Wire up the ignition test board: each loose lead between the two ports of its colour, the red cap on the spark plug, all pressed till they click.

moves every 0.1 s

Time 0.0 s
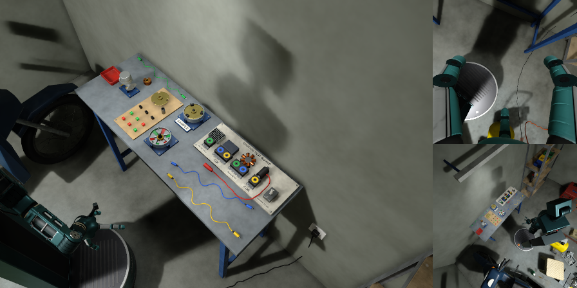C556 R383843371537590525552502415148t500416653i573542653m427542653e323760374

hold
R498498507501498501500t500506500i495497500m505497500
R496495517503495503500t500512500i490494500m510494500
R494492528505492505500t500511500i490494500m510494500
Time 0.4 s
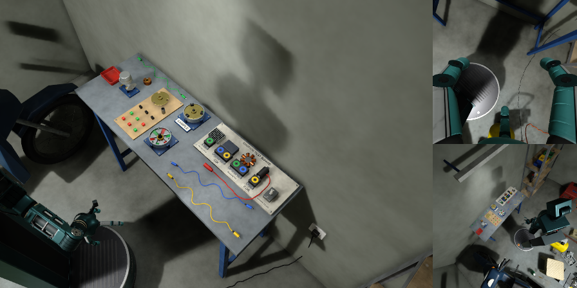C556 R382842376533590529556506417134t500425653i565538653m435538653e322760373

R492489536506490507500t500509500i491495500m509495500
R488486544508487508500t500506500i491495500m509495500
R486482550509485509500t500505500i491495500m509495500
R485480553509483510500t500505500i491495500m509495500
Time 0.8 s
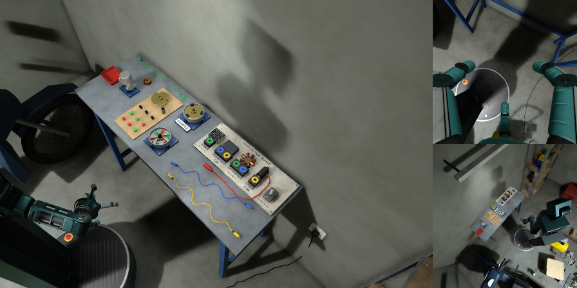C556 R376836395515589543569522431112t500433653i554531653m446531653e321760370

R484478554510483510500t500507500i491495500m509495500
R483477554510483510500t500508500i490494500m510494500
R483476553509484510500t500508500i490494500m510494500
R482475553509484510500t500508500i490494500m510494500
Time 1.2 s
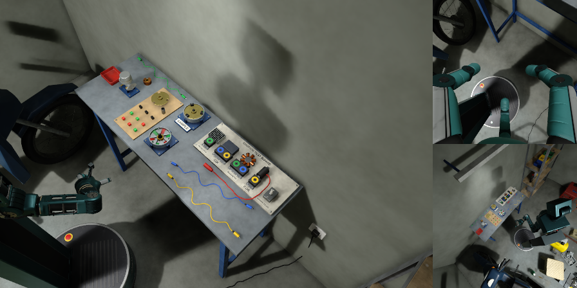C556 R368826418491584554579539452088t500443653i543525653m457525653e326761365

R482474553509484510500t500508500i490494500m510494500
R481472553508484510500t500508500i489494500m511494500
R481471553507485510500t500509500i489494500m511494500
R480471553507486509500t500512500i489493500m511494500
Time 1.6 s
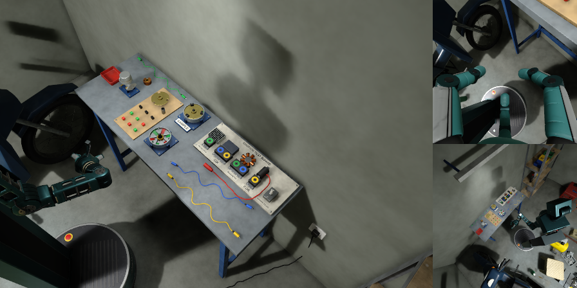C556 R359814440467576556580554475061t500454653i530518653m470518653e337761369

R479470552507486509500t500512500i489494500m511494500
R478469552506487509500t500513499i495497499m505497499
R478467552506488508500t500513499i496497499m505497499
R478467551505489507500t500507499m502499499
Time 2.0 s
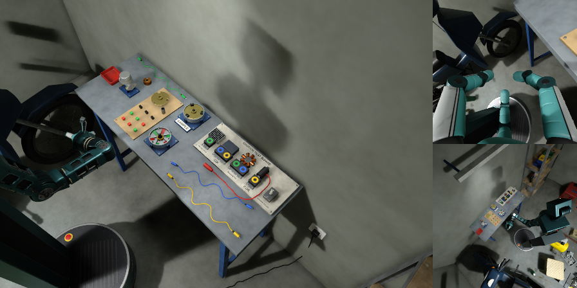C556 R348801462448566554576564494038t500470652i522513652m478513652e347759381

R477467550504489507500t500509497i484491494m516491494
R479469547504491506500t500501500i499499500m501500500
R481473542503494504500t500502501
R485479533502497502500t500501502
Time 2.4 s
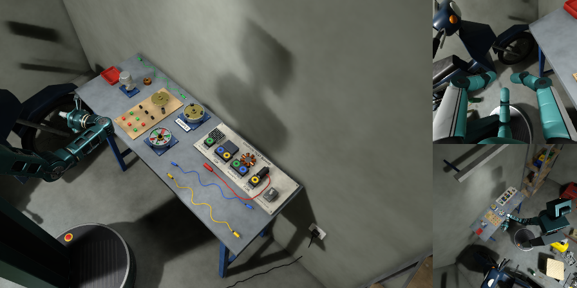C556 R339789480438561549572569506031t500473652i519511652m481511652e353753397

R489484526t500504499i496498498m505497498
R494491516t500517492i478487487m522487487
R498496507t500501500i502501501m498501501
hold
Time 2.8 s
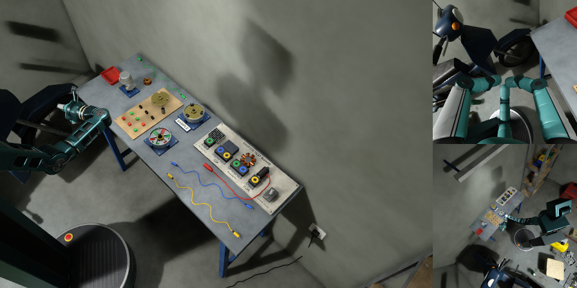C556 R337786486437560550571570506014t500482650i512507648m489507648e354751402

hold
hold
hold
hold
B505500496
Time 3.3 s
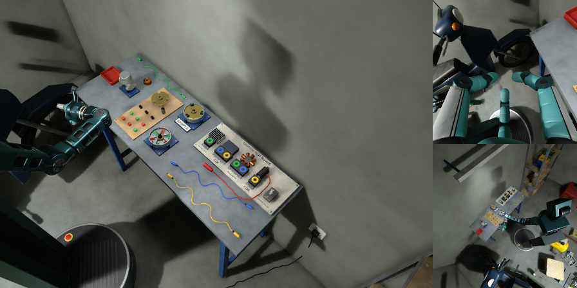C556 R337786486437560550571570506031t500476652i521512652m479512652e354751402

B514500489
B524500480
B533499473
B542499466
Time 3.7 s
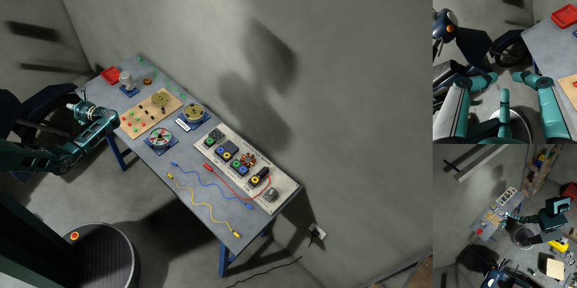C556 R351785486440560553572569503031t500476652i521512652m479512652e364751402

R504500500 B550498461
B556498456
B562497452
R501500499 B566497449
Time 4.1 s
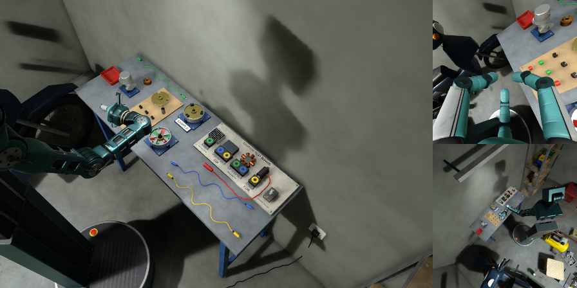C556 R389786484447560560572570494031t500476652i521512652m479512652e392751398

B569497446
R502500499 B571496445
B572496443
B571496445
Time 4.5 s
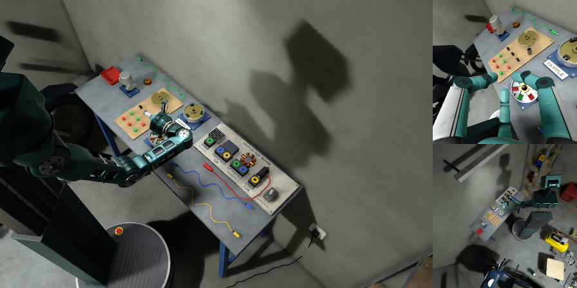C556 R439786474457560568569570482031t500476652i521512652m479512652e426751389

B568497448
B565497450
B561497452
B555497456
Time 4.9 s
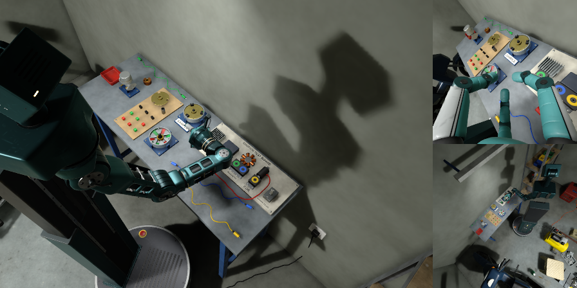C556 R477786459467560573566570473031t500476652i521512652m479512652e456751375

B548498463
B540498470
B532499476
B523499484
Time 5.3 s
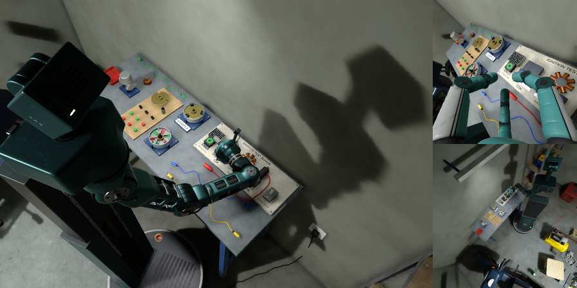C556 R508786442475560576563570466031t500476652i521512652m479512652e474751364

R496500502 B513499491
R497500502
hold
R498499501
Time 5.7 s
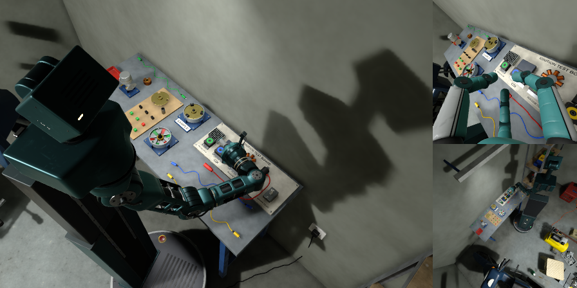C556 R511786441476560577562570465031t500476652i521512652m479512652e477751362

hold
hold
hold
hold
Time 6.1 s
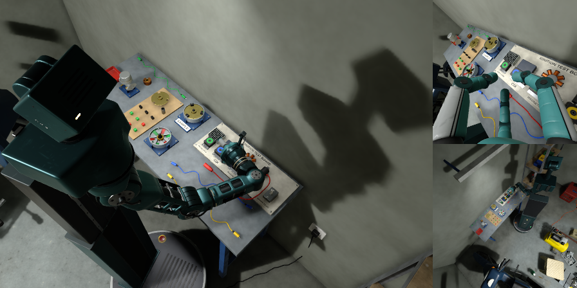C556 R511786440477560577562570464031t500476652i521512652m479512652e477751362

hold
hold
R499501500 B500500500
R500507500e500507500
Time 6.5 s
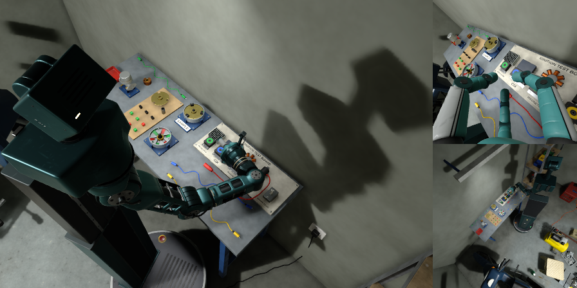C556 R511786440477560577562570464031t500476652i521512652m479512652e477751362

R501515500e500516500
R501522500e500522500
R500526500e501522500
R500526500e501521500
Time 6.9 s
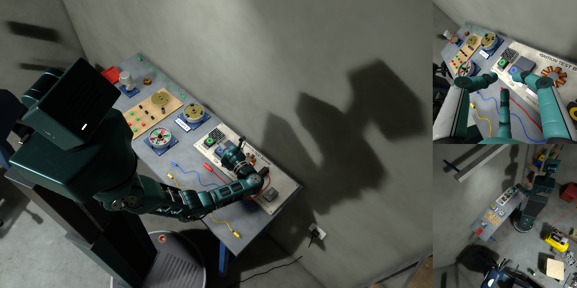C556 R511795440477560577562570464031t500476652i521512652m479512652e477759362

R500523500e500521500
R500521500e500522500
R500518499e499523499
R500510500e498518499
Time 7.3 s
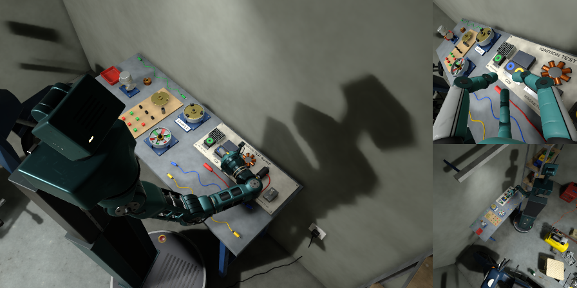C556 R511804440477560577562570464031t500476652i521512652m479512652e478768362

R500503500
hold
hold
hold
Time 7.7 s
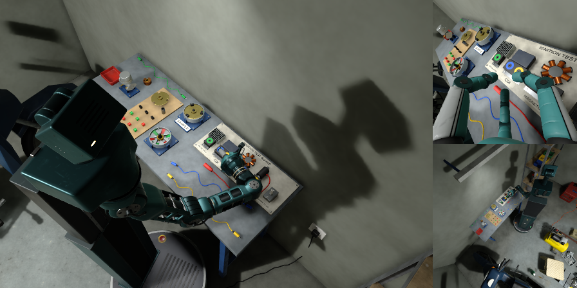C556 R511804440477560577562570464031t500476652i521512652m479512652e477770362

R499501499
R496504495496500503500
R492507489492501506500
R487509484488501509500
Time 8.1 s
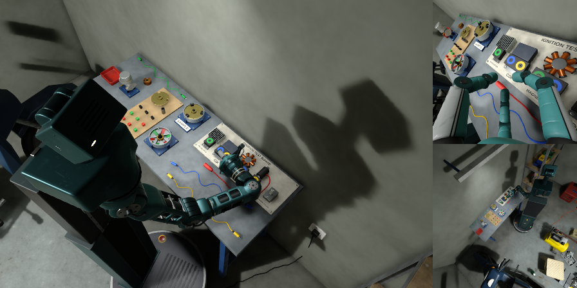C556 R509806437474564572558570459031t500476652i521512652m479512652e476771361

R483512481485501512500
R481516481484501513500
R479519483484502512500
R481521494488501508500
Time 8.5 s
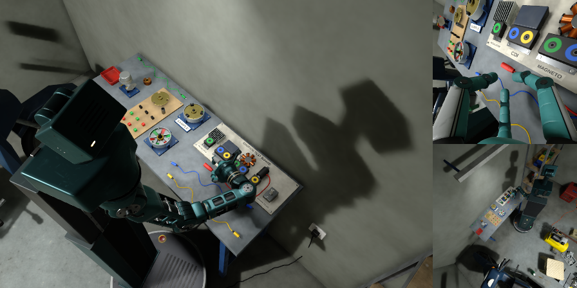C556 R501814429463573557545568442031t500476652i521512652m479512652e471773358

R484522505493500505500
R489518509
R494512507
R497506504
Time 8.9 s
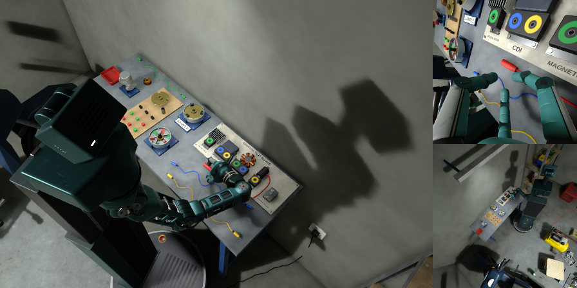C556 R496820432461574554543567439031t500476652i521512652m479512652e470773360

hold
R500500500
hold
hold
R499503505
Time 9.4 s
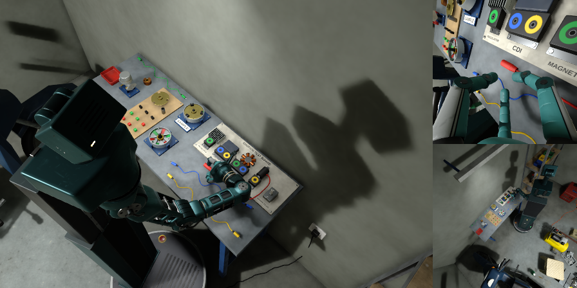C556 R496821433461574554543567439031t500476652i521512652m479512652e470773360

R496506511500499500500
R494508515500498500500
R493509517500497500500
R493510516
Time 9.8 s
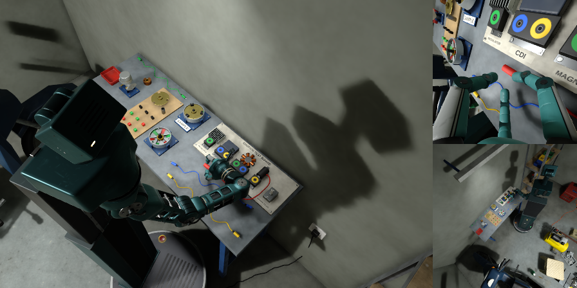C556 R495823437460574554544567440031t500476652i521512652m479512652e472772364

R493510514500499500500
R493510510
R495510507
R496509504
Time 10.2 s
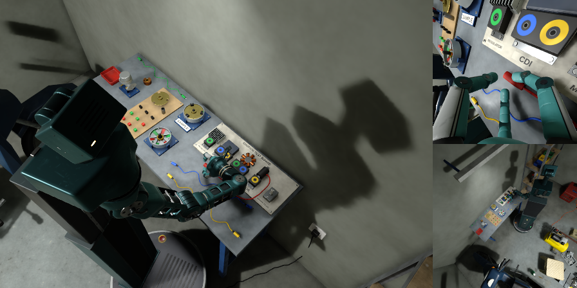C556 R492828443459574553545567441031t500476652i521512652m479512652e474770367

R499506502
R500503501
R500501500
hold
hold
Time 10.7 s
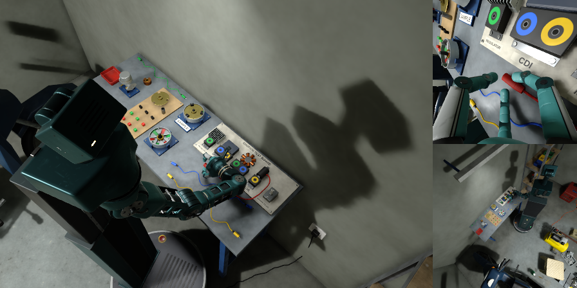C556 R491830444459574553545567441031t500476652i521512652m479512652e474769368

hold
hold
R499500499
R499500498
R499500498
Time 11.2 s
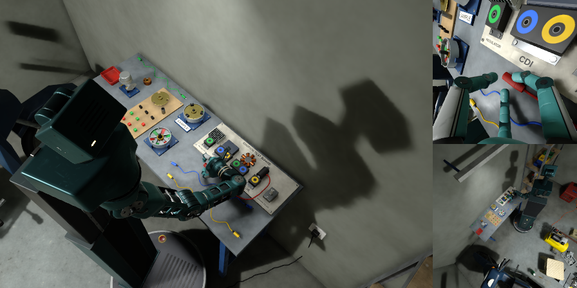C556 R491830443459574553545567441031t500476652i521512652m479512652e474770368

R499500499
R499501499
R499503499
R499505499
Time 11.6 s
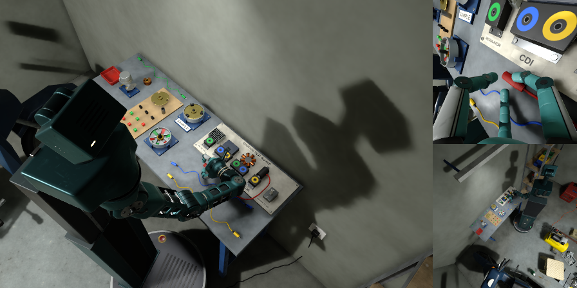C556 R490831443459574553545567441031t500476652i521512652m479512652e474770368

R500507500
R500508499
R500505500
R500504500
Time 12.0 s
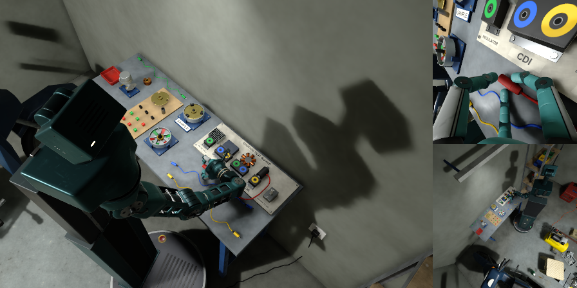C556 R490833442459574553545567441030t500476652i519511652m479512652e475769368

hold
Ri503502501
hold
hold
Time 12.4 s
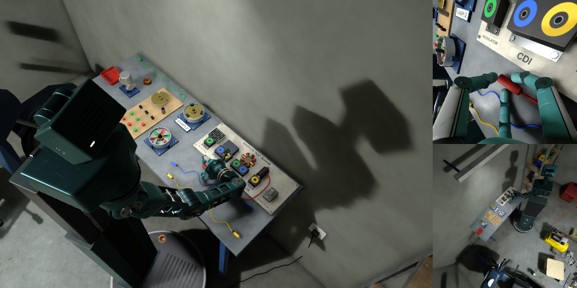C556 R490833442459574553545567441030t500476652i519511652m480512652e475769369

R500503501t500504501i497498501m503498501
R500504501
R500504501t500505500i497498500m503498500
Rt500506499i501500500m499501500
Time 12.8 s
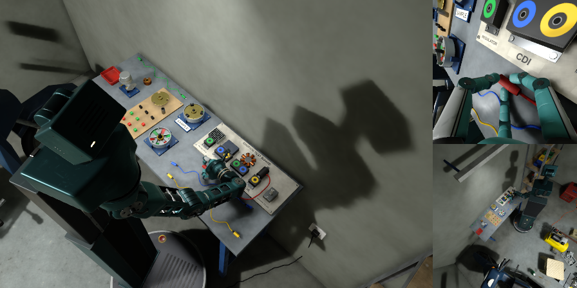C556 R490833442459574553545567441022t500481653i516509652m483510652e476768369

Rt500506499
Rt500505500
Rt500500501
Rt500513493i483490491m517490491
Rt500527482i467481475m533481476
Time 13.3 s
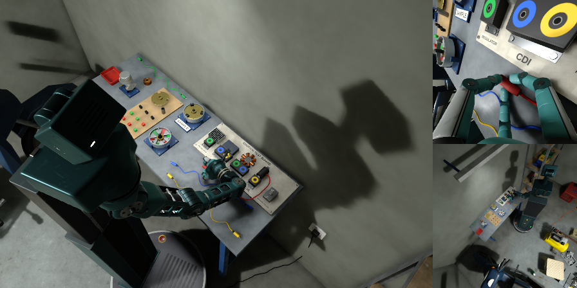C556 R490833443459574553545567441019t500485653i516509652m483510651e476768369

Rt500536472i459476460m541476461
Rt500533474
Rt500526480i462478462m542476459
Rt500519485m540477462
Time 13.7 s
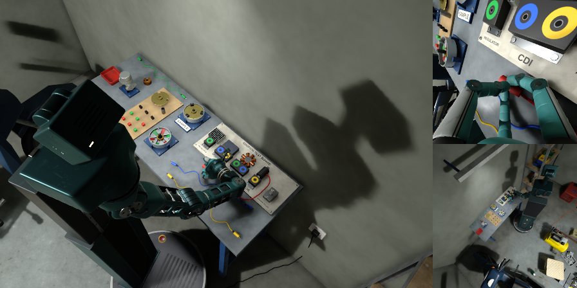C556 R490832443459574554545568442005t500502642i511506650m485509651e476768369

Rt500499499m540477461
Rt500488504
Rt500483505
Rt500492503
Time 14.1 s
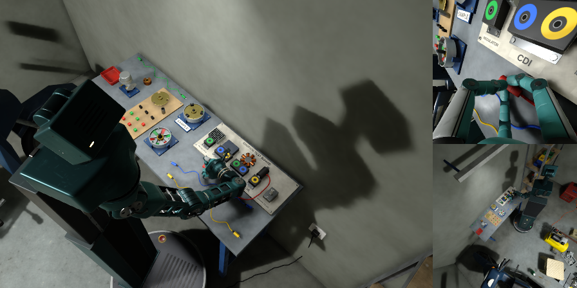C556 R490832443459574554545567442009t500493644i511506650m485509650e476768369

Rt500503499
Rt500508498
hold
hold
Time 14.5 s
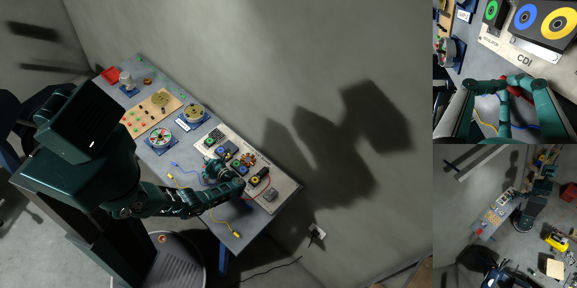C556 R490832443459574554545567442006t500497643i511506650m485509650e476768369

hold
hold
R500496500
R501485500500501500500
R503473500501500498500
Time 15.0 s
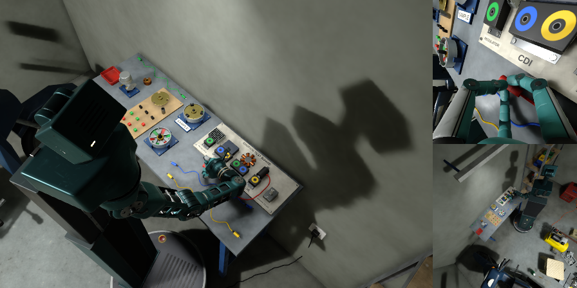C556 R491830443459574554545567441006t500497643i511507650m485509651e473770367

R506469497500498495500
R515468492498496487500
R524471489497494480500
R530477487495492476500
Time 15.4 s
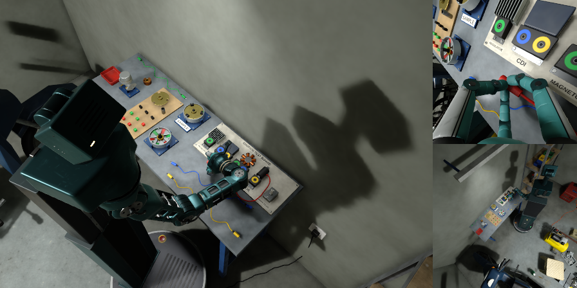C556 R497817440471581550559557442006t500497643i511507650m485509651e470772364

R532483487494492475500
R532488485494492474500
R531492484493492474500
R530494483492492475500
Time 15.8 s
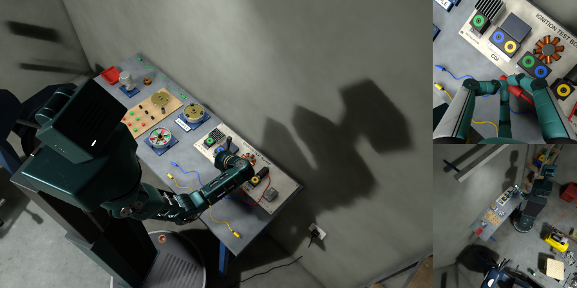C556 R511812433498591540581525447006t500497643i511507650m485509651e472772365

R530495483491493475500
R531495483490493475500
R530496483489492476500
R529495482488492477500
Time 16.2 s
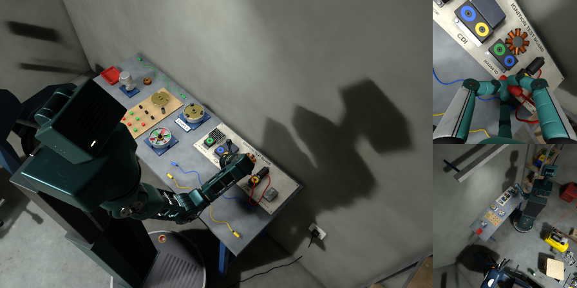C556 R525810426528592529589487456006t500497643i511507650m485509651e472771365

R529495481487493477500
R529494480486493478500
R528493479485493478500
R528492478484492479500
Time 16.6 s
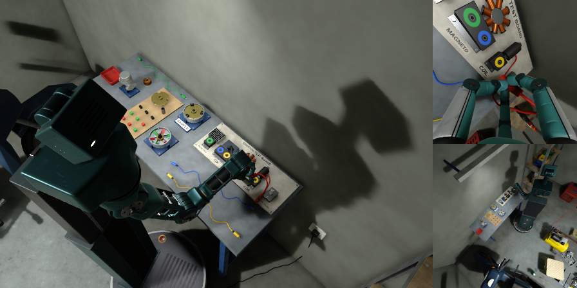C556 R538807417554583517583452471006t500497643i511507650m485509651e471772366

R528492477484492481500
R528494478484493483500
R527498481485494485500
R524507488490496490500
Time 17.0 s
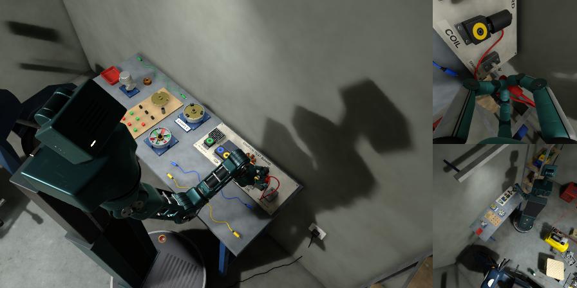C556 R550804408572569506569428494006t500497643i511507650m485509651e470772366

R520514494495498495500
R513516498
R508512500
hold
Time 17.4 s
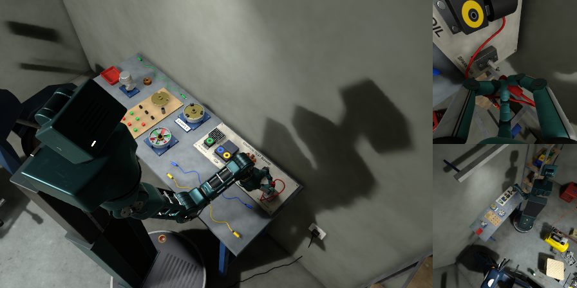C556 R557810407575566505566425498006t500497643i511507650m485509651e472771366

R501501500
hold
hold
hold
R502502502505505500500
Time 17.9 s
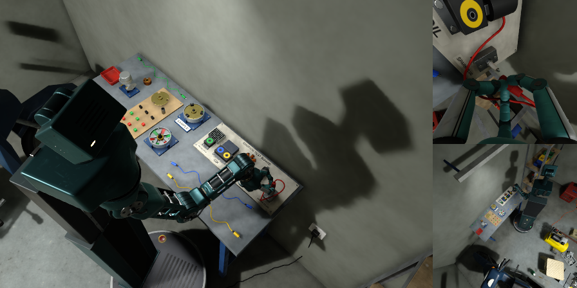C556 R557810407575566505566425498006t500497643i511507650m485509651e472771366

R504504504509509499500
R503506503507507499500
R501507501
R500508500
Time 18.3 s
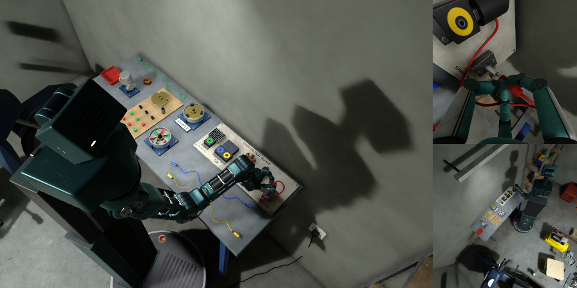C556 R558812408576565504565425486006t500497643i511507650m485509651e472771366

R500509500
R500509500
R499509500
R500509500
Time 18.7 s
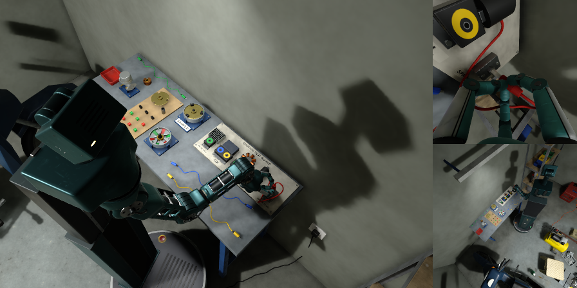C556 R559816408576565504565425486006t500497643i511507650m485509651e472771366

R499511500
R498514500
R501511500
R500512499
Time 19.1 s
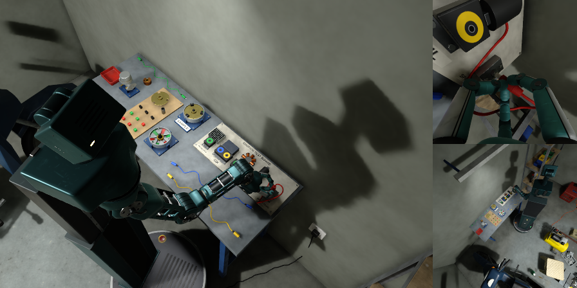C556 R558819408576565504564425486006t500497643i512507650m485508650e471771366

R500512499
R500510499
hold
hold
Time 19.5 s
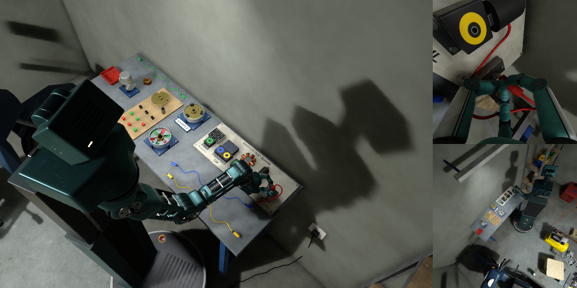C556 R558820408577563504563424486006t500497643i512507650m485508650e471771366

R500509499
hold
R500510499
R499512499
R499516498
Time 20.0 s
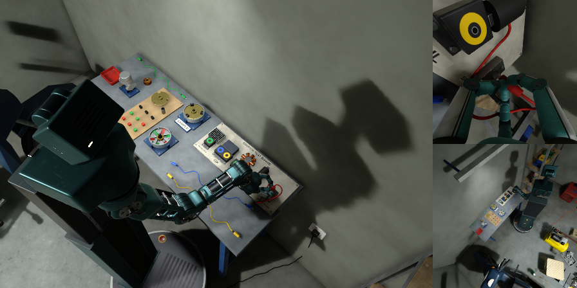C556 R558821408577563504563424486006t500497643i512507650m485509650e471771366

R499519498
R498522498
R498524498
R498518498
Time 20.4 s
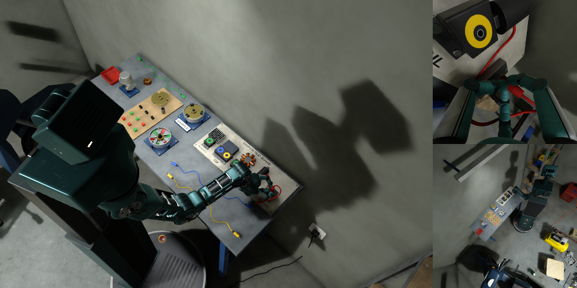C556 R558823408578562504562423485006t500497643i512507650m485509650e471772365

R498519498
hold
R498518498
R499514498
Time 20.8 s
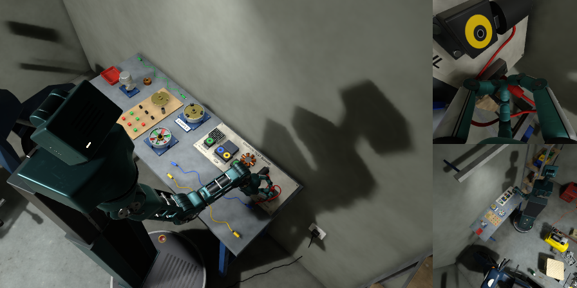C556 R558823408579562504562423485006t500497643i512507650m485508650e471772365

R499510498
R499507498
R500505498
hold
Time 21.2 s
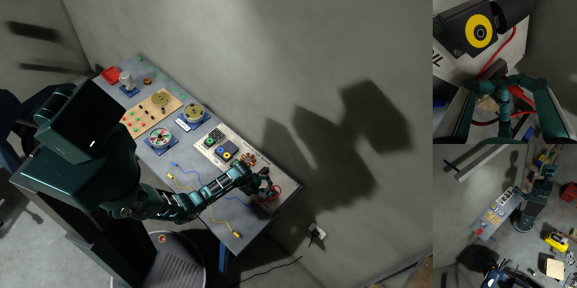C556 R558823408577564504564424486006t500497643i512507650m485508650e471772365

R500505499
R499505499500500502500
hold
hold
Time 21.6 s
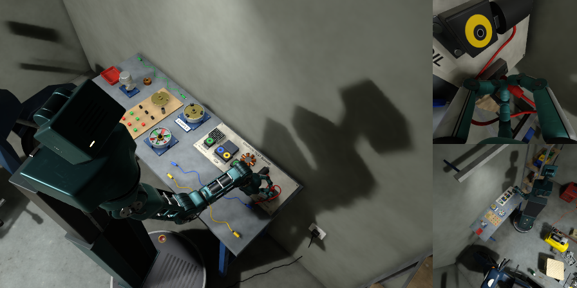C556 R558823408576564504564425486006t500497643i512507650m485508650e471772365

Ri476486480m526485480
Ri509505498m493504497
Ri510506498m490506498
R500504499i510506497m490506497
Rt500499501i513508499m487508501
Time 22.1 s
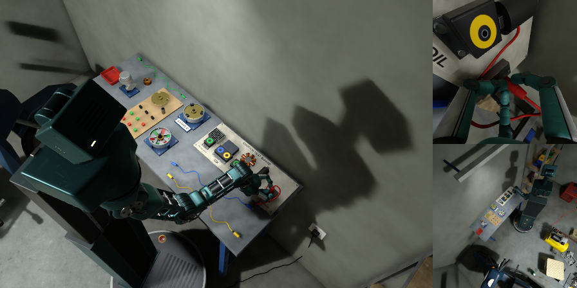C556 R558824408576565504565425486017t500497643i520511647m478513647e471772365

Rt500495505i508505503m495503503
Rt500492507i504502505m499501505
Rt500492507i499499505
R500500500t500494504m502499502
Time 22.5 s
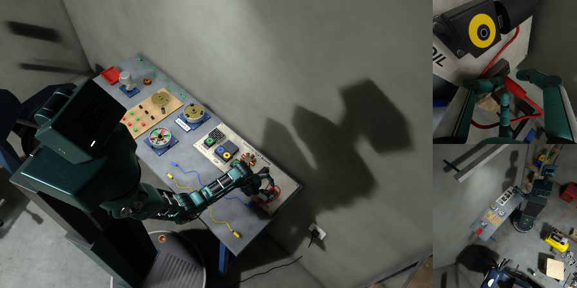C556 R558824408576565504565425486032t500490650i527516651m473516651e471771365

Rt500497503
Rt500498501
Rt500499501
R498499500t500492501i498499500m501499501
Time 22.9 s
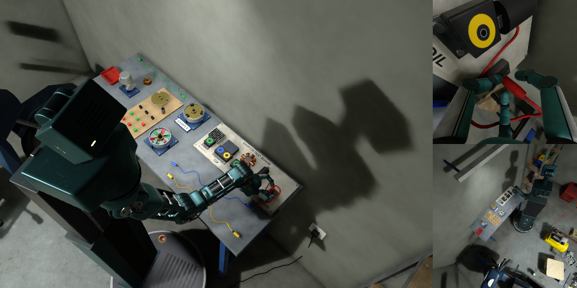C556 R558824408576565504565425486032t500487652i526515653m474515652e471771365

R493493500500501500500i496497500m506497501
R485486499t500494500m504498500
R477479498499499500500i496497500m505497500
R473474498497496499500i496497500m504498500
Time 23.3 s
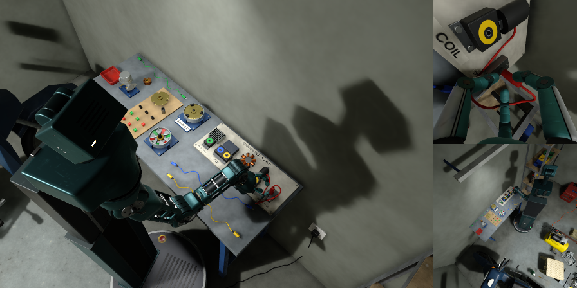C556 R552819407576565504565425486031t500479653i522512653m478512653e467774364

R473475499491490498500t500507497i493496497m507496497
R477481500485483496500t500501500i498499500m502499500
R482490501482480496500
R487496501482480497500t500497501
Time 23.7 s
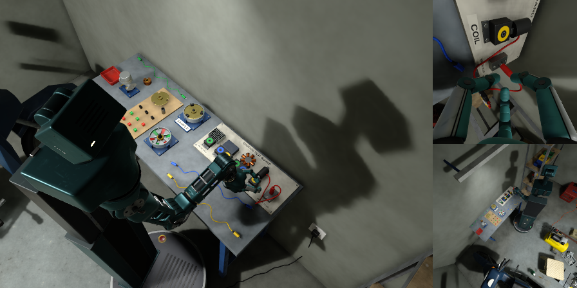C556 R542810407577563509561423519024t500481652i518510652m482510652e461776362

R490500500481480498500
R492502500481479498500t500499500
R493504500481480498500
R494504500481480499500
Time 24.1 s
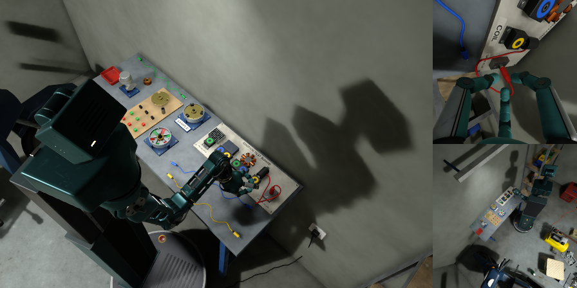C556 R539811407576564514549430551026t500479652i518511653m482511653e458776362

R494504500480480500500
R494503500480481500500
R494503500480481501500
R495502500480481502500
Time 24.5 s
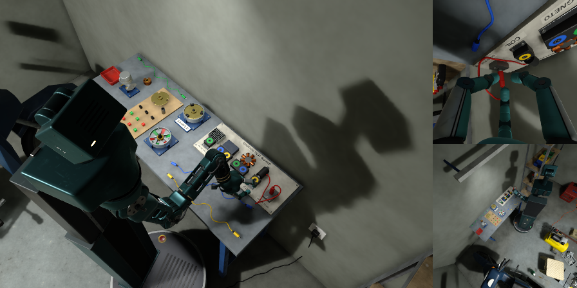C556 R536813407570569516528453584026t500479652i518511653m482511653e457776363

R495501500480481502500
R494501500480482502500
R493500499479482503500
R493500500479483503500
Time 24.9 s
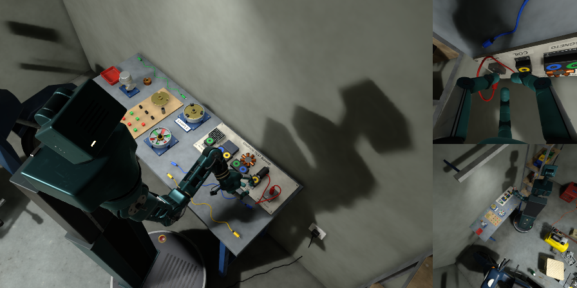C556 R533813407564576512504481598026t500479652i518511653m482511653e457776365

R493499500479483503500
R493499500478483504500
R493499500478483504500
R493499500478484504500
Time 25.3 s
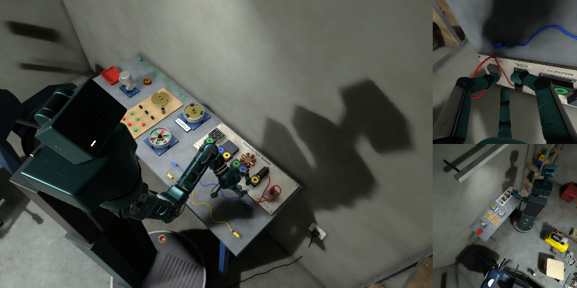C556 R530813407558581504483508598026t500479652i518511653m482511653e457775368

R492499500477484504500
R492500500477485504500
R492501500477485504500
R492501500477485504500
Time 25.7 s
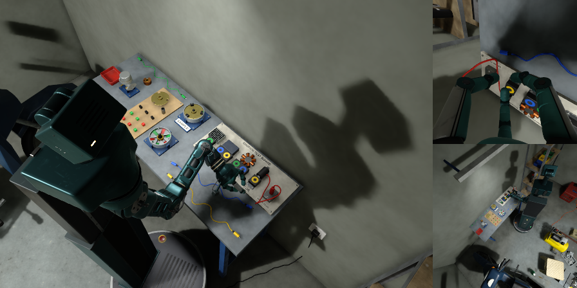C556 R526813406554583486458541581026t500479652i518511653m482511653e456774371

R492503500477485504500
R493505499477486505500
R495506498478487504500
R497507498481488503500
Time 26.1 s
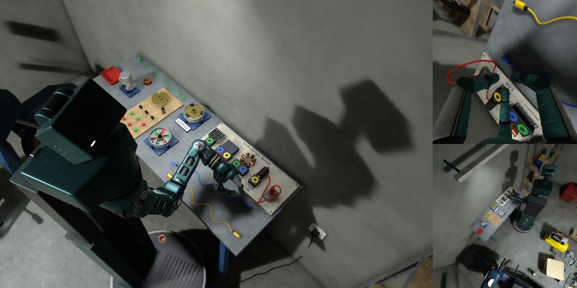C556 R524815405553579470441560554026t500479652i518511653m482511653e454774373

R500511495486491503500
R504514494490494502500
R507513494
R507510495
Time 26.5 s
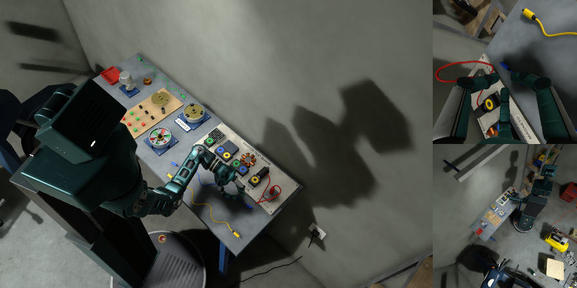C556 R526820403554576464436565541026t500479652i518511653m482511653e454774373

R504506497
hold
hold
hold
hold
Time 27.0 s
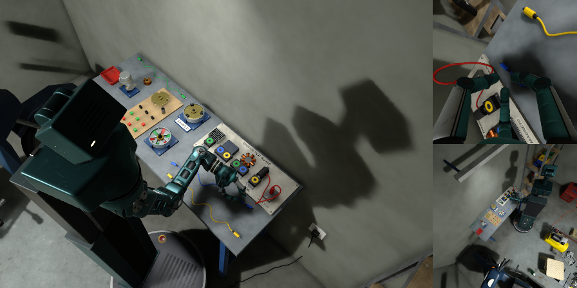C556 R526821403554576465436565542026t500479652i518511653m482511653e455774373

R505505497
R509511494501499500500
R513516491501498500500
R515518489500497501500
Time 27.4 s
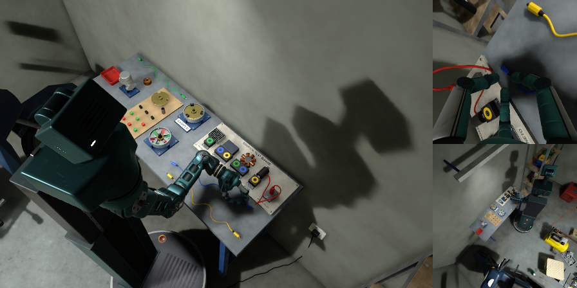C556 R530826400555577466435564541026t500479652i518511653m482511653e456774372

R515516490
R513514491500499500500
R510513494
R507511495
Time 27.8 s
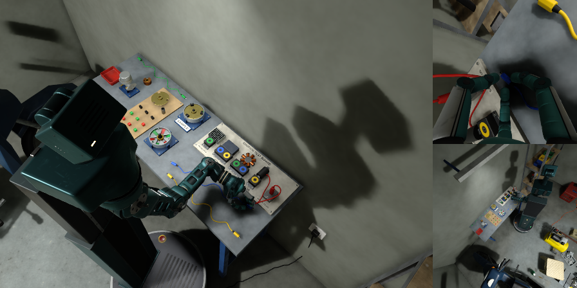C556 R535832397555577467434564540026t500479652i518511653m482511653e458774372

R505508497
R503506499
R501504500
hold
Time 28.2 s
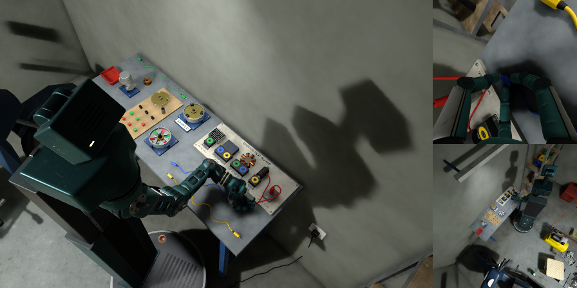C556 R536833396555577467435564540024t500479652i517510652m483510652e460773373

hold
R500505499t500505500i497498501m503498501
R500506499
Rt500505500i497498501m503498501
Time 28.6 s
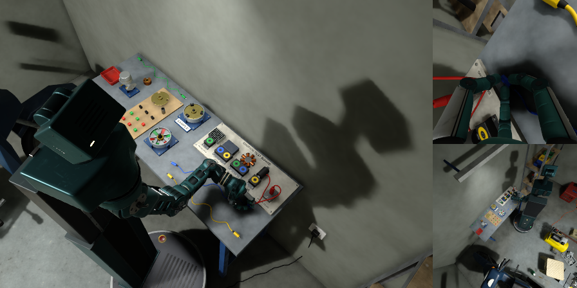C556 R536834396555576467435564540015t500484652i513508652m487508652e460773373

Rt500505500i501501501
Rt500505500m498501500
Rt500501500i500500501m501500500
Rt500509495i487492493m513492493
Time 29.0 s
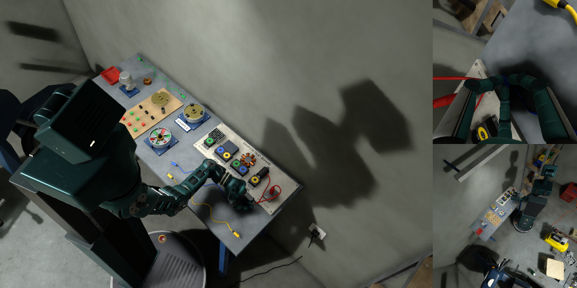C556 R536834396555576467435564540011t500488652i513507652m487507652e460773373

Rt500522485i471483478m529483478
Rt500531475i460477460m540477460
Rt500527478i460477457m541477457
Rt500519485i461478458
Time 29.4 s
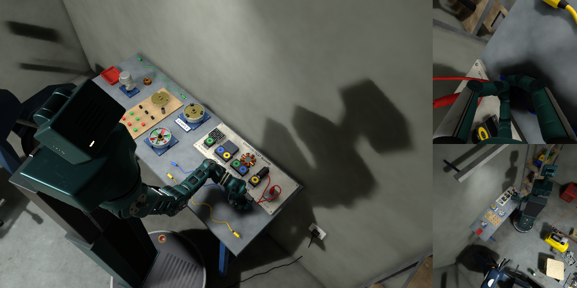C556 R537833396555576467435565540000t500502643i510506650m490506650e460773373

Rt500515490i460477457m541477456
Rt500517487i461478460m539477459
Rt500501499
Rt500495501i461478459
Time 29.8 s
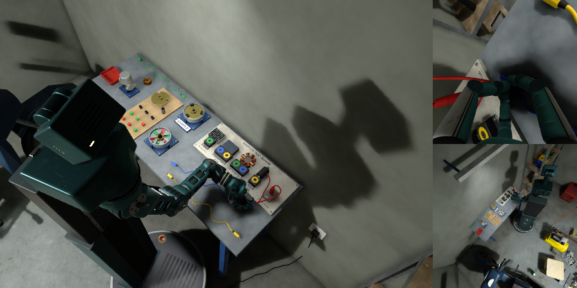C556 R537834396555576467435565540000t500501643i510506650m490506650e460773373

Rt500493501
hold
Rt500499500
Rt500503500
hold
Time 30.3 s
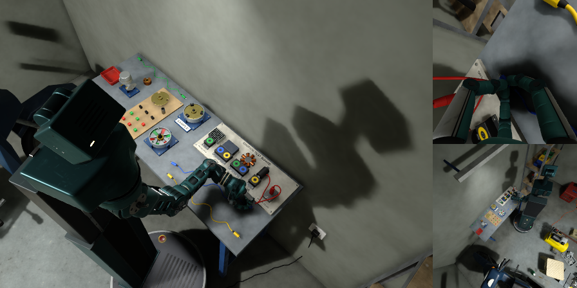C556 R536834396555577467435564540000t500497644i510506650m490506650e460773373

hold
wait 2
R500493499
R500481500500500500500
R500470503504502500500
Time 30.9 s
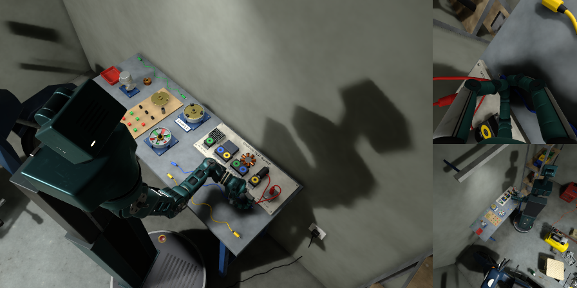C556 R537830396555577467435564540000t500498644i510506650m490506650e459774371

R498468505510505501500
R498471508517509501500
R498476512521512502500
R498481514524514503500
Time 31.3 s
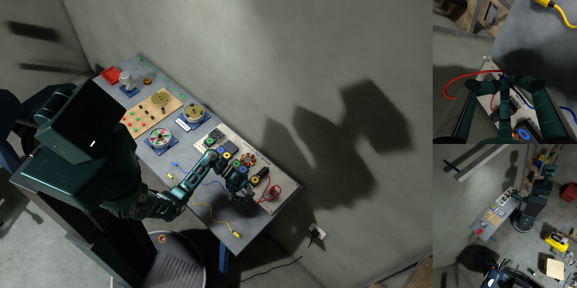C556 R536819399551583476438555556000t500498644i510506650m490506650e458774369

R499485514525515503500
R498489514525514503500
R497491514524514504500
R497493513524514505500
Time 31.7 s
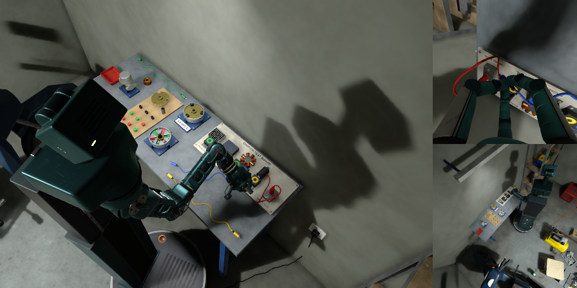C556 R534813407544590501453522585000t500498644i510506650m490506650e460774370

R497495514524514505500
R496497514524514505500
R496498514524514506500
R496498513524514507500
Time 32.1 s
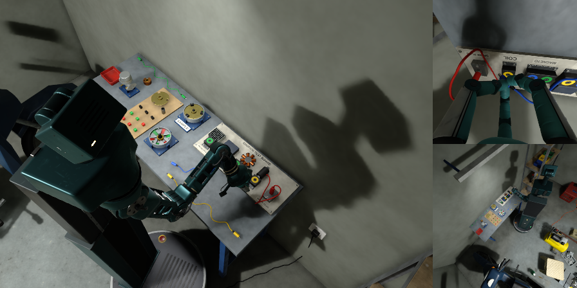C556 R533812413539589524471487595000t500498644i510506650m490506650e462774368

R495498513524514507500
R495499513523514507500
R495499514523514507500
R495499515523514508500
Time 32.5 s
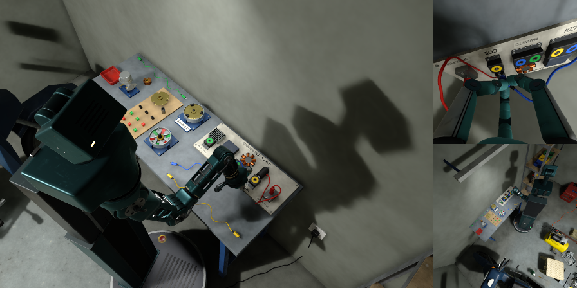C556 R531811420538581546494453588000t500498644i510506650m490506650e462775365

R495499514523514508500
R496500515523514509500
R496501515523514509500
R497504516521513508500
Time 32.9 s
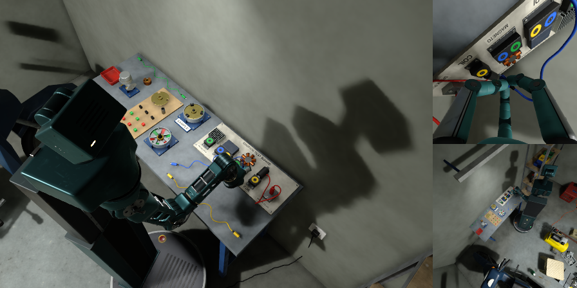C556 R529810427540567562518428567000t500498644i510506650m490506650e460776361

R499507516519511507500
R503513516513508505500
R506518515507504503500
R506516512
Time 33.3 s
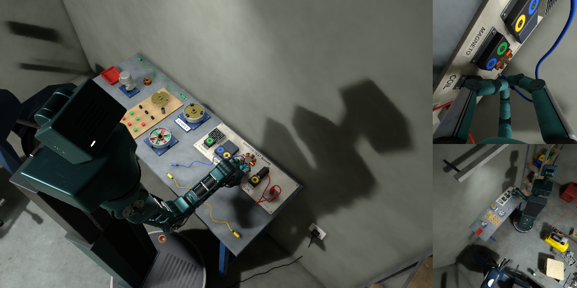C556 R530814433544558569531418549000t500498644i510506650m490506650e460776360

R504511507
R502506503
hold
R499500499499500500500
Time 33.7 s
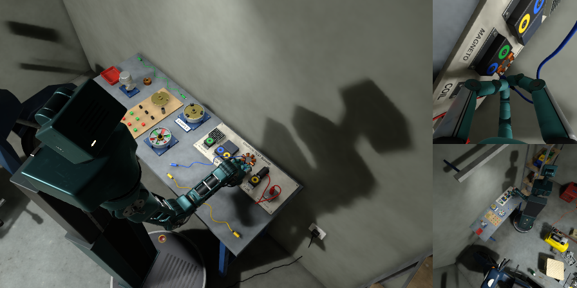C556 R531819436543557570531418548000t500498644i510506650m490506650e461776361

hold
hold
hold
R499504499498499501500
R498509498497499501500
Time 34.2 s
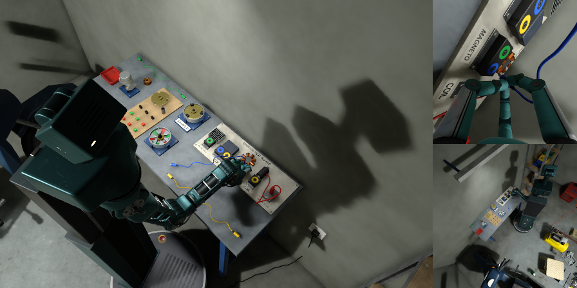C556 R531819435543559569531419549000t500498644i510506650m490506650e461776362

R498511499
R499510500499500500500
R500507500
R500505500
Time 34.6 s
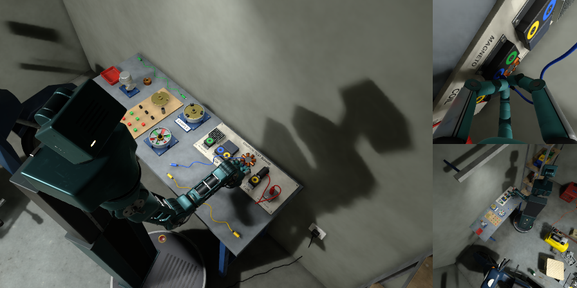C556 R530823435542560568531420551000t500498644i510506650m490506650e461776362

R500506499
R500507499
hold
R499505499
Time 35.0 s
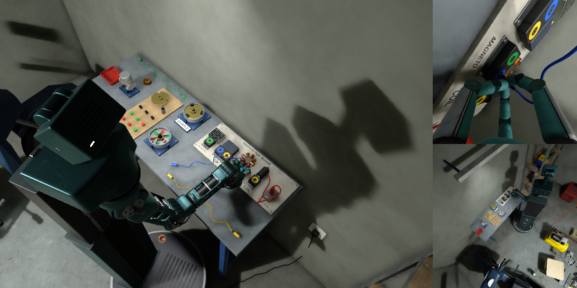C556 R530824435542559568531420551000t500498644i510506650m490506650e461776362

hold
hold
R499506498
R499507498
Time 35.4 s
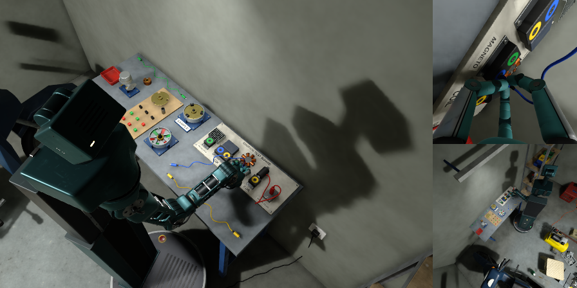C556 R530824435543559569531419550000t500498644i510506650m490506650e461776362

R499511497
R499514497
R499514498
R498516497
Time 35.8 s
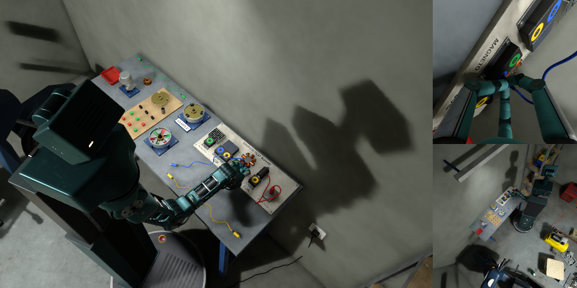C556 R530825435543558569530418550000t500498644i510506650m490506650e461776362

R498517496
R498518496
hold
R498517497
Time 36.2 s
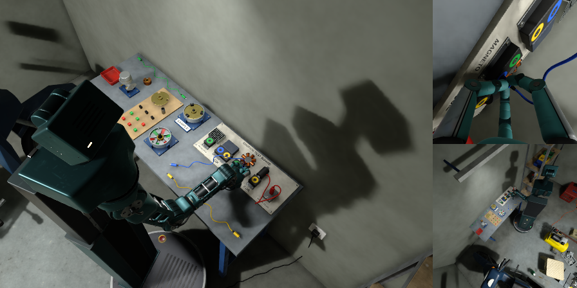C556 R530825435544557570529418549000t500498644i510506650m490506650e461776361

R498513497
R499509497
R499507497
R499505498
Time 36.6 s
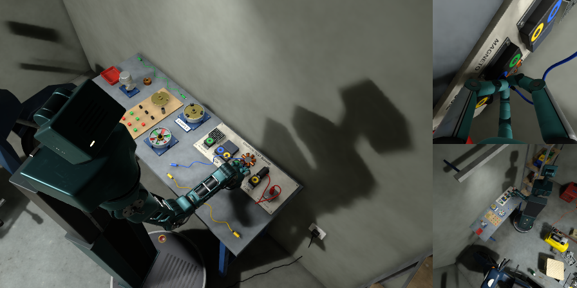C556 R530825435543559569530419550000t500498644i510506650m490506650e461776361

hold
hold
Ri474485478m526485478
Ri506504497m494504497
Ri510506499m490506499
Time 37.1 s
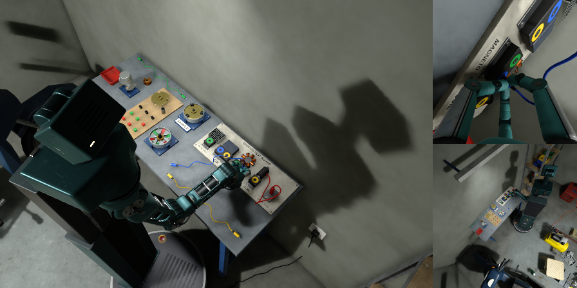C556 R530826435542560568531420551002t500499644i512507648m489507648e461776362

Ri510506498m490506498
Rt500497503i514508501m486508501
Rt500494506i506504503m493504503
Rt500493507i502501504m498501504
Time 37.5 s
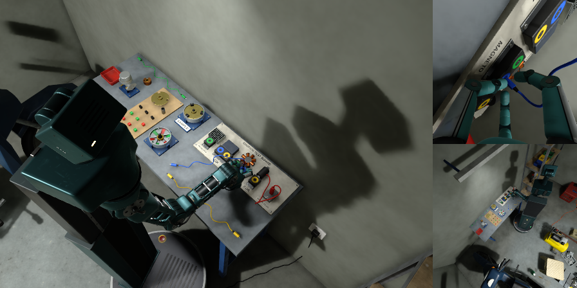C556 R530826434542560568531420551024t500496647i525514650m476514650e461776362

Rt500495505i498499503
Rt500491507
Rt500488507
R500502500t500485508
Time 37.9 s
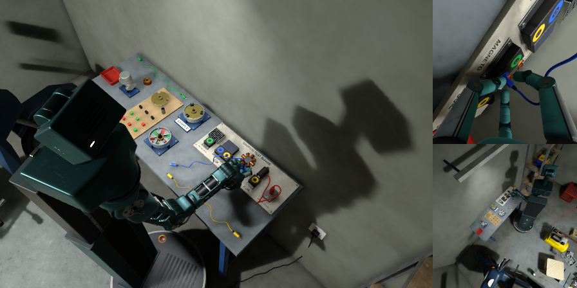C556 R530825434542560568531420551023t500493652i522513652m477513652e461776362

Rt500483507
R499504499t500486501i495497500m505497500
R496499493t500484499i496497500
R491492485t500483499m504498500
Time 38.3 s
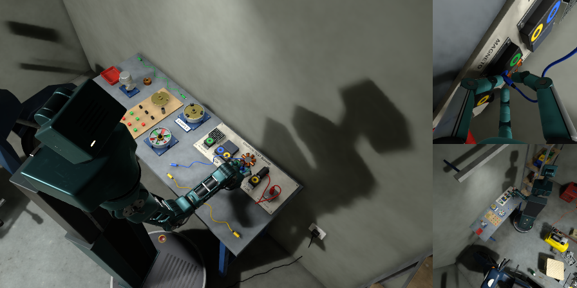C556 R529824433542560568531420551023t500484650i519511652m481511652e460776361

R485483478500500501500t500484501
R481475478501502503500t500493501
R475475487502507511500t500503501
R471480500504512518500t500506501
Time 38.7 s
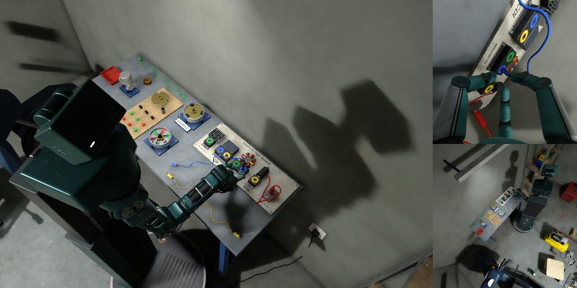C556 R520815426540563566543423547028t500475652i518510652m482510652e454778355

R471488511504515522500
R473496517503515523500
R474500520503515523500t500501500
R474502520502514524500
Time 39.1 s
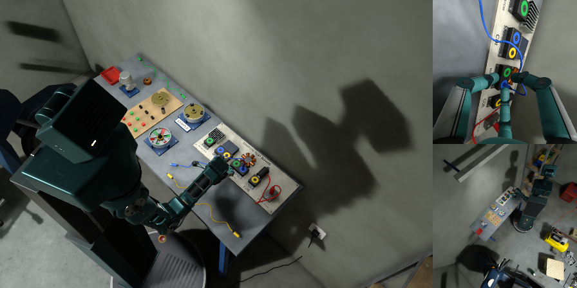C556 R508814433532572561575441530025t500479652i518510652m482510652e456778358

R475502520501514524500
R475502521500514524500
R475502521498514524500
R475501519497513524500
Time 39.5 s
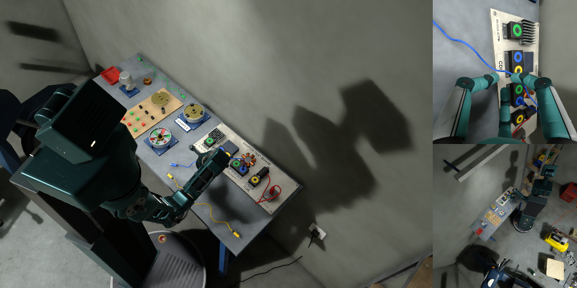C556 R497815441517582554595471513025t500479652i518510652m482510652e459776364

R476499517495511525500
R476498515494510525500
R477498512492510525500
R477499509491509525500
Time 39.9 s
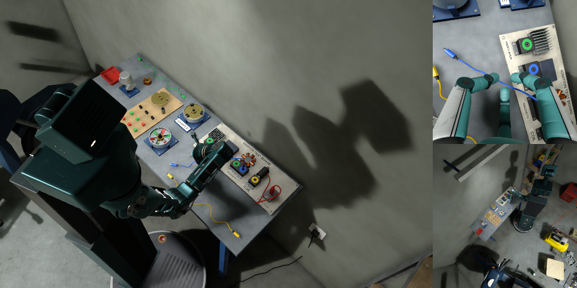C556 R486814447494589545600508499025t500479652i518510652m482510652e464773371

R477499506490507525500
R476500504489506526500
R477501501488505526500
R477502498487505525500
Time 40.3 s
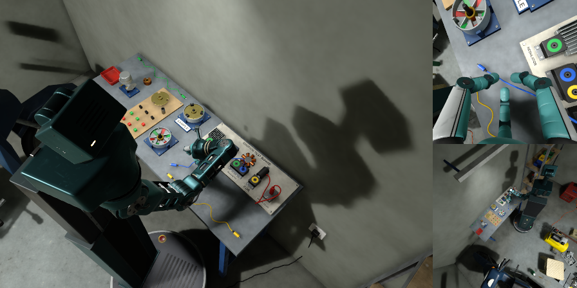C556 R475814447463588531590542486025t500479652i518510652m482510652e469769377

R478504495488503522500
R479506493489502519500
R480510494492501515500
R482514496495500510500
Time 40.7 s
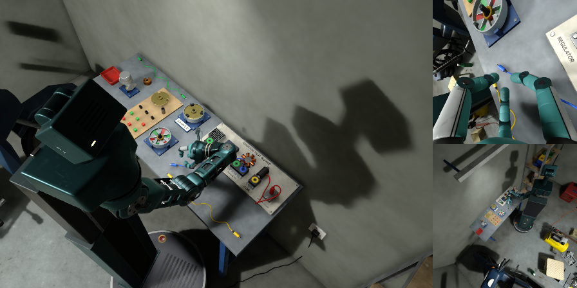C556 R466818445442579520576561477025t500479652i518510652m482510652e471766380

R487514500498500505500
R492511502
R496506501500500499500
hold
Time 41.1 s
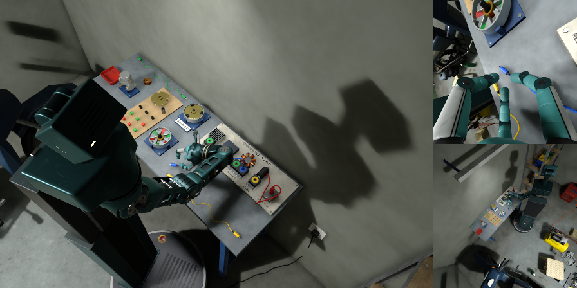C556 R463821445441578519574562476025t500479652i518510652m482510652e471765381

hold
R500500500
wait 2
R495505500500501500500
R490511500500503500500
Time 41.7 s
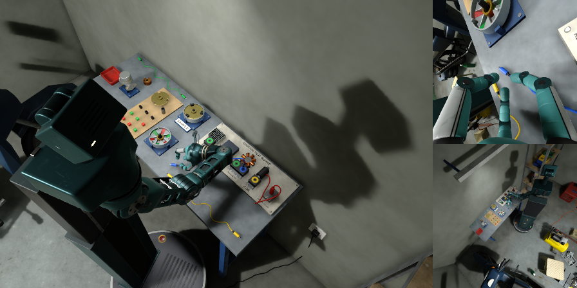C556 R461823445441579520574562475025t500479652i518510652m482510652e470766381

R486515500500504500500
R484516501500504500500
R484515502500504500500
R486515502
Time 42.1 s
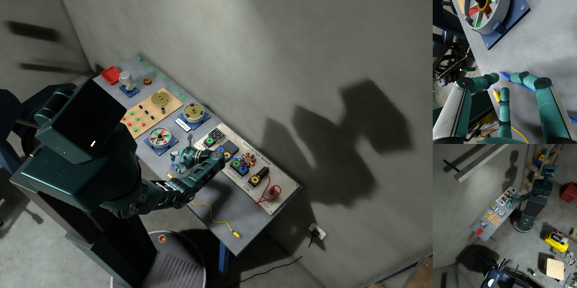C556 R455829446442578523573562471025t500479652i518510652m482510652e466769379

R490513503
R492511502500501499500
R495509502
R497507501500500500500
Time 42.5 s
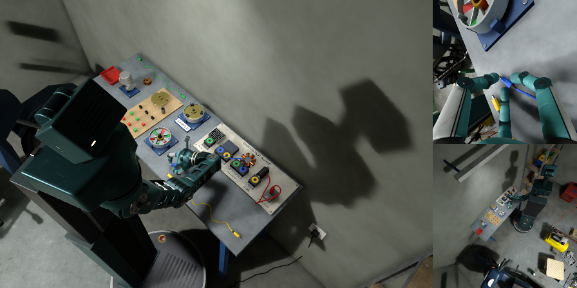C556 R452833447443579523573562470024t500479652i517510652m483510652e465769379

hold
Ri501501501
Rm498501501
Ri502501502m498501502
Rm497502502
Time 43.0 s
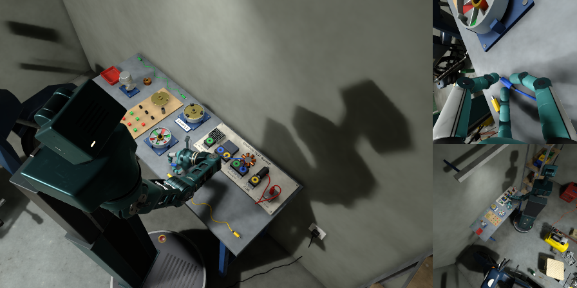C556 R452833447443579523573562470023t500479652i516509652m484509652e465768380

Ri503502502
Rt500503500i500500501m500500501
R499504499t500505500i497498501m503498501
R499505499t500505500
Rt500505500i497498501m503498501
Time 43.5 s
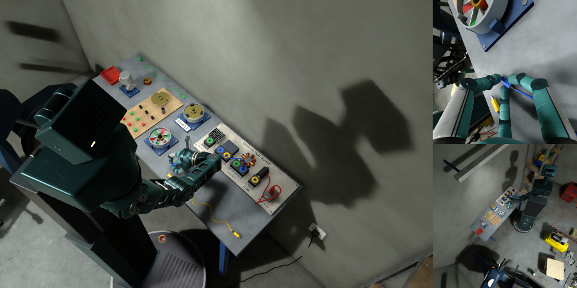C556 R452834447443579524573562471015t500484652i513508652m487508652e465768380

Rt500505500i502501501m498501501
Rt500505500i502501500
Rt500508496i489493494m511494494
Rt500519487i473484481m527484481
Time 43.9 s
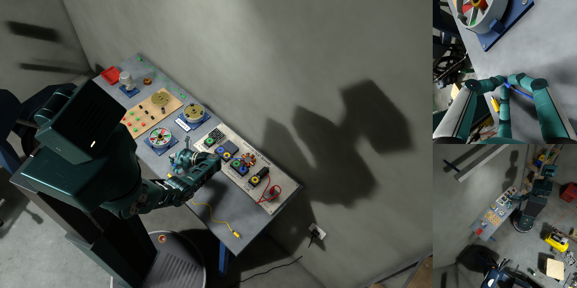C556 R452834447443579523573562471009t500491651i512507651m488507651e465768380

Rt500530476i461477463m539477463
Rt500529476i459476458m541476457
Rt500522483m541477457
Rm540477458
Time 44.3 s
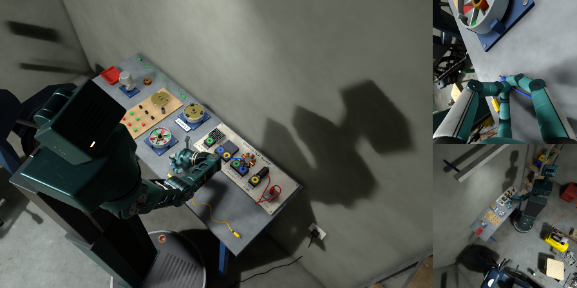C556 R452833447443578524573562471000t500502643i510506650m490506651e465768380

hold
R500505499
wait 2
R499505499t500501498
Rt500496500m539477459
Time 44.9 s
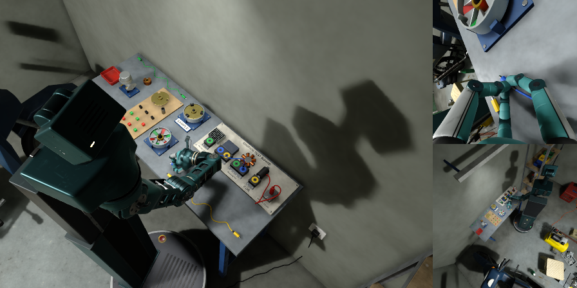C556 R452833447443578524573562471000t500502643i510506650m490506651e466768381

Rt500494500
Rt500498500
Rt500501500
hold
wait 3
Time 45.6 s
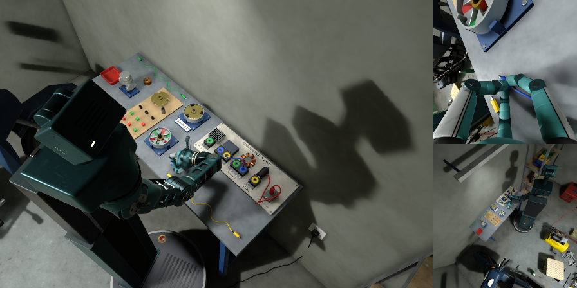C556 R452834447443579524573562471000t500499643i509505650m490506650e466768381

R499494500
R500484501500500500500
R502473502502499498500
R505469501503497494500
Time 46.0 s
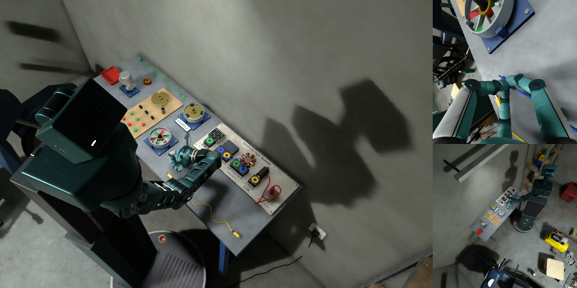C556 R453828448444579524574561471000t500499643i510506650m490506650e463770377

R511470503506494487500
R517474506508492480500
R521479508510491476500
R521484508509490475500
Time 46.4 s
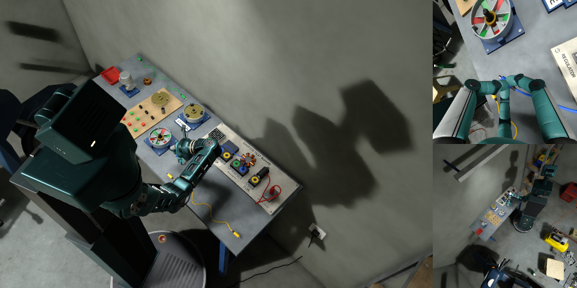C556 R460817450463589528590542485000t500499643i510506650m490506650e461771376

R521488507508490475500
R522491506508490475500
R522494506507490474500
R522496506506490474500
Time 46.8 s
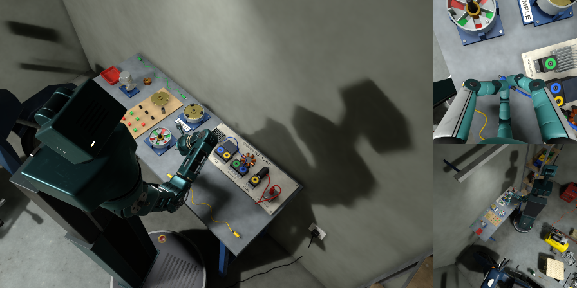C556 R470813453493593536600507503000t500499643i510506650m490506650e459772376

R522497505505490474500
R523498504504490474500
R523498504503490474500
R523498504502490473500
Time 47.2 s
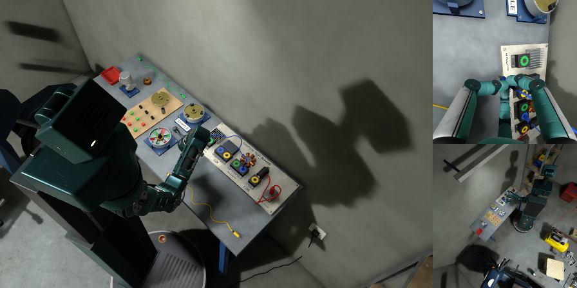C556 R480812455521588543594469516000t500499643i510506650m490506650e456772376

R523498503502490473500
R524499503502490473500
R525500503501490474500
R525501504500491474500
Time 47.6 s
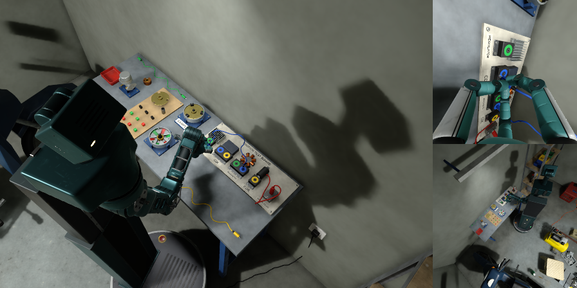C556 R490811457544575549575439527000t500498643i510506650m490506650e453774374

R524505505500491476500
R523508506500492479500
R520514508500495485500
R515518509500497492500
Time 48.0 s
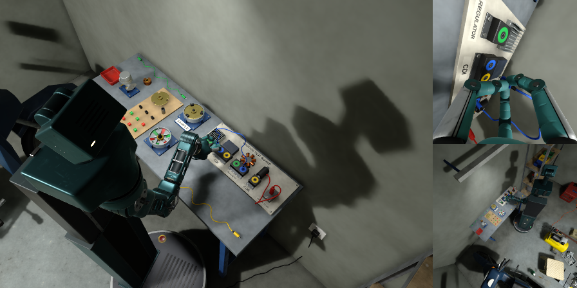C556 R501814460560557556546418535000t500498643i510506650m490506650e451775373

R510516508
R506511505
R503506502500501501500
hold
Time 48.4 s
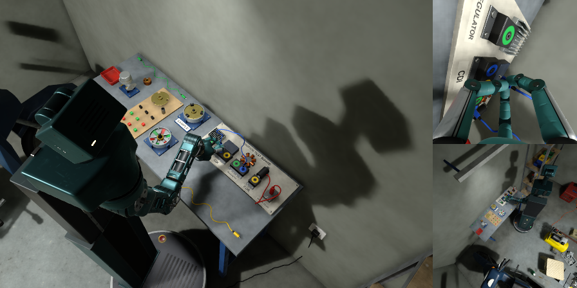C556 R504819463561556557544417535000t500498643i510506650m490506650e453774375

hold
hold
hold
R499505499500500501500
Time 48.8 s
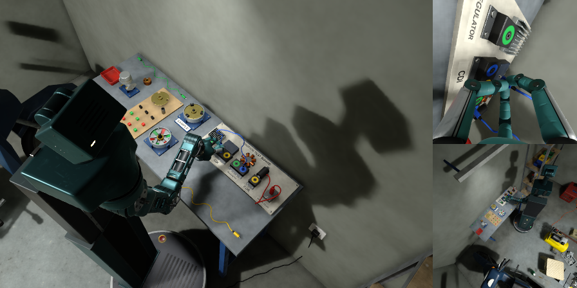C556 R504819463560556557544417535000t500498643i510506650m490506650e453774375

R499510498500500502500
R499512498
R500510499
R500508499
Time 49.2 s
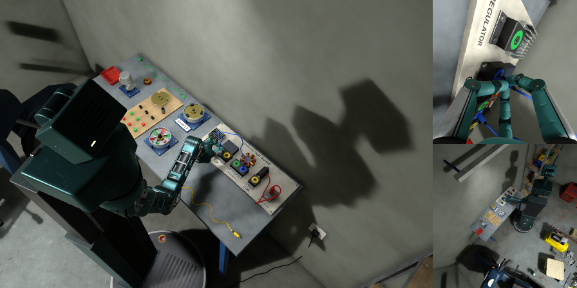C556 R504823462560557557546418535000t500498643i510506650m490506650e453774374

R500506500
R500507499
R500507499
R500507499
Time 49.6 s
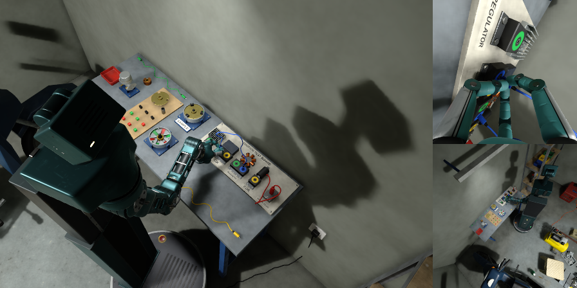C556 R504824462560556557545417534000t500498643i510506650m490506650e453774374

hold
hold
R500507498
R500509497
R499512497
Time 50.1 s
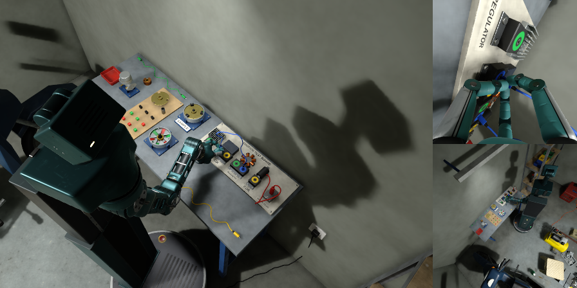C556 R504824462560556557545417533000t500498643i510506650m490506650e453774374

R499515497
R499518496
R499520496
R500518497
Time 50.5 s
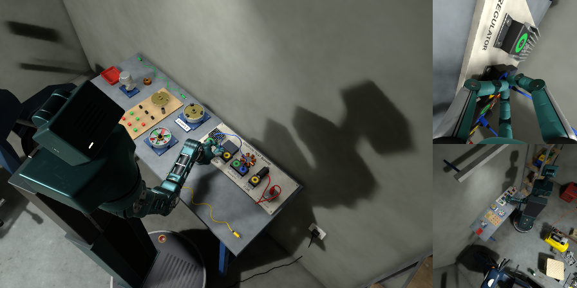C556 R504826462561554558544416532000t500498643i510506650m490506650e452774374

hold
R499518497
R499517497
R500514497
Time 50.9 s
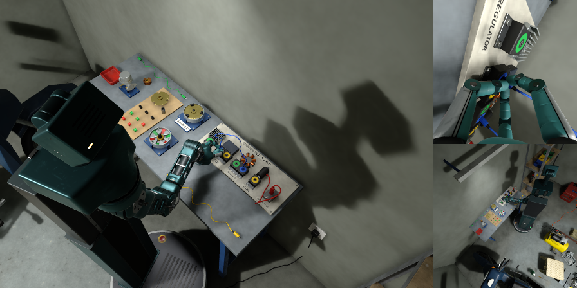C556 R504826462561554558544416532000t500498643i510506650m490506650e452774374

R500509497
R500507497
R500505498
hold
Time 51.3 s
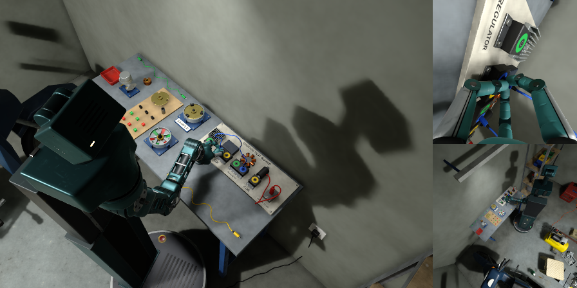C556 R504826462560556557545417534000t500498643i510506650m490506650e453774374

hold
Rt500502500i473485478m526485478
Ri506503497m494504497
Ri510506499m490506499
Ri510506498m490506498
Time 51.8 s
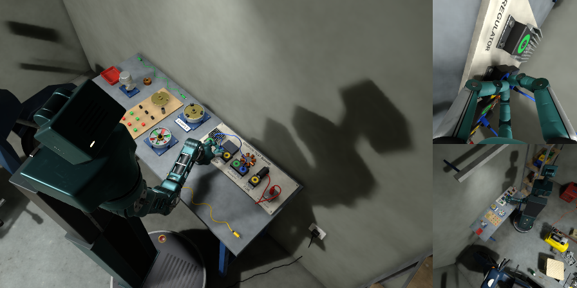C556 R504827461560557557546418535004t500500643i513508648m486508648e453774374

Rt500497503i514508501m487508501
Rt500494506i507504503m494504503
Rt500492507i502501504m498501504
Rt500487510
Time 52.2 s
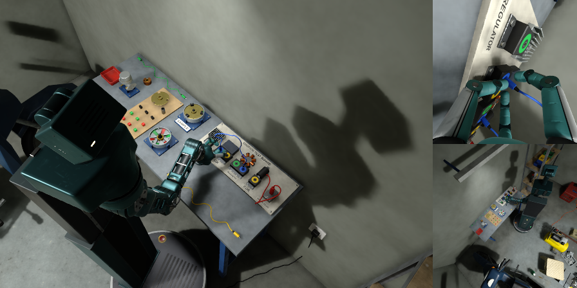C556 R504827461560557557546418535023t500498647i524514651m476514651e453774374

Rt500483511
Rt500479511
Rt500477509
Rt500477507
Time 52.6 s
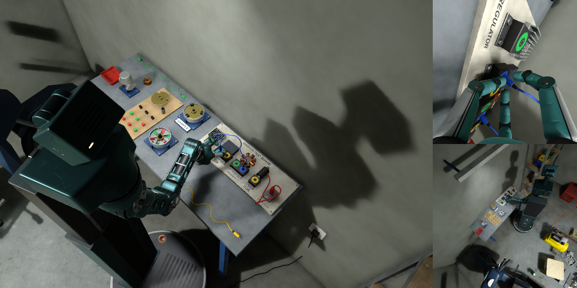C556 R504825461560556557545418534023t500493652i522513652m477513652e453774374

R500507500t500486500i494497500m506497500
R495502495t500483499i496497500m505497500
R488496489t500482500
R481486482t500481503
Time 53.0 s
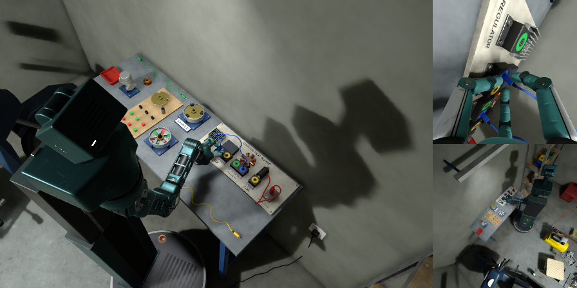C556 R502824460560557556546418535024t500482650i518511652m482510652e451775371

R478476478501502503500t500489503
R478470478502507510500t500502501
R479470481504511518500t500507501
R482477485504513522500
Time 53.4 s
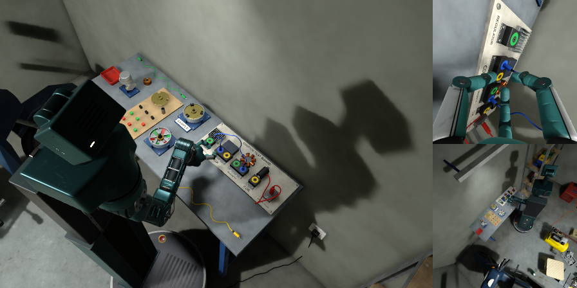C556 R492813451556563553559424528027t500476652i518511652m482510652e448777365

R485487487504513524500
R486494487503513525500
R486498485502513525500
R485499485502514524500
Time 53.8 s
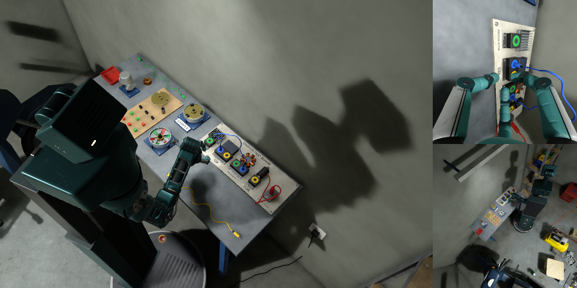C556 R486810445540579547586450511025t500479653i518511652m482510652e450777363

R485501485502514524500
R486502486502513525500
R486503486501513525500
R486503485500513525500
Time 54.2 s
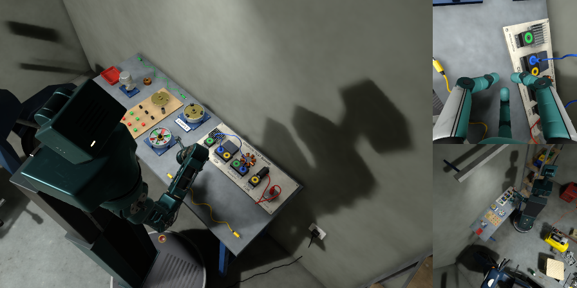C556 R479811438519588543598483492025t500479653i518511652m482510652e451778360

R486503485500513524500
R486503485500513524500
R485504485499513525500
R485504485499513525500
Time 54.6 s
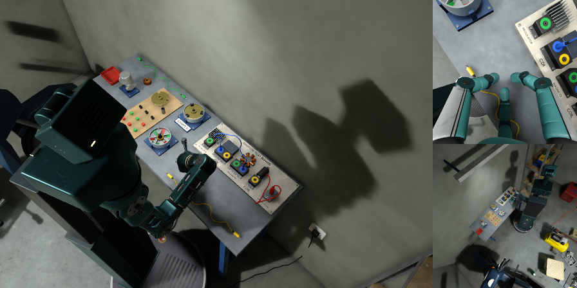C556 R472812432494591541594518473025t500479653i518511652m482510652e450779355

R485504485498512525500
R485504486498512525500
R485505487497512524500
R485508488497512522500
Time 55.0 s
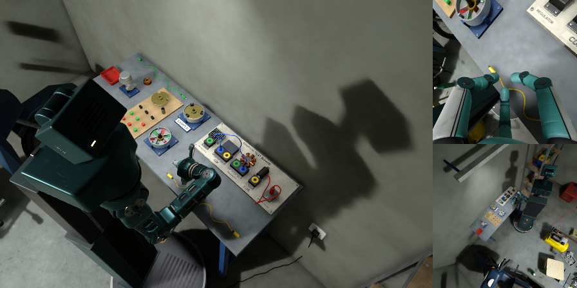C556 R465814426469586541576548456025t500479653i518511652m482510652e447780350

R485510491497511520500
R485513496498508515500
R486516501498505510500
R490515504
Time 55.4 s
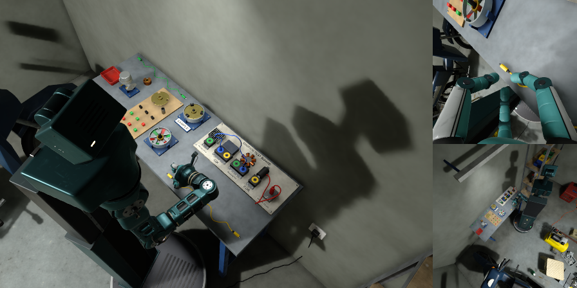C556 R459818424456579543558561446025t500479653i518511652m482510652e444780347

R494511505
R497506504
hold
hold
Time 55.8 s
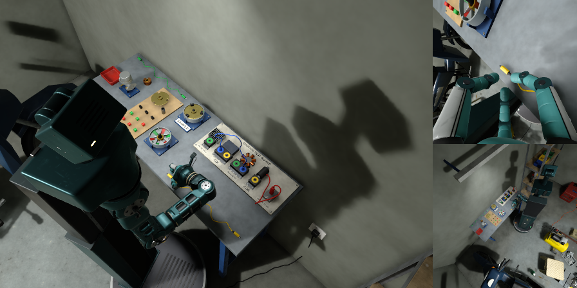C556 R456822425455578543556562445025t500479653i518511652m482510652e444780347

hold
hold
R497504502
R494509505500499499500
R491513507500498499500
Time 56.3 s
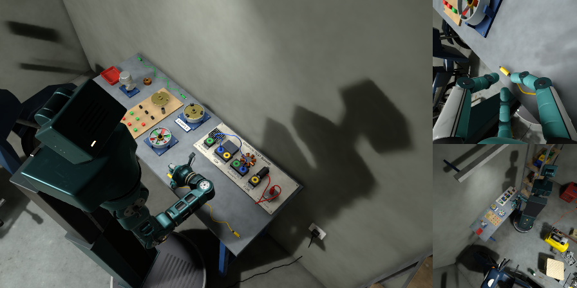C556 R455825427455579542557562446025t500479653i518511652m482510652e444780347

R490514508
R490514508500499500500
R490513508
R492513507501499500500
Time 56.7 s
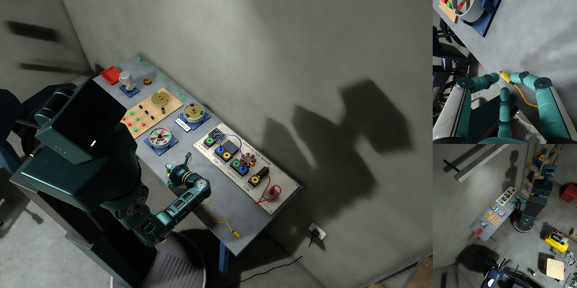C556 R451830430454579542558562447025t500479653i518511652m482510652e444780349

R494512505
R496509503
R498506501
hold
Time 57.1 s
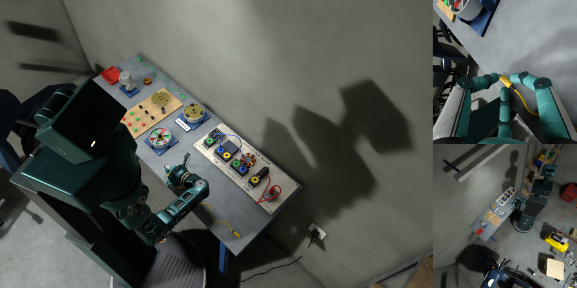C556 R449833431454578542558562448024t500479653i517510652m483510652e445780350

R500503500m499501501
Ri501501501
Rm498501502
Ri502501502
Rm497502502
Rt500503500i500500501m500500501
R499504500t500506500i497498501m503498501
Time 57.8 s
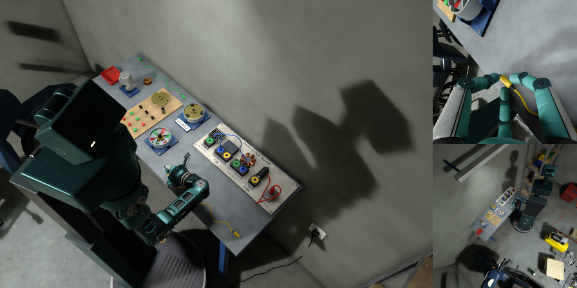C556 R449833431454578542558562448021t500481653i516509652m484509652e445780350

R499505500
R499504500499500500500t500506500i497498501m503498501
Rt500506500i501501501m499501501
R499504500t500504498i495497498m505497498
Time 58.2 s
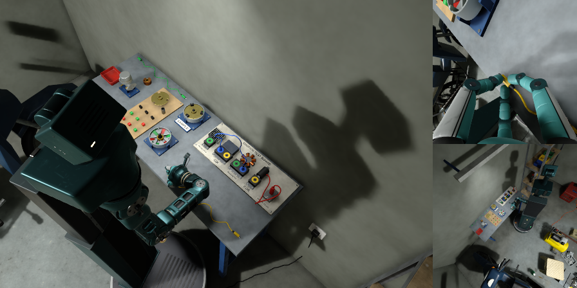C556 R449833431454578542558562448012t500487653i513508652m487507652e445780350

Rt500514491i480489487m519489487
Rt500525482i467481472m533481472
Rt500529476i460477458m540477458
Rt500524481i459477457m540477458
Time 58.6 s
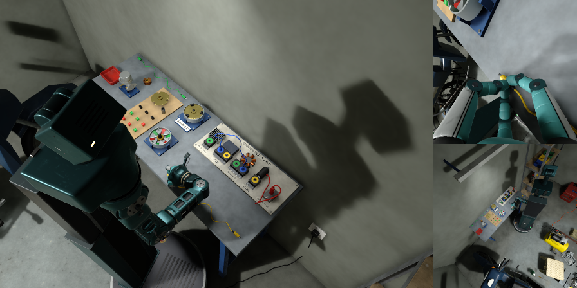C556 R449834431454578542558562448000t500501643i510506650m490506650e445780350

Rt500518486m540477457
Rt500514490i460477456
Rt500513491i459478456m540478456
Rt500517486i461478459m539478459
Rt500501498
Rt500496500
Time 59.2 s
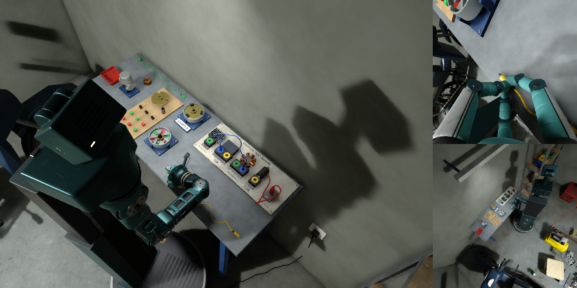C556 R449834431454578542558562448000t500501643i510506650m490506650e445780350

Rt500494500
Rt500497500
Rt500500501
Rt500502501
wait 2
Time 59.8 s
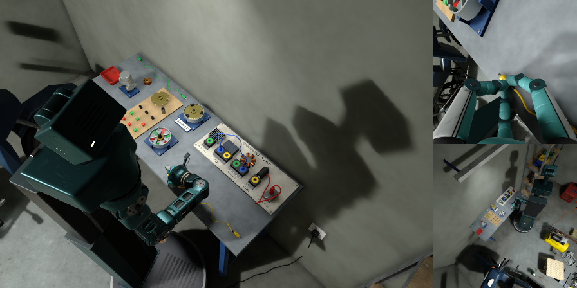C556 R449834431454578542558562448000t500498643i510506650m490506650e445780350

hold
hold
R500491500
R501477500501500500500
R506468502503497495500
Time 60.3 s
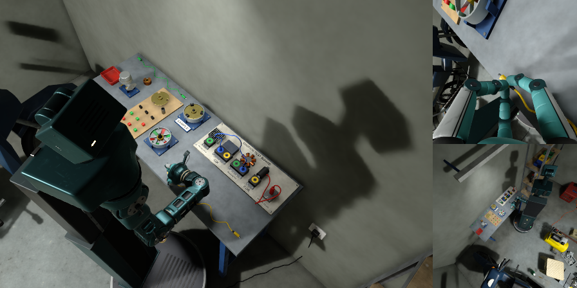C556 R450828432455578543559562448000t500498643i510506650m490506650e444780349

R512467504503493488500
R518470506504489481500
R522475508505487477500
R524481509506486475500
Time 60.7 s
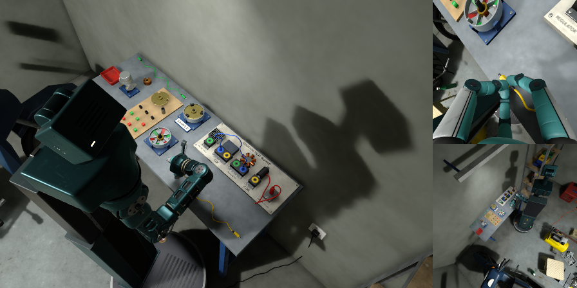C556 R458816434472586542582544463000t500498643i510506650m490506650e447780352

R524486508506486474500
R524491507505486474500
R524494507505486474500
R524496507504486475500
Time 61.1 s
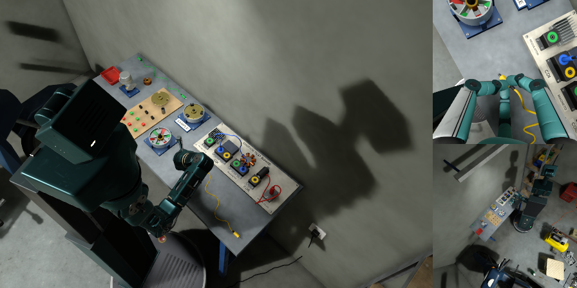C556 R469813437497589546598512485000t500498643i510506650m490506650e450779356

R525496507504486475500
R526495507503486475500
R525495506503485475500
R525493506503485475500
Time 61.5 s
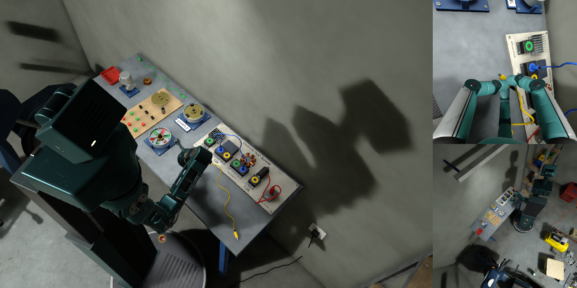C556 R480811440518584552597476506000t500498643i510506650m490506650e451778359

R526492505502485475500
R526491505501485475500
R526491506501485475500
R527491508500484475500
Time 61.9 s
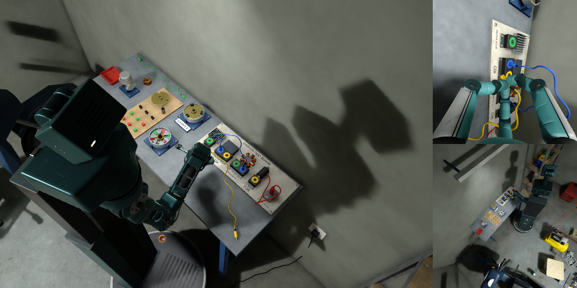C556 R490807443532574559582447522000t500498643i510506650m490506650e452778361

R528492508499484475500
R529498509499484476500
R529505510498484477500
R526514511497485479500
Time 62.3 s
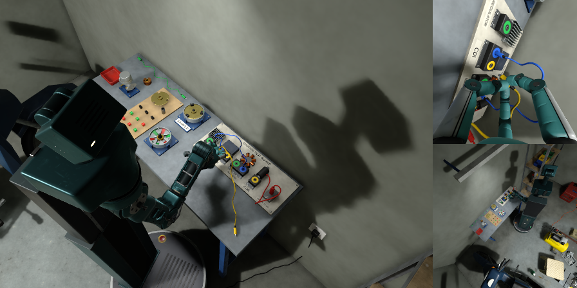C556 R504806447542561567547422541000t500498643i510506650m490506650e453777363

R522522511497487482500
R517525511498491488500
R512524512499495493500
R507519510
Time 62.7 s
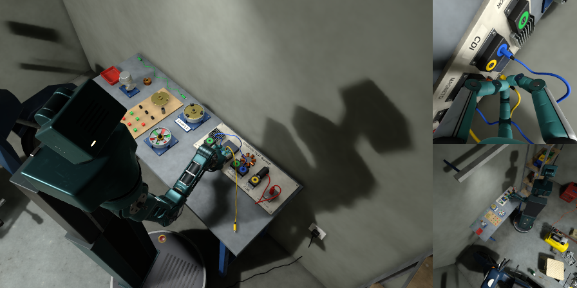C556 R511816452543556571529417548000t500498643i510506650m490506650e455776365

R504513507500501500500
hold
R500502501
hold
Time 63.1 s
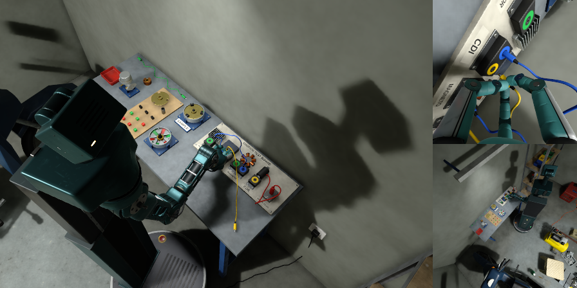C556 R512819454543556570530417548000t500498643i510506650m490506650e456776367

hold
hold
R499504499499500501500
R499509499499501502500
R499510499499501502500
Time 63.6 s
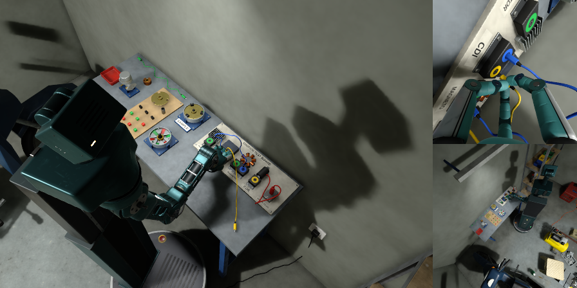C556 R512820454543557570531418548000t500498643i510506650m490506650e456776367

R499509500
R500507500
R500506500
R500506499
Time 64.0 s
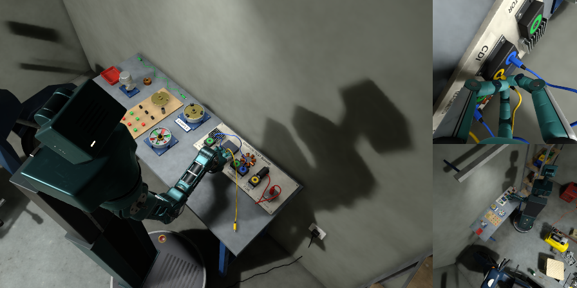C556 R512823454543557570532418548000t500498643i510506650m490506650e456775367

R499507499
hold
hold
R498508498
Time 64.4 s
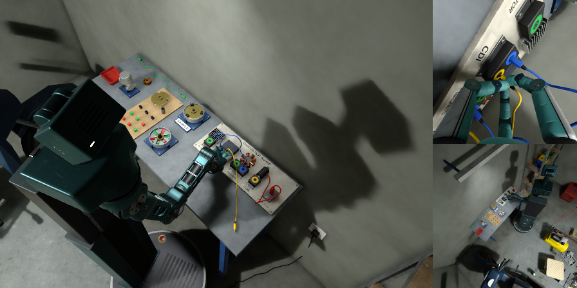C556 R512823454543557570532418547000t500499643i510506650m490506650e456776367

R498510498
R498512498
R498515498
R497518497
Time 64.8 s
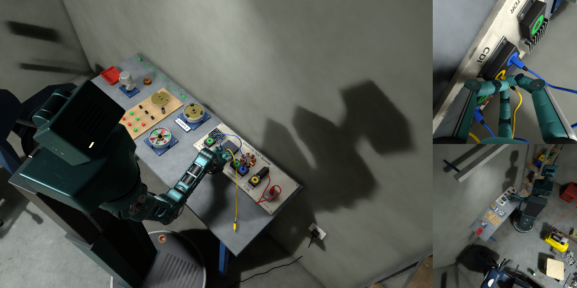C556 R512824454544555571531417546000t500499643i510506650m490506650e456776367

R497520497
R497520497
R498519498
hold
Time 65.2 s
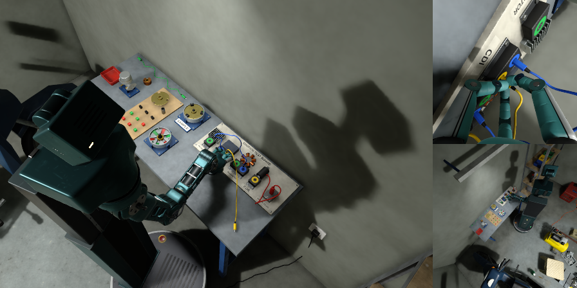C556 R512825454544555571530416546000t500499643i510506650m490506650e455776367

R497516496
R497512496
R497508497
R498506497
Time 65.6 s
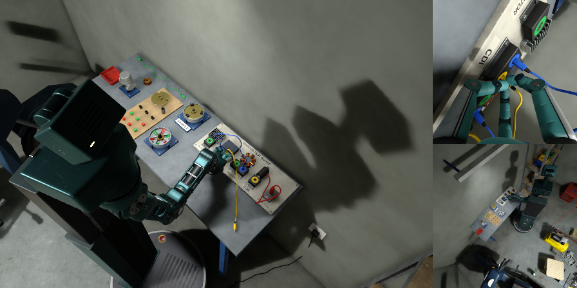C556 R512825454544556570531417547000t500499643i510506650m490506650e456776367

R498504497
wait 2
Ri474485478m526485478
Ri507504497m494504497
Ri510506498m490506498
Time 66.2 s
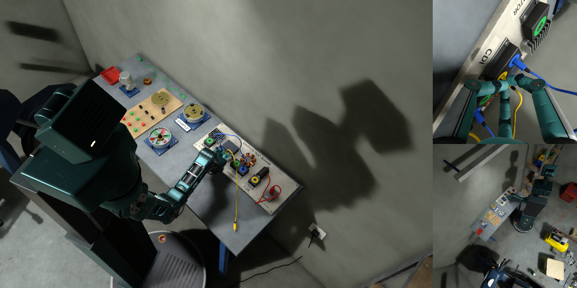C556 R512825454543557570532418547000t500499643i510506650m490506650e456776367

R498504498i511506498m489506498
Rt500497504i514508502m486508502
Rt500493506i506504503m494504503
Rt500492507i502501504m498501504
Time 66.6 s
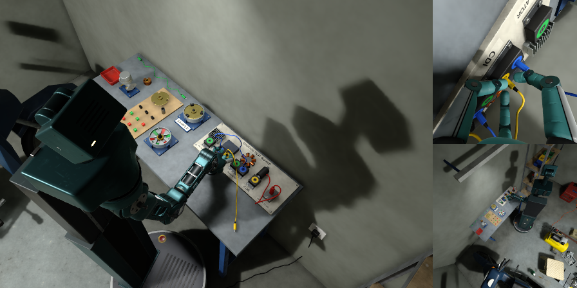C556 R511826453543558569532419548024t500496647i524514649m476514650e456776367

Rt500493505i498499503m502499503
Rt500489506
Rt500485507
Rt500482508
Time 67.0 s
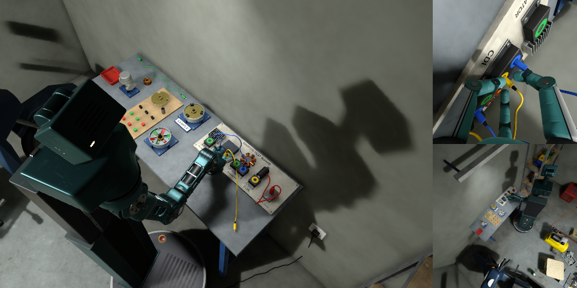C556 R511825453543558569532418548024t500492650i523513652m477513652e456776367

Rt500479508
R499504499t500486502i496497500m504497500
R496500493t500486501
R490494485t500485500
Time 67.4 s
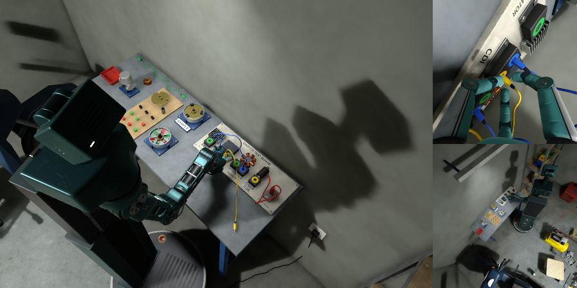C556 R511824453543558570532418548023t500487650i520511652m480511653e455776366

R486483477499499500500t500486502
R485474473499495499500t500495501
R488474475496487497500t500503500
R493478482493479496500t500505500
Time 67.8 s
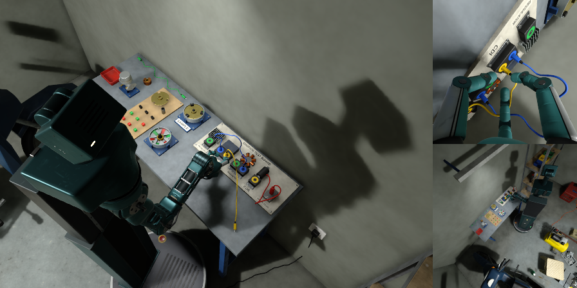C556 R505816442538559571526419553028t500475652i518511652m482511652e450778358

R499484489491475495500t500504500
R502488492491474495500
R503490493491474495500
R504491493491474496500
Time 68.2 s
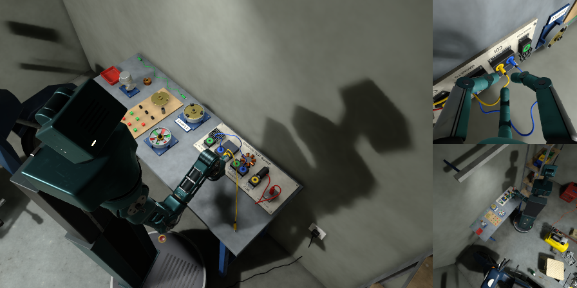C556 R504811439518566573502425566026t500479652i518511652m482511652e454778360

R504492493491474496500
R505494493491474496500
R506496492490474496500
R507497491490474497500
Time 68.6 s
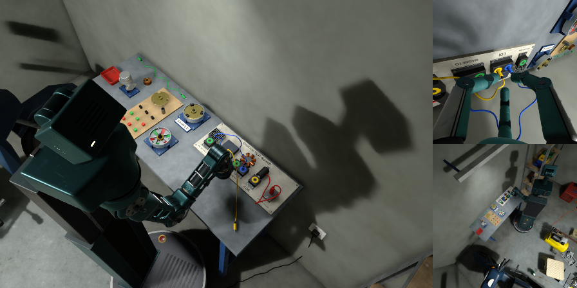C556 R506808435496574567471435570026t500479652i518511652m482511652e461775365

R508499488490474497500
R508500485490474497500
R508502481489474498500
R508504479488474499500
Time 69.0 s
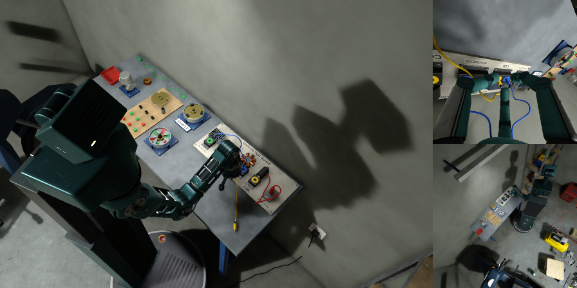C556 R508808429477584549443447563026t500479652i518511652m482511652e467772369

R509504478487474499500
R509504477486475499500
R509504475486475499500
R509504474486475499500
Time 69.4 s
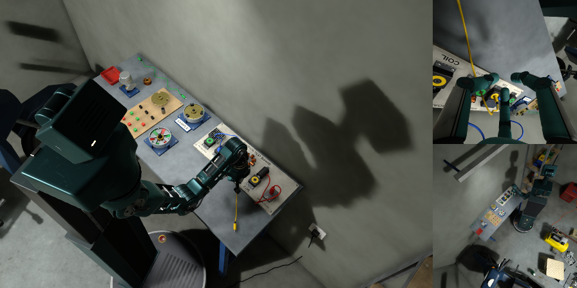C556 R512810418463591517420460544026t500479652i518511652m482511652e472769373

R509504474485475499500
R509504474485475499500
R509505474484475499500
R510505474484475499500
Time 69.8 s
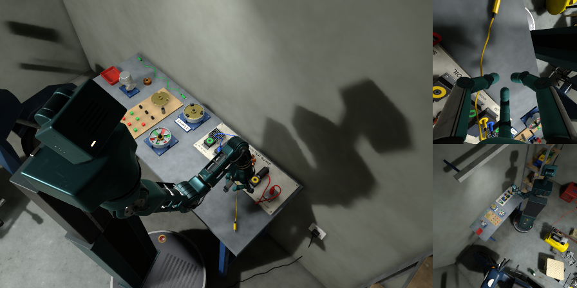C556 R516812405464592483408468520026t500479652i518511652m482511652e473767375

R510506474484476499500
R509507474484476499500
R508508475485477499500
R506509476487480500500
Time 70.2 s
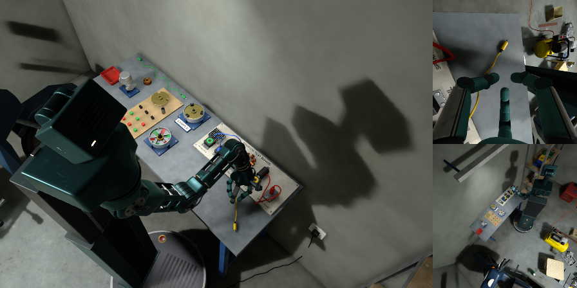C556 R521814394477585452405470494026t500479652i518511652m482511652e471769374

R504512478490485500500
R502515481492489500500
R500514486
R498511491500499499500
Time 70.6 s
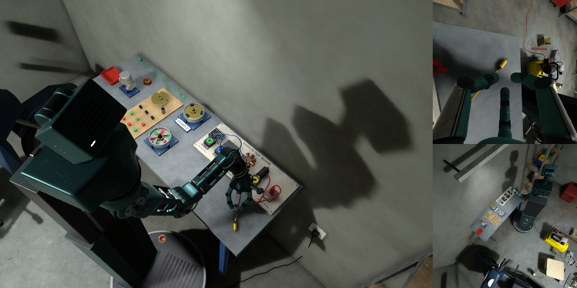C556 R522820385485578439407469482026t500479652i518511652m482511652e467771371

R498506496
hold
R500500500
hold
hold
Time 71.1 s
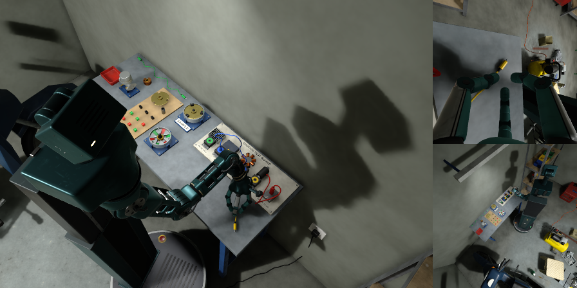C556 R522821384486579440406470482026t500479652i518511652m482511652e466772369

R500505495500501501500
R501511489500502501500
R501515484500503500500
R501516483500503500500
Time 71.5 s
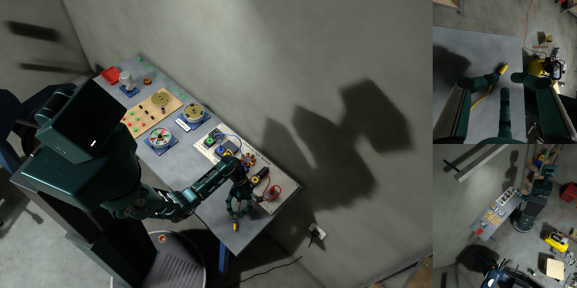C556 R522826380484579441406469485026t500479652i518511652m482511652e466773368

R499516483
R499514486500501500500
R498512489
R498511491
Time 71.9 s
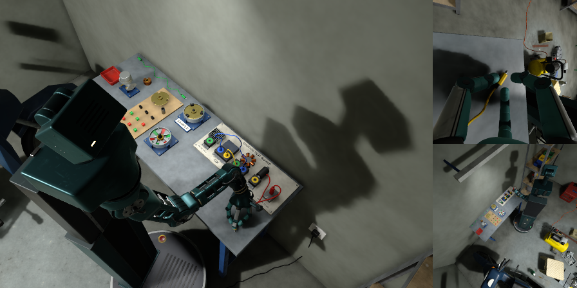C556 R521832374482579441406469487026t500479652i518511652m482511652e465774364

R498509495
R499506498
R499505499
hold
hold
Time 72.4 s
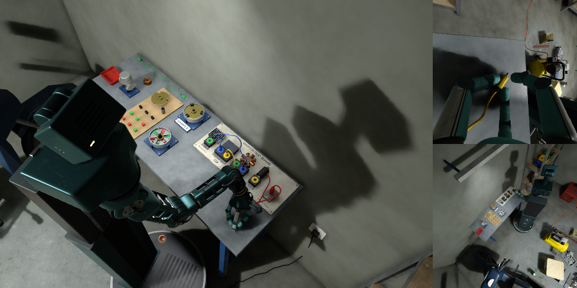C556 R522833373483579441406470487024t500481651i518511652m483510652e464774363

Rt500500501i498499500m501499500
Rt500502501i496498500m503498500
Rt500502501
R498504499t500502501i496498500m503498501
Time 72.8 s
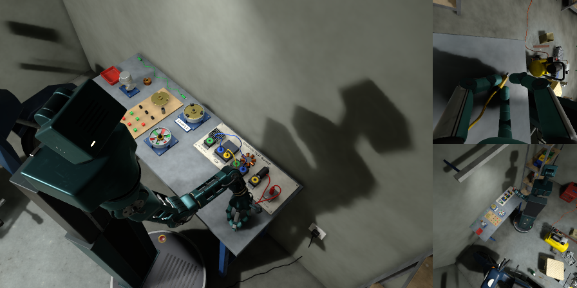C556 R522833373483579441406470486017t500485651i515509652m485508652e464775363

Rt500502501i496498500m503498501
Rt500497501i496498500m498501501
Ri496498500
Rt500506497i492495495m509495495
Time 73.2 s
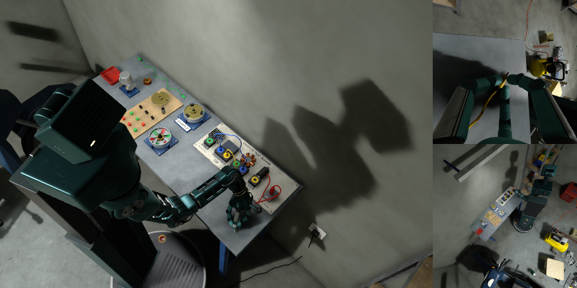C556 R522834373483579441406470486012t500485651i511506652m486508652e464774363

Rt500520489i475486481m527485482
Rt500532478i464479463m539477464
Rt500534476i463479461m539477461
Rt500528481i474485475m535480466
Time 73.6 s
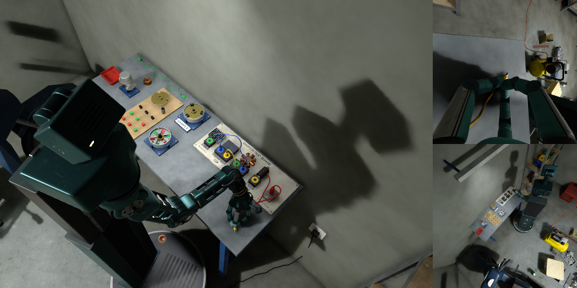C556 R521833373483579441406470487000t500490649i501500645m490506650e464774363

Rt500526482i476486478m534480468
Rt500527481i476486477m535480467
Ri475486476m535480466
Rt500528480i474485474m536479464
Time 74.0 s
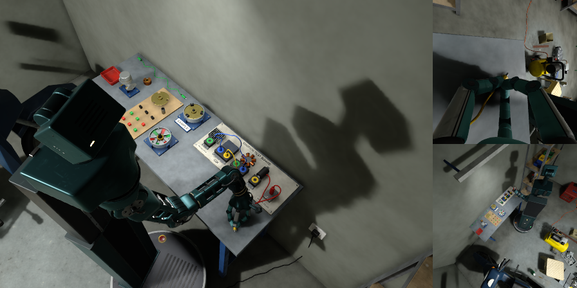C556 R521833373483579441406469487000t500490649i501500645m490506650e464774363

hold
Rt500529478i473485472m537479462
Rt500530478m538478461
Rt500531477i472484471m538478460
Ri472484470m539478459
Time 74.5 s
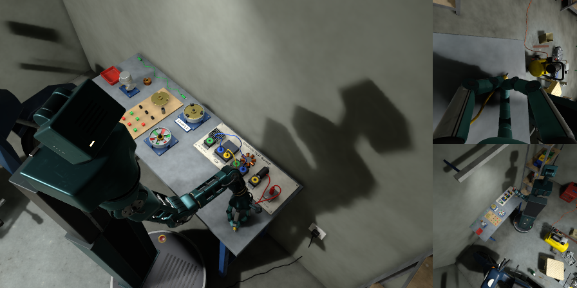C556 R521833373483579441406469487000t500490649i500500645m490506651e464774364

hold
Rt500531476i487492490
Ri503502504
Ri504503505
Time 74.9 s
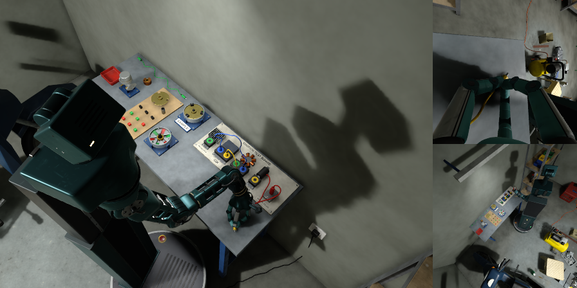C556 R521833373483579441406469487000t500490649i501501646m491505651e464774363

hold
hold
Ri496498499
hold
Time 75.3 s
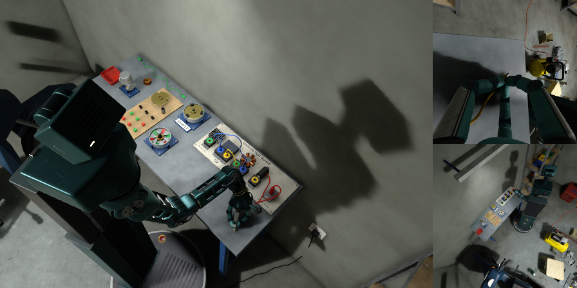C556 R521833373483579441406469487003t500490649i507504651m491505651e464774363

hold
Ri493496494
Ri489493490
Ri487492488
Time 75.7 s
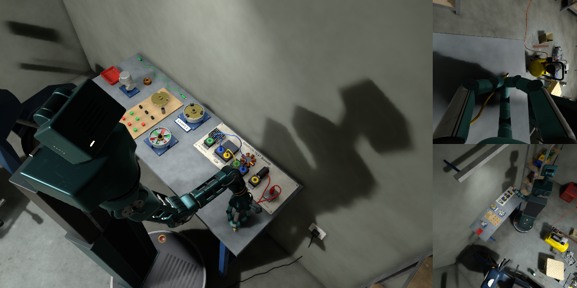C556 R521833373483579441406469487001t500490649i505503648m491505651e464774363

Ri485491487
Ri491495494
Ri496498499
R500497499
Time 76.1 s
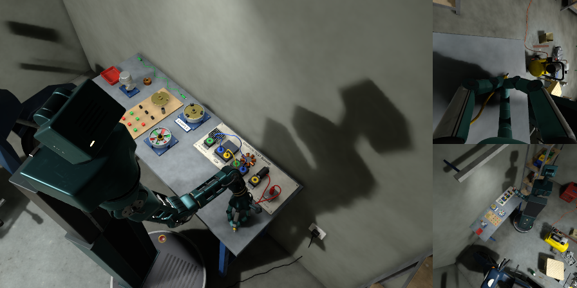C556 R521833373483579441406469487000t500490649i503502646m491505651e464774363

R500485499
R502472502501501498500i496498499
R503466507505502493500i494497498
R504469513510504487500i492495496
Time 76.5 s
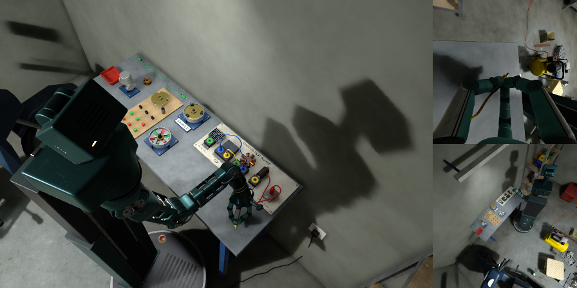C556 R522824374485581444404474487001t500490649i504502648m491505651e463775362

R506474518514506483500i489494494
R507480521516507481500i487493492
R508484521517506480500i486492490
R508487521519506480500
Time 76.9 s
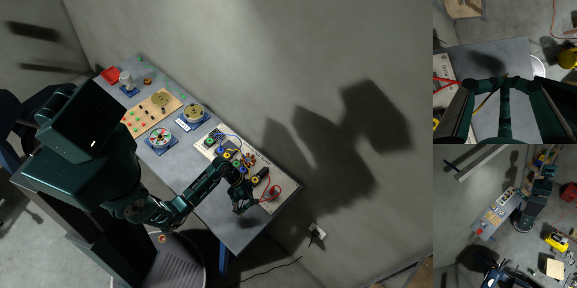C556 R525815383505593464400502493000t500490649i504502648m491505651e457777359

R508489521520506481500
R507490521521506483500
R507491521521506484500
R507491521522506485500
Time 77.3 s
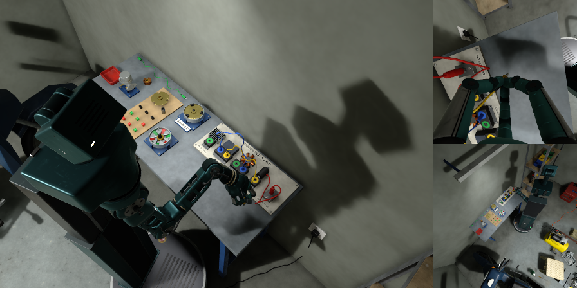C556 R529810393528596492404528507000t500490649i503502648m491505651e451779354

R507492521523506486500
R507493522524505487500
R507493522524504488500
R506495522524504489500
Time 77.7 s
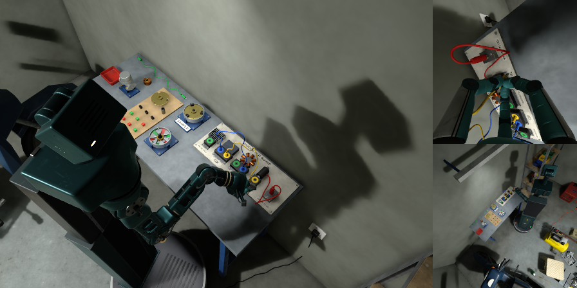C556 R532807402544588517411540523000t500490649i503502648m491505651e446780350

R506499522524504491500
R507503522523503492500
R507508521521502494500
R507514520519501495500
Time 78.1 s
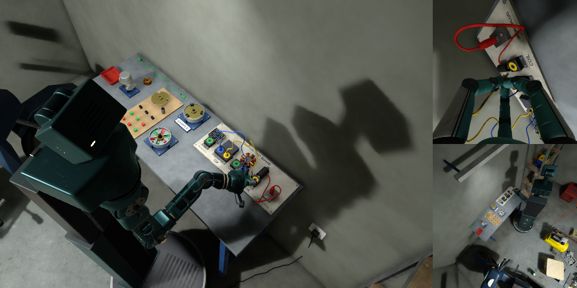C556 R535807412555572542418540541000t500490649i503502648m491505651e443780347

R507517517516500496500
R508519514512500498500
R509520512
R508518510502500500500
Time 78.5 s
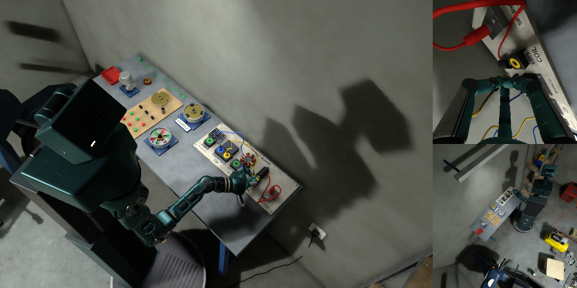C556 R539815419558559555419534549000t500490649i503502648m491505651e445780349

R506514507
R504508503
R502503500
hold
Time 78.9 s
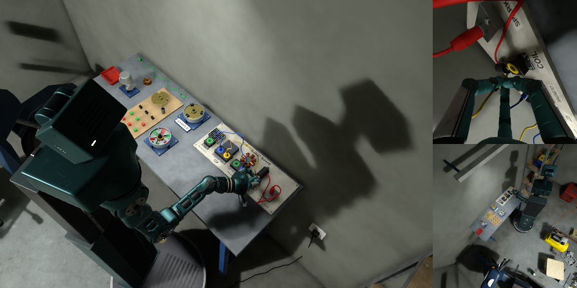C556 R541819421558559556419534549000t500490649i503502648m491505651e448780351

hold
hold
hold
R502502504506507506500
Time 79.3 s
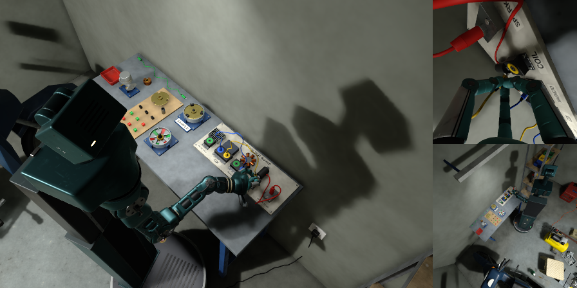C556 R541819421558559555420533550000t500490649i503502648m491505651e448780351

R503504507511512510500
R503505506509510508500
R501507502
R500508500
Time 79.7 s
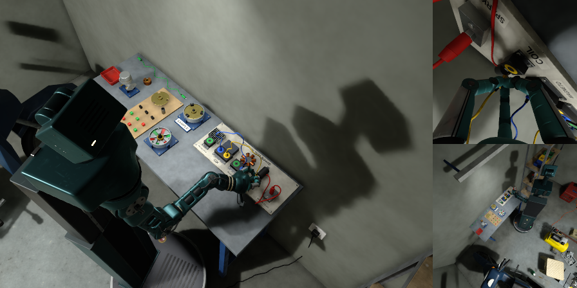C556 R542822423559559555424520561000t500490649i503502648m491505651e450779355

R499509499
R500507499
R500506500
R500507500
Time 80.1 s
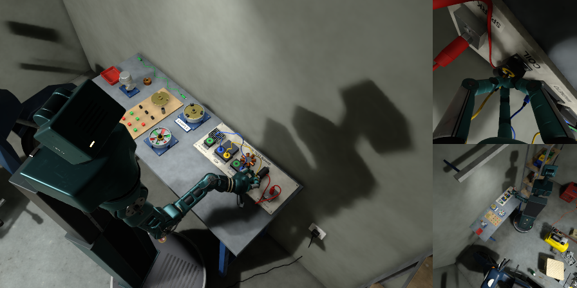C556 R542823423560558555424520561000t500490649i503502648m491505651e451779355

R500509500499500501500
hold
hold
Ri499499499
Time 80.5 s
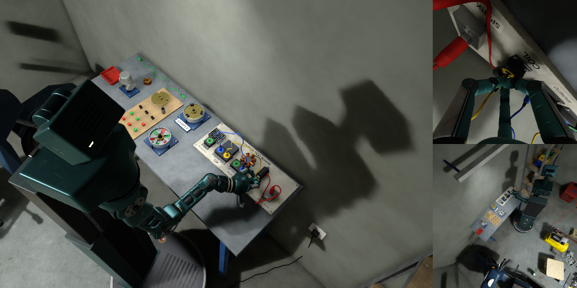C556 R542823423560558555424520562000t500490649i503502647m491505651e451779355

hold
Ri498499499
hold
hold
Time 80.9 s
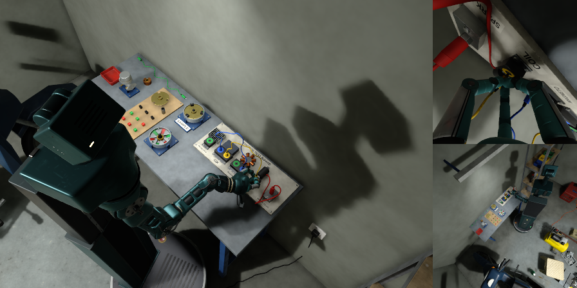C556 R542823423560558555424520562000t500490649i504502648m491505651e451779355

R500505499
R500502499
R500502499
R499502498
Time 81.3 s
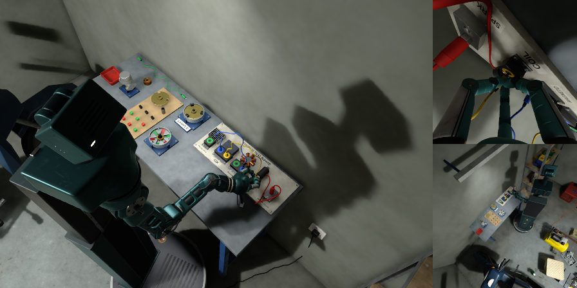C556 R542823423559559555423520561000t500490649i504502648m491505651e451779355

R499503498
R499505498
R500506499
R500508499
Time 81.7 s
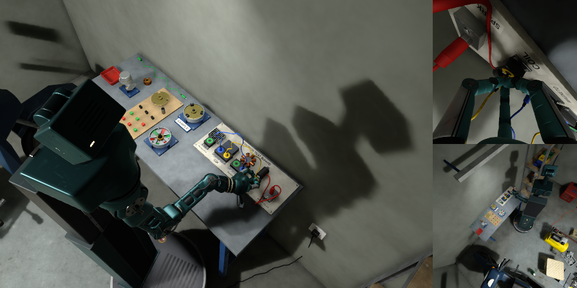C556 R542823423560558555424520561000t500490649i504502648m490505651e450779355

hold
R499508498
hold
hold
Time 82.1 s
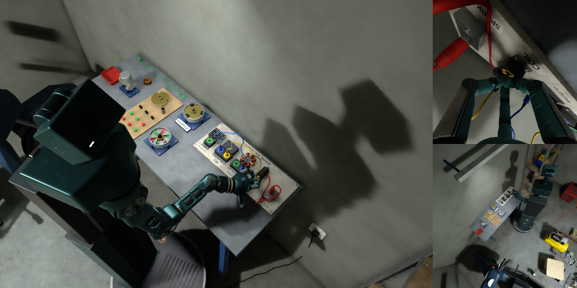C556 R542823423560558556424520561001t500490649i504502648m490506651e450779355

R499505499
R499502498
R499501497
hold
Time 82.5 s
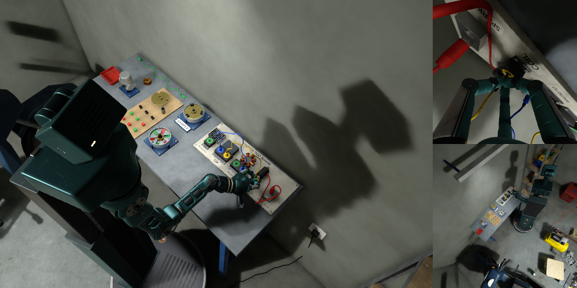C556 R542823422559559555424520561000t500490649i504502648m491505651e450779354

R499502498
R499504498
R500506499
R500507500
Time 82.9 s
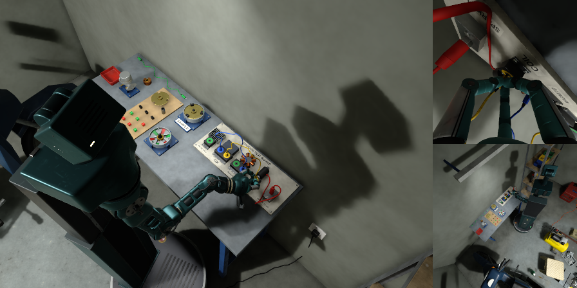C556 R542824422559558555424520561001t500490649i504502648m491505651e450779354

hold
hold
hold
hold
R500507500
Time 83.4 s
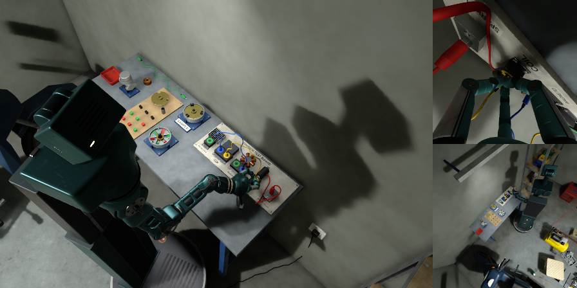C556 R542824422560558555424520561001t500490649i504502648m491505651e450779354

R500508500
R499510500
R499513500
R499515500
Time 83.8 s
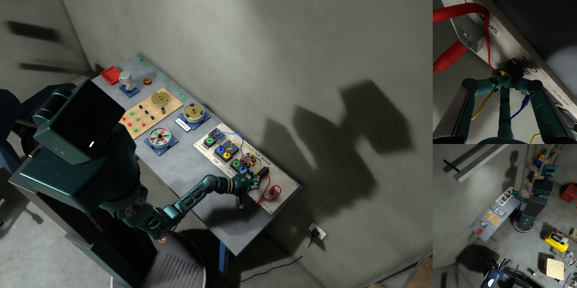C556 R542825422560558555424520562001t500490649i504502648m491505651e450779355

R499516500
R499516500
R499515500
Ri496498498
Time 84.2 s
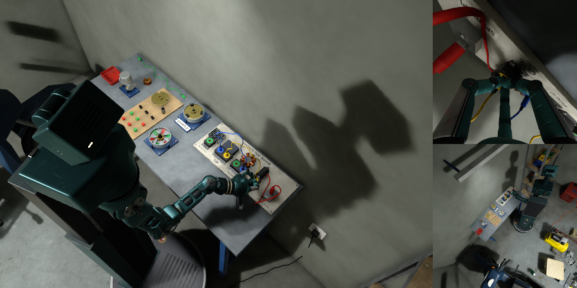C556 R542826422560557556424520562000t500490649i503502647m491505651e451779355

Ri495497498
R500510500i494496497
R500507500i493496497
R500505500i491495496
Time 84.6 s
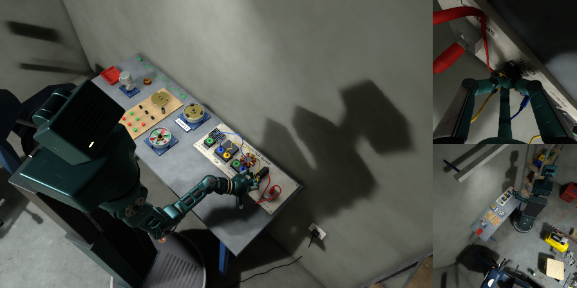C556 R542826422560558555424520561000t500490649i503502647m491505651e451779355

R500504500i490494495
hold
hold
R501505500
R501506500
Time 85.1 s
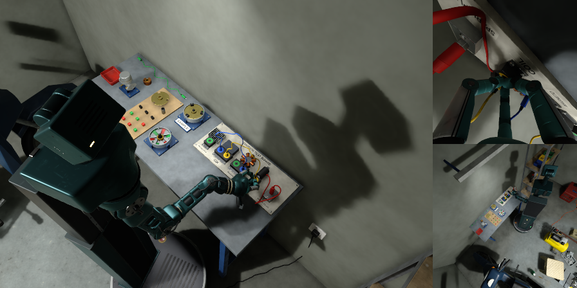C556 R542826422559559555424520561000t500490649i503502647m491505651e450779355

R501509500
R501511500
R501514500i498499498
R501515500i497498497
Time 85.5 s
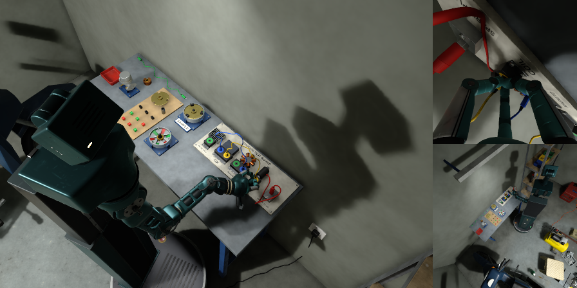C556 R542826422560557556424520562000t500490649i503502647m491505651e451779355

Ri496498496
Ri495497496
Ri494497497
Ri493496497
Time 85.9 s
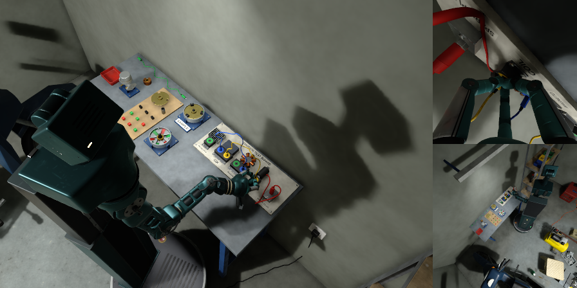C556 R542826422560557556424520562000t500490649i502501646m491505651e451779355

hold
hold
R501511500
R501508500
R501505500
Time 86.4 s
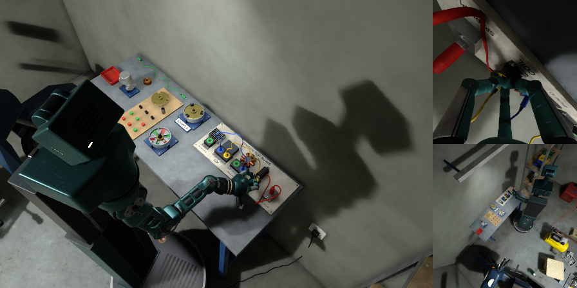C556 R542826422560558555424520561000t500490649i502501646m491505651e451779355

R501502500
Ri499500500
hold
hold
Rt500499497m510494490
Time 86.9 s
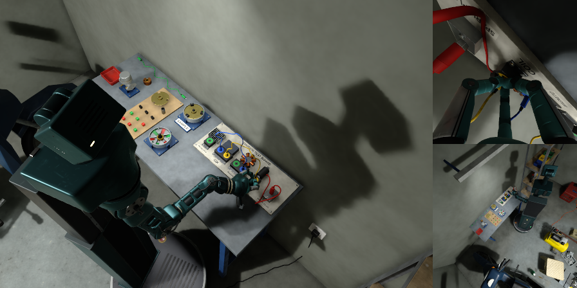C556 R542826422559559555423520561000t500490649i503501647m491505651e451779355

Rt500483498m489506498
Rt500486496
Rt500487500i499499499m488507499
Rt500500503i500500501m491505502
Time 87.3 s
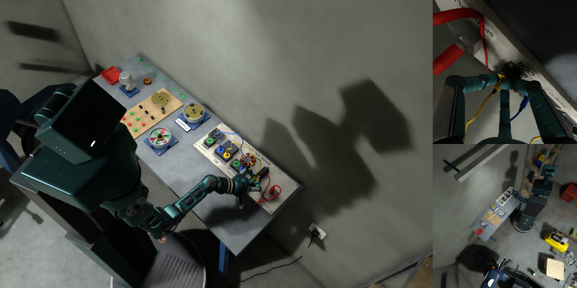C556 R542827422559559555423520561016t500474646i500500645m480512648e451779355

Rt500504503i501501501m496503502
Rt500506502i503501502
Ri504502503
Ri505503503
Ri505503503m501500500
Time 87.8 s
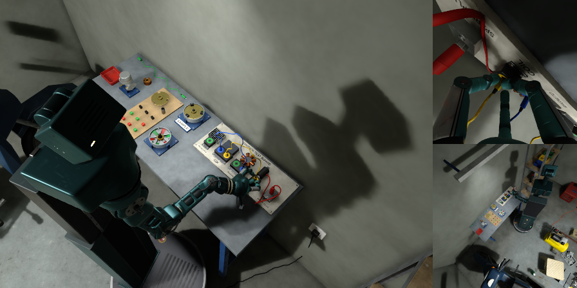C556 R542826422559559555423520561015t500480649i501501646m477513650e451779355

Ri505503503
Ri505503503
R500500500t500496503i510506506m499501502
R495495495t500499503m501500502
R489489490
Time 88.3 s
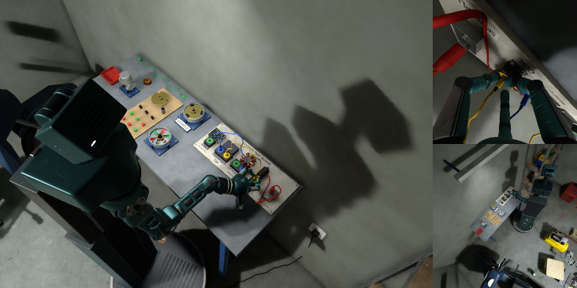C556 R540825421559559555423520561022t500478652i508505651m477513652e450779354

R483482484i505503503m503498501
R480474478499501500500m504498500
R482469469495506500500t500501500i506504500m501499500
R488467462491512500500t500500501i507504500m503498500
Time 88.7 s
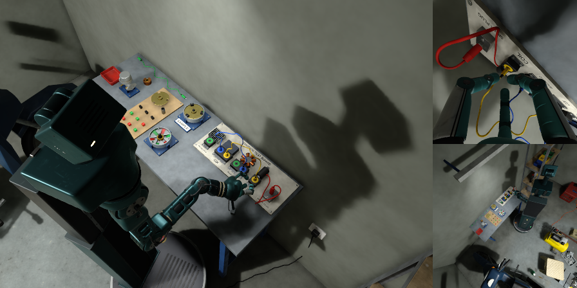C556 R534816412561561551425521563022t500479652i512507652m480512653e441780345

R497472460488517501500t500499500
R505479460486520502500
R510484462484521502500
R512488463484522502500
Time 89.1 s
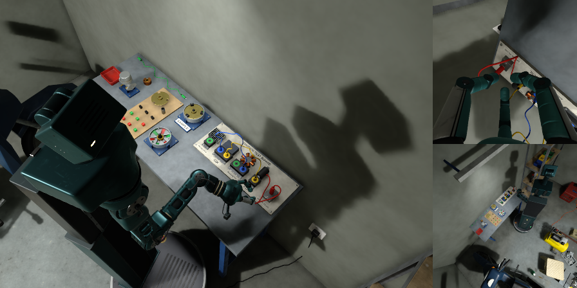C556 R534806394569570521443533575025t500479652i518510652m482510653e442780346

R513489464484523503500t500501500
R513490465484524503500
R512490467483523504500
R512489466483523504500
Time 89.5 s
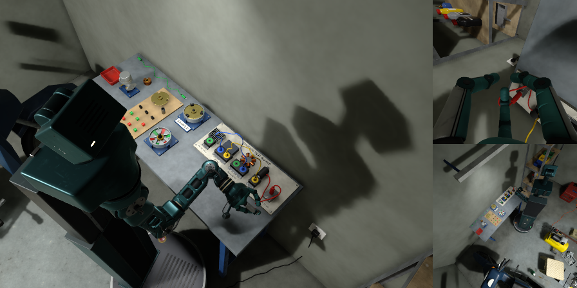C556 R540801377564573477470552580025t500480652i518510652m482510653e451779356

R511488466484523504500
R510488466485523504500
R509487464484523504500
R509486463485522504500
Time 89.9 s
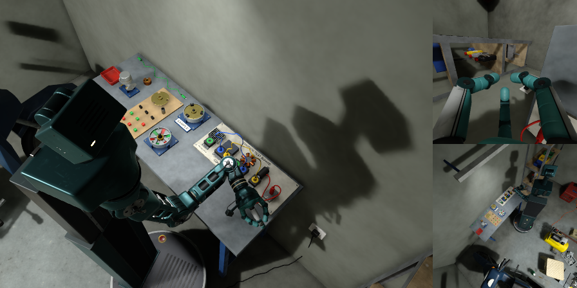C556 R544796361546567442492568572025t500480652i518510652m482510653e463775364

R507485464487519504500
R505486467490515503500
R503487472494509502500
R502489478
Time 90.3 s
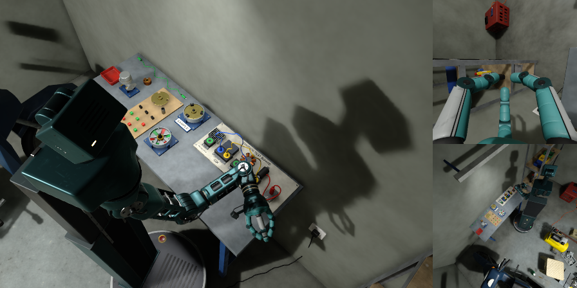C556 R545790347532560427502577564025t500480652i518510652m482510653e472771365

R500493487
R499498495499500500500
hold
hold
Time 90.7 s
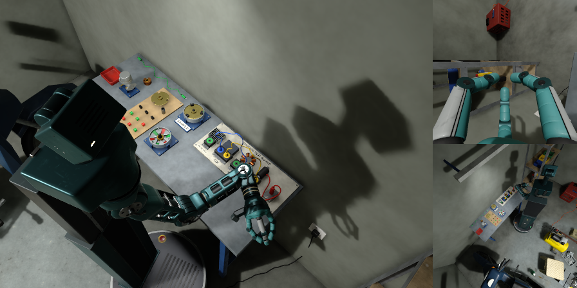C556 R545789345531560426502577564025t500480652i518510652m482510653e472772364

hold
hold
R500500500 B500500501
B500500504
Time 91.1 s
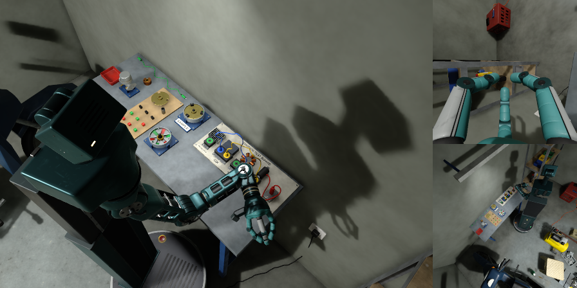C556 R545789345531560426502577564025t500480652i518510652m482510653e472772364

B500500508
B500500512
B500500516
B500500520
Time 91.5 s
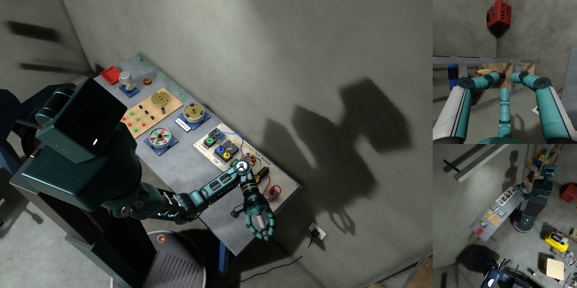C556 R546789350534560428500577564025t500480652i518510652m482510653e471772365

B500500525
B500500528
B500500532
R500500501 B500500536
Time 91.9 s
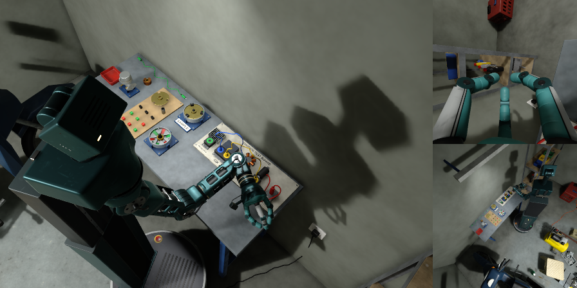C556 R545789359540560430495577563025t500480652i518510652m482510653e470772369

B500500540
B500500543
B500500546
B500500550
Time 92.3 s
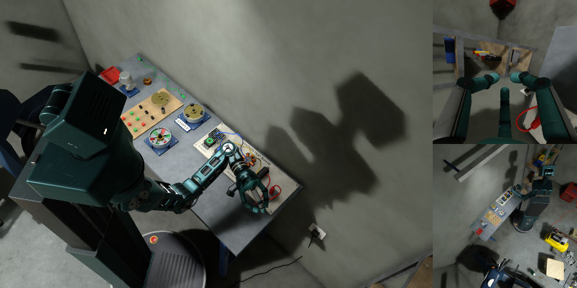C556 R543789374548560436487577562025t500480652i518510652m482510653e468772375

B500500554
B500500557
B500500560
B500500563
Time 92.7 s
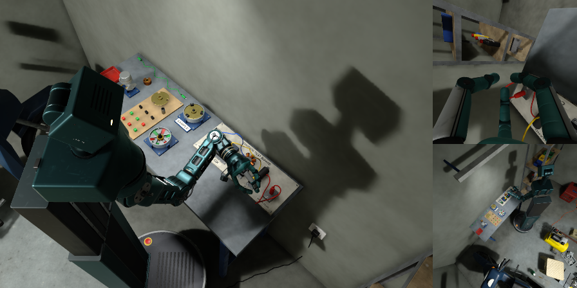C556 R537789397559560446476577559025t500480652i518510652m482510653e463772382

B500500566
B500500569
B500500572
B500500574
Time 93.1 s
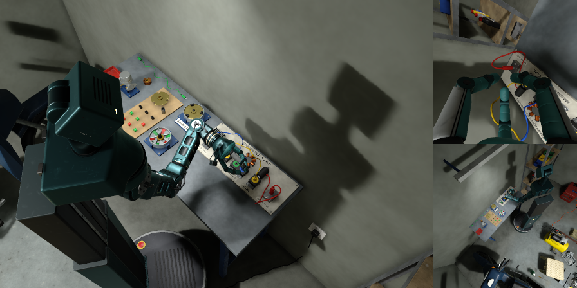C556 R526789419569560459464577553025t500480652i518510652m482510653e456772390

B500500576
R499500501 B500500578
B500500580
B500500583
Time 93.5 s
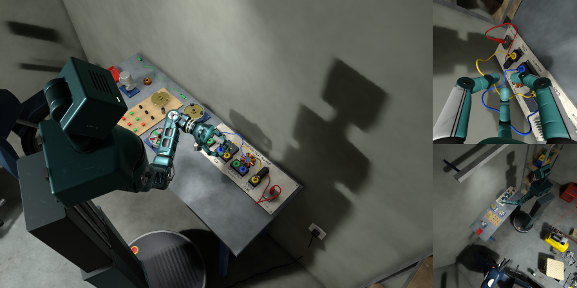C556 R507789442576560476453577543025t500480652i518510652m482510653e447772397

B500500584
B500500585
B500500586
B500500588
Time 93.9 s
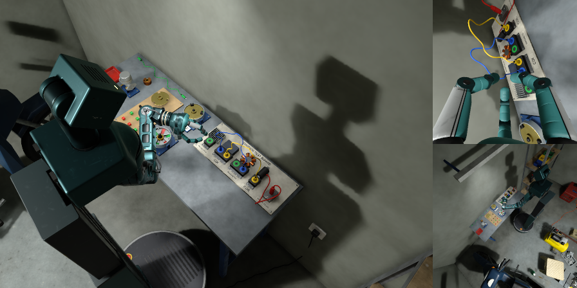C556 R482789460580560496444577530025t500480652i518510652m482510653e435772402

B500500590
B500500591
B500500590
B500500590
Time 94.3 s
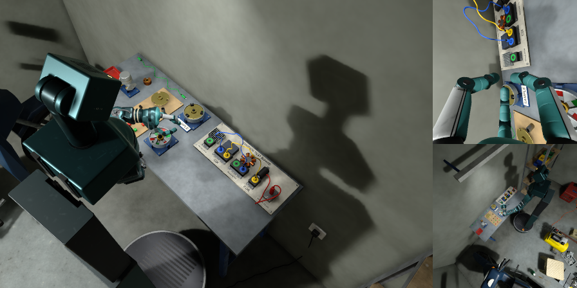C556 R452789472578560517438577514025t500480652i518510652m482510653e421772403

B500500591
B500500592
B500500592
B500500590
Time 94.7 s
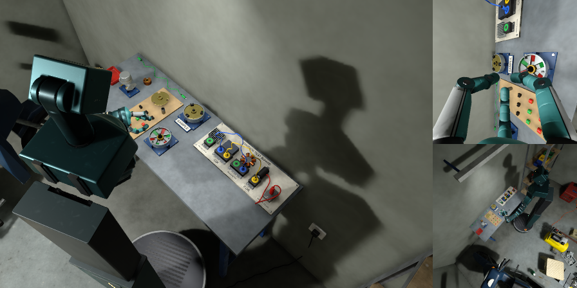C556 R419789475571560537436577497025t500480652i518510652m482510653e408772401

B500500590
B500500590
B500500589
B500500587
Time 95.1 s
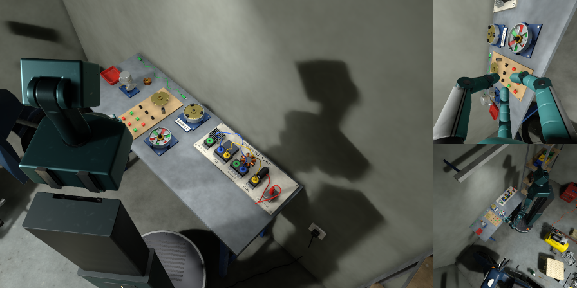C556 R387789470559560554439577481025t500480652i518510652m482510653e395772396

B500500586
B500500584
B500500583
B500500581
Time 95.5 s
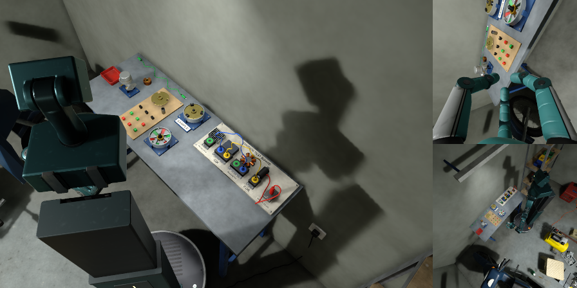C556 R359789458544560567446577467025t500480652i518510652m482510653e385772388

B500500579
B500500577
B500500574
B500500572
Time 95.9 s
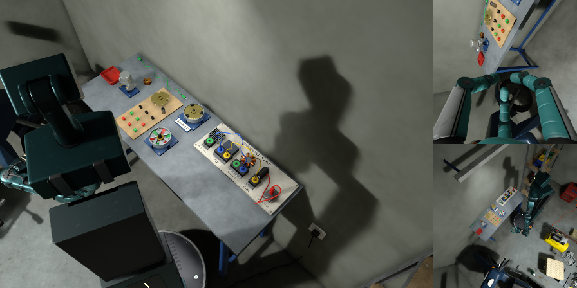C556 R337789442528560575455577455025t500480652i518510652m482510653e378772379

B500500569
R501500501 B500500567
B500500564
B500500561
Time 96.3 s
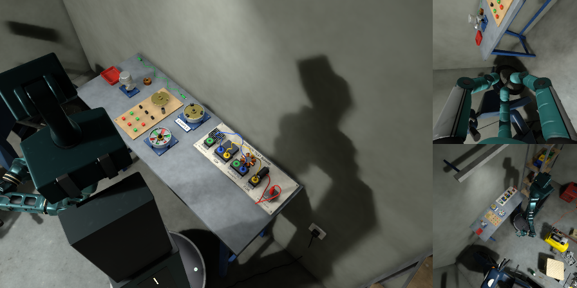C556 R321789424513560579464577448025t500480652i518510652m482510653e374772370

B500500557
B500500554
B500500551
B500500548
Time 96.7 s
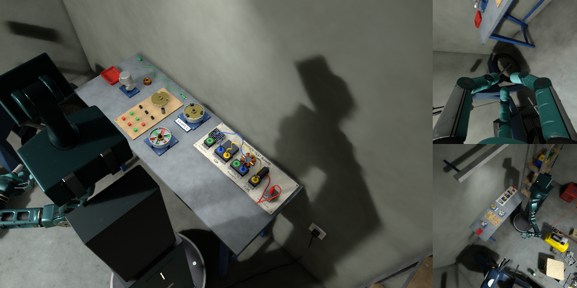C556 R311789407500560580473577443025t500480652i518510652m482510653e372772362

B500500544
B500500540
B500500536
B500500532
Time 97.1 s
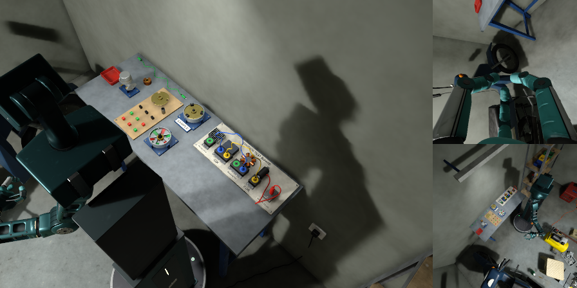C556 R306789394491560580480577440025t500480652i518510652m482510653e371772356

B500500528
R500500501 B500500525
B500500521
B500500517
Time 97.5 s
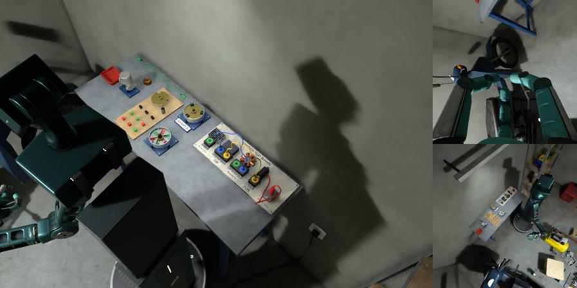C556 R303789386486560579484577438025t500480652i518510652m482510653e371772352

R501500501 B500500512
B500500508
B500500504
B502500499
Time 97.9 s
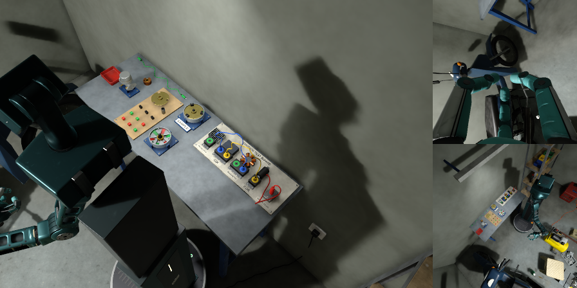C556 R303789384484560579485577438025t500480652i518510652m482510653e371772351

B509500491
R499500500 B518500480
R498501502 B527499469
B535499460
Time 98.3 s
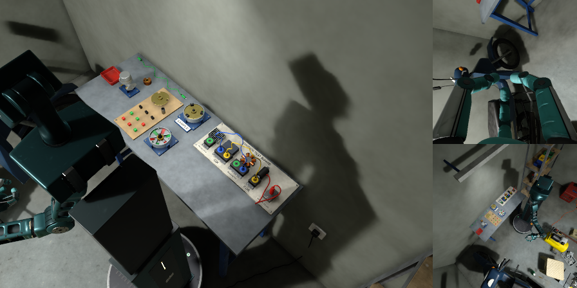C556 R299789396489560580481577439025t500480652i518510652m482510653e366772357

B542498453
B549498446
R500500502 B556497438
B562496432
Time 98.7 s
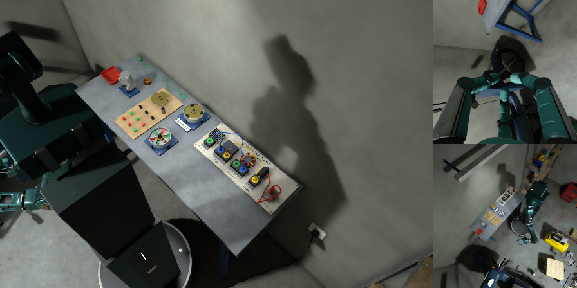C556 R291789430502560580471577443025t500480652i518510652m482510653e352772378

B565495427
B568495425
B571495423
B573495421
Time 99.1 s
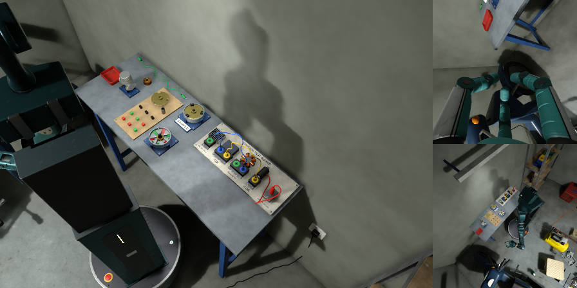C556 R289789477521560577459577451025t500480652i518510652m482510653e338772412

B573494420
B571495422
B569495426
B566495429
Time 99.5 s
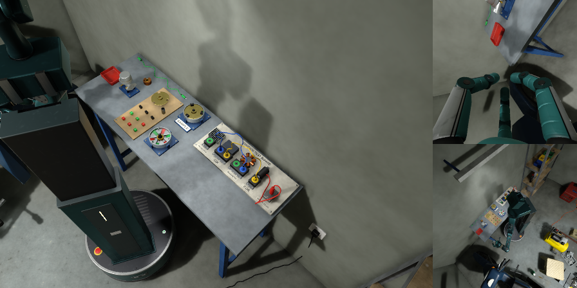C556 R299789524538560571449577462025t500480652i518510652m482510653e331772450

R502499499 B561496432
B556496440
B550497446
R500499498 B543497454
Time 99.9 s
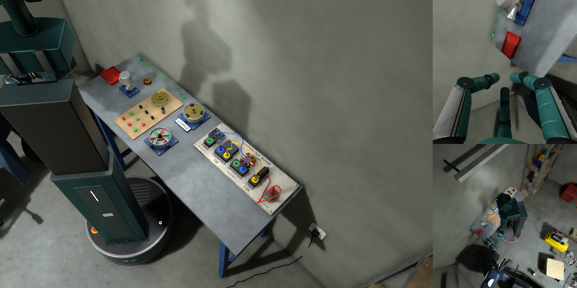C556 R314789558550560563443577471025t500480652i518510652m482510653e332772481

B535498463
B527498472
B518499482
B509499491
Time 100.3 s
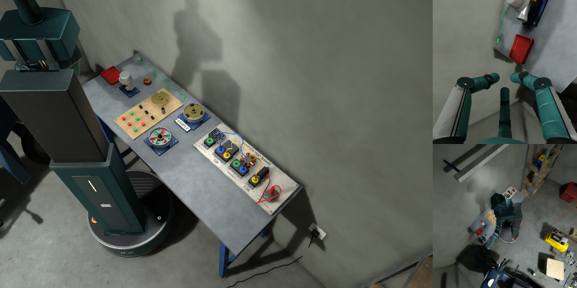C556 R322789572554560559441577475025t500480652i518510652m482510653e335772496

R499499497
hold
hold
hold
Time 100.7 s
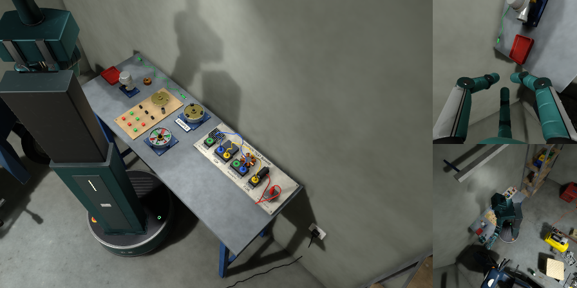C556 R321789571554560559441577476025t500480652i518510652m482510653e335772496

hold
R500500501
hold
hold
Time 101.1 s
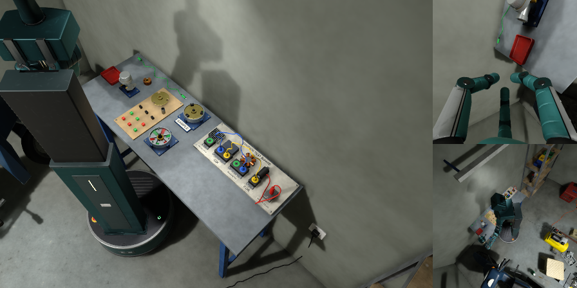C556 R322789572554560559441577476025t500480652i518510652m482510653e335772497

hold
hold
R500501501
R500506500e500506500
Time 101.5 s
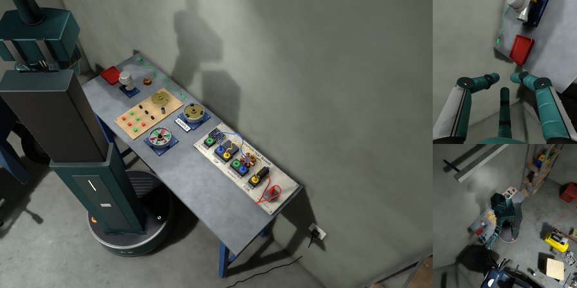C556 R322789572554560559441577476025t500480652i518510652m482510653e335772497

R500513500e500514500
R500521499e500521500
R500525500e500522500
R500526500e500522500
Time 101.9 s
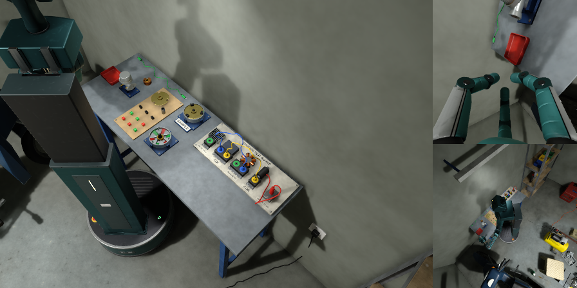C556 R322799571554560559441577476025t500480652i518510652m482510653e335779497

R500524500e500521500
R500519500e500521500
R500512500e500518500
hold
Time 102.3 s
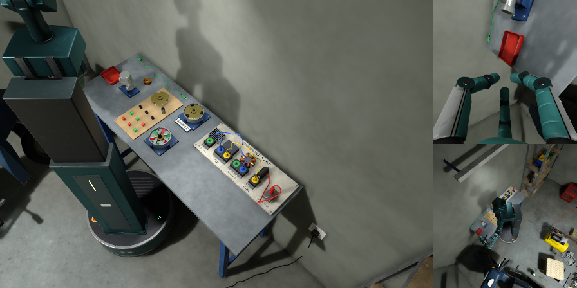C556 R322806571554560559441577476025t500480652i518510652m482510653e335788497

hold
hold
hold
hold
R510496503500503500500
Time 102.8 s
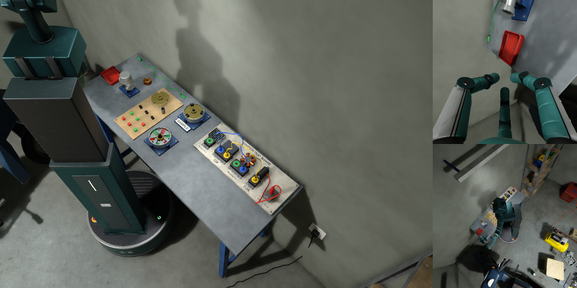C556 R322805571554560559441577476025t500480652i518510652m482510653e335788497

R522491505499507500500
R532486507498510501500
R539483509498512501500
R547480510498514501500
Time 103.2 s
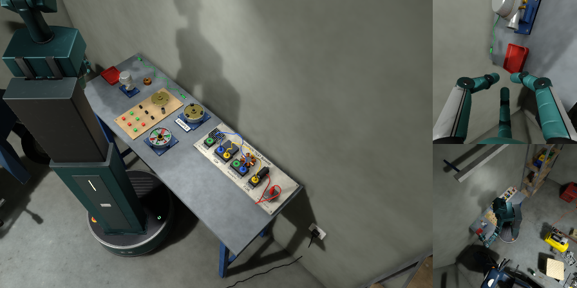C556 R332801574559562552438576481025t500480652i518510652m482510653e338788500

R553479510498516501500
R556480509498517502500
R557482508497517502500
R558489505497517502500
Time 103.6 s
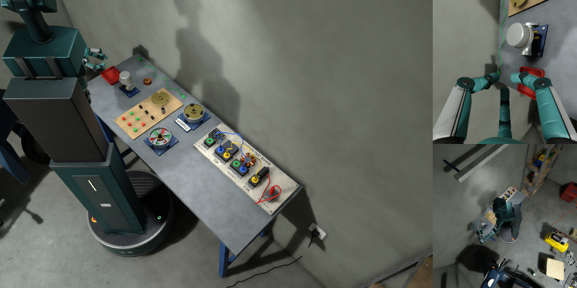C556 R358792577569565532432574495025t500480652i518510652m482510653e343787507

R559496503497516502500
R560504499496516503500
R559509496496517504500
R558514493496517504500
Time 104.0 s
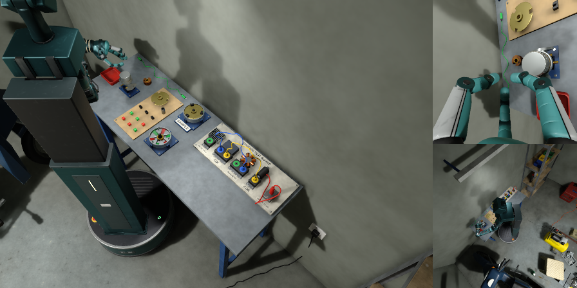C556 R383793577570570511429570508025t500480652i518510652m482510653e352787513

R556518491497516504500
R555521488497516504500
R554523486496515505500
R553525484496514505500
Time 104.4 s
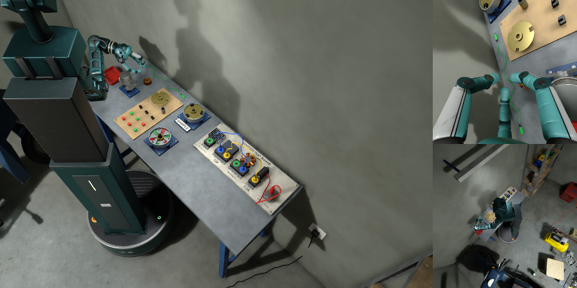C556 R406802571566575491428566521025t500480652i518510652m482510653e362786517

R551526483497514505500
R546526483498512504500
R540524484498510503500
R531523486499507502500
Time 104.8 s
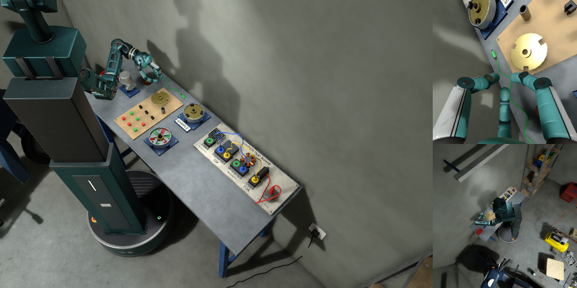C556 R426813564558578476428562531025t500480652i518510652m482510653e371785518

R523520490499504502500
R515516493
R508511496
R503506498
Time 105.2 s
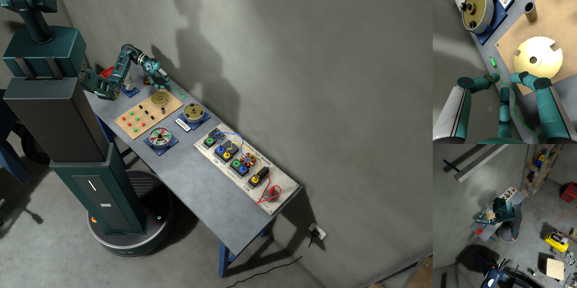C556 R433820561555579474428561533025t500480652i518510652m482510653e375785517

hold
hold
hold
hold
R505492504501504500500
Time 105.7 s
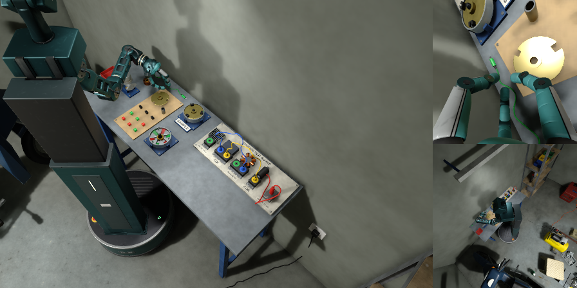C556 R433820560556579474428561533025t500480652i518510652m482510653e375785517

R512484507501509500500
R521483510501513500500
R526489509500514500500
R525501503499511500500
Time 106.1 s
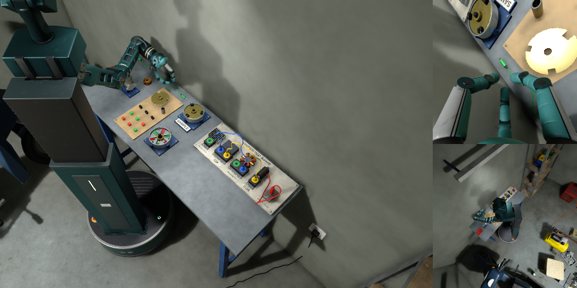C556 R442814564550579465436561546025t500480652i518510652m482510653e381777528

R521512495499506500500
R514515492
R508511494
R503506497
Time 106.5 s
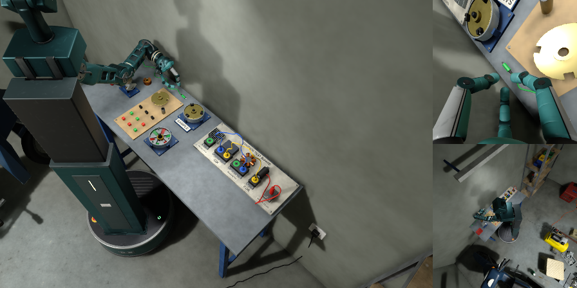C556 R448820561549579462437562548025t500480652i518510652m482510653e386774531

R501503499
hold
hold
hold
R504503497501496500500
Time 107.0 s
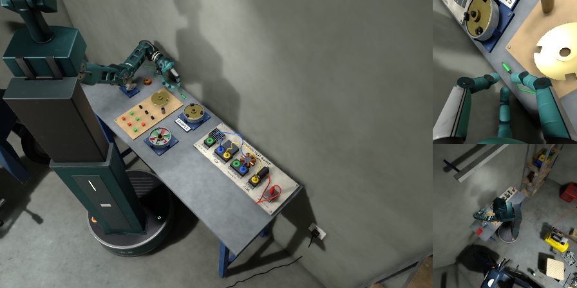C556 R448820561549579463437561548025t500480652i518510652m482510653e386774530

R508506494501493500500
R510509490500491499500
R512510490500491499500
R512512490500492500500
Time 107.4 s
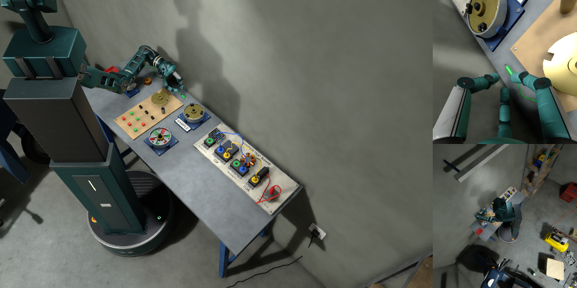C556 R452824558553579469432562541025t500480652i518510652m482510653e385780523

R512511492500494500500
R509512494
R508511496
R505509497
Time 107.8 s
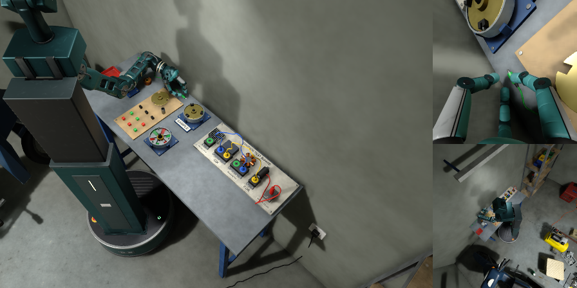C556 R456829555555579472430562537025t500480652i518510652m482510653e385782519

R502506499
hold
R500501500
hold
hold
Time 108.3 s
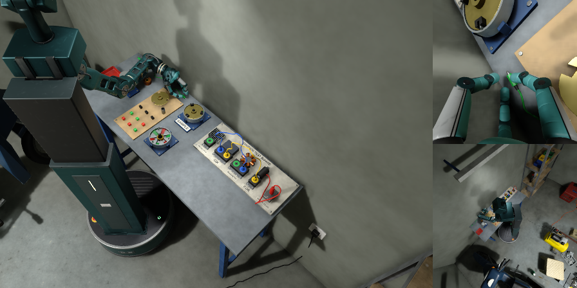C556 R457830555555579472430562537025t500480652i518510652m482510653e386782519

hold
R500500501
R501500501
R501499502
R502500501
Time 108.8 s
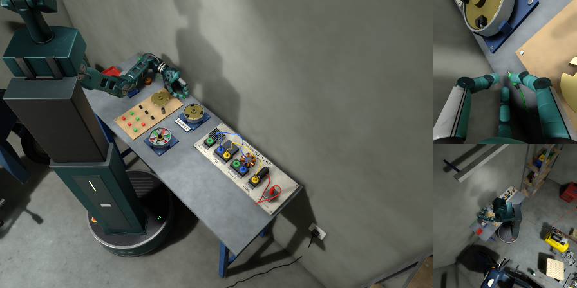C556 R457830555555579472430562537024t500480652i518510652m482510653e386782520

R501500501
R501501501
R502504501
R502506501m498501500
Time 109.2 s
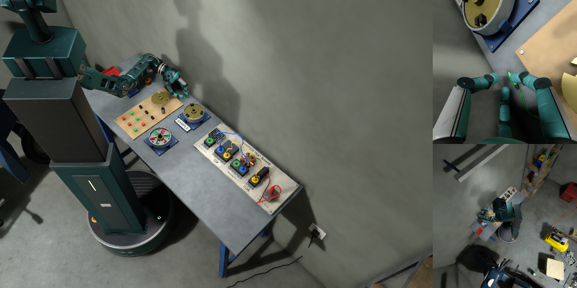C556 R457831556555579472430562537024t500480652i518510652m484510652e386781520

R501507501
R501507501
R501506501
R501504501m497502500
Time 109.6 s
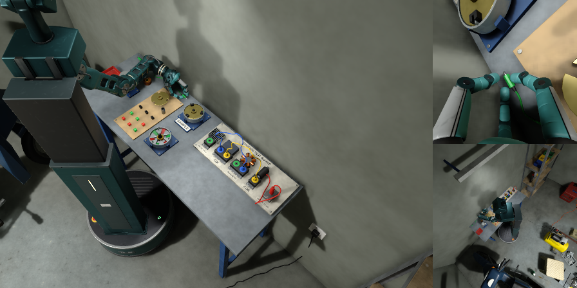C556 R457833556555579472430562537024t500480652i517510652m483510652e386781520

hold
Rm497502501
R502502502
Ri502501501
hold
Rt500503500i500500501m500500501
R502503501t500505500i497498501m503498501
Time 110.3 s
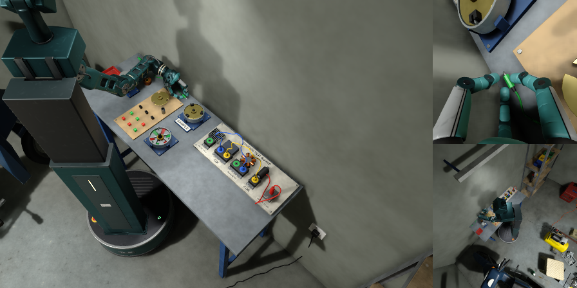C556 R457833556555579472430562537023t500480652i517510652m483510652e387781521

R502504501t500505500
Rt500505500i497498500m504498500
Rt500505500i501501500m499500500
Rt500501500i499500500m501500500
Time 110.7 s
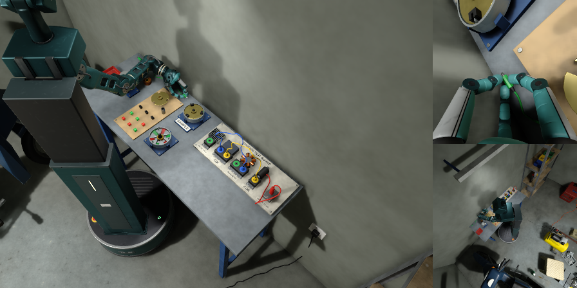C556 R457833556555579472430562537013t500487652i514508652m487508652e387780521

Rt500508495i488493494m512493493
Rt500520486i473484480m528484479
Rt500531476i461478462m539477461
R500502500i460477457m540477457
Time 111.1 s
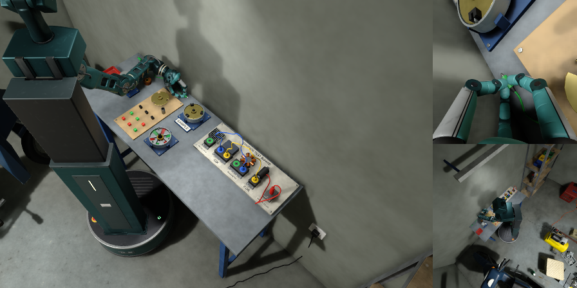C556 R458833556555579472431562537000t500499644i511506650m491505650e387780521

Rt500518486i460477457
Rt500518486i461477459m539478459
Rt500517487
hold
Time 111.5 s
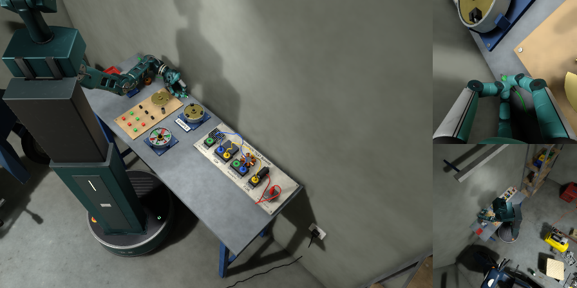C556 R458833556555579472431562537001t500502643i511506650m490506650e387780522

R500504499t500504497
Rt500493502
Rt500491502
hold
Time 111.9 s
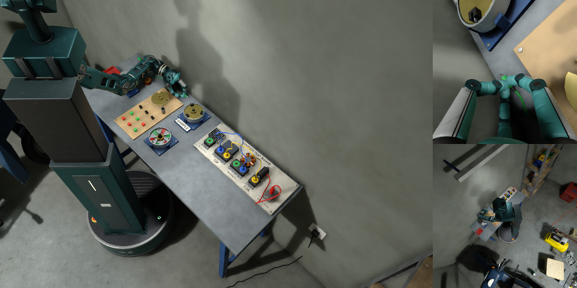C556 R458834556555579472431562537000t500498644i510506650m490505650e387780522

Rt500499501
Rt500504500
hold
hold
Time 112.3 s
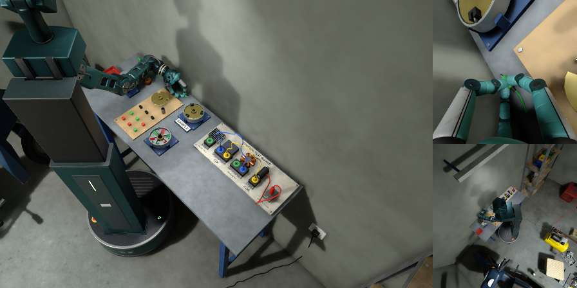C556 R458834556555579472431562537001t500497645i510506650m491505650e387780522

hold
hold
R500492500500500500500
R500479500
R500466501500500499500
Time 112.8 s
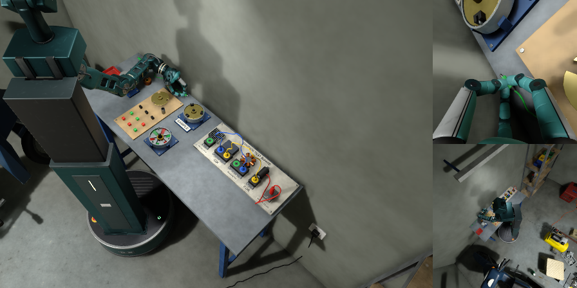C556 R458830556555579472430561537001t500497645i510506650m491505650e386781520

R500457501
R500447500500500498500t500505496
R500441500499500498500t500507494
R499439500t500508493
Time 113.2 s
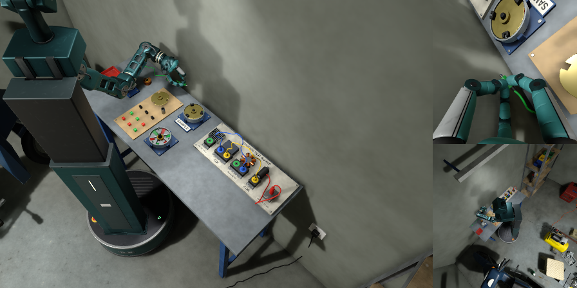C556 R458809556557578473432563537000t500498644i510506650m490506650e385782519

R500438500499501499500t500503498
R500437500499501498500t500501500
R500438500
R500437500500501498500
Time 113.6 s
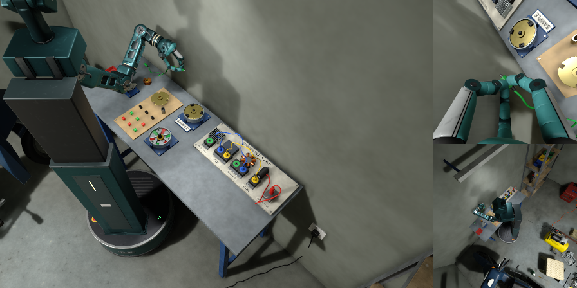C556 R457782556558576472433564537000t500498644i510506650m490506650e388778525

R500437500500502497500
R499438500501502497500
R499438501502503496500
R498438501504504495500
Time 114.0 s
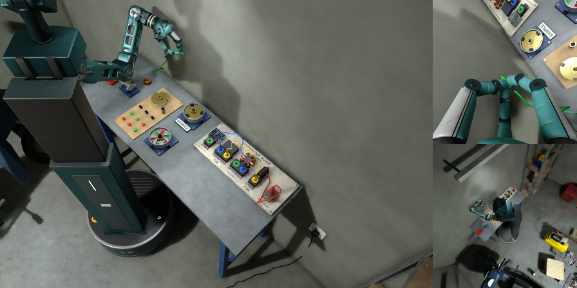C556 R457756556560575471437566540000t500498644i510506650m490505650e391768534

R497438501506505494500
R499438499508506494500
R502440495509506493500
R508445482509508492500
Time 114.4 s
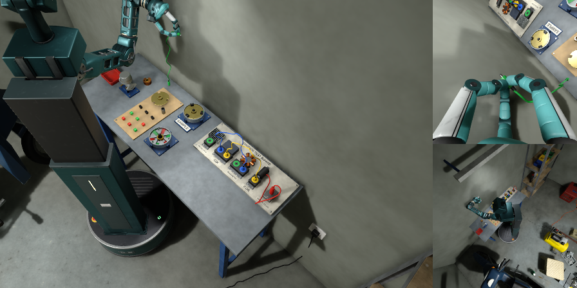C556 R457730556564572474446567552000t500498644i510506650m490506650e395753544

R513452468509511492500
R518459457510512493500
R521464453509512494500
R523469451508512494500
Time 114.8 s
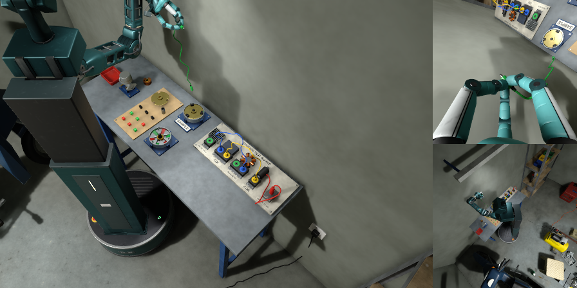C556 R464711540567569473463563568000t500498644i510506650m490506650e405743545

R524472451508512494500
R525473450508512493500
R526474450507512493500
R526476449507511494500
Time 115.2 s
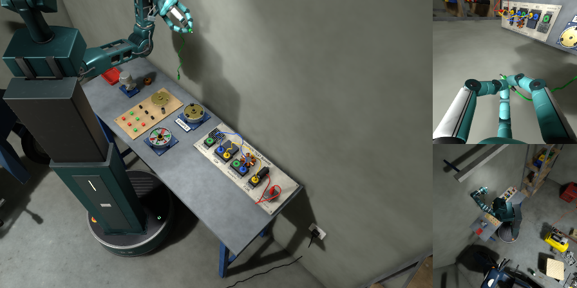C556 R474700519569566469481557580000t500498644i510506650m490506650e420735537

R526477448507511494500
R526478448507511494500
R526479448506511493500
R525480448506510493500
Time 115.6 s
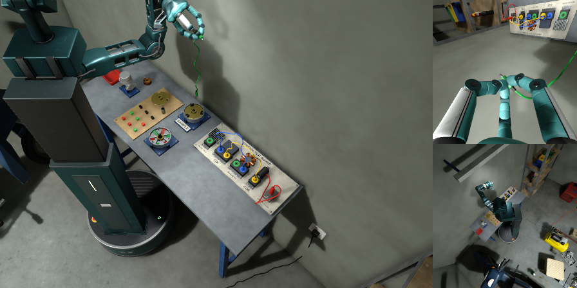C556 R486690497569564465499549587000t500498644i510506650m490506650e435727524

R525480447506510494500
R524481446506509494500
R523482447505509494500
R520485452505507494500
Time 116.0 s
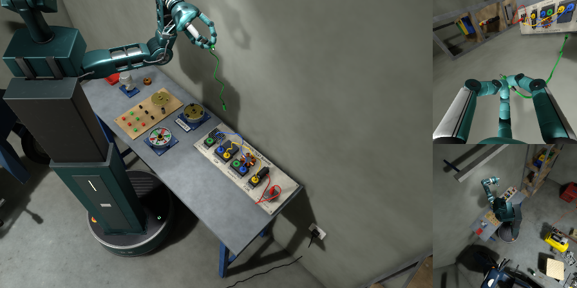C556 R496682474569561461515541590000t500498644i510506650m490506650e445719507

R517489459504505495500
R513494468502503497500
R510498476
R506500487
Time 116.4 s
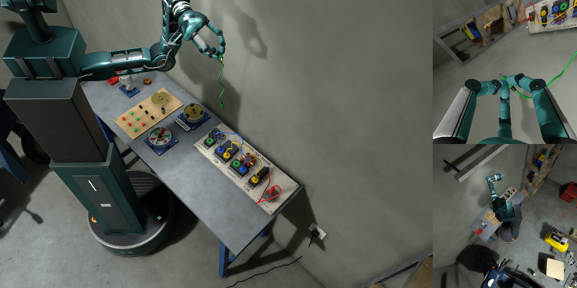C556 R502679459569559459522536591000t500498644i510506650m490506650e449715495

hold
hold
hold
hold
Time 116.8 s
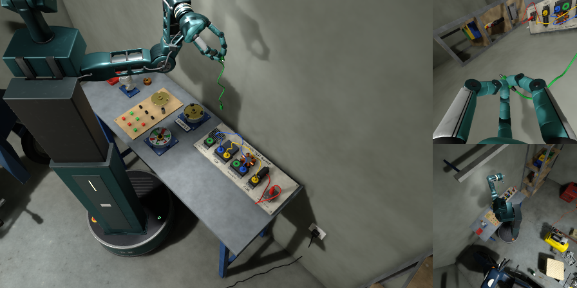C556 R503679458570559459522537591000t500498644i510506650m490506650e449715494

B499500500
B491500500
B477500499
B465500494
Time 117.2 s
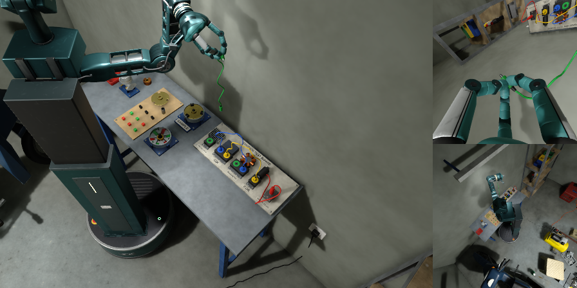C556 R503680459571559461520537591000t500498644i510506650m490506650e449715492

B464501486
B474501486
hold
hold
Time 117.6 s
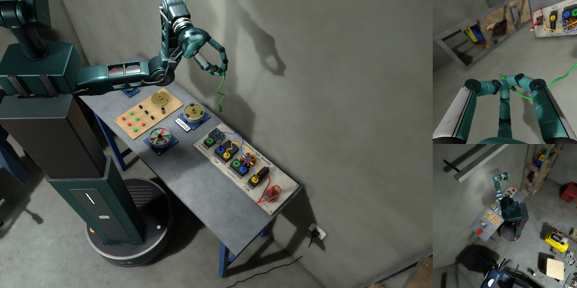C556 R504680439570560460522536591000t500498644i510506650m490506650e450715479

hold
hold
hold
hold
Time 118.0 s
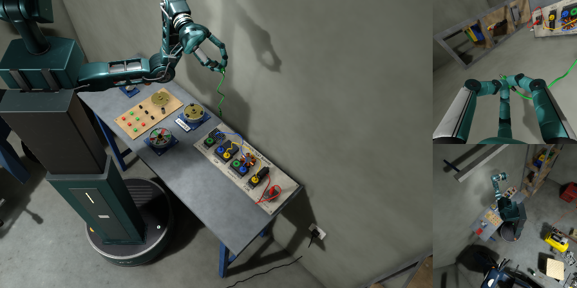C556 R504679445570559459522537590000t500498644i510506650m490506650e450715479

hold
hold
hold
hold
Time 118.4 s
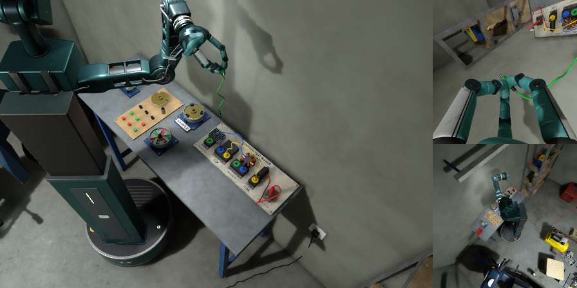C556 R504680444570559459522537590000t500498644i510506650m490506650e450715479

B500500500
R500502493
R501506486
R502511479500499501500
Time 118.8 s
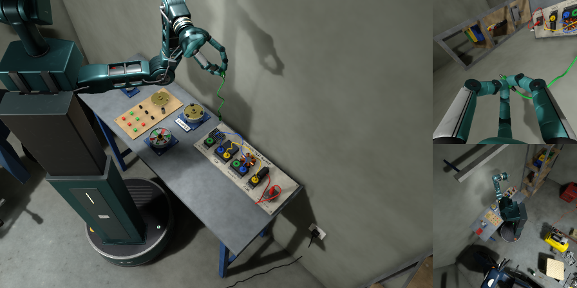C556 R504681441570559459522537590000t500498644i510506650m490506650e450717477

R503516472500498502500
R503520464
R503524457500498502500
R502527453500498502500
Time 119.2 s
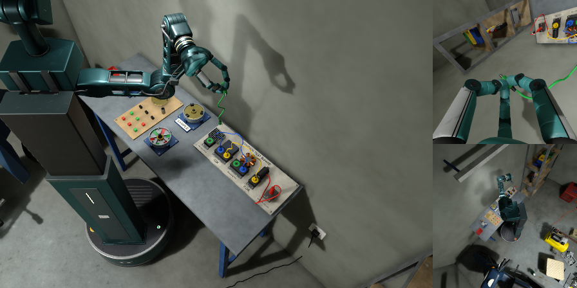C556 R505687429569561461519537591000t500498644i510506650m490506650e451724465

R501528452499497502500
R500528453499497502500
R499529453500497502500
R498530453501497501500
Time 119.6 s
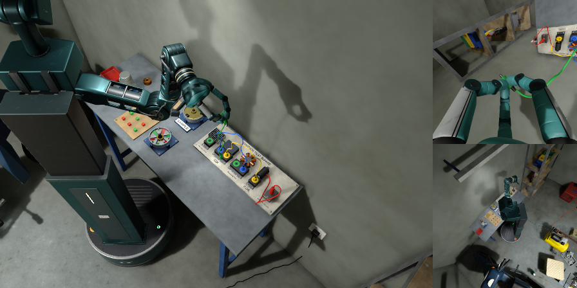C556 R506701407569563463513538591000t500498644i510506650m490506650e448734448

R497531454501496501500
R496532456501496501500
R495534458501496502500
R494538462502495502500
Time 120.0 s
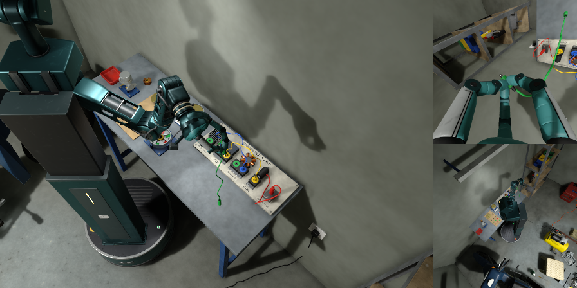C556 R505715388569565469507537593000t500498644i510506650m490506650e440744433

R492542467503494501500
R491545476505494501500
R490548492507494502500
R491549509509493503500
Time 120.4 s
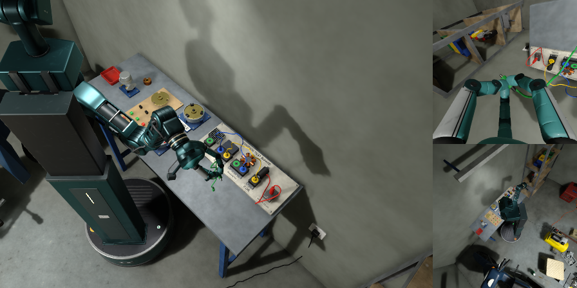C556 R501734378570569479498530595000t500498644i510506650m490506650e430755425

R492545524510493503500
R492540534511494503500
R492535540512494504500
R492531543513494504500
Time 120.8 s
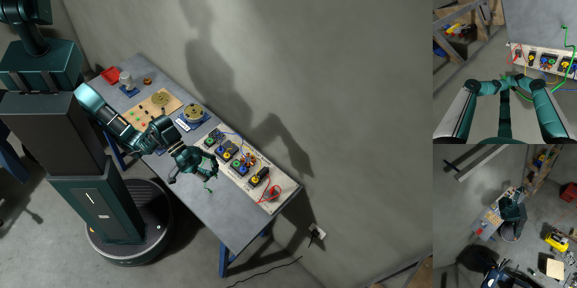C556 R498752392568574497488515598000t500498644i510506650m490506650e423766429

R492528545513494504500
R492527545513494504500
R493525547513494505500
R493524547513494505500
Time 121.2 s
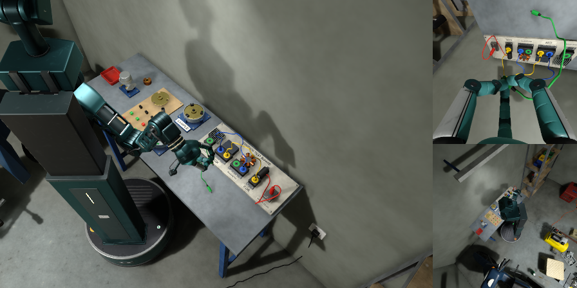C556 R494763411563576517480496598000t500498644i510506650m490506650e420773436

R493523547514494505500
R493524547514495506500
R493525546514495507500
R495526545515495508500
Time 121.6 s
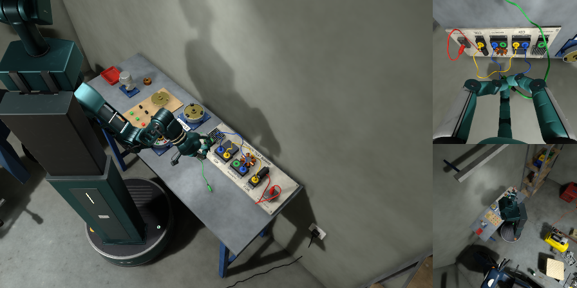C556 R491774432555576536474475593000t500498644i510506650m490506650e417777442

R498529543516495509500
R501533539516496510500
R502535535516497512500
R503535532517498514500
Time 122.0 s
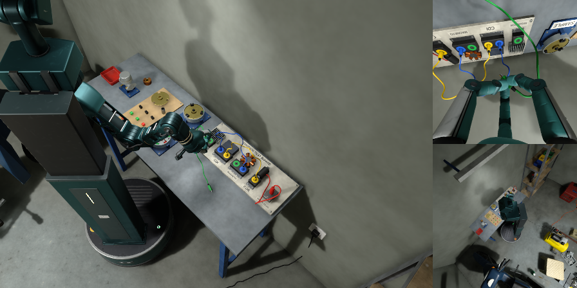C556 R490785448543573554473453584000t500498644i510506650m490506650e415780446

R504535529517499515500
R504535527516500516500
R503536526515500516500
R503535526514500515500
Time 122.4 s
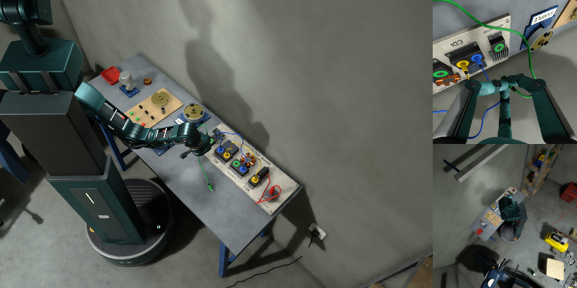C556 R491802462524564573488428568000t500498644i510506650m490506650e417779448

R502532524513500514500
R501530521510501511500
R502526518505501506500
R502521515
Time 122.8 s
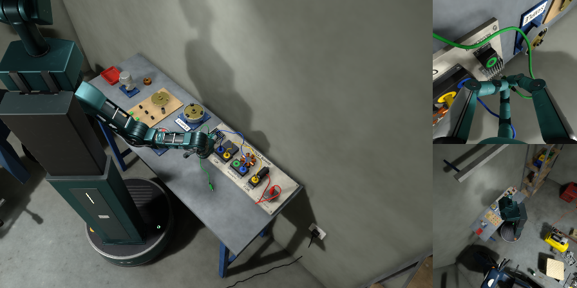C556 R492815472515556582501417556000t500498644i510506650m490506650e420777449

R501515510
R500510506
hold
hold
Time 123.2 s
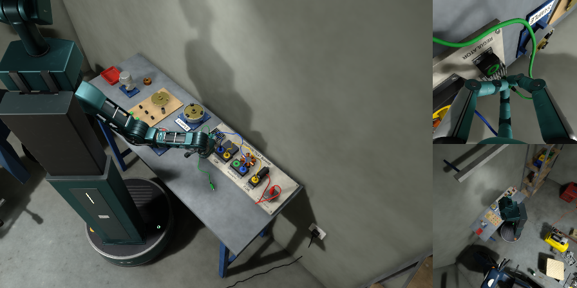C556 R492819475515556581501418557000t500498644i510506650m490506650e419777451

hold
hold
hold
R501502498499498498500
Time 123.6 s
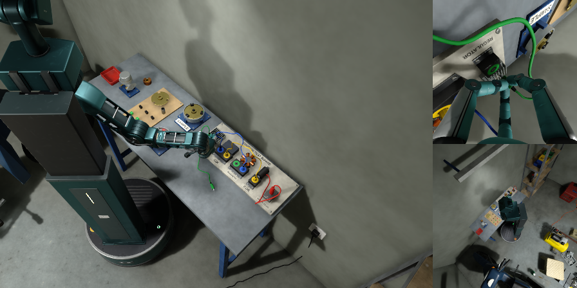C556 R492819475515556581501418557000t500498644i510506650m490506650e419777451

R502504497498497496500
R501505497
R500507499
R500508500
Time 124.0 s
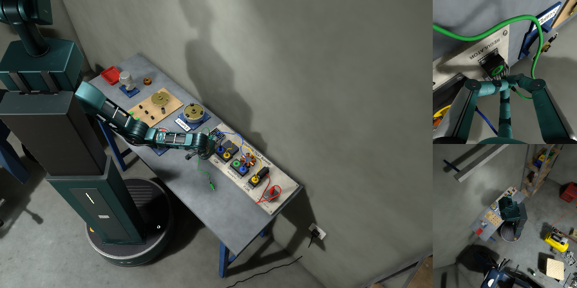C556 R493821474515557581496419558000t500498644i510506650m490506650e419777451

R500509500
R500507500
R500506500
R500505499
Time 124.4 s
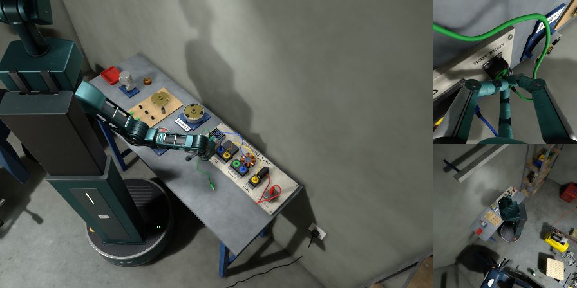C556 R493824474515557581496419558000t500498644i510506650m490506650e419777451

R500506499
hold
hold
hold
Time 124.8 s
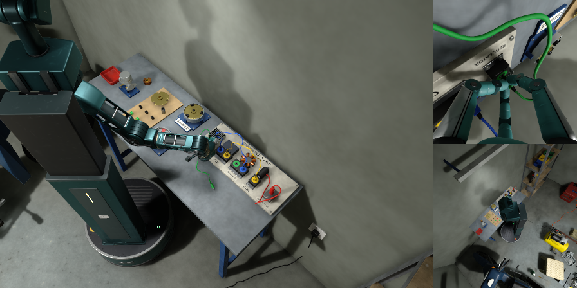C556 R493825474515556581496418558000t500498644i510506650m490506650e419777450

R500506499
R499508499
R499511498
R499512498
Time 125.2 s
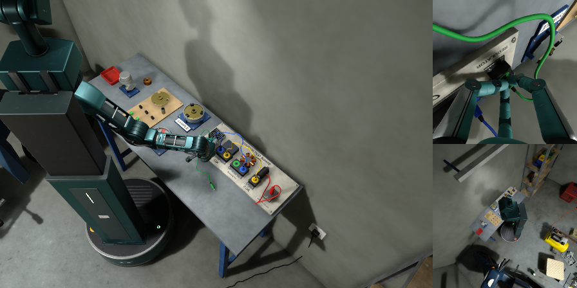C556 R493826474515556582495418557000t500498644i510506650m490506650e419777450

R498514498
R498517497
R498518497
R498519497
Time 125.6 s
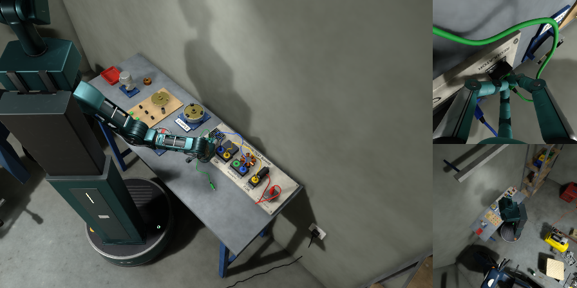C556 R493827474516555582494417556000t500498644i511506650m490506650e419777450

hold
R498516498497500502500
R498512498t500502499
R498507498t500503498
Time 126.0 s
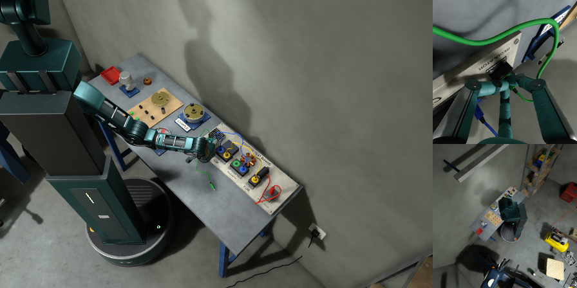C556 R493827474516555582495418557000t500499644i511506650m490506650e419777450

R499504499t500502499
R499502499t500501500
hold
hold
R499502498i474485478m526485478
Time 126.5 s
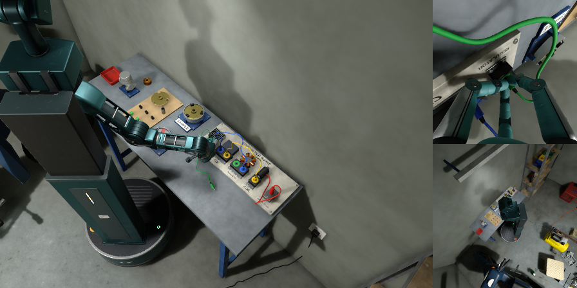C556 R493827474515557581496419558000t500498644i510506651m490506650e419778450

Rt500501499i507504497m494504497
Ri510506498m490506498
Ri511506498m489506498
Rt500499502i513507502m486508501
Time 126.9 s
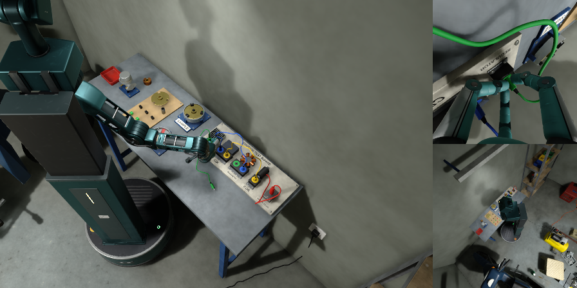C556 R493827473515557581496419558013t500500643i520511648m481511648e419778450

Rt500498502i505503502m493504502
Rt500498502i501501502m498501502
Ri498499501
Rt500498501i498499501
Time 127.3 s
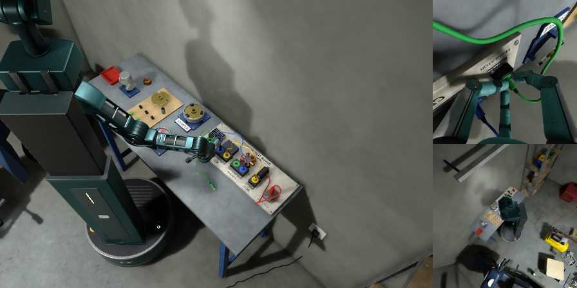C556 R493827473515557581496419558020t500499645i523513650m477513650e419778450

Rt500498500
hold
Rt500498499
R500499499t500481509i501500502m498501503
R498493491501500500500i499499501m503498502
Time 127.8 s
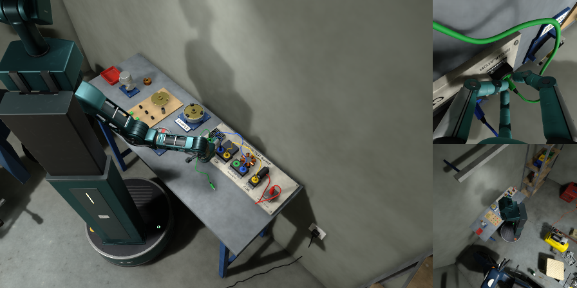C556 R493827473515557581496419558021t500497644i522513651m477513651e419778450

R496486481i498499501m503499502
R495480472499500500500i496498500m504498500
R495472467495499499500t500498501i500500501m501500500
R495466465488498497500t500506498i495497498m505497498
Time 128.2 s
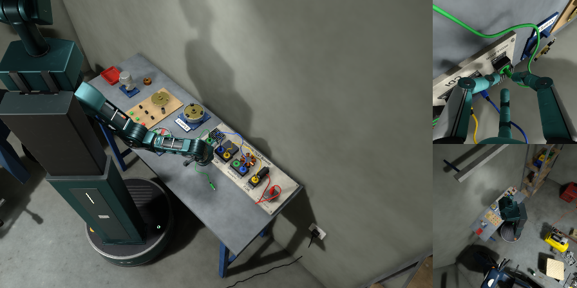C556 R491819463515559579495420560028t500481652i520511652m479512652e418777446

R495465467480497494500t500499500i498499500m503499500
R497472472475496493500
R499482479473496493500
R501492484473497493500
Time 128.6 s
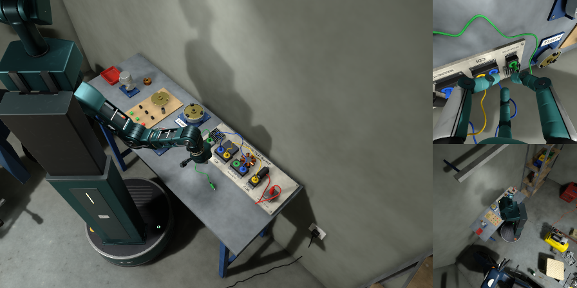C556 R490808450519580557486445582025t500480652i518510652m482510652e418778448

R502498488473497493500t500499500
R502502491472497494500
R501503492472497494500
R500505493472496495500
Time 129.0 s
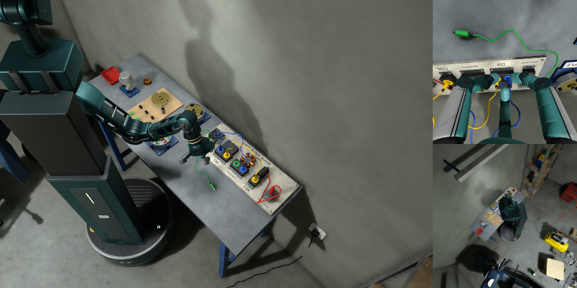C556 R491808445525593527479478595025t500479652i518510652m482510652e414782456

R500506493472496497500
R499506493472496498500
R498507493472496499500
R497508493472496500500
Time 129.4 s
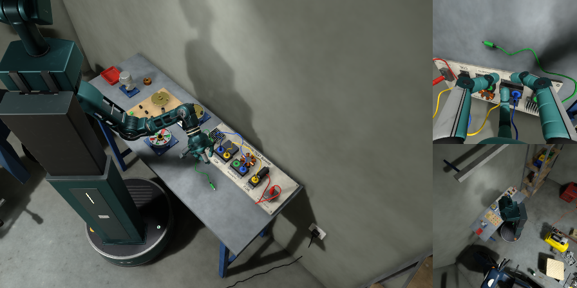C556 R490810440528595485472523593025t500479652i518510652m482510652e408785463

R497508492473496501500
R497509492474495502500
R498511491477495503500
R500514488483496502500
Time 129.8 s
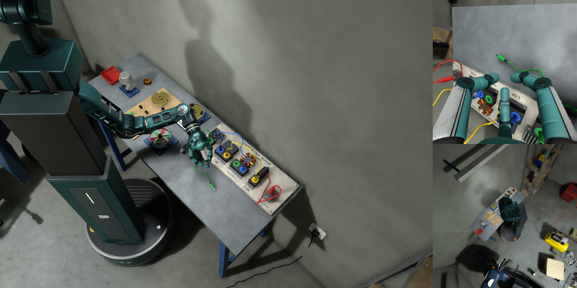C556 R489814436528584453465554576025t500479652i518510652m482510652e403788467

R502517487489498501500
R503515488
R504511492
R503506496
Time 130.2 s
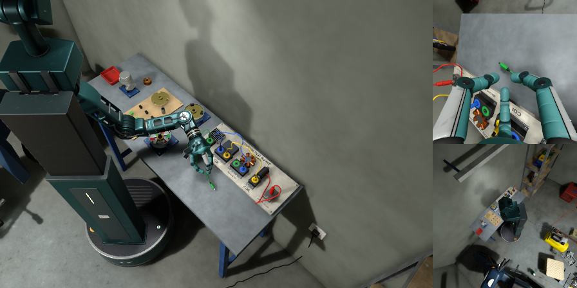C556 R491820431528579446463561570025t500479652i518510652m482510652e402788466

hold
hold
hold
hold
R502506495500499500500
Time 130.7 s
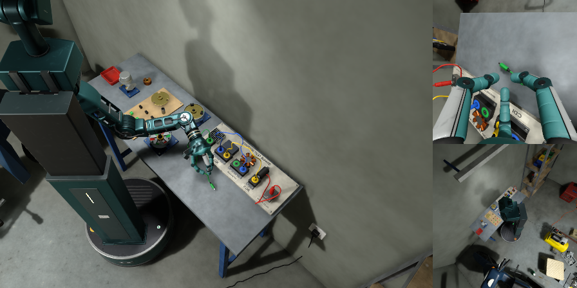C556 R491820431528579446463561570025t500479652i518510652m482510652e403788466

R504512490500497500500
R506516485500496500500
R507517484500495500500
R508516484500496500500
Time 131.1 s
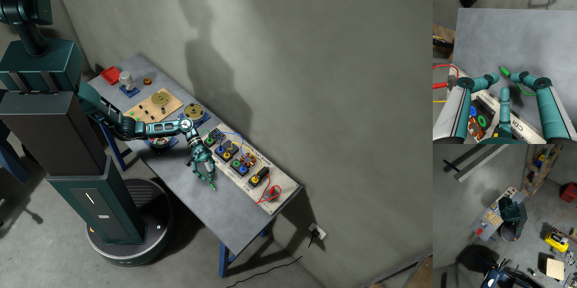C556 R493826425531579447459561568025t500479652i518510652m482510652e402788464

R507515487500497499500
R506513490
R504512493
R503509496
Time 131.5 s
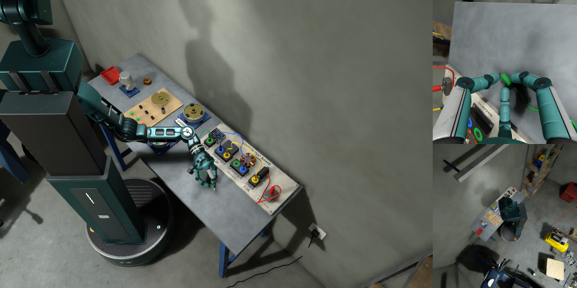C556 R496832421533579448458561567025t500479652i518510652m482510652e404787462

R502506498
hold
hold
hold
R500504500t500505500i497498501m503498501
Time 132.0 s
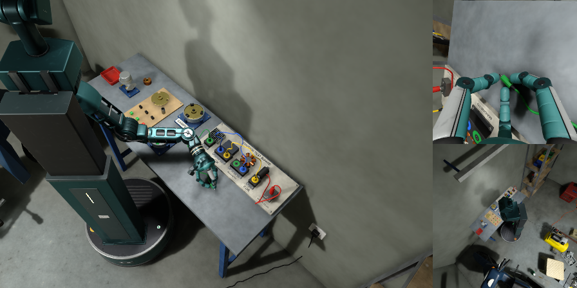C556 R497833421533579448458562567023t500479652i517510652m483510652e405787462

R499505500
R499505500t500505500i497498501m503498501
Rt500505500i497498500m503498500
Rt500505500i501501500m499501500
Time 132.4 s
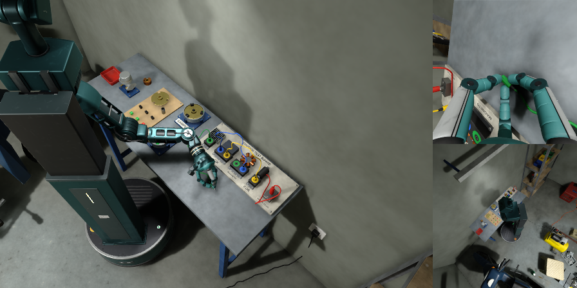C556 R497833421534579448459562567013t500485652i513508652m487508652e405787462

Rt500501500i499500500m501500500
Rt500509495i487492493m514492493
Rt500522485i471483478m529483478
Rt500532475i460477460m540477459
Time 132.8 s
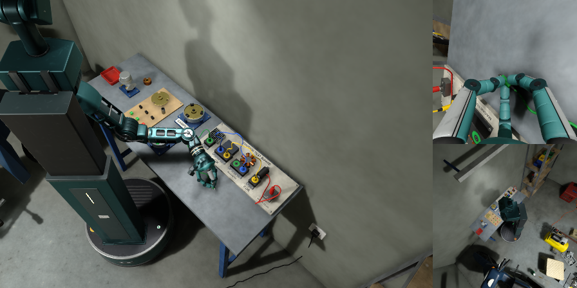C556 R497834421534579448458562567005t500494649i511507651m489506651e405787462

R499504499t500527478i459476456m541476456
R499505500500500501500t500518486i460477457
R499505500t500517486i461477459m539477459
hold
Rt500501498
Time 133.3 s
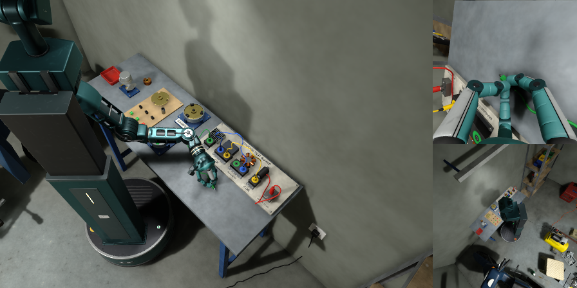C556 R497833420534578448458562566000t500502643i510506650m490506651e405787462

Rt500495500
Rt500495500
Rt500498500
Rt500501500
Rt500502500
hold
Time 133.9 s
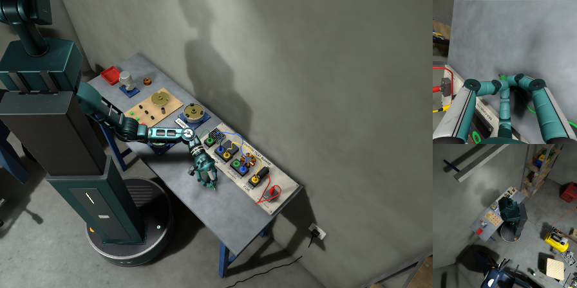C556 R497834420533578448458562566000t500499643i510506650m490506650e405787462

hold
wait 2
R499492500
R500479500500500500500
R503469501504503497500
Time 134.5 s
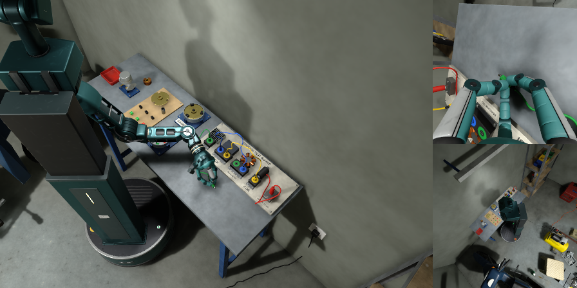C556 R497828420533579448459562567000t500499643i510506650m490506651e404787462

R505468504511506495500
R509472506517510494500
R511479507521512493500
R512484508523513492500
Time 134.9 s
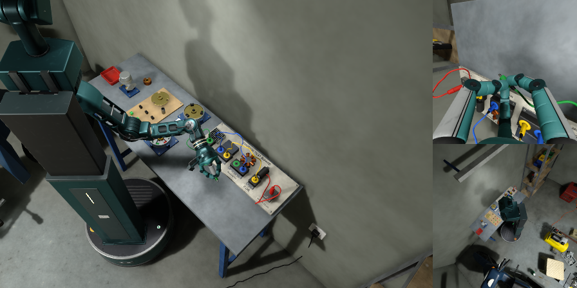C556 R501818423535587465475545586000t500499643i510506650m490506651e410785461

R512487508524513492500
R511487508524514493500
R510488507523514494500
R510488506523514494500
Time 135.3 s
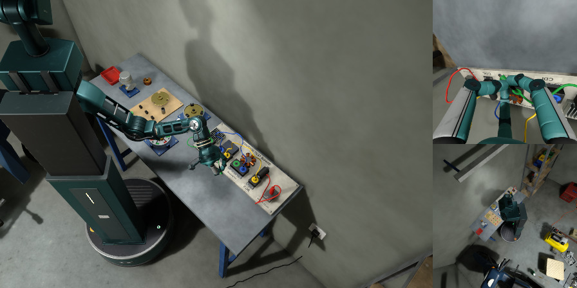C556 R505813427539591485495518598000t500499643i510506650m490506651e417779458

R510488505524513495500
R509487505524513495500
R508487505524514496500
R508488506524514496500
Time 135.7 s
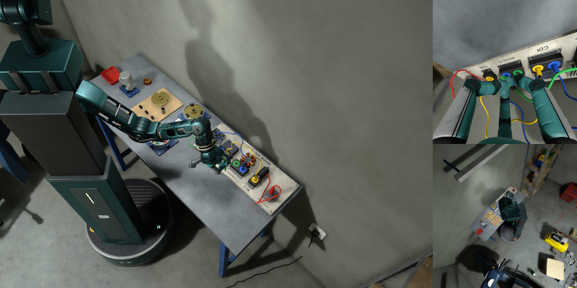C556 R509807430546588511517479596000t500499643i510506650m490506651e423774452

R508489506524513496500
R507492507524513497500
R507494507525514497500
R507498508525514497500
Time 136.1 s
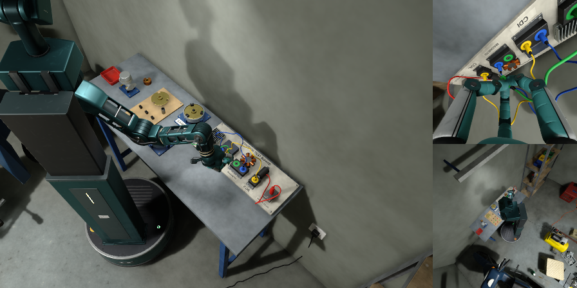C556 R513804434555578531533446577000t500499643i510506650m490506651e426770446

R507502509524513498500
R507508509524513498500
R507513510524514498500
R508519510522513499500
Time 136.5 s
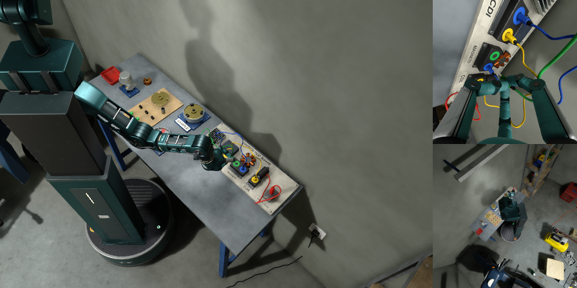C556 R516808439564563544544423546000t500499643i510506650m490506651e426769442

R509522510519511499500
R510522509512507499500
R510521508505503500500
R509515507
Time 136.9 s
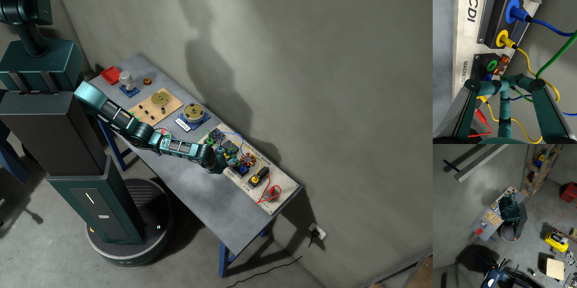C556 R521817442568556547547417530000t500499643i510506650m490506651e426768441

R506510505
hold
hold
R499500500
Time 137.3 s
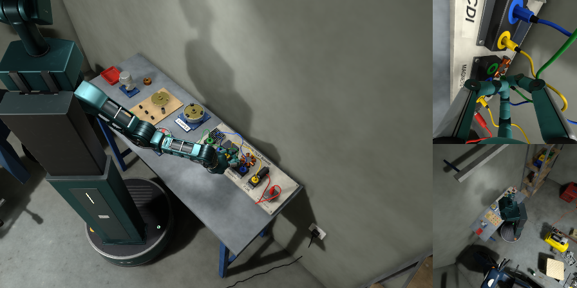C556 R522818443568556547547417531000t500499643i510506650m490506651e428767442

hold
hold
hold
R500505500497498500500
R499509500495497501500
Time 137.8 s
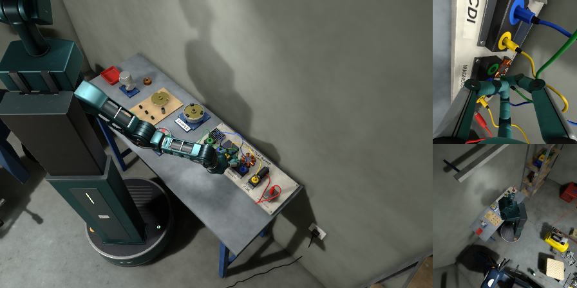C556 R522819443568557547547418533000t500499643i510506650m490506651e428767442

R499511500
R500510500
R500508500
R500505500
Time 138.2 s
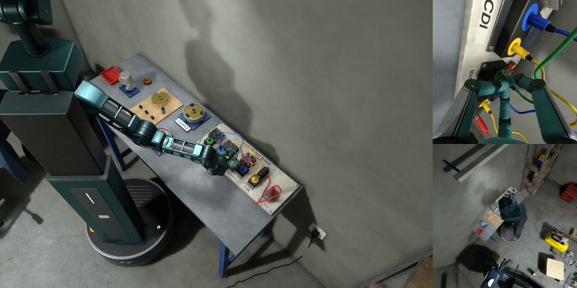C556 R522823443567559546546419536000t500499643i510506650m490506651e429766442

R499506500
R499506500
R499506500
hold
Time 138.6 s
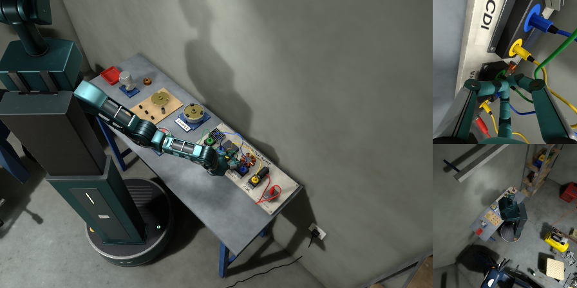C556 R522824443567558546546419536000t500499643i510506650m490506651e429765442

hold
R498506500
R497508500
R497512500
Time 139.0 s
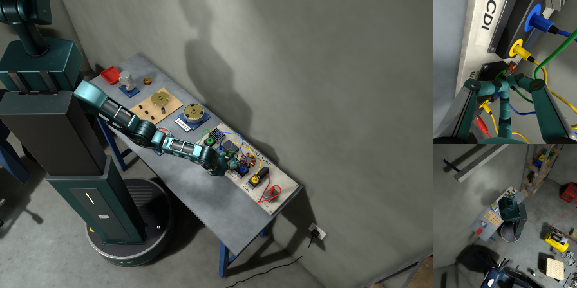C556 R522824443567558546545418536000t500499643i510506650m490506651e429766442

R497515499
R497517500
R496517500
R495518500
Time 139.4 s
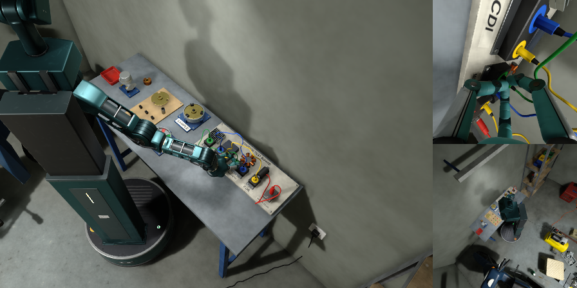C556 R522825443568556547544417535000t500499643i510506650m490506650e430765442

R495519500
hold
R495518500
R495514500
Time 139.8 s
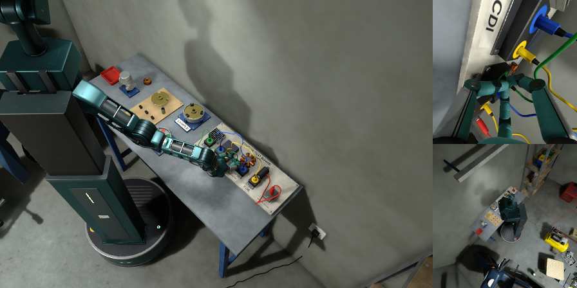C556 R522826443568556547544417535000t500499643i510506650m490506650e430765441

R496510500
R496507500
R496505500
R496504500
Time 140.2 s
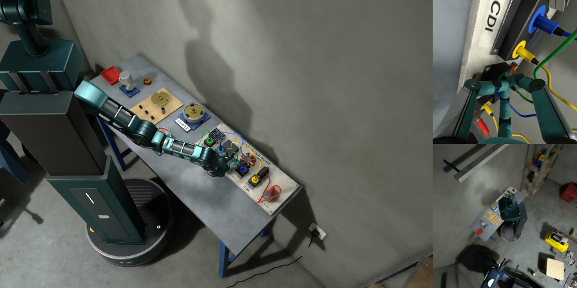C556 R522825443567557546545418535000t500499643i510506650m490506651e429766442

hold
hold
Ri473485478m526485478
Ri506504498m494504498
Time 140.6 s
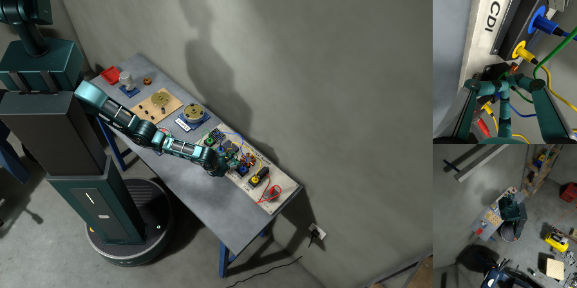C556 R522825443567558546546419536000t500499643i510506650m490506651e429766442

Ri510506499m490506499
Ri511506498m490506498
Rt500499503i514508501m487507500
Rt500495506i507504502m493504502
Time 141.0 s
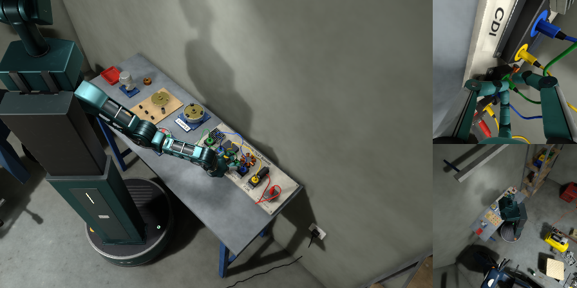C556 R521827443566559546547419536019t500499644i523513649m478513649e429766442

Rt500493507i502501503m497502503
Rt500494506i498499503m501499503
Rt500492506
Rt500489507
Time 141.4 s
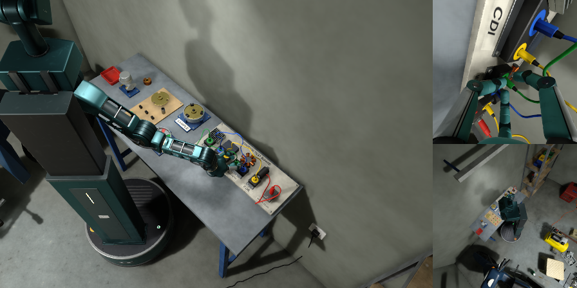C556 R521826443567559546547419536022t500494650i522513652m477513652e429766442

Rt500485507
Rt500483507
Rt500484504i495497500m506497500
R497502498t500480500i499499500m501499500
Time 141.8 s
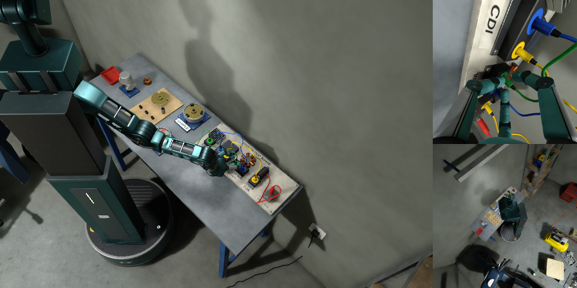C556 R521825443567558546546419536021t500490651i520512652m480512652e429766442

R491497494t500472499i505503500m496503500
R482490488t500465499i511507500m489506500
R475482484t500462499i515509500m485508500
R471475481t500483500i516509500m484509500
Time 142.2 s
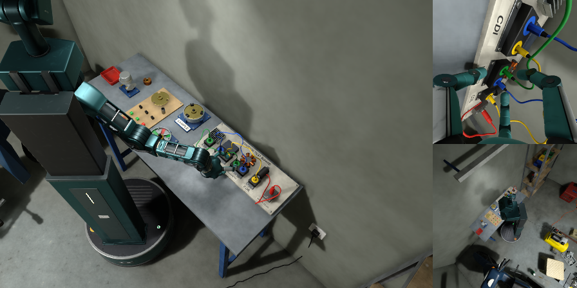C556 R514819438566559546547419536065t500450649i532518653m469518652e423772441

R469475480t500491502i516509500m484509500
R469476479i513507500m487507500
R470476479t500498502
R474480482
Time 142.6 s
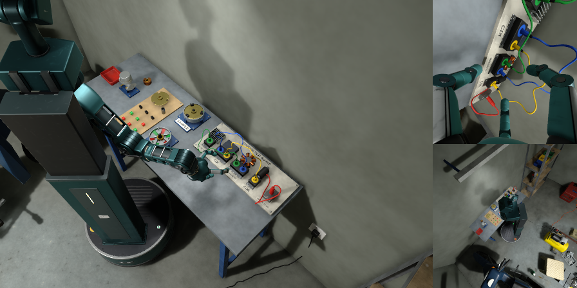C556 R501809429567559546547419536090t500446652i546527653m454526652e414778438

R479483485
R484488489
R489491493
R494495496
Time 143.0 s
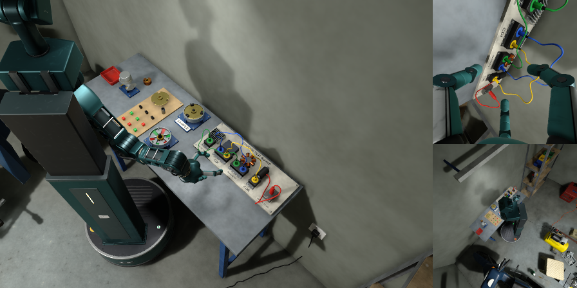C556 R494804425567559546547419536091t500446653i547527653m454527652e411779436

hold
hold
hold
hold
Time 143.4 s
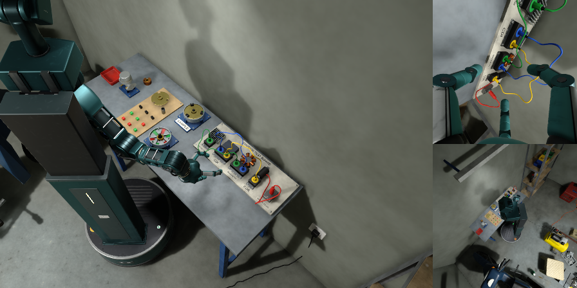C556 R494804425566559546547419536091t500446653i547527653m454527652e411779435

hold
hold
hold
hold
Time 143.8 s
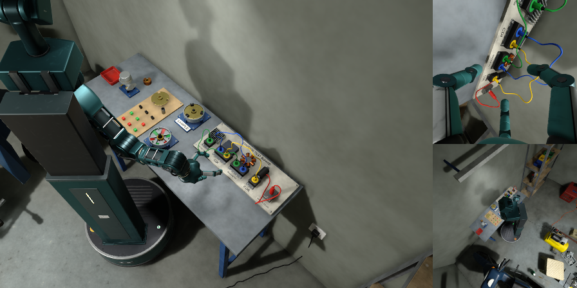C556 R494804425566559546547419536091t500446653i547527653m454527652e411779435

done
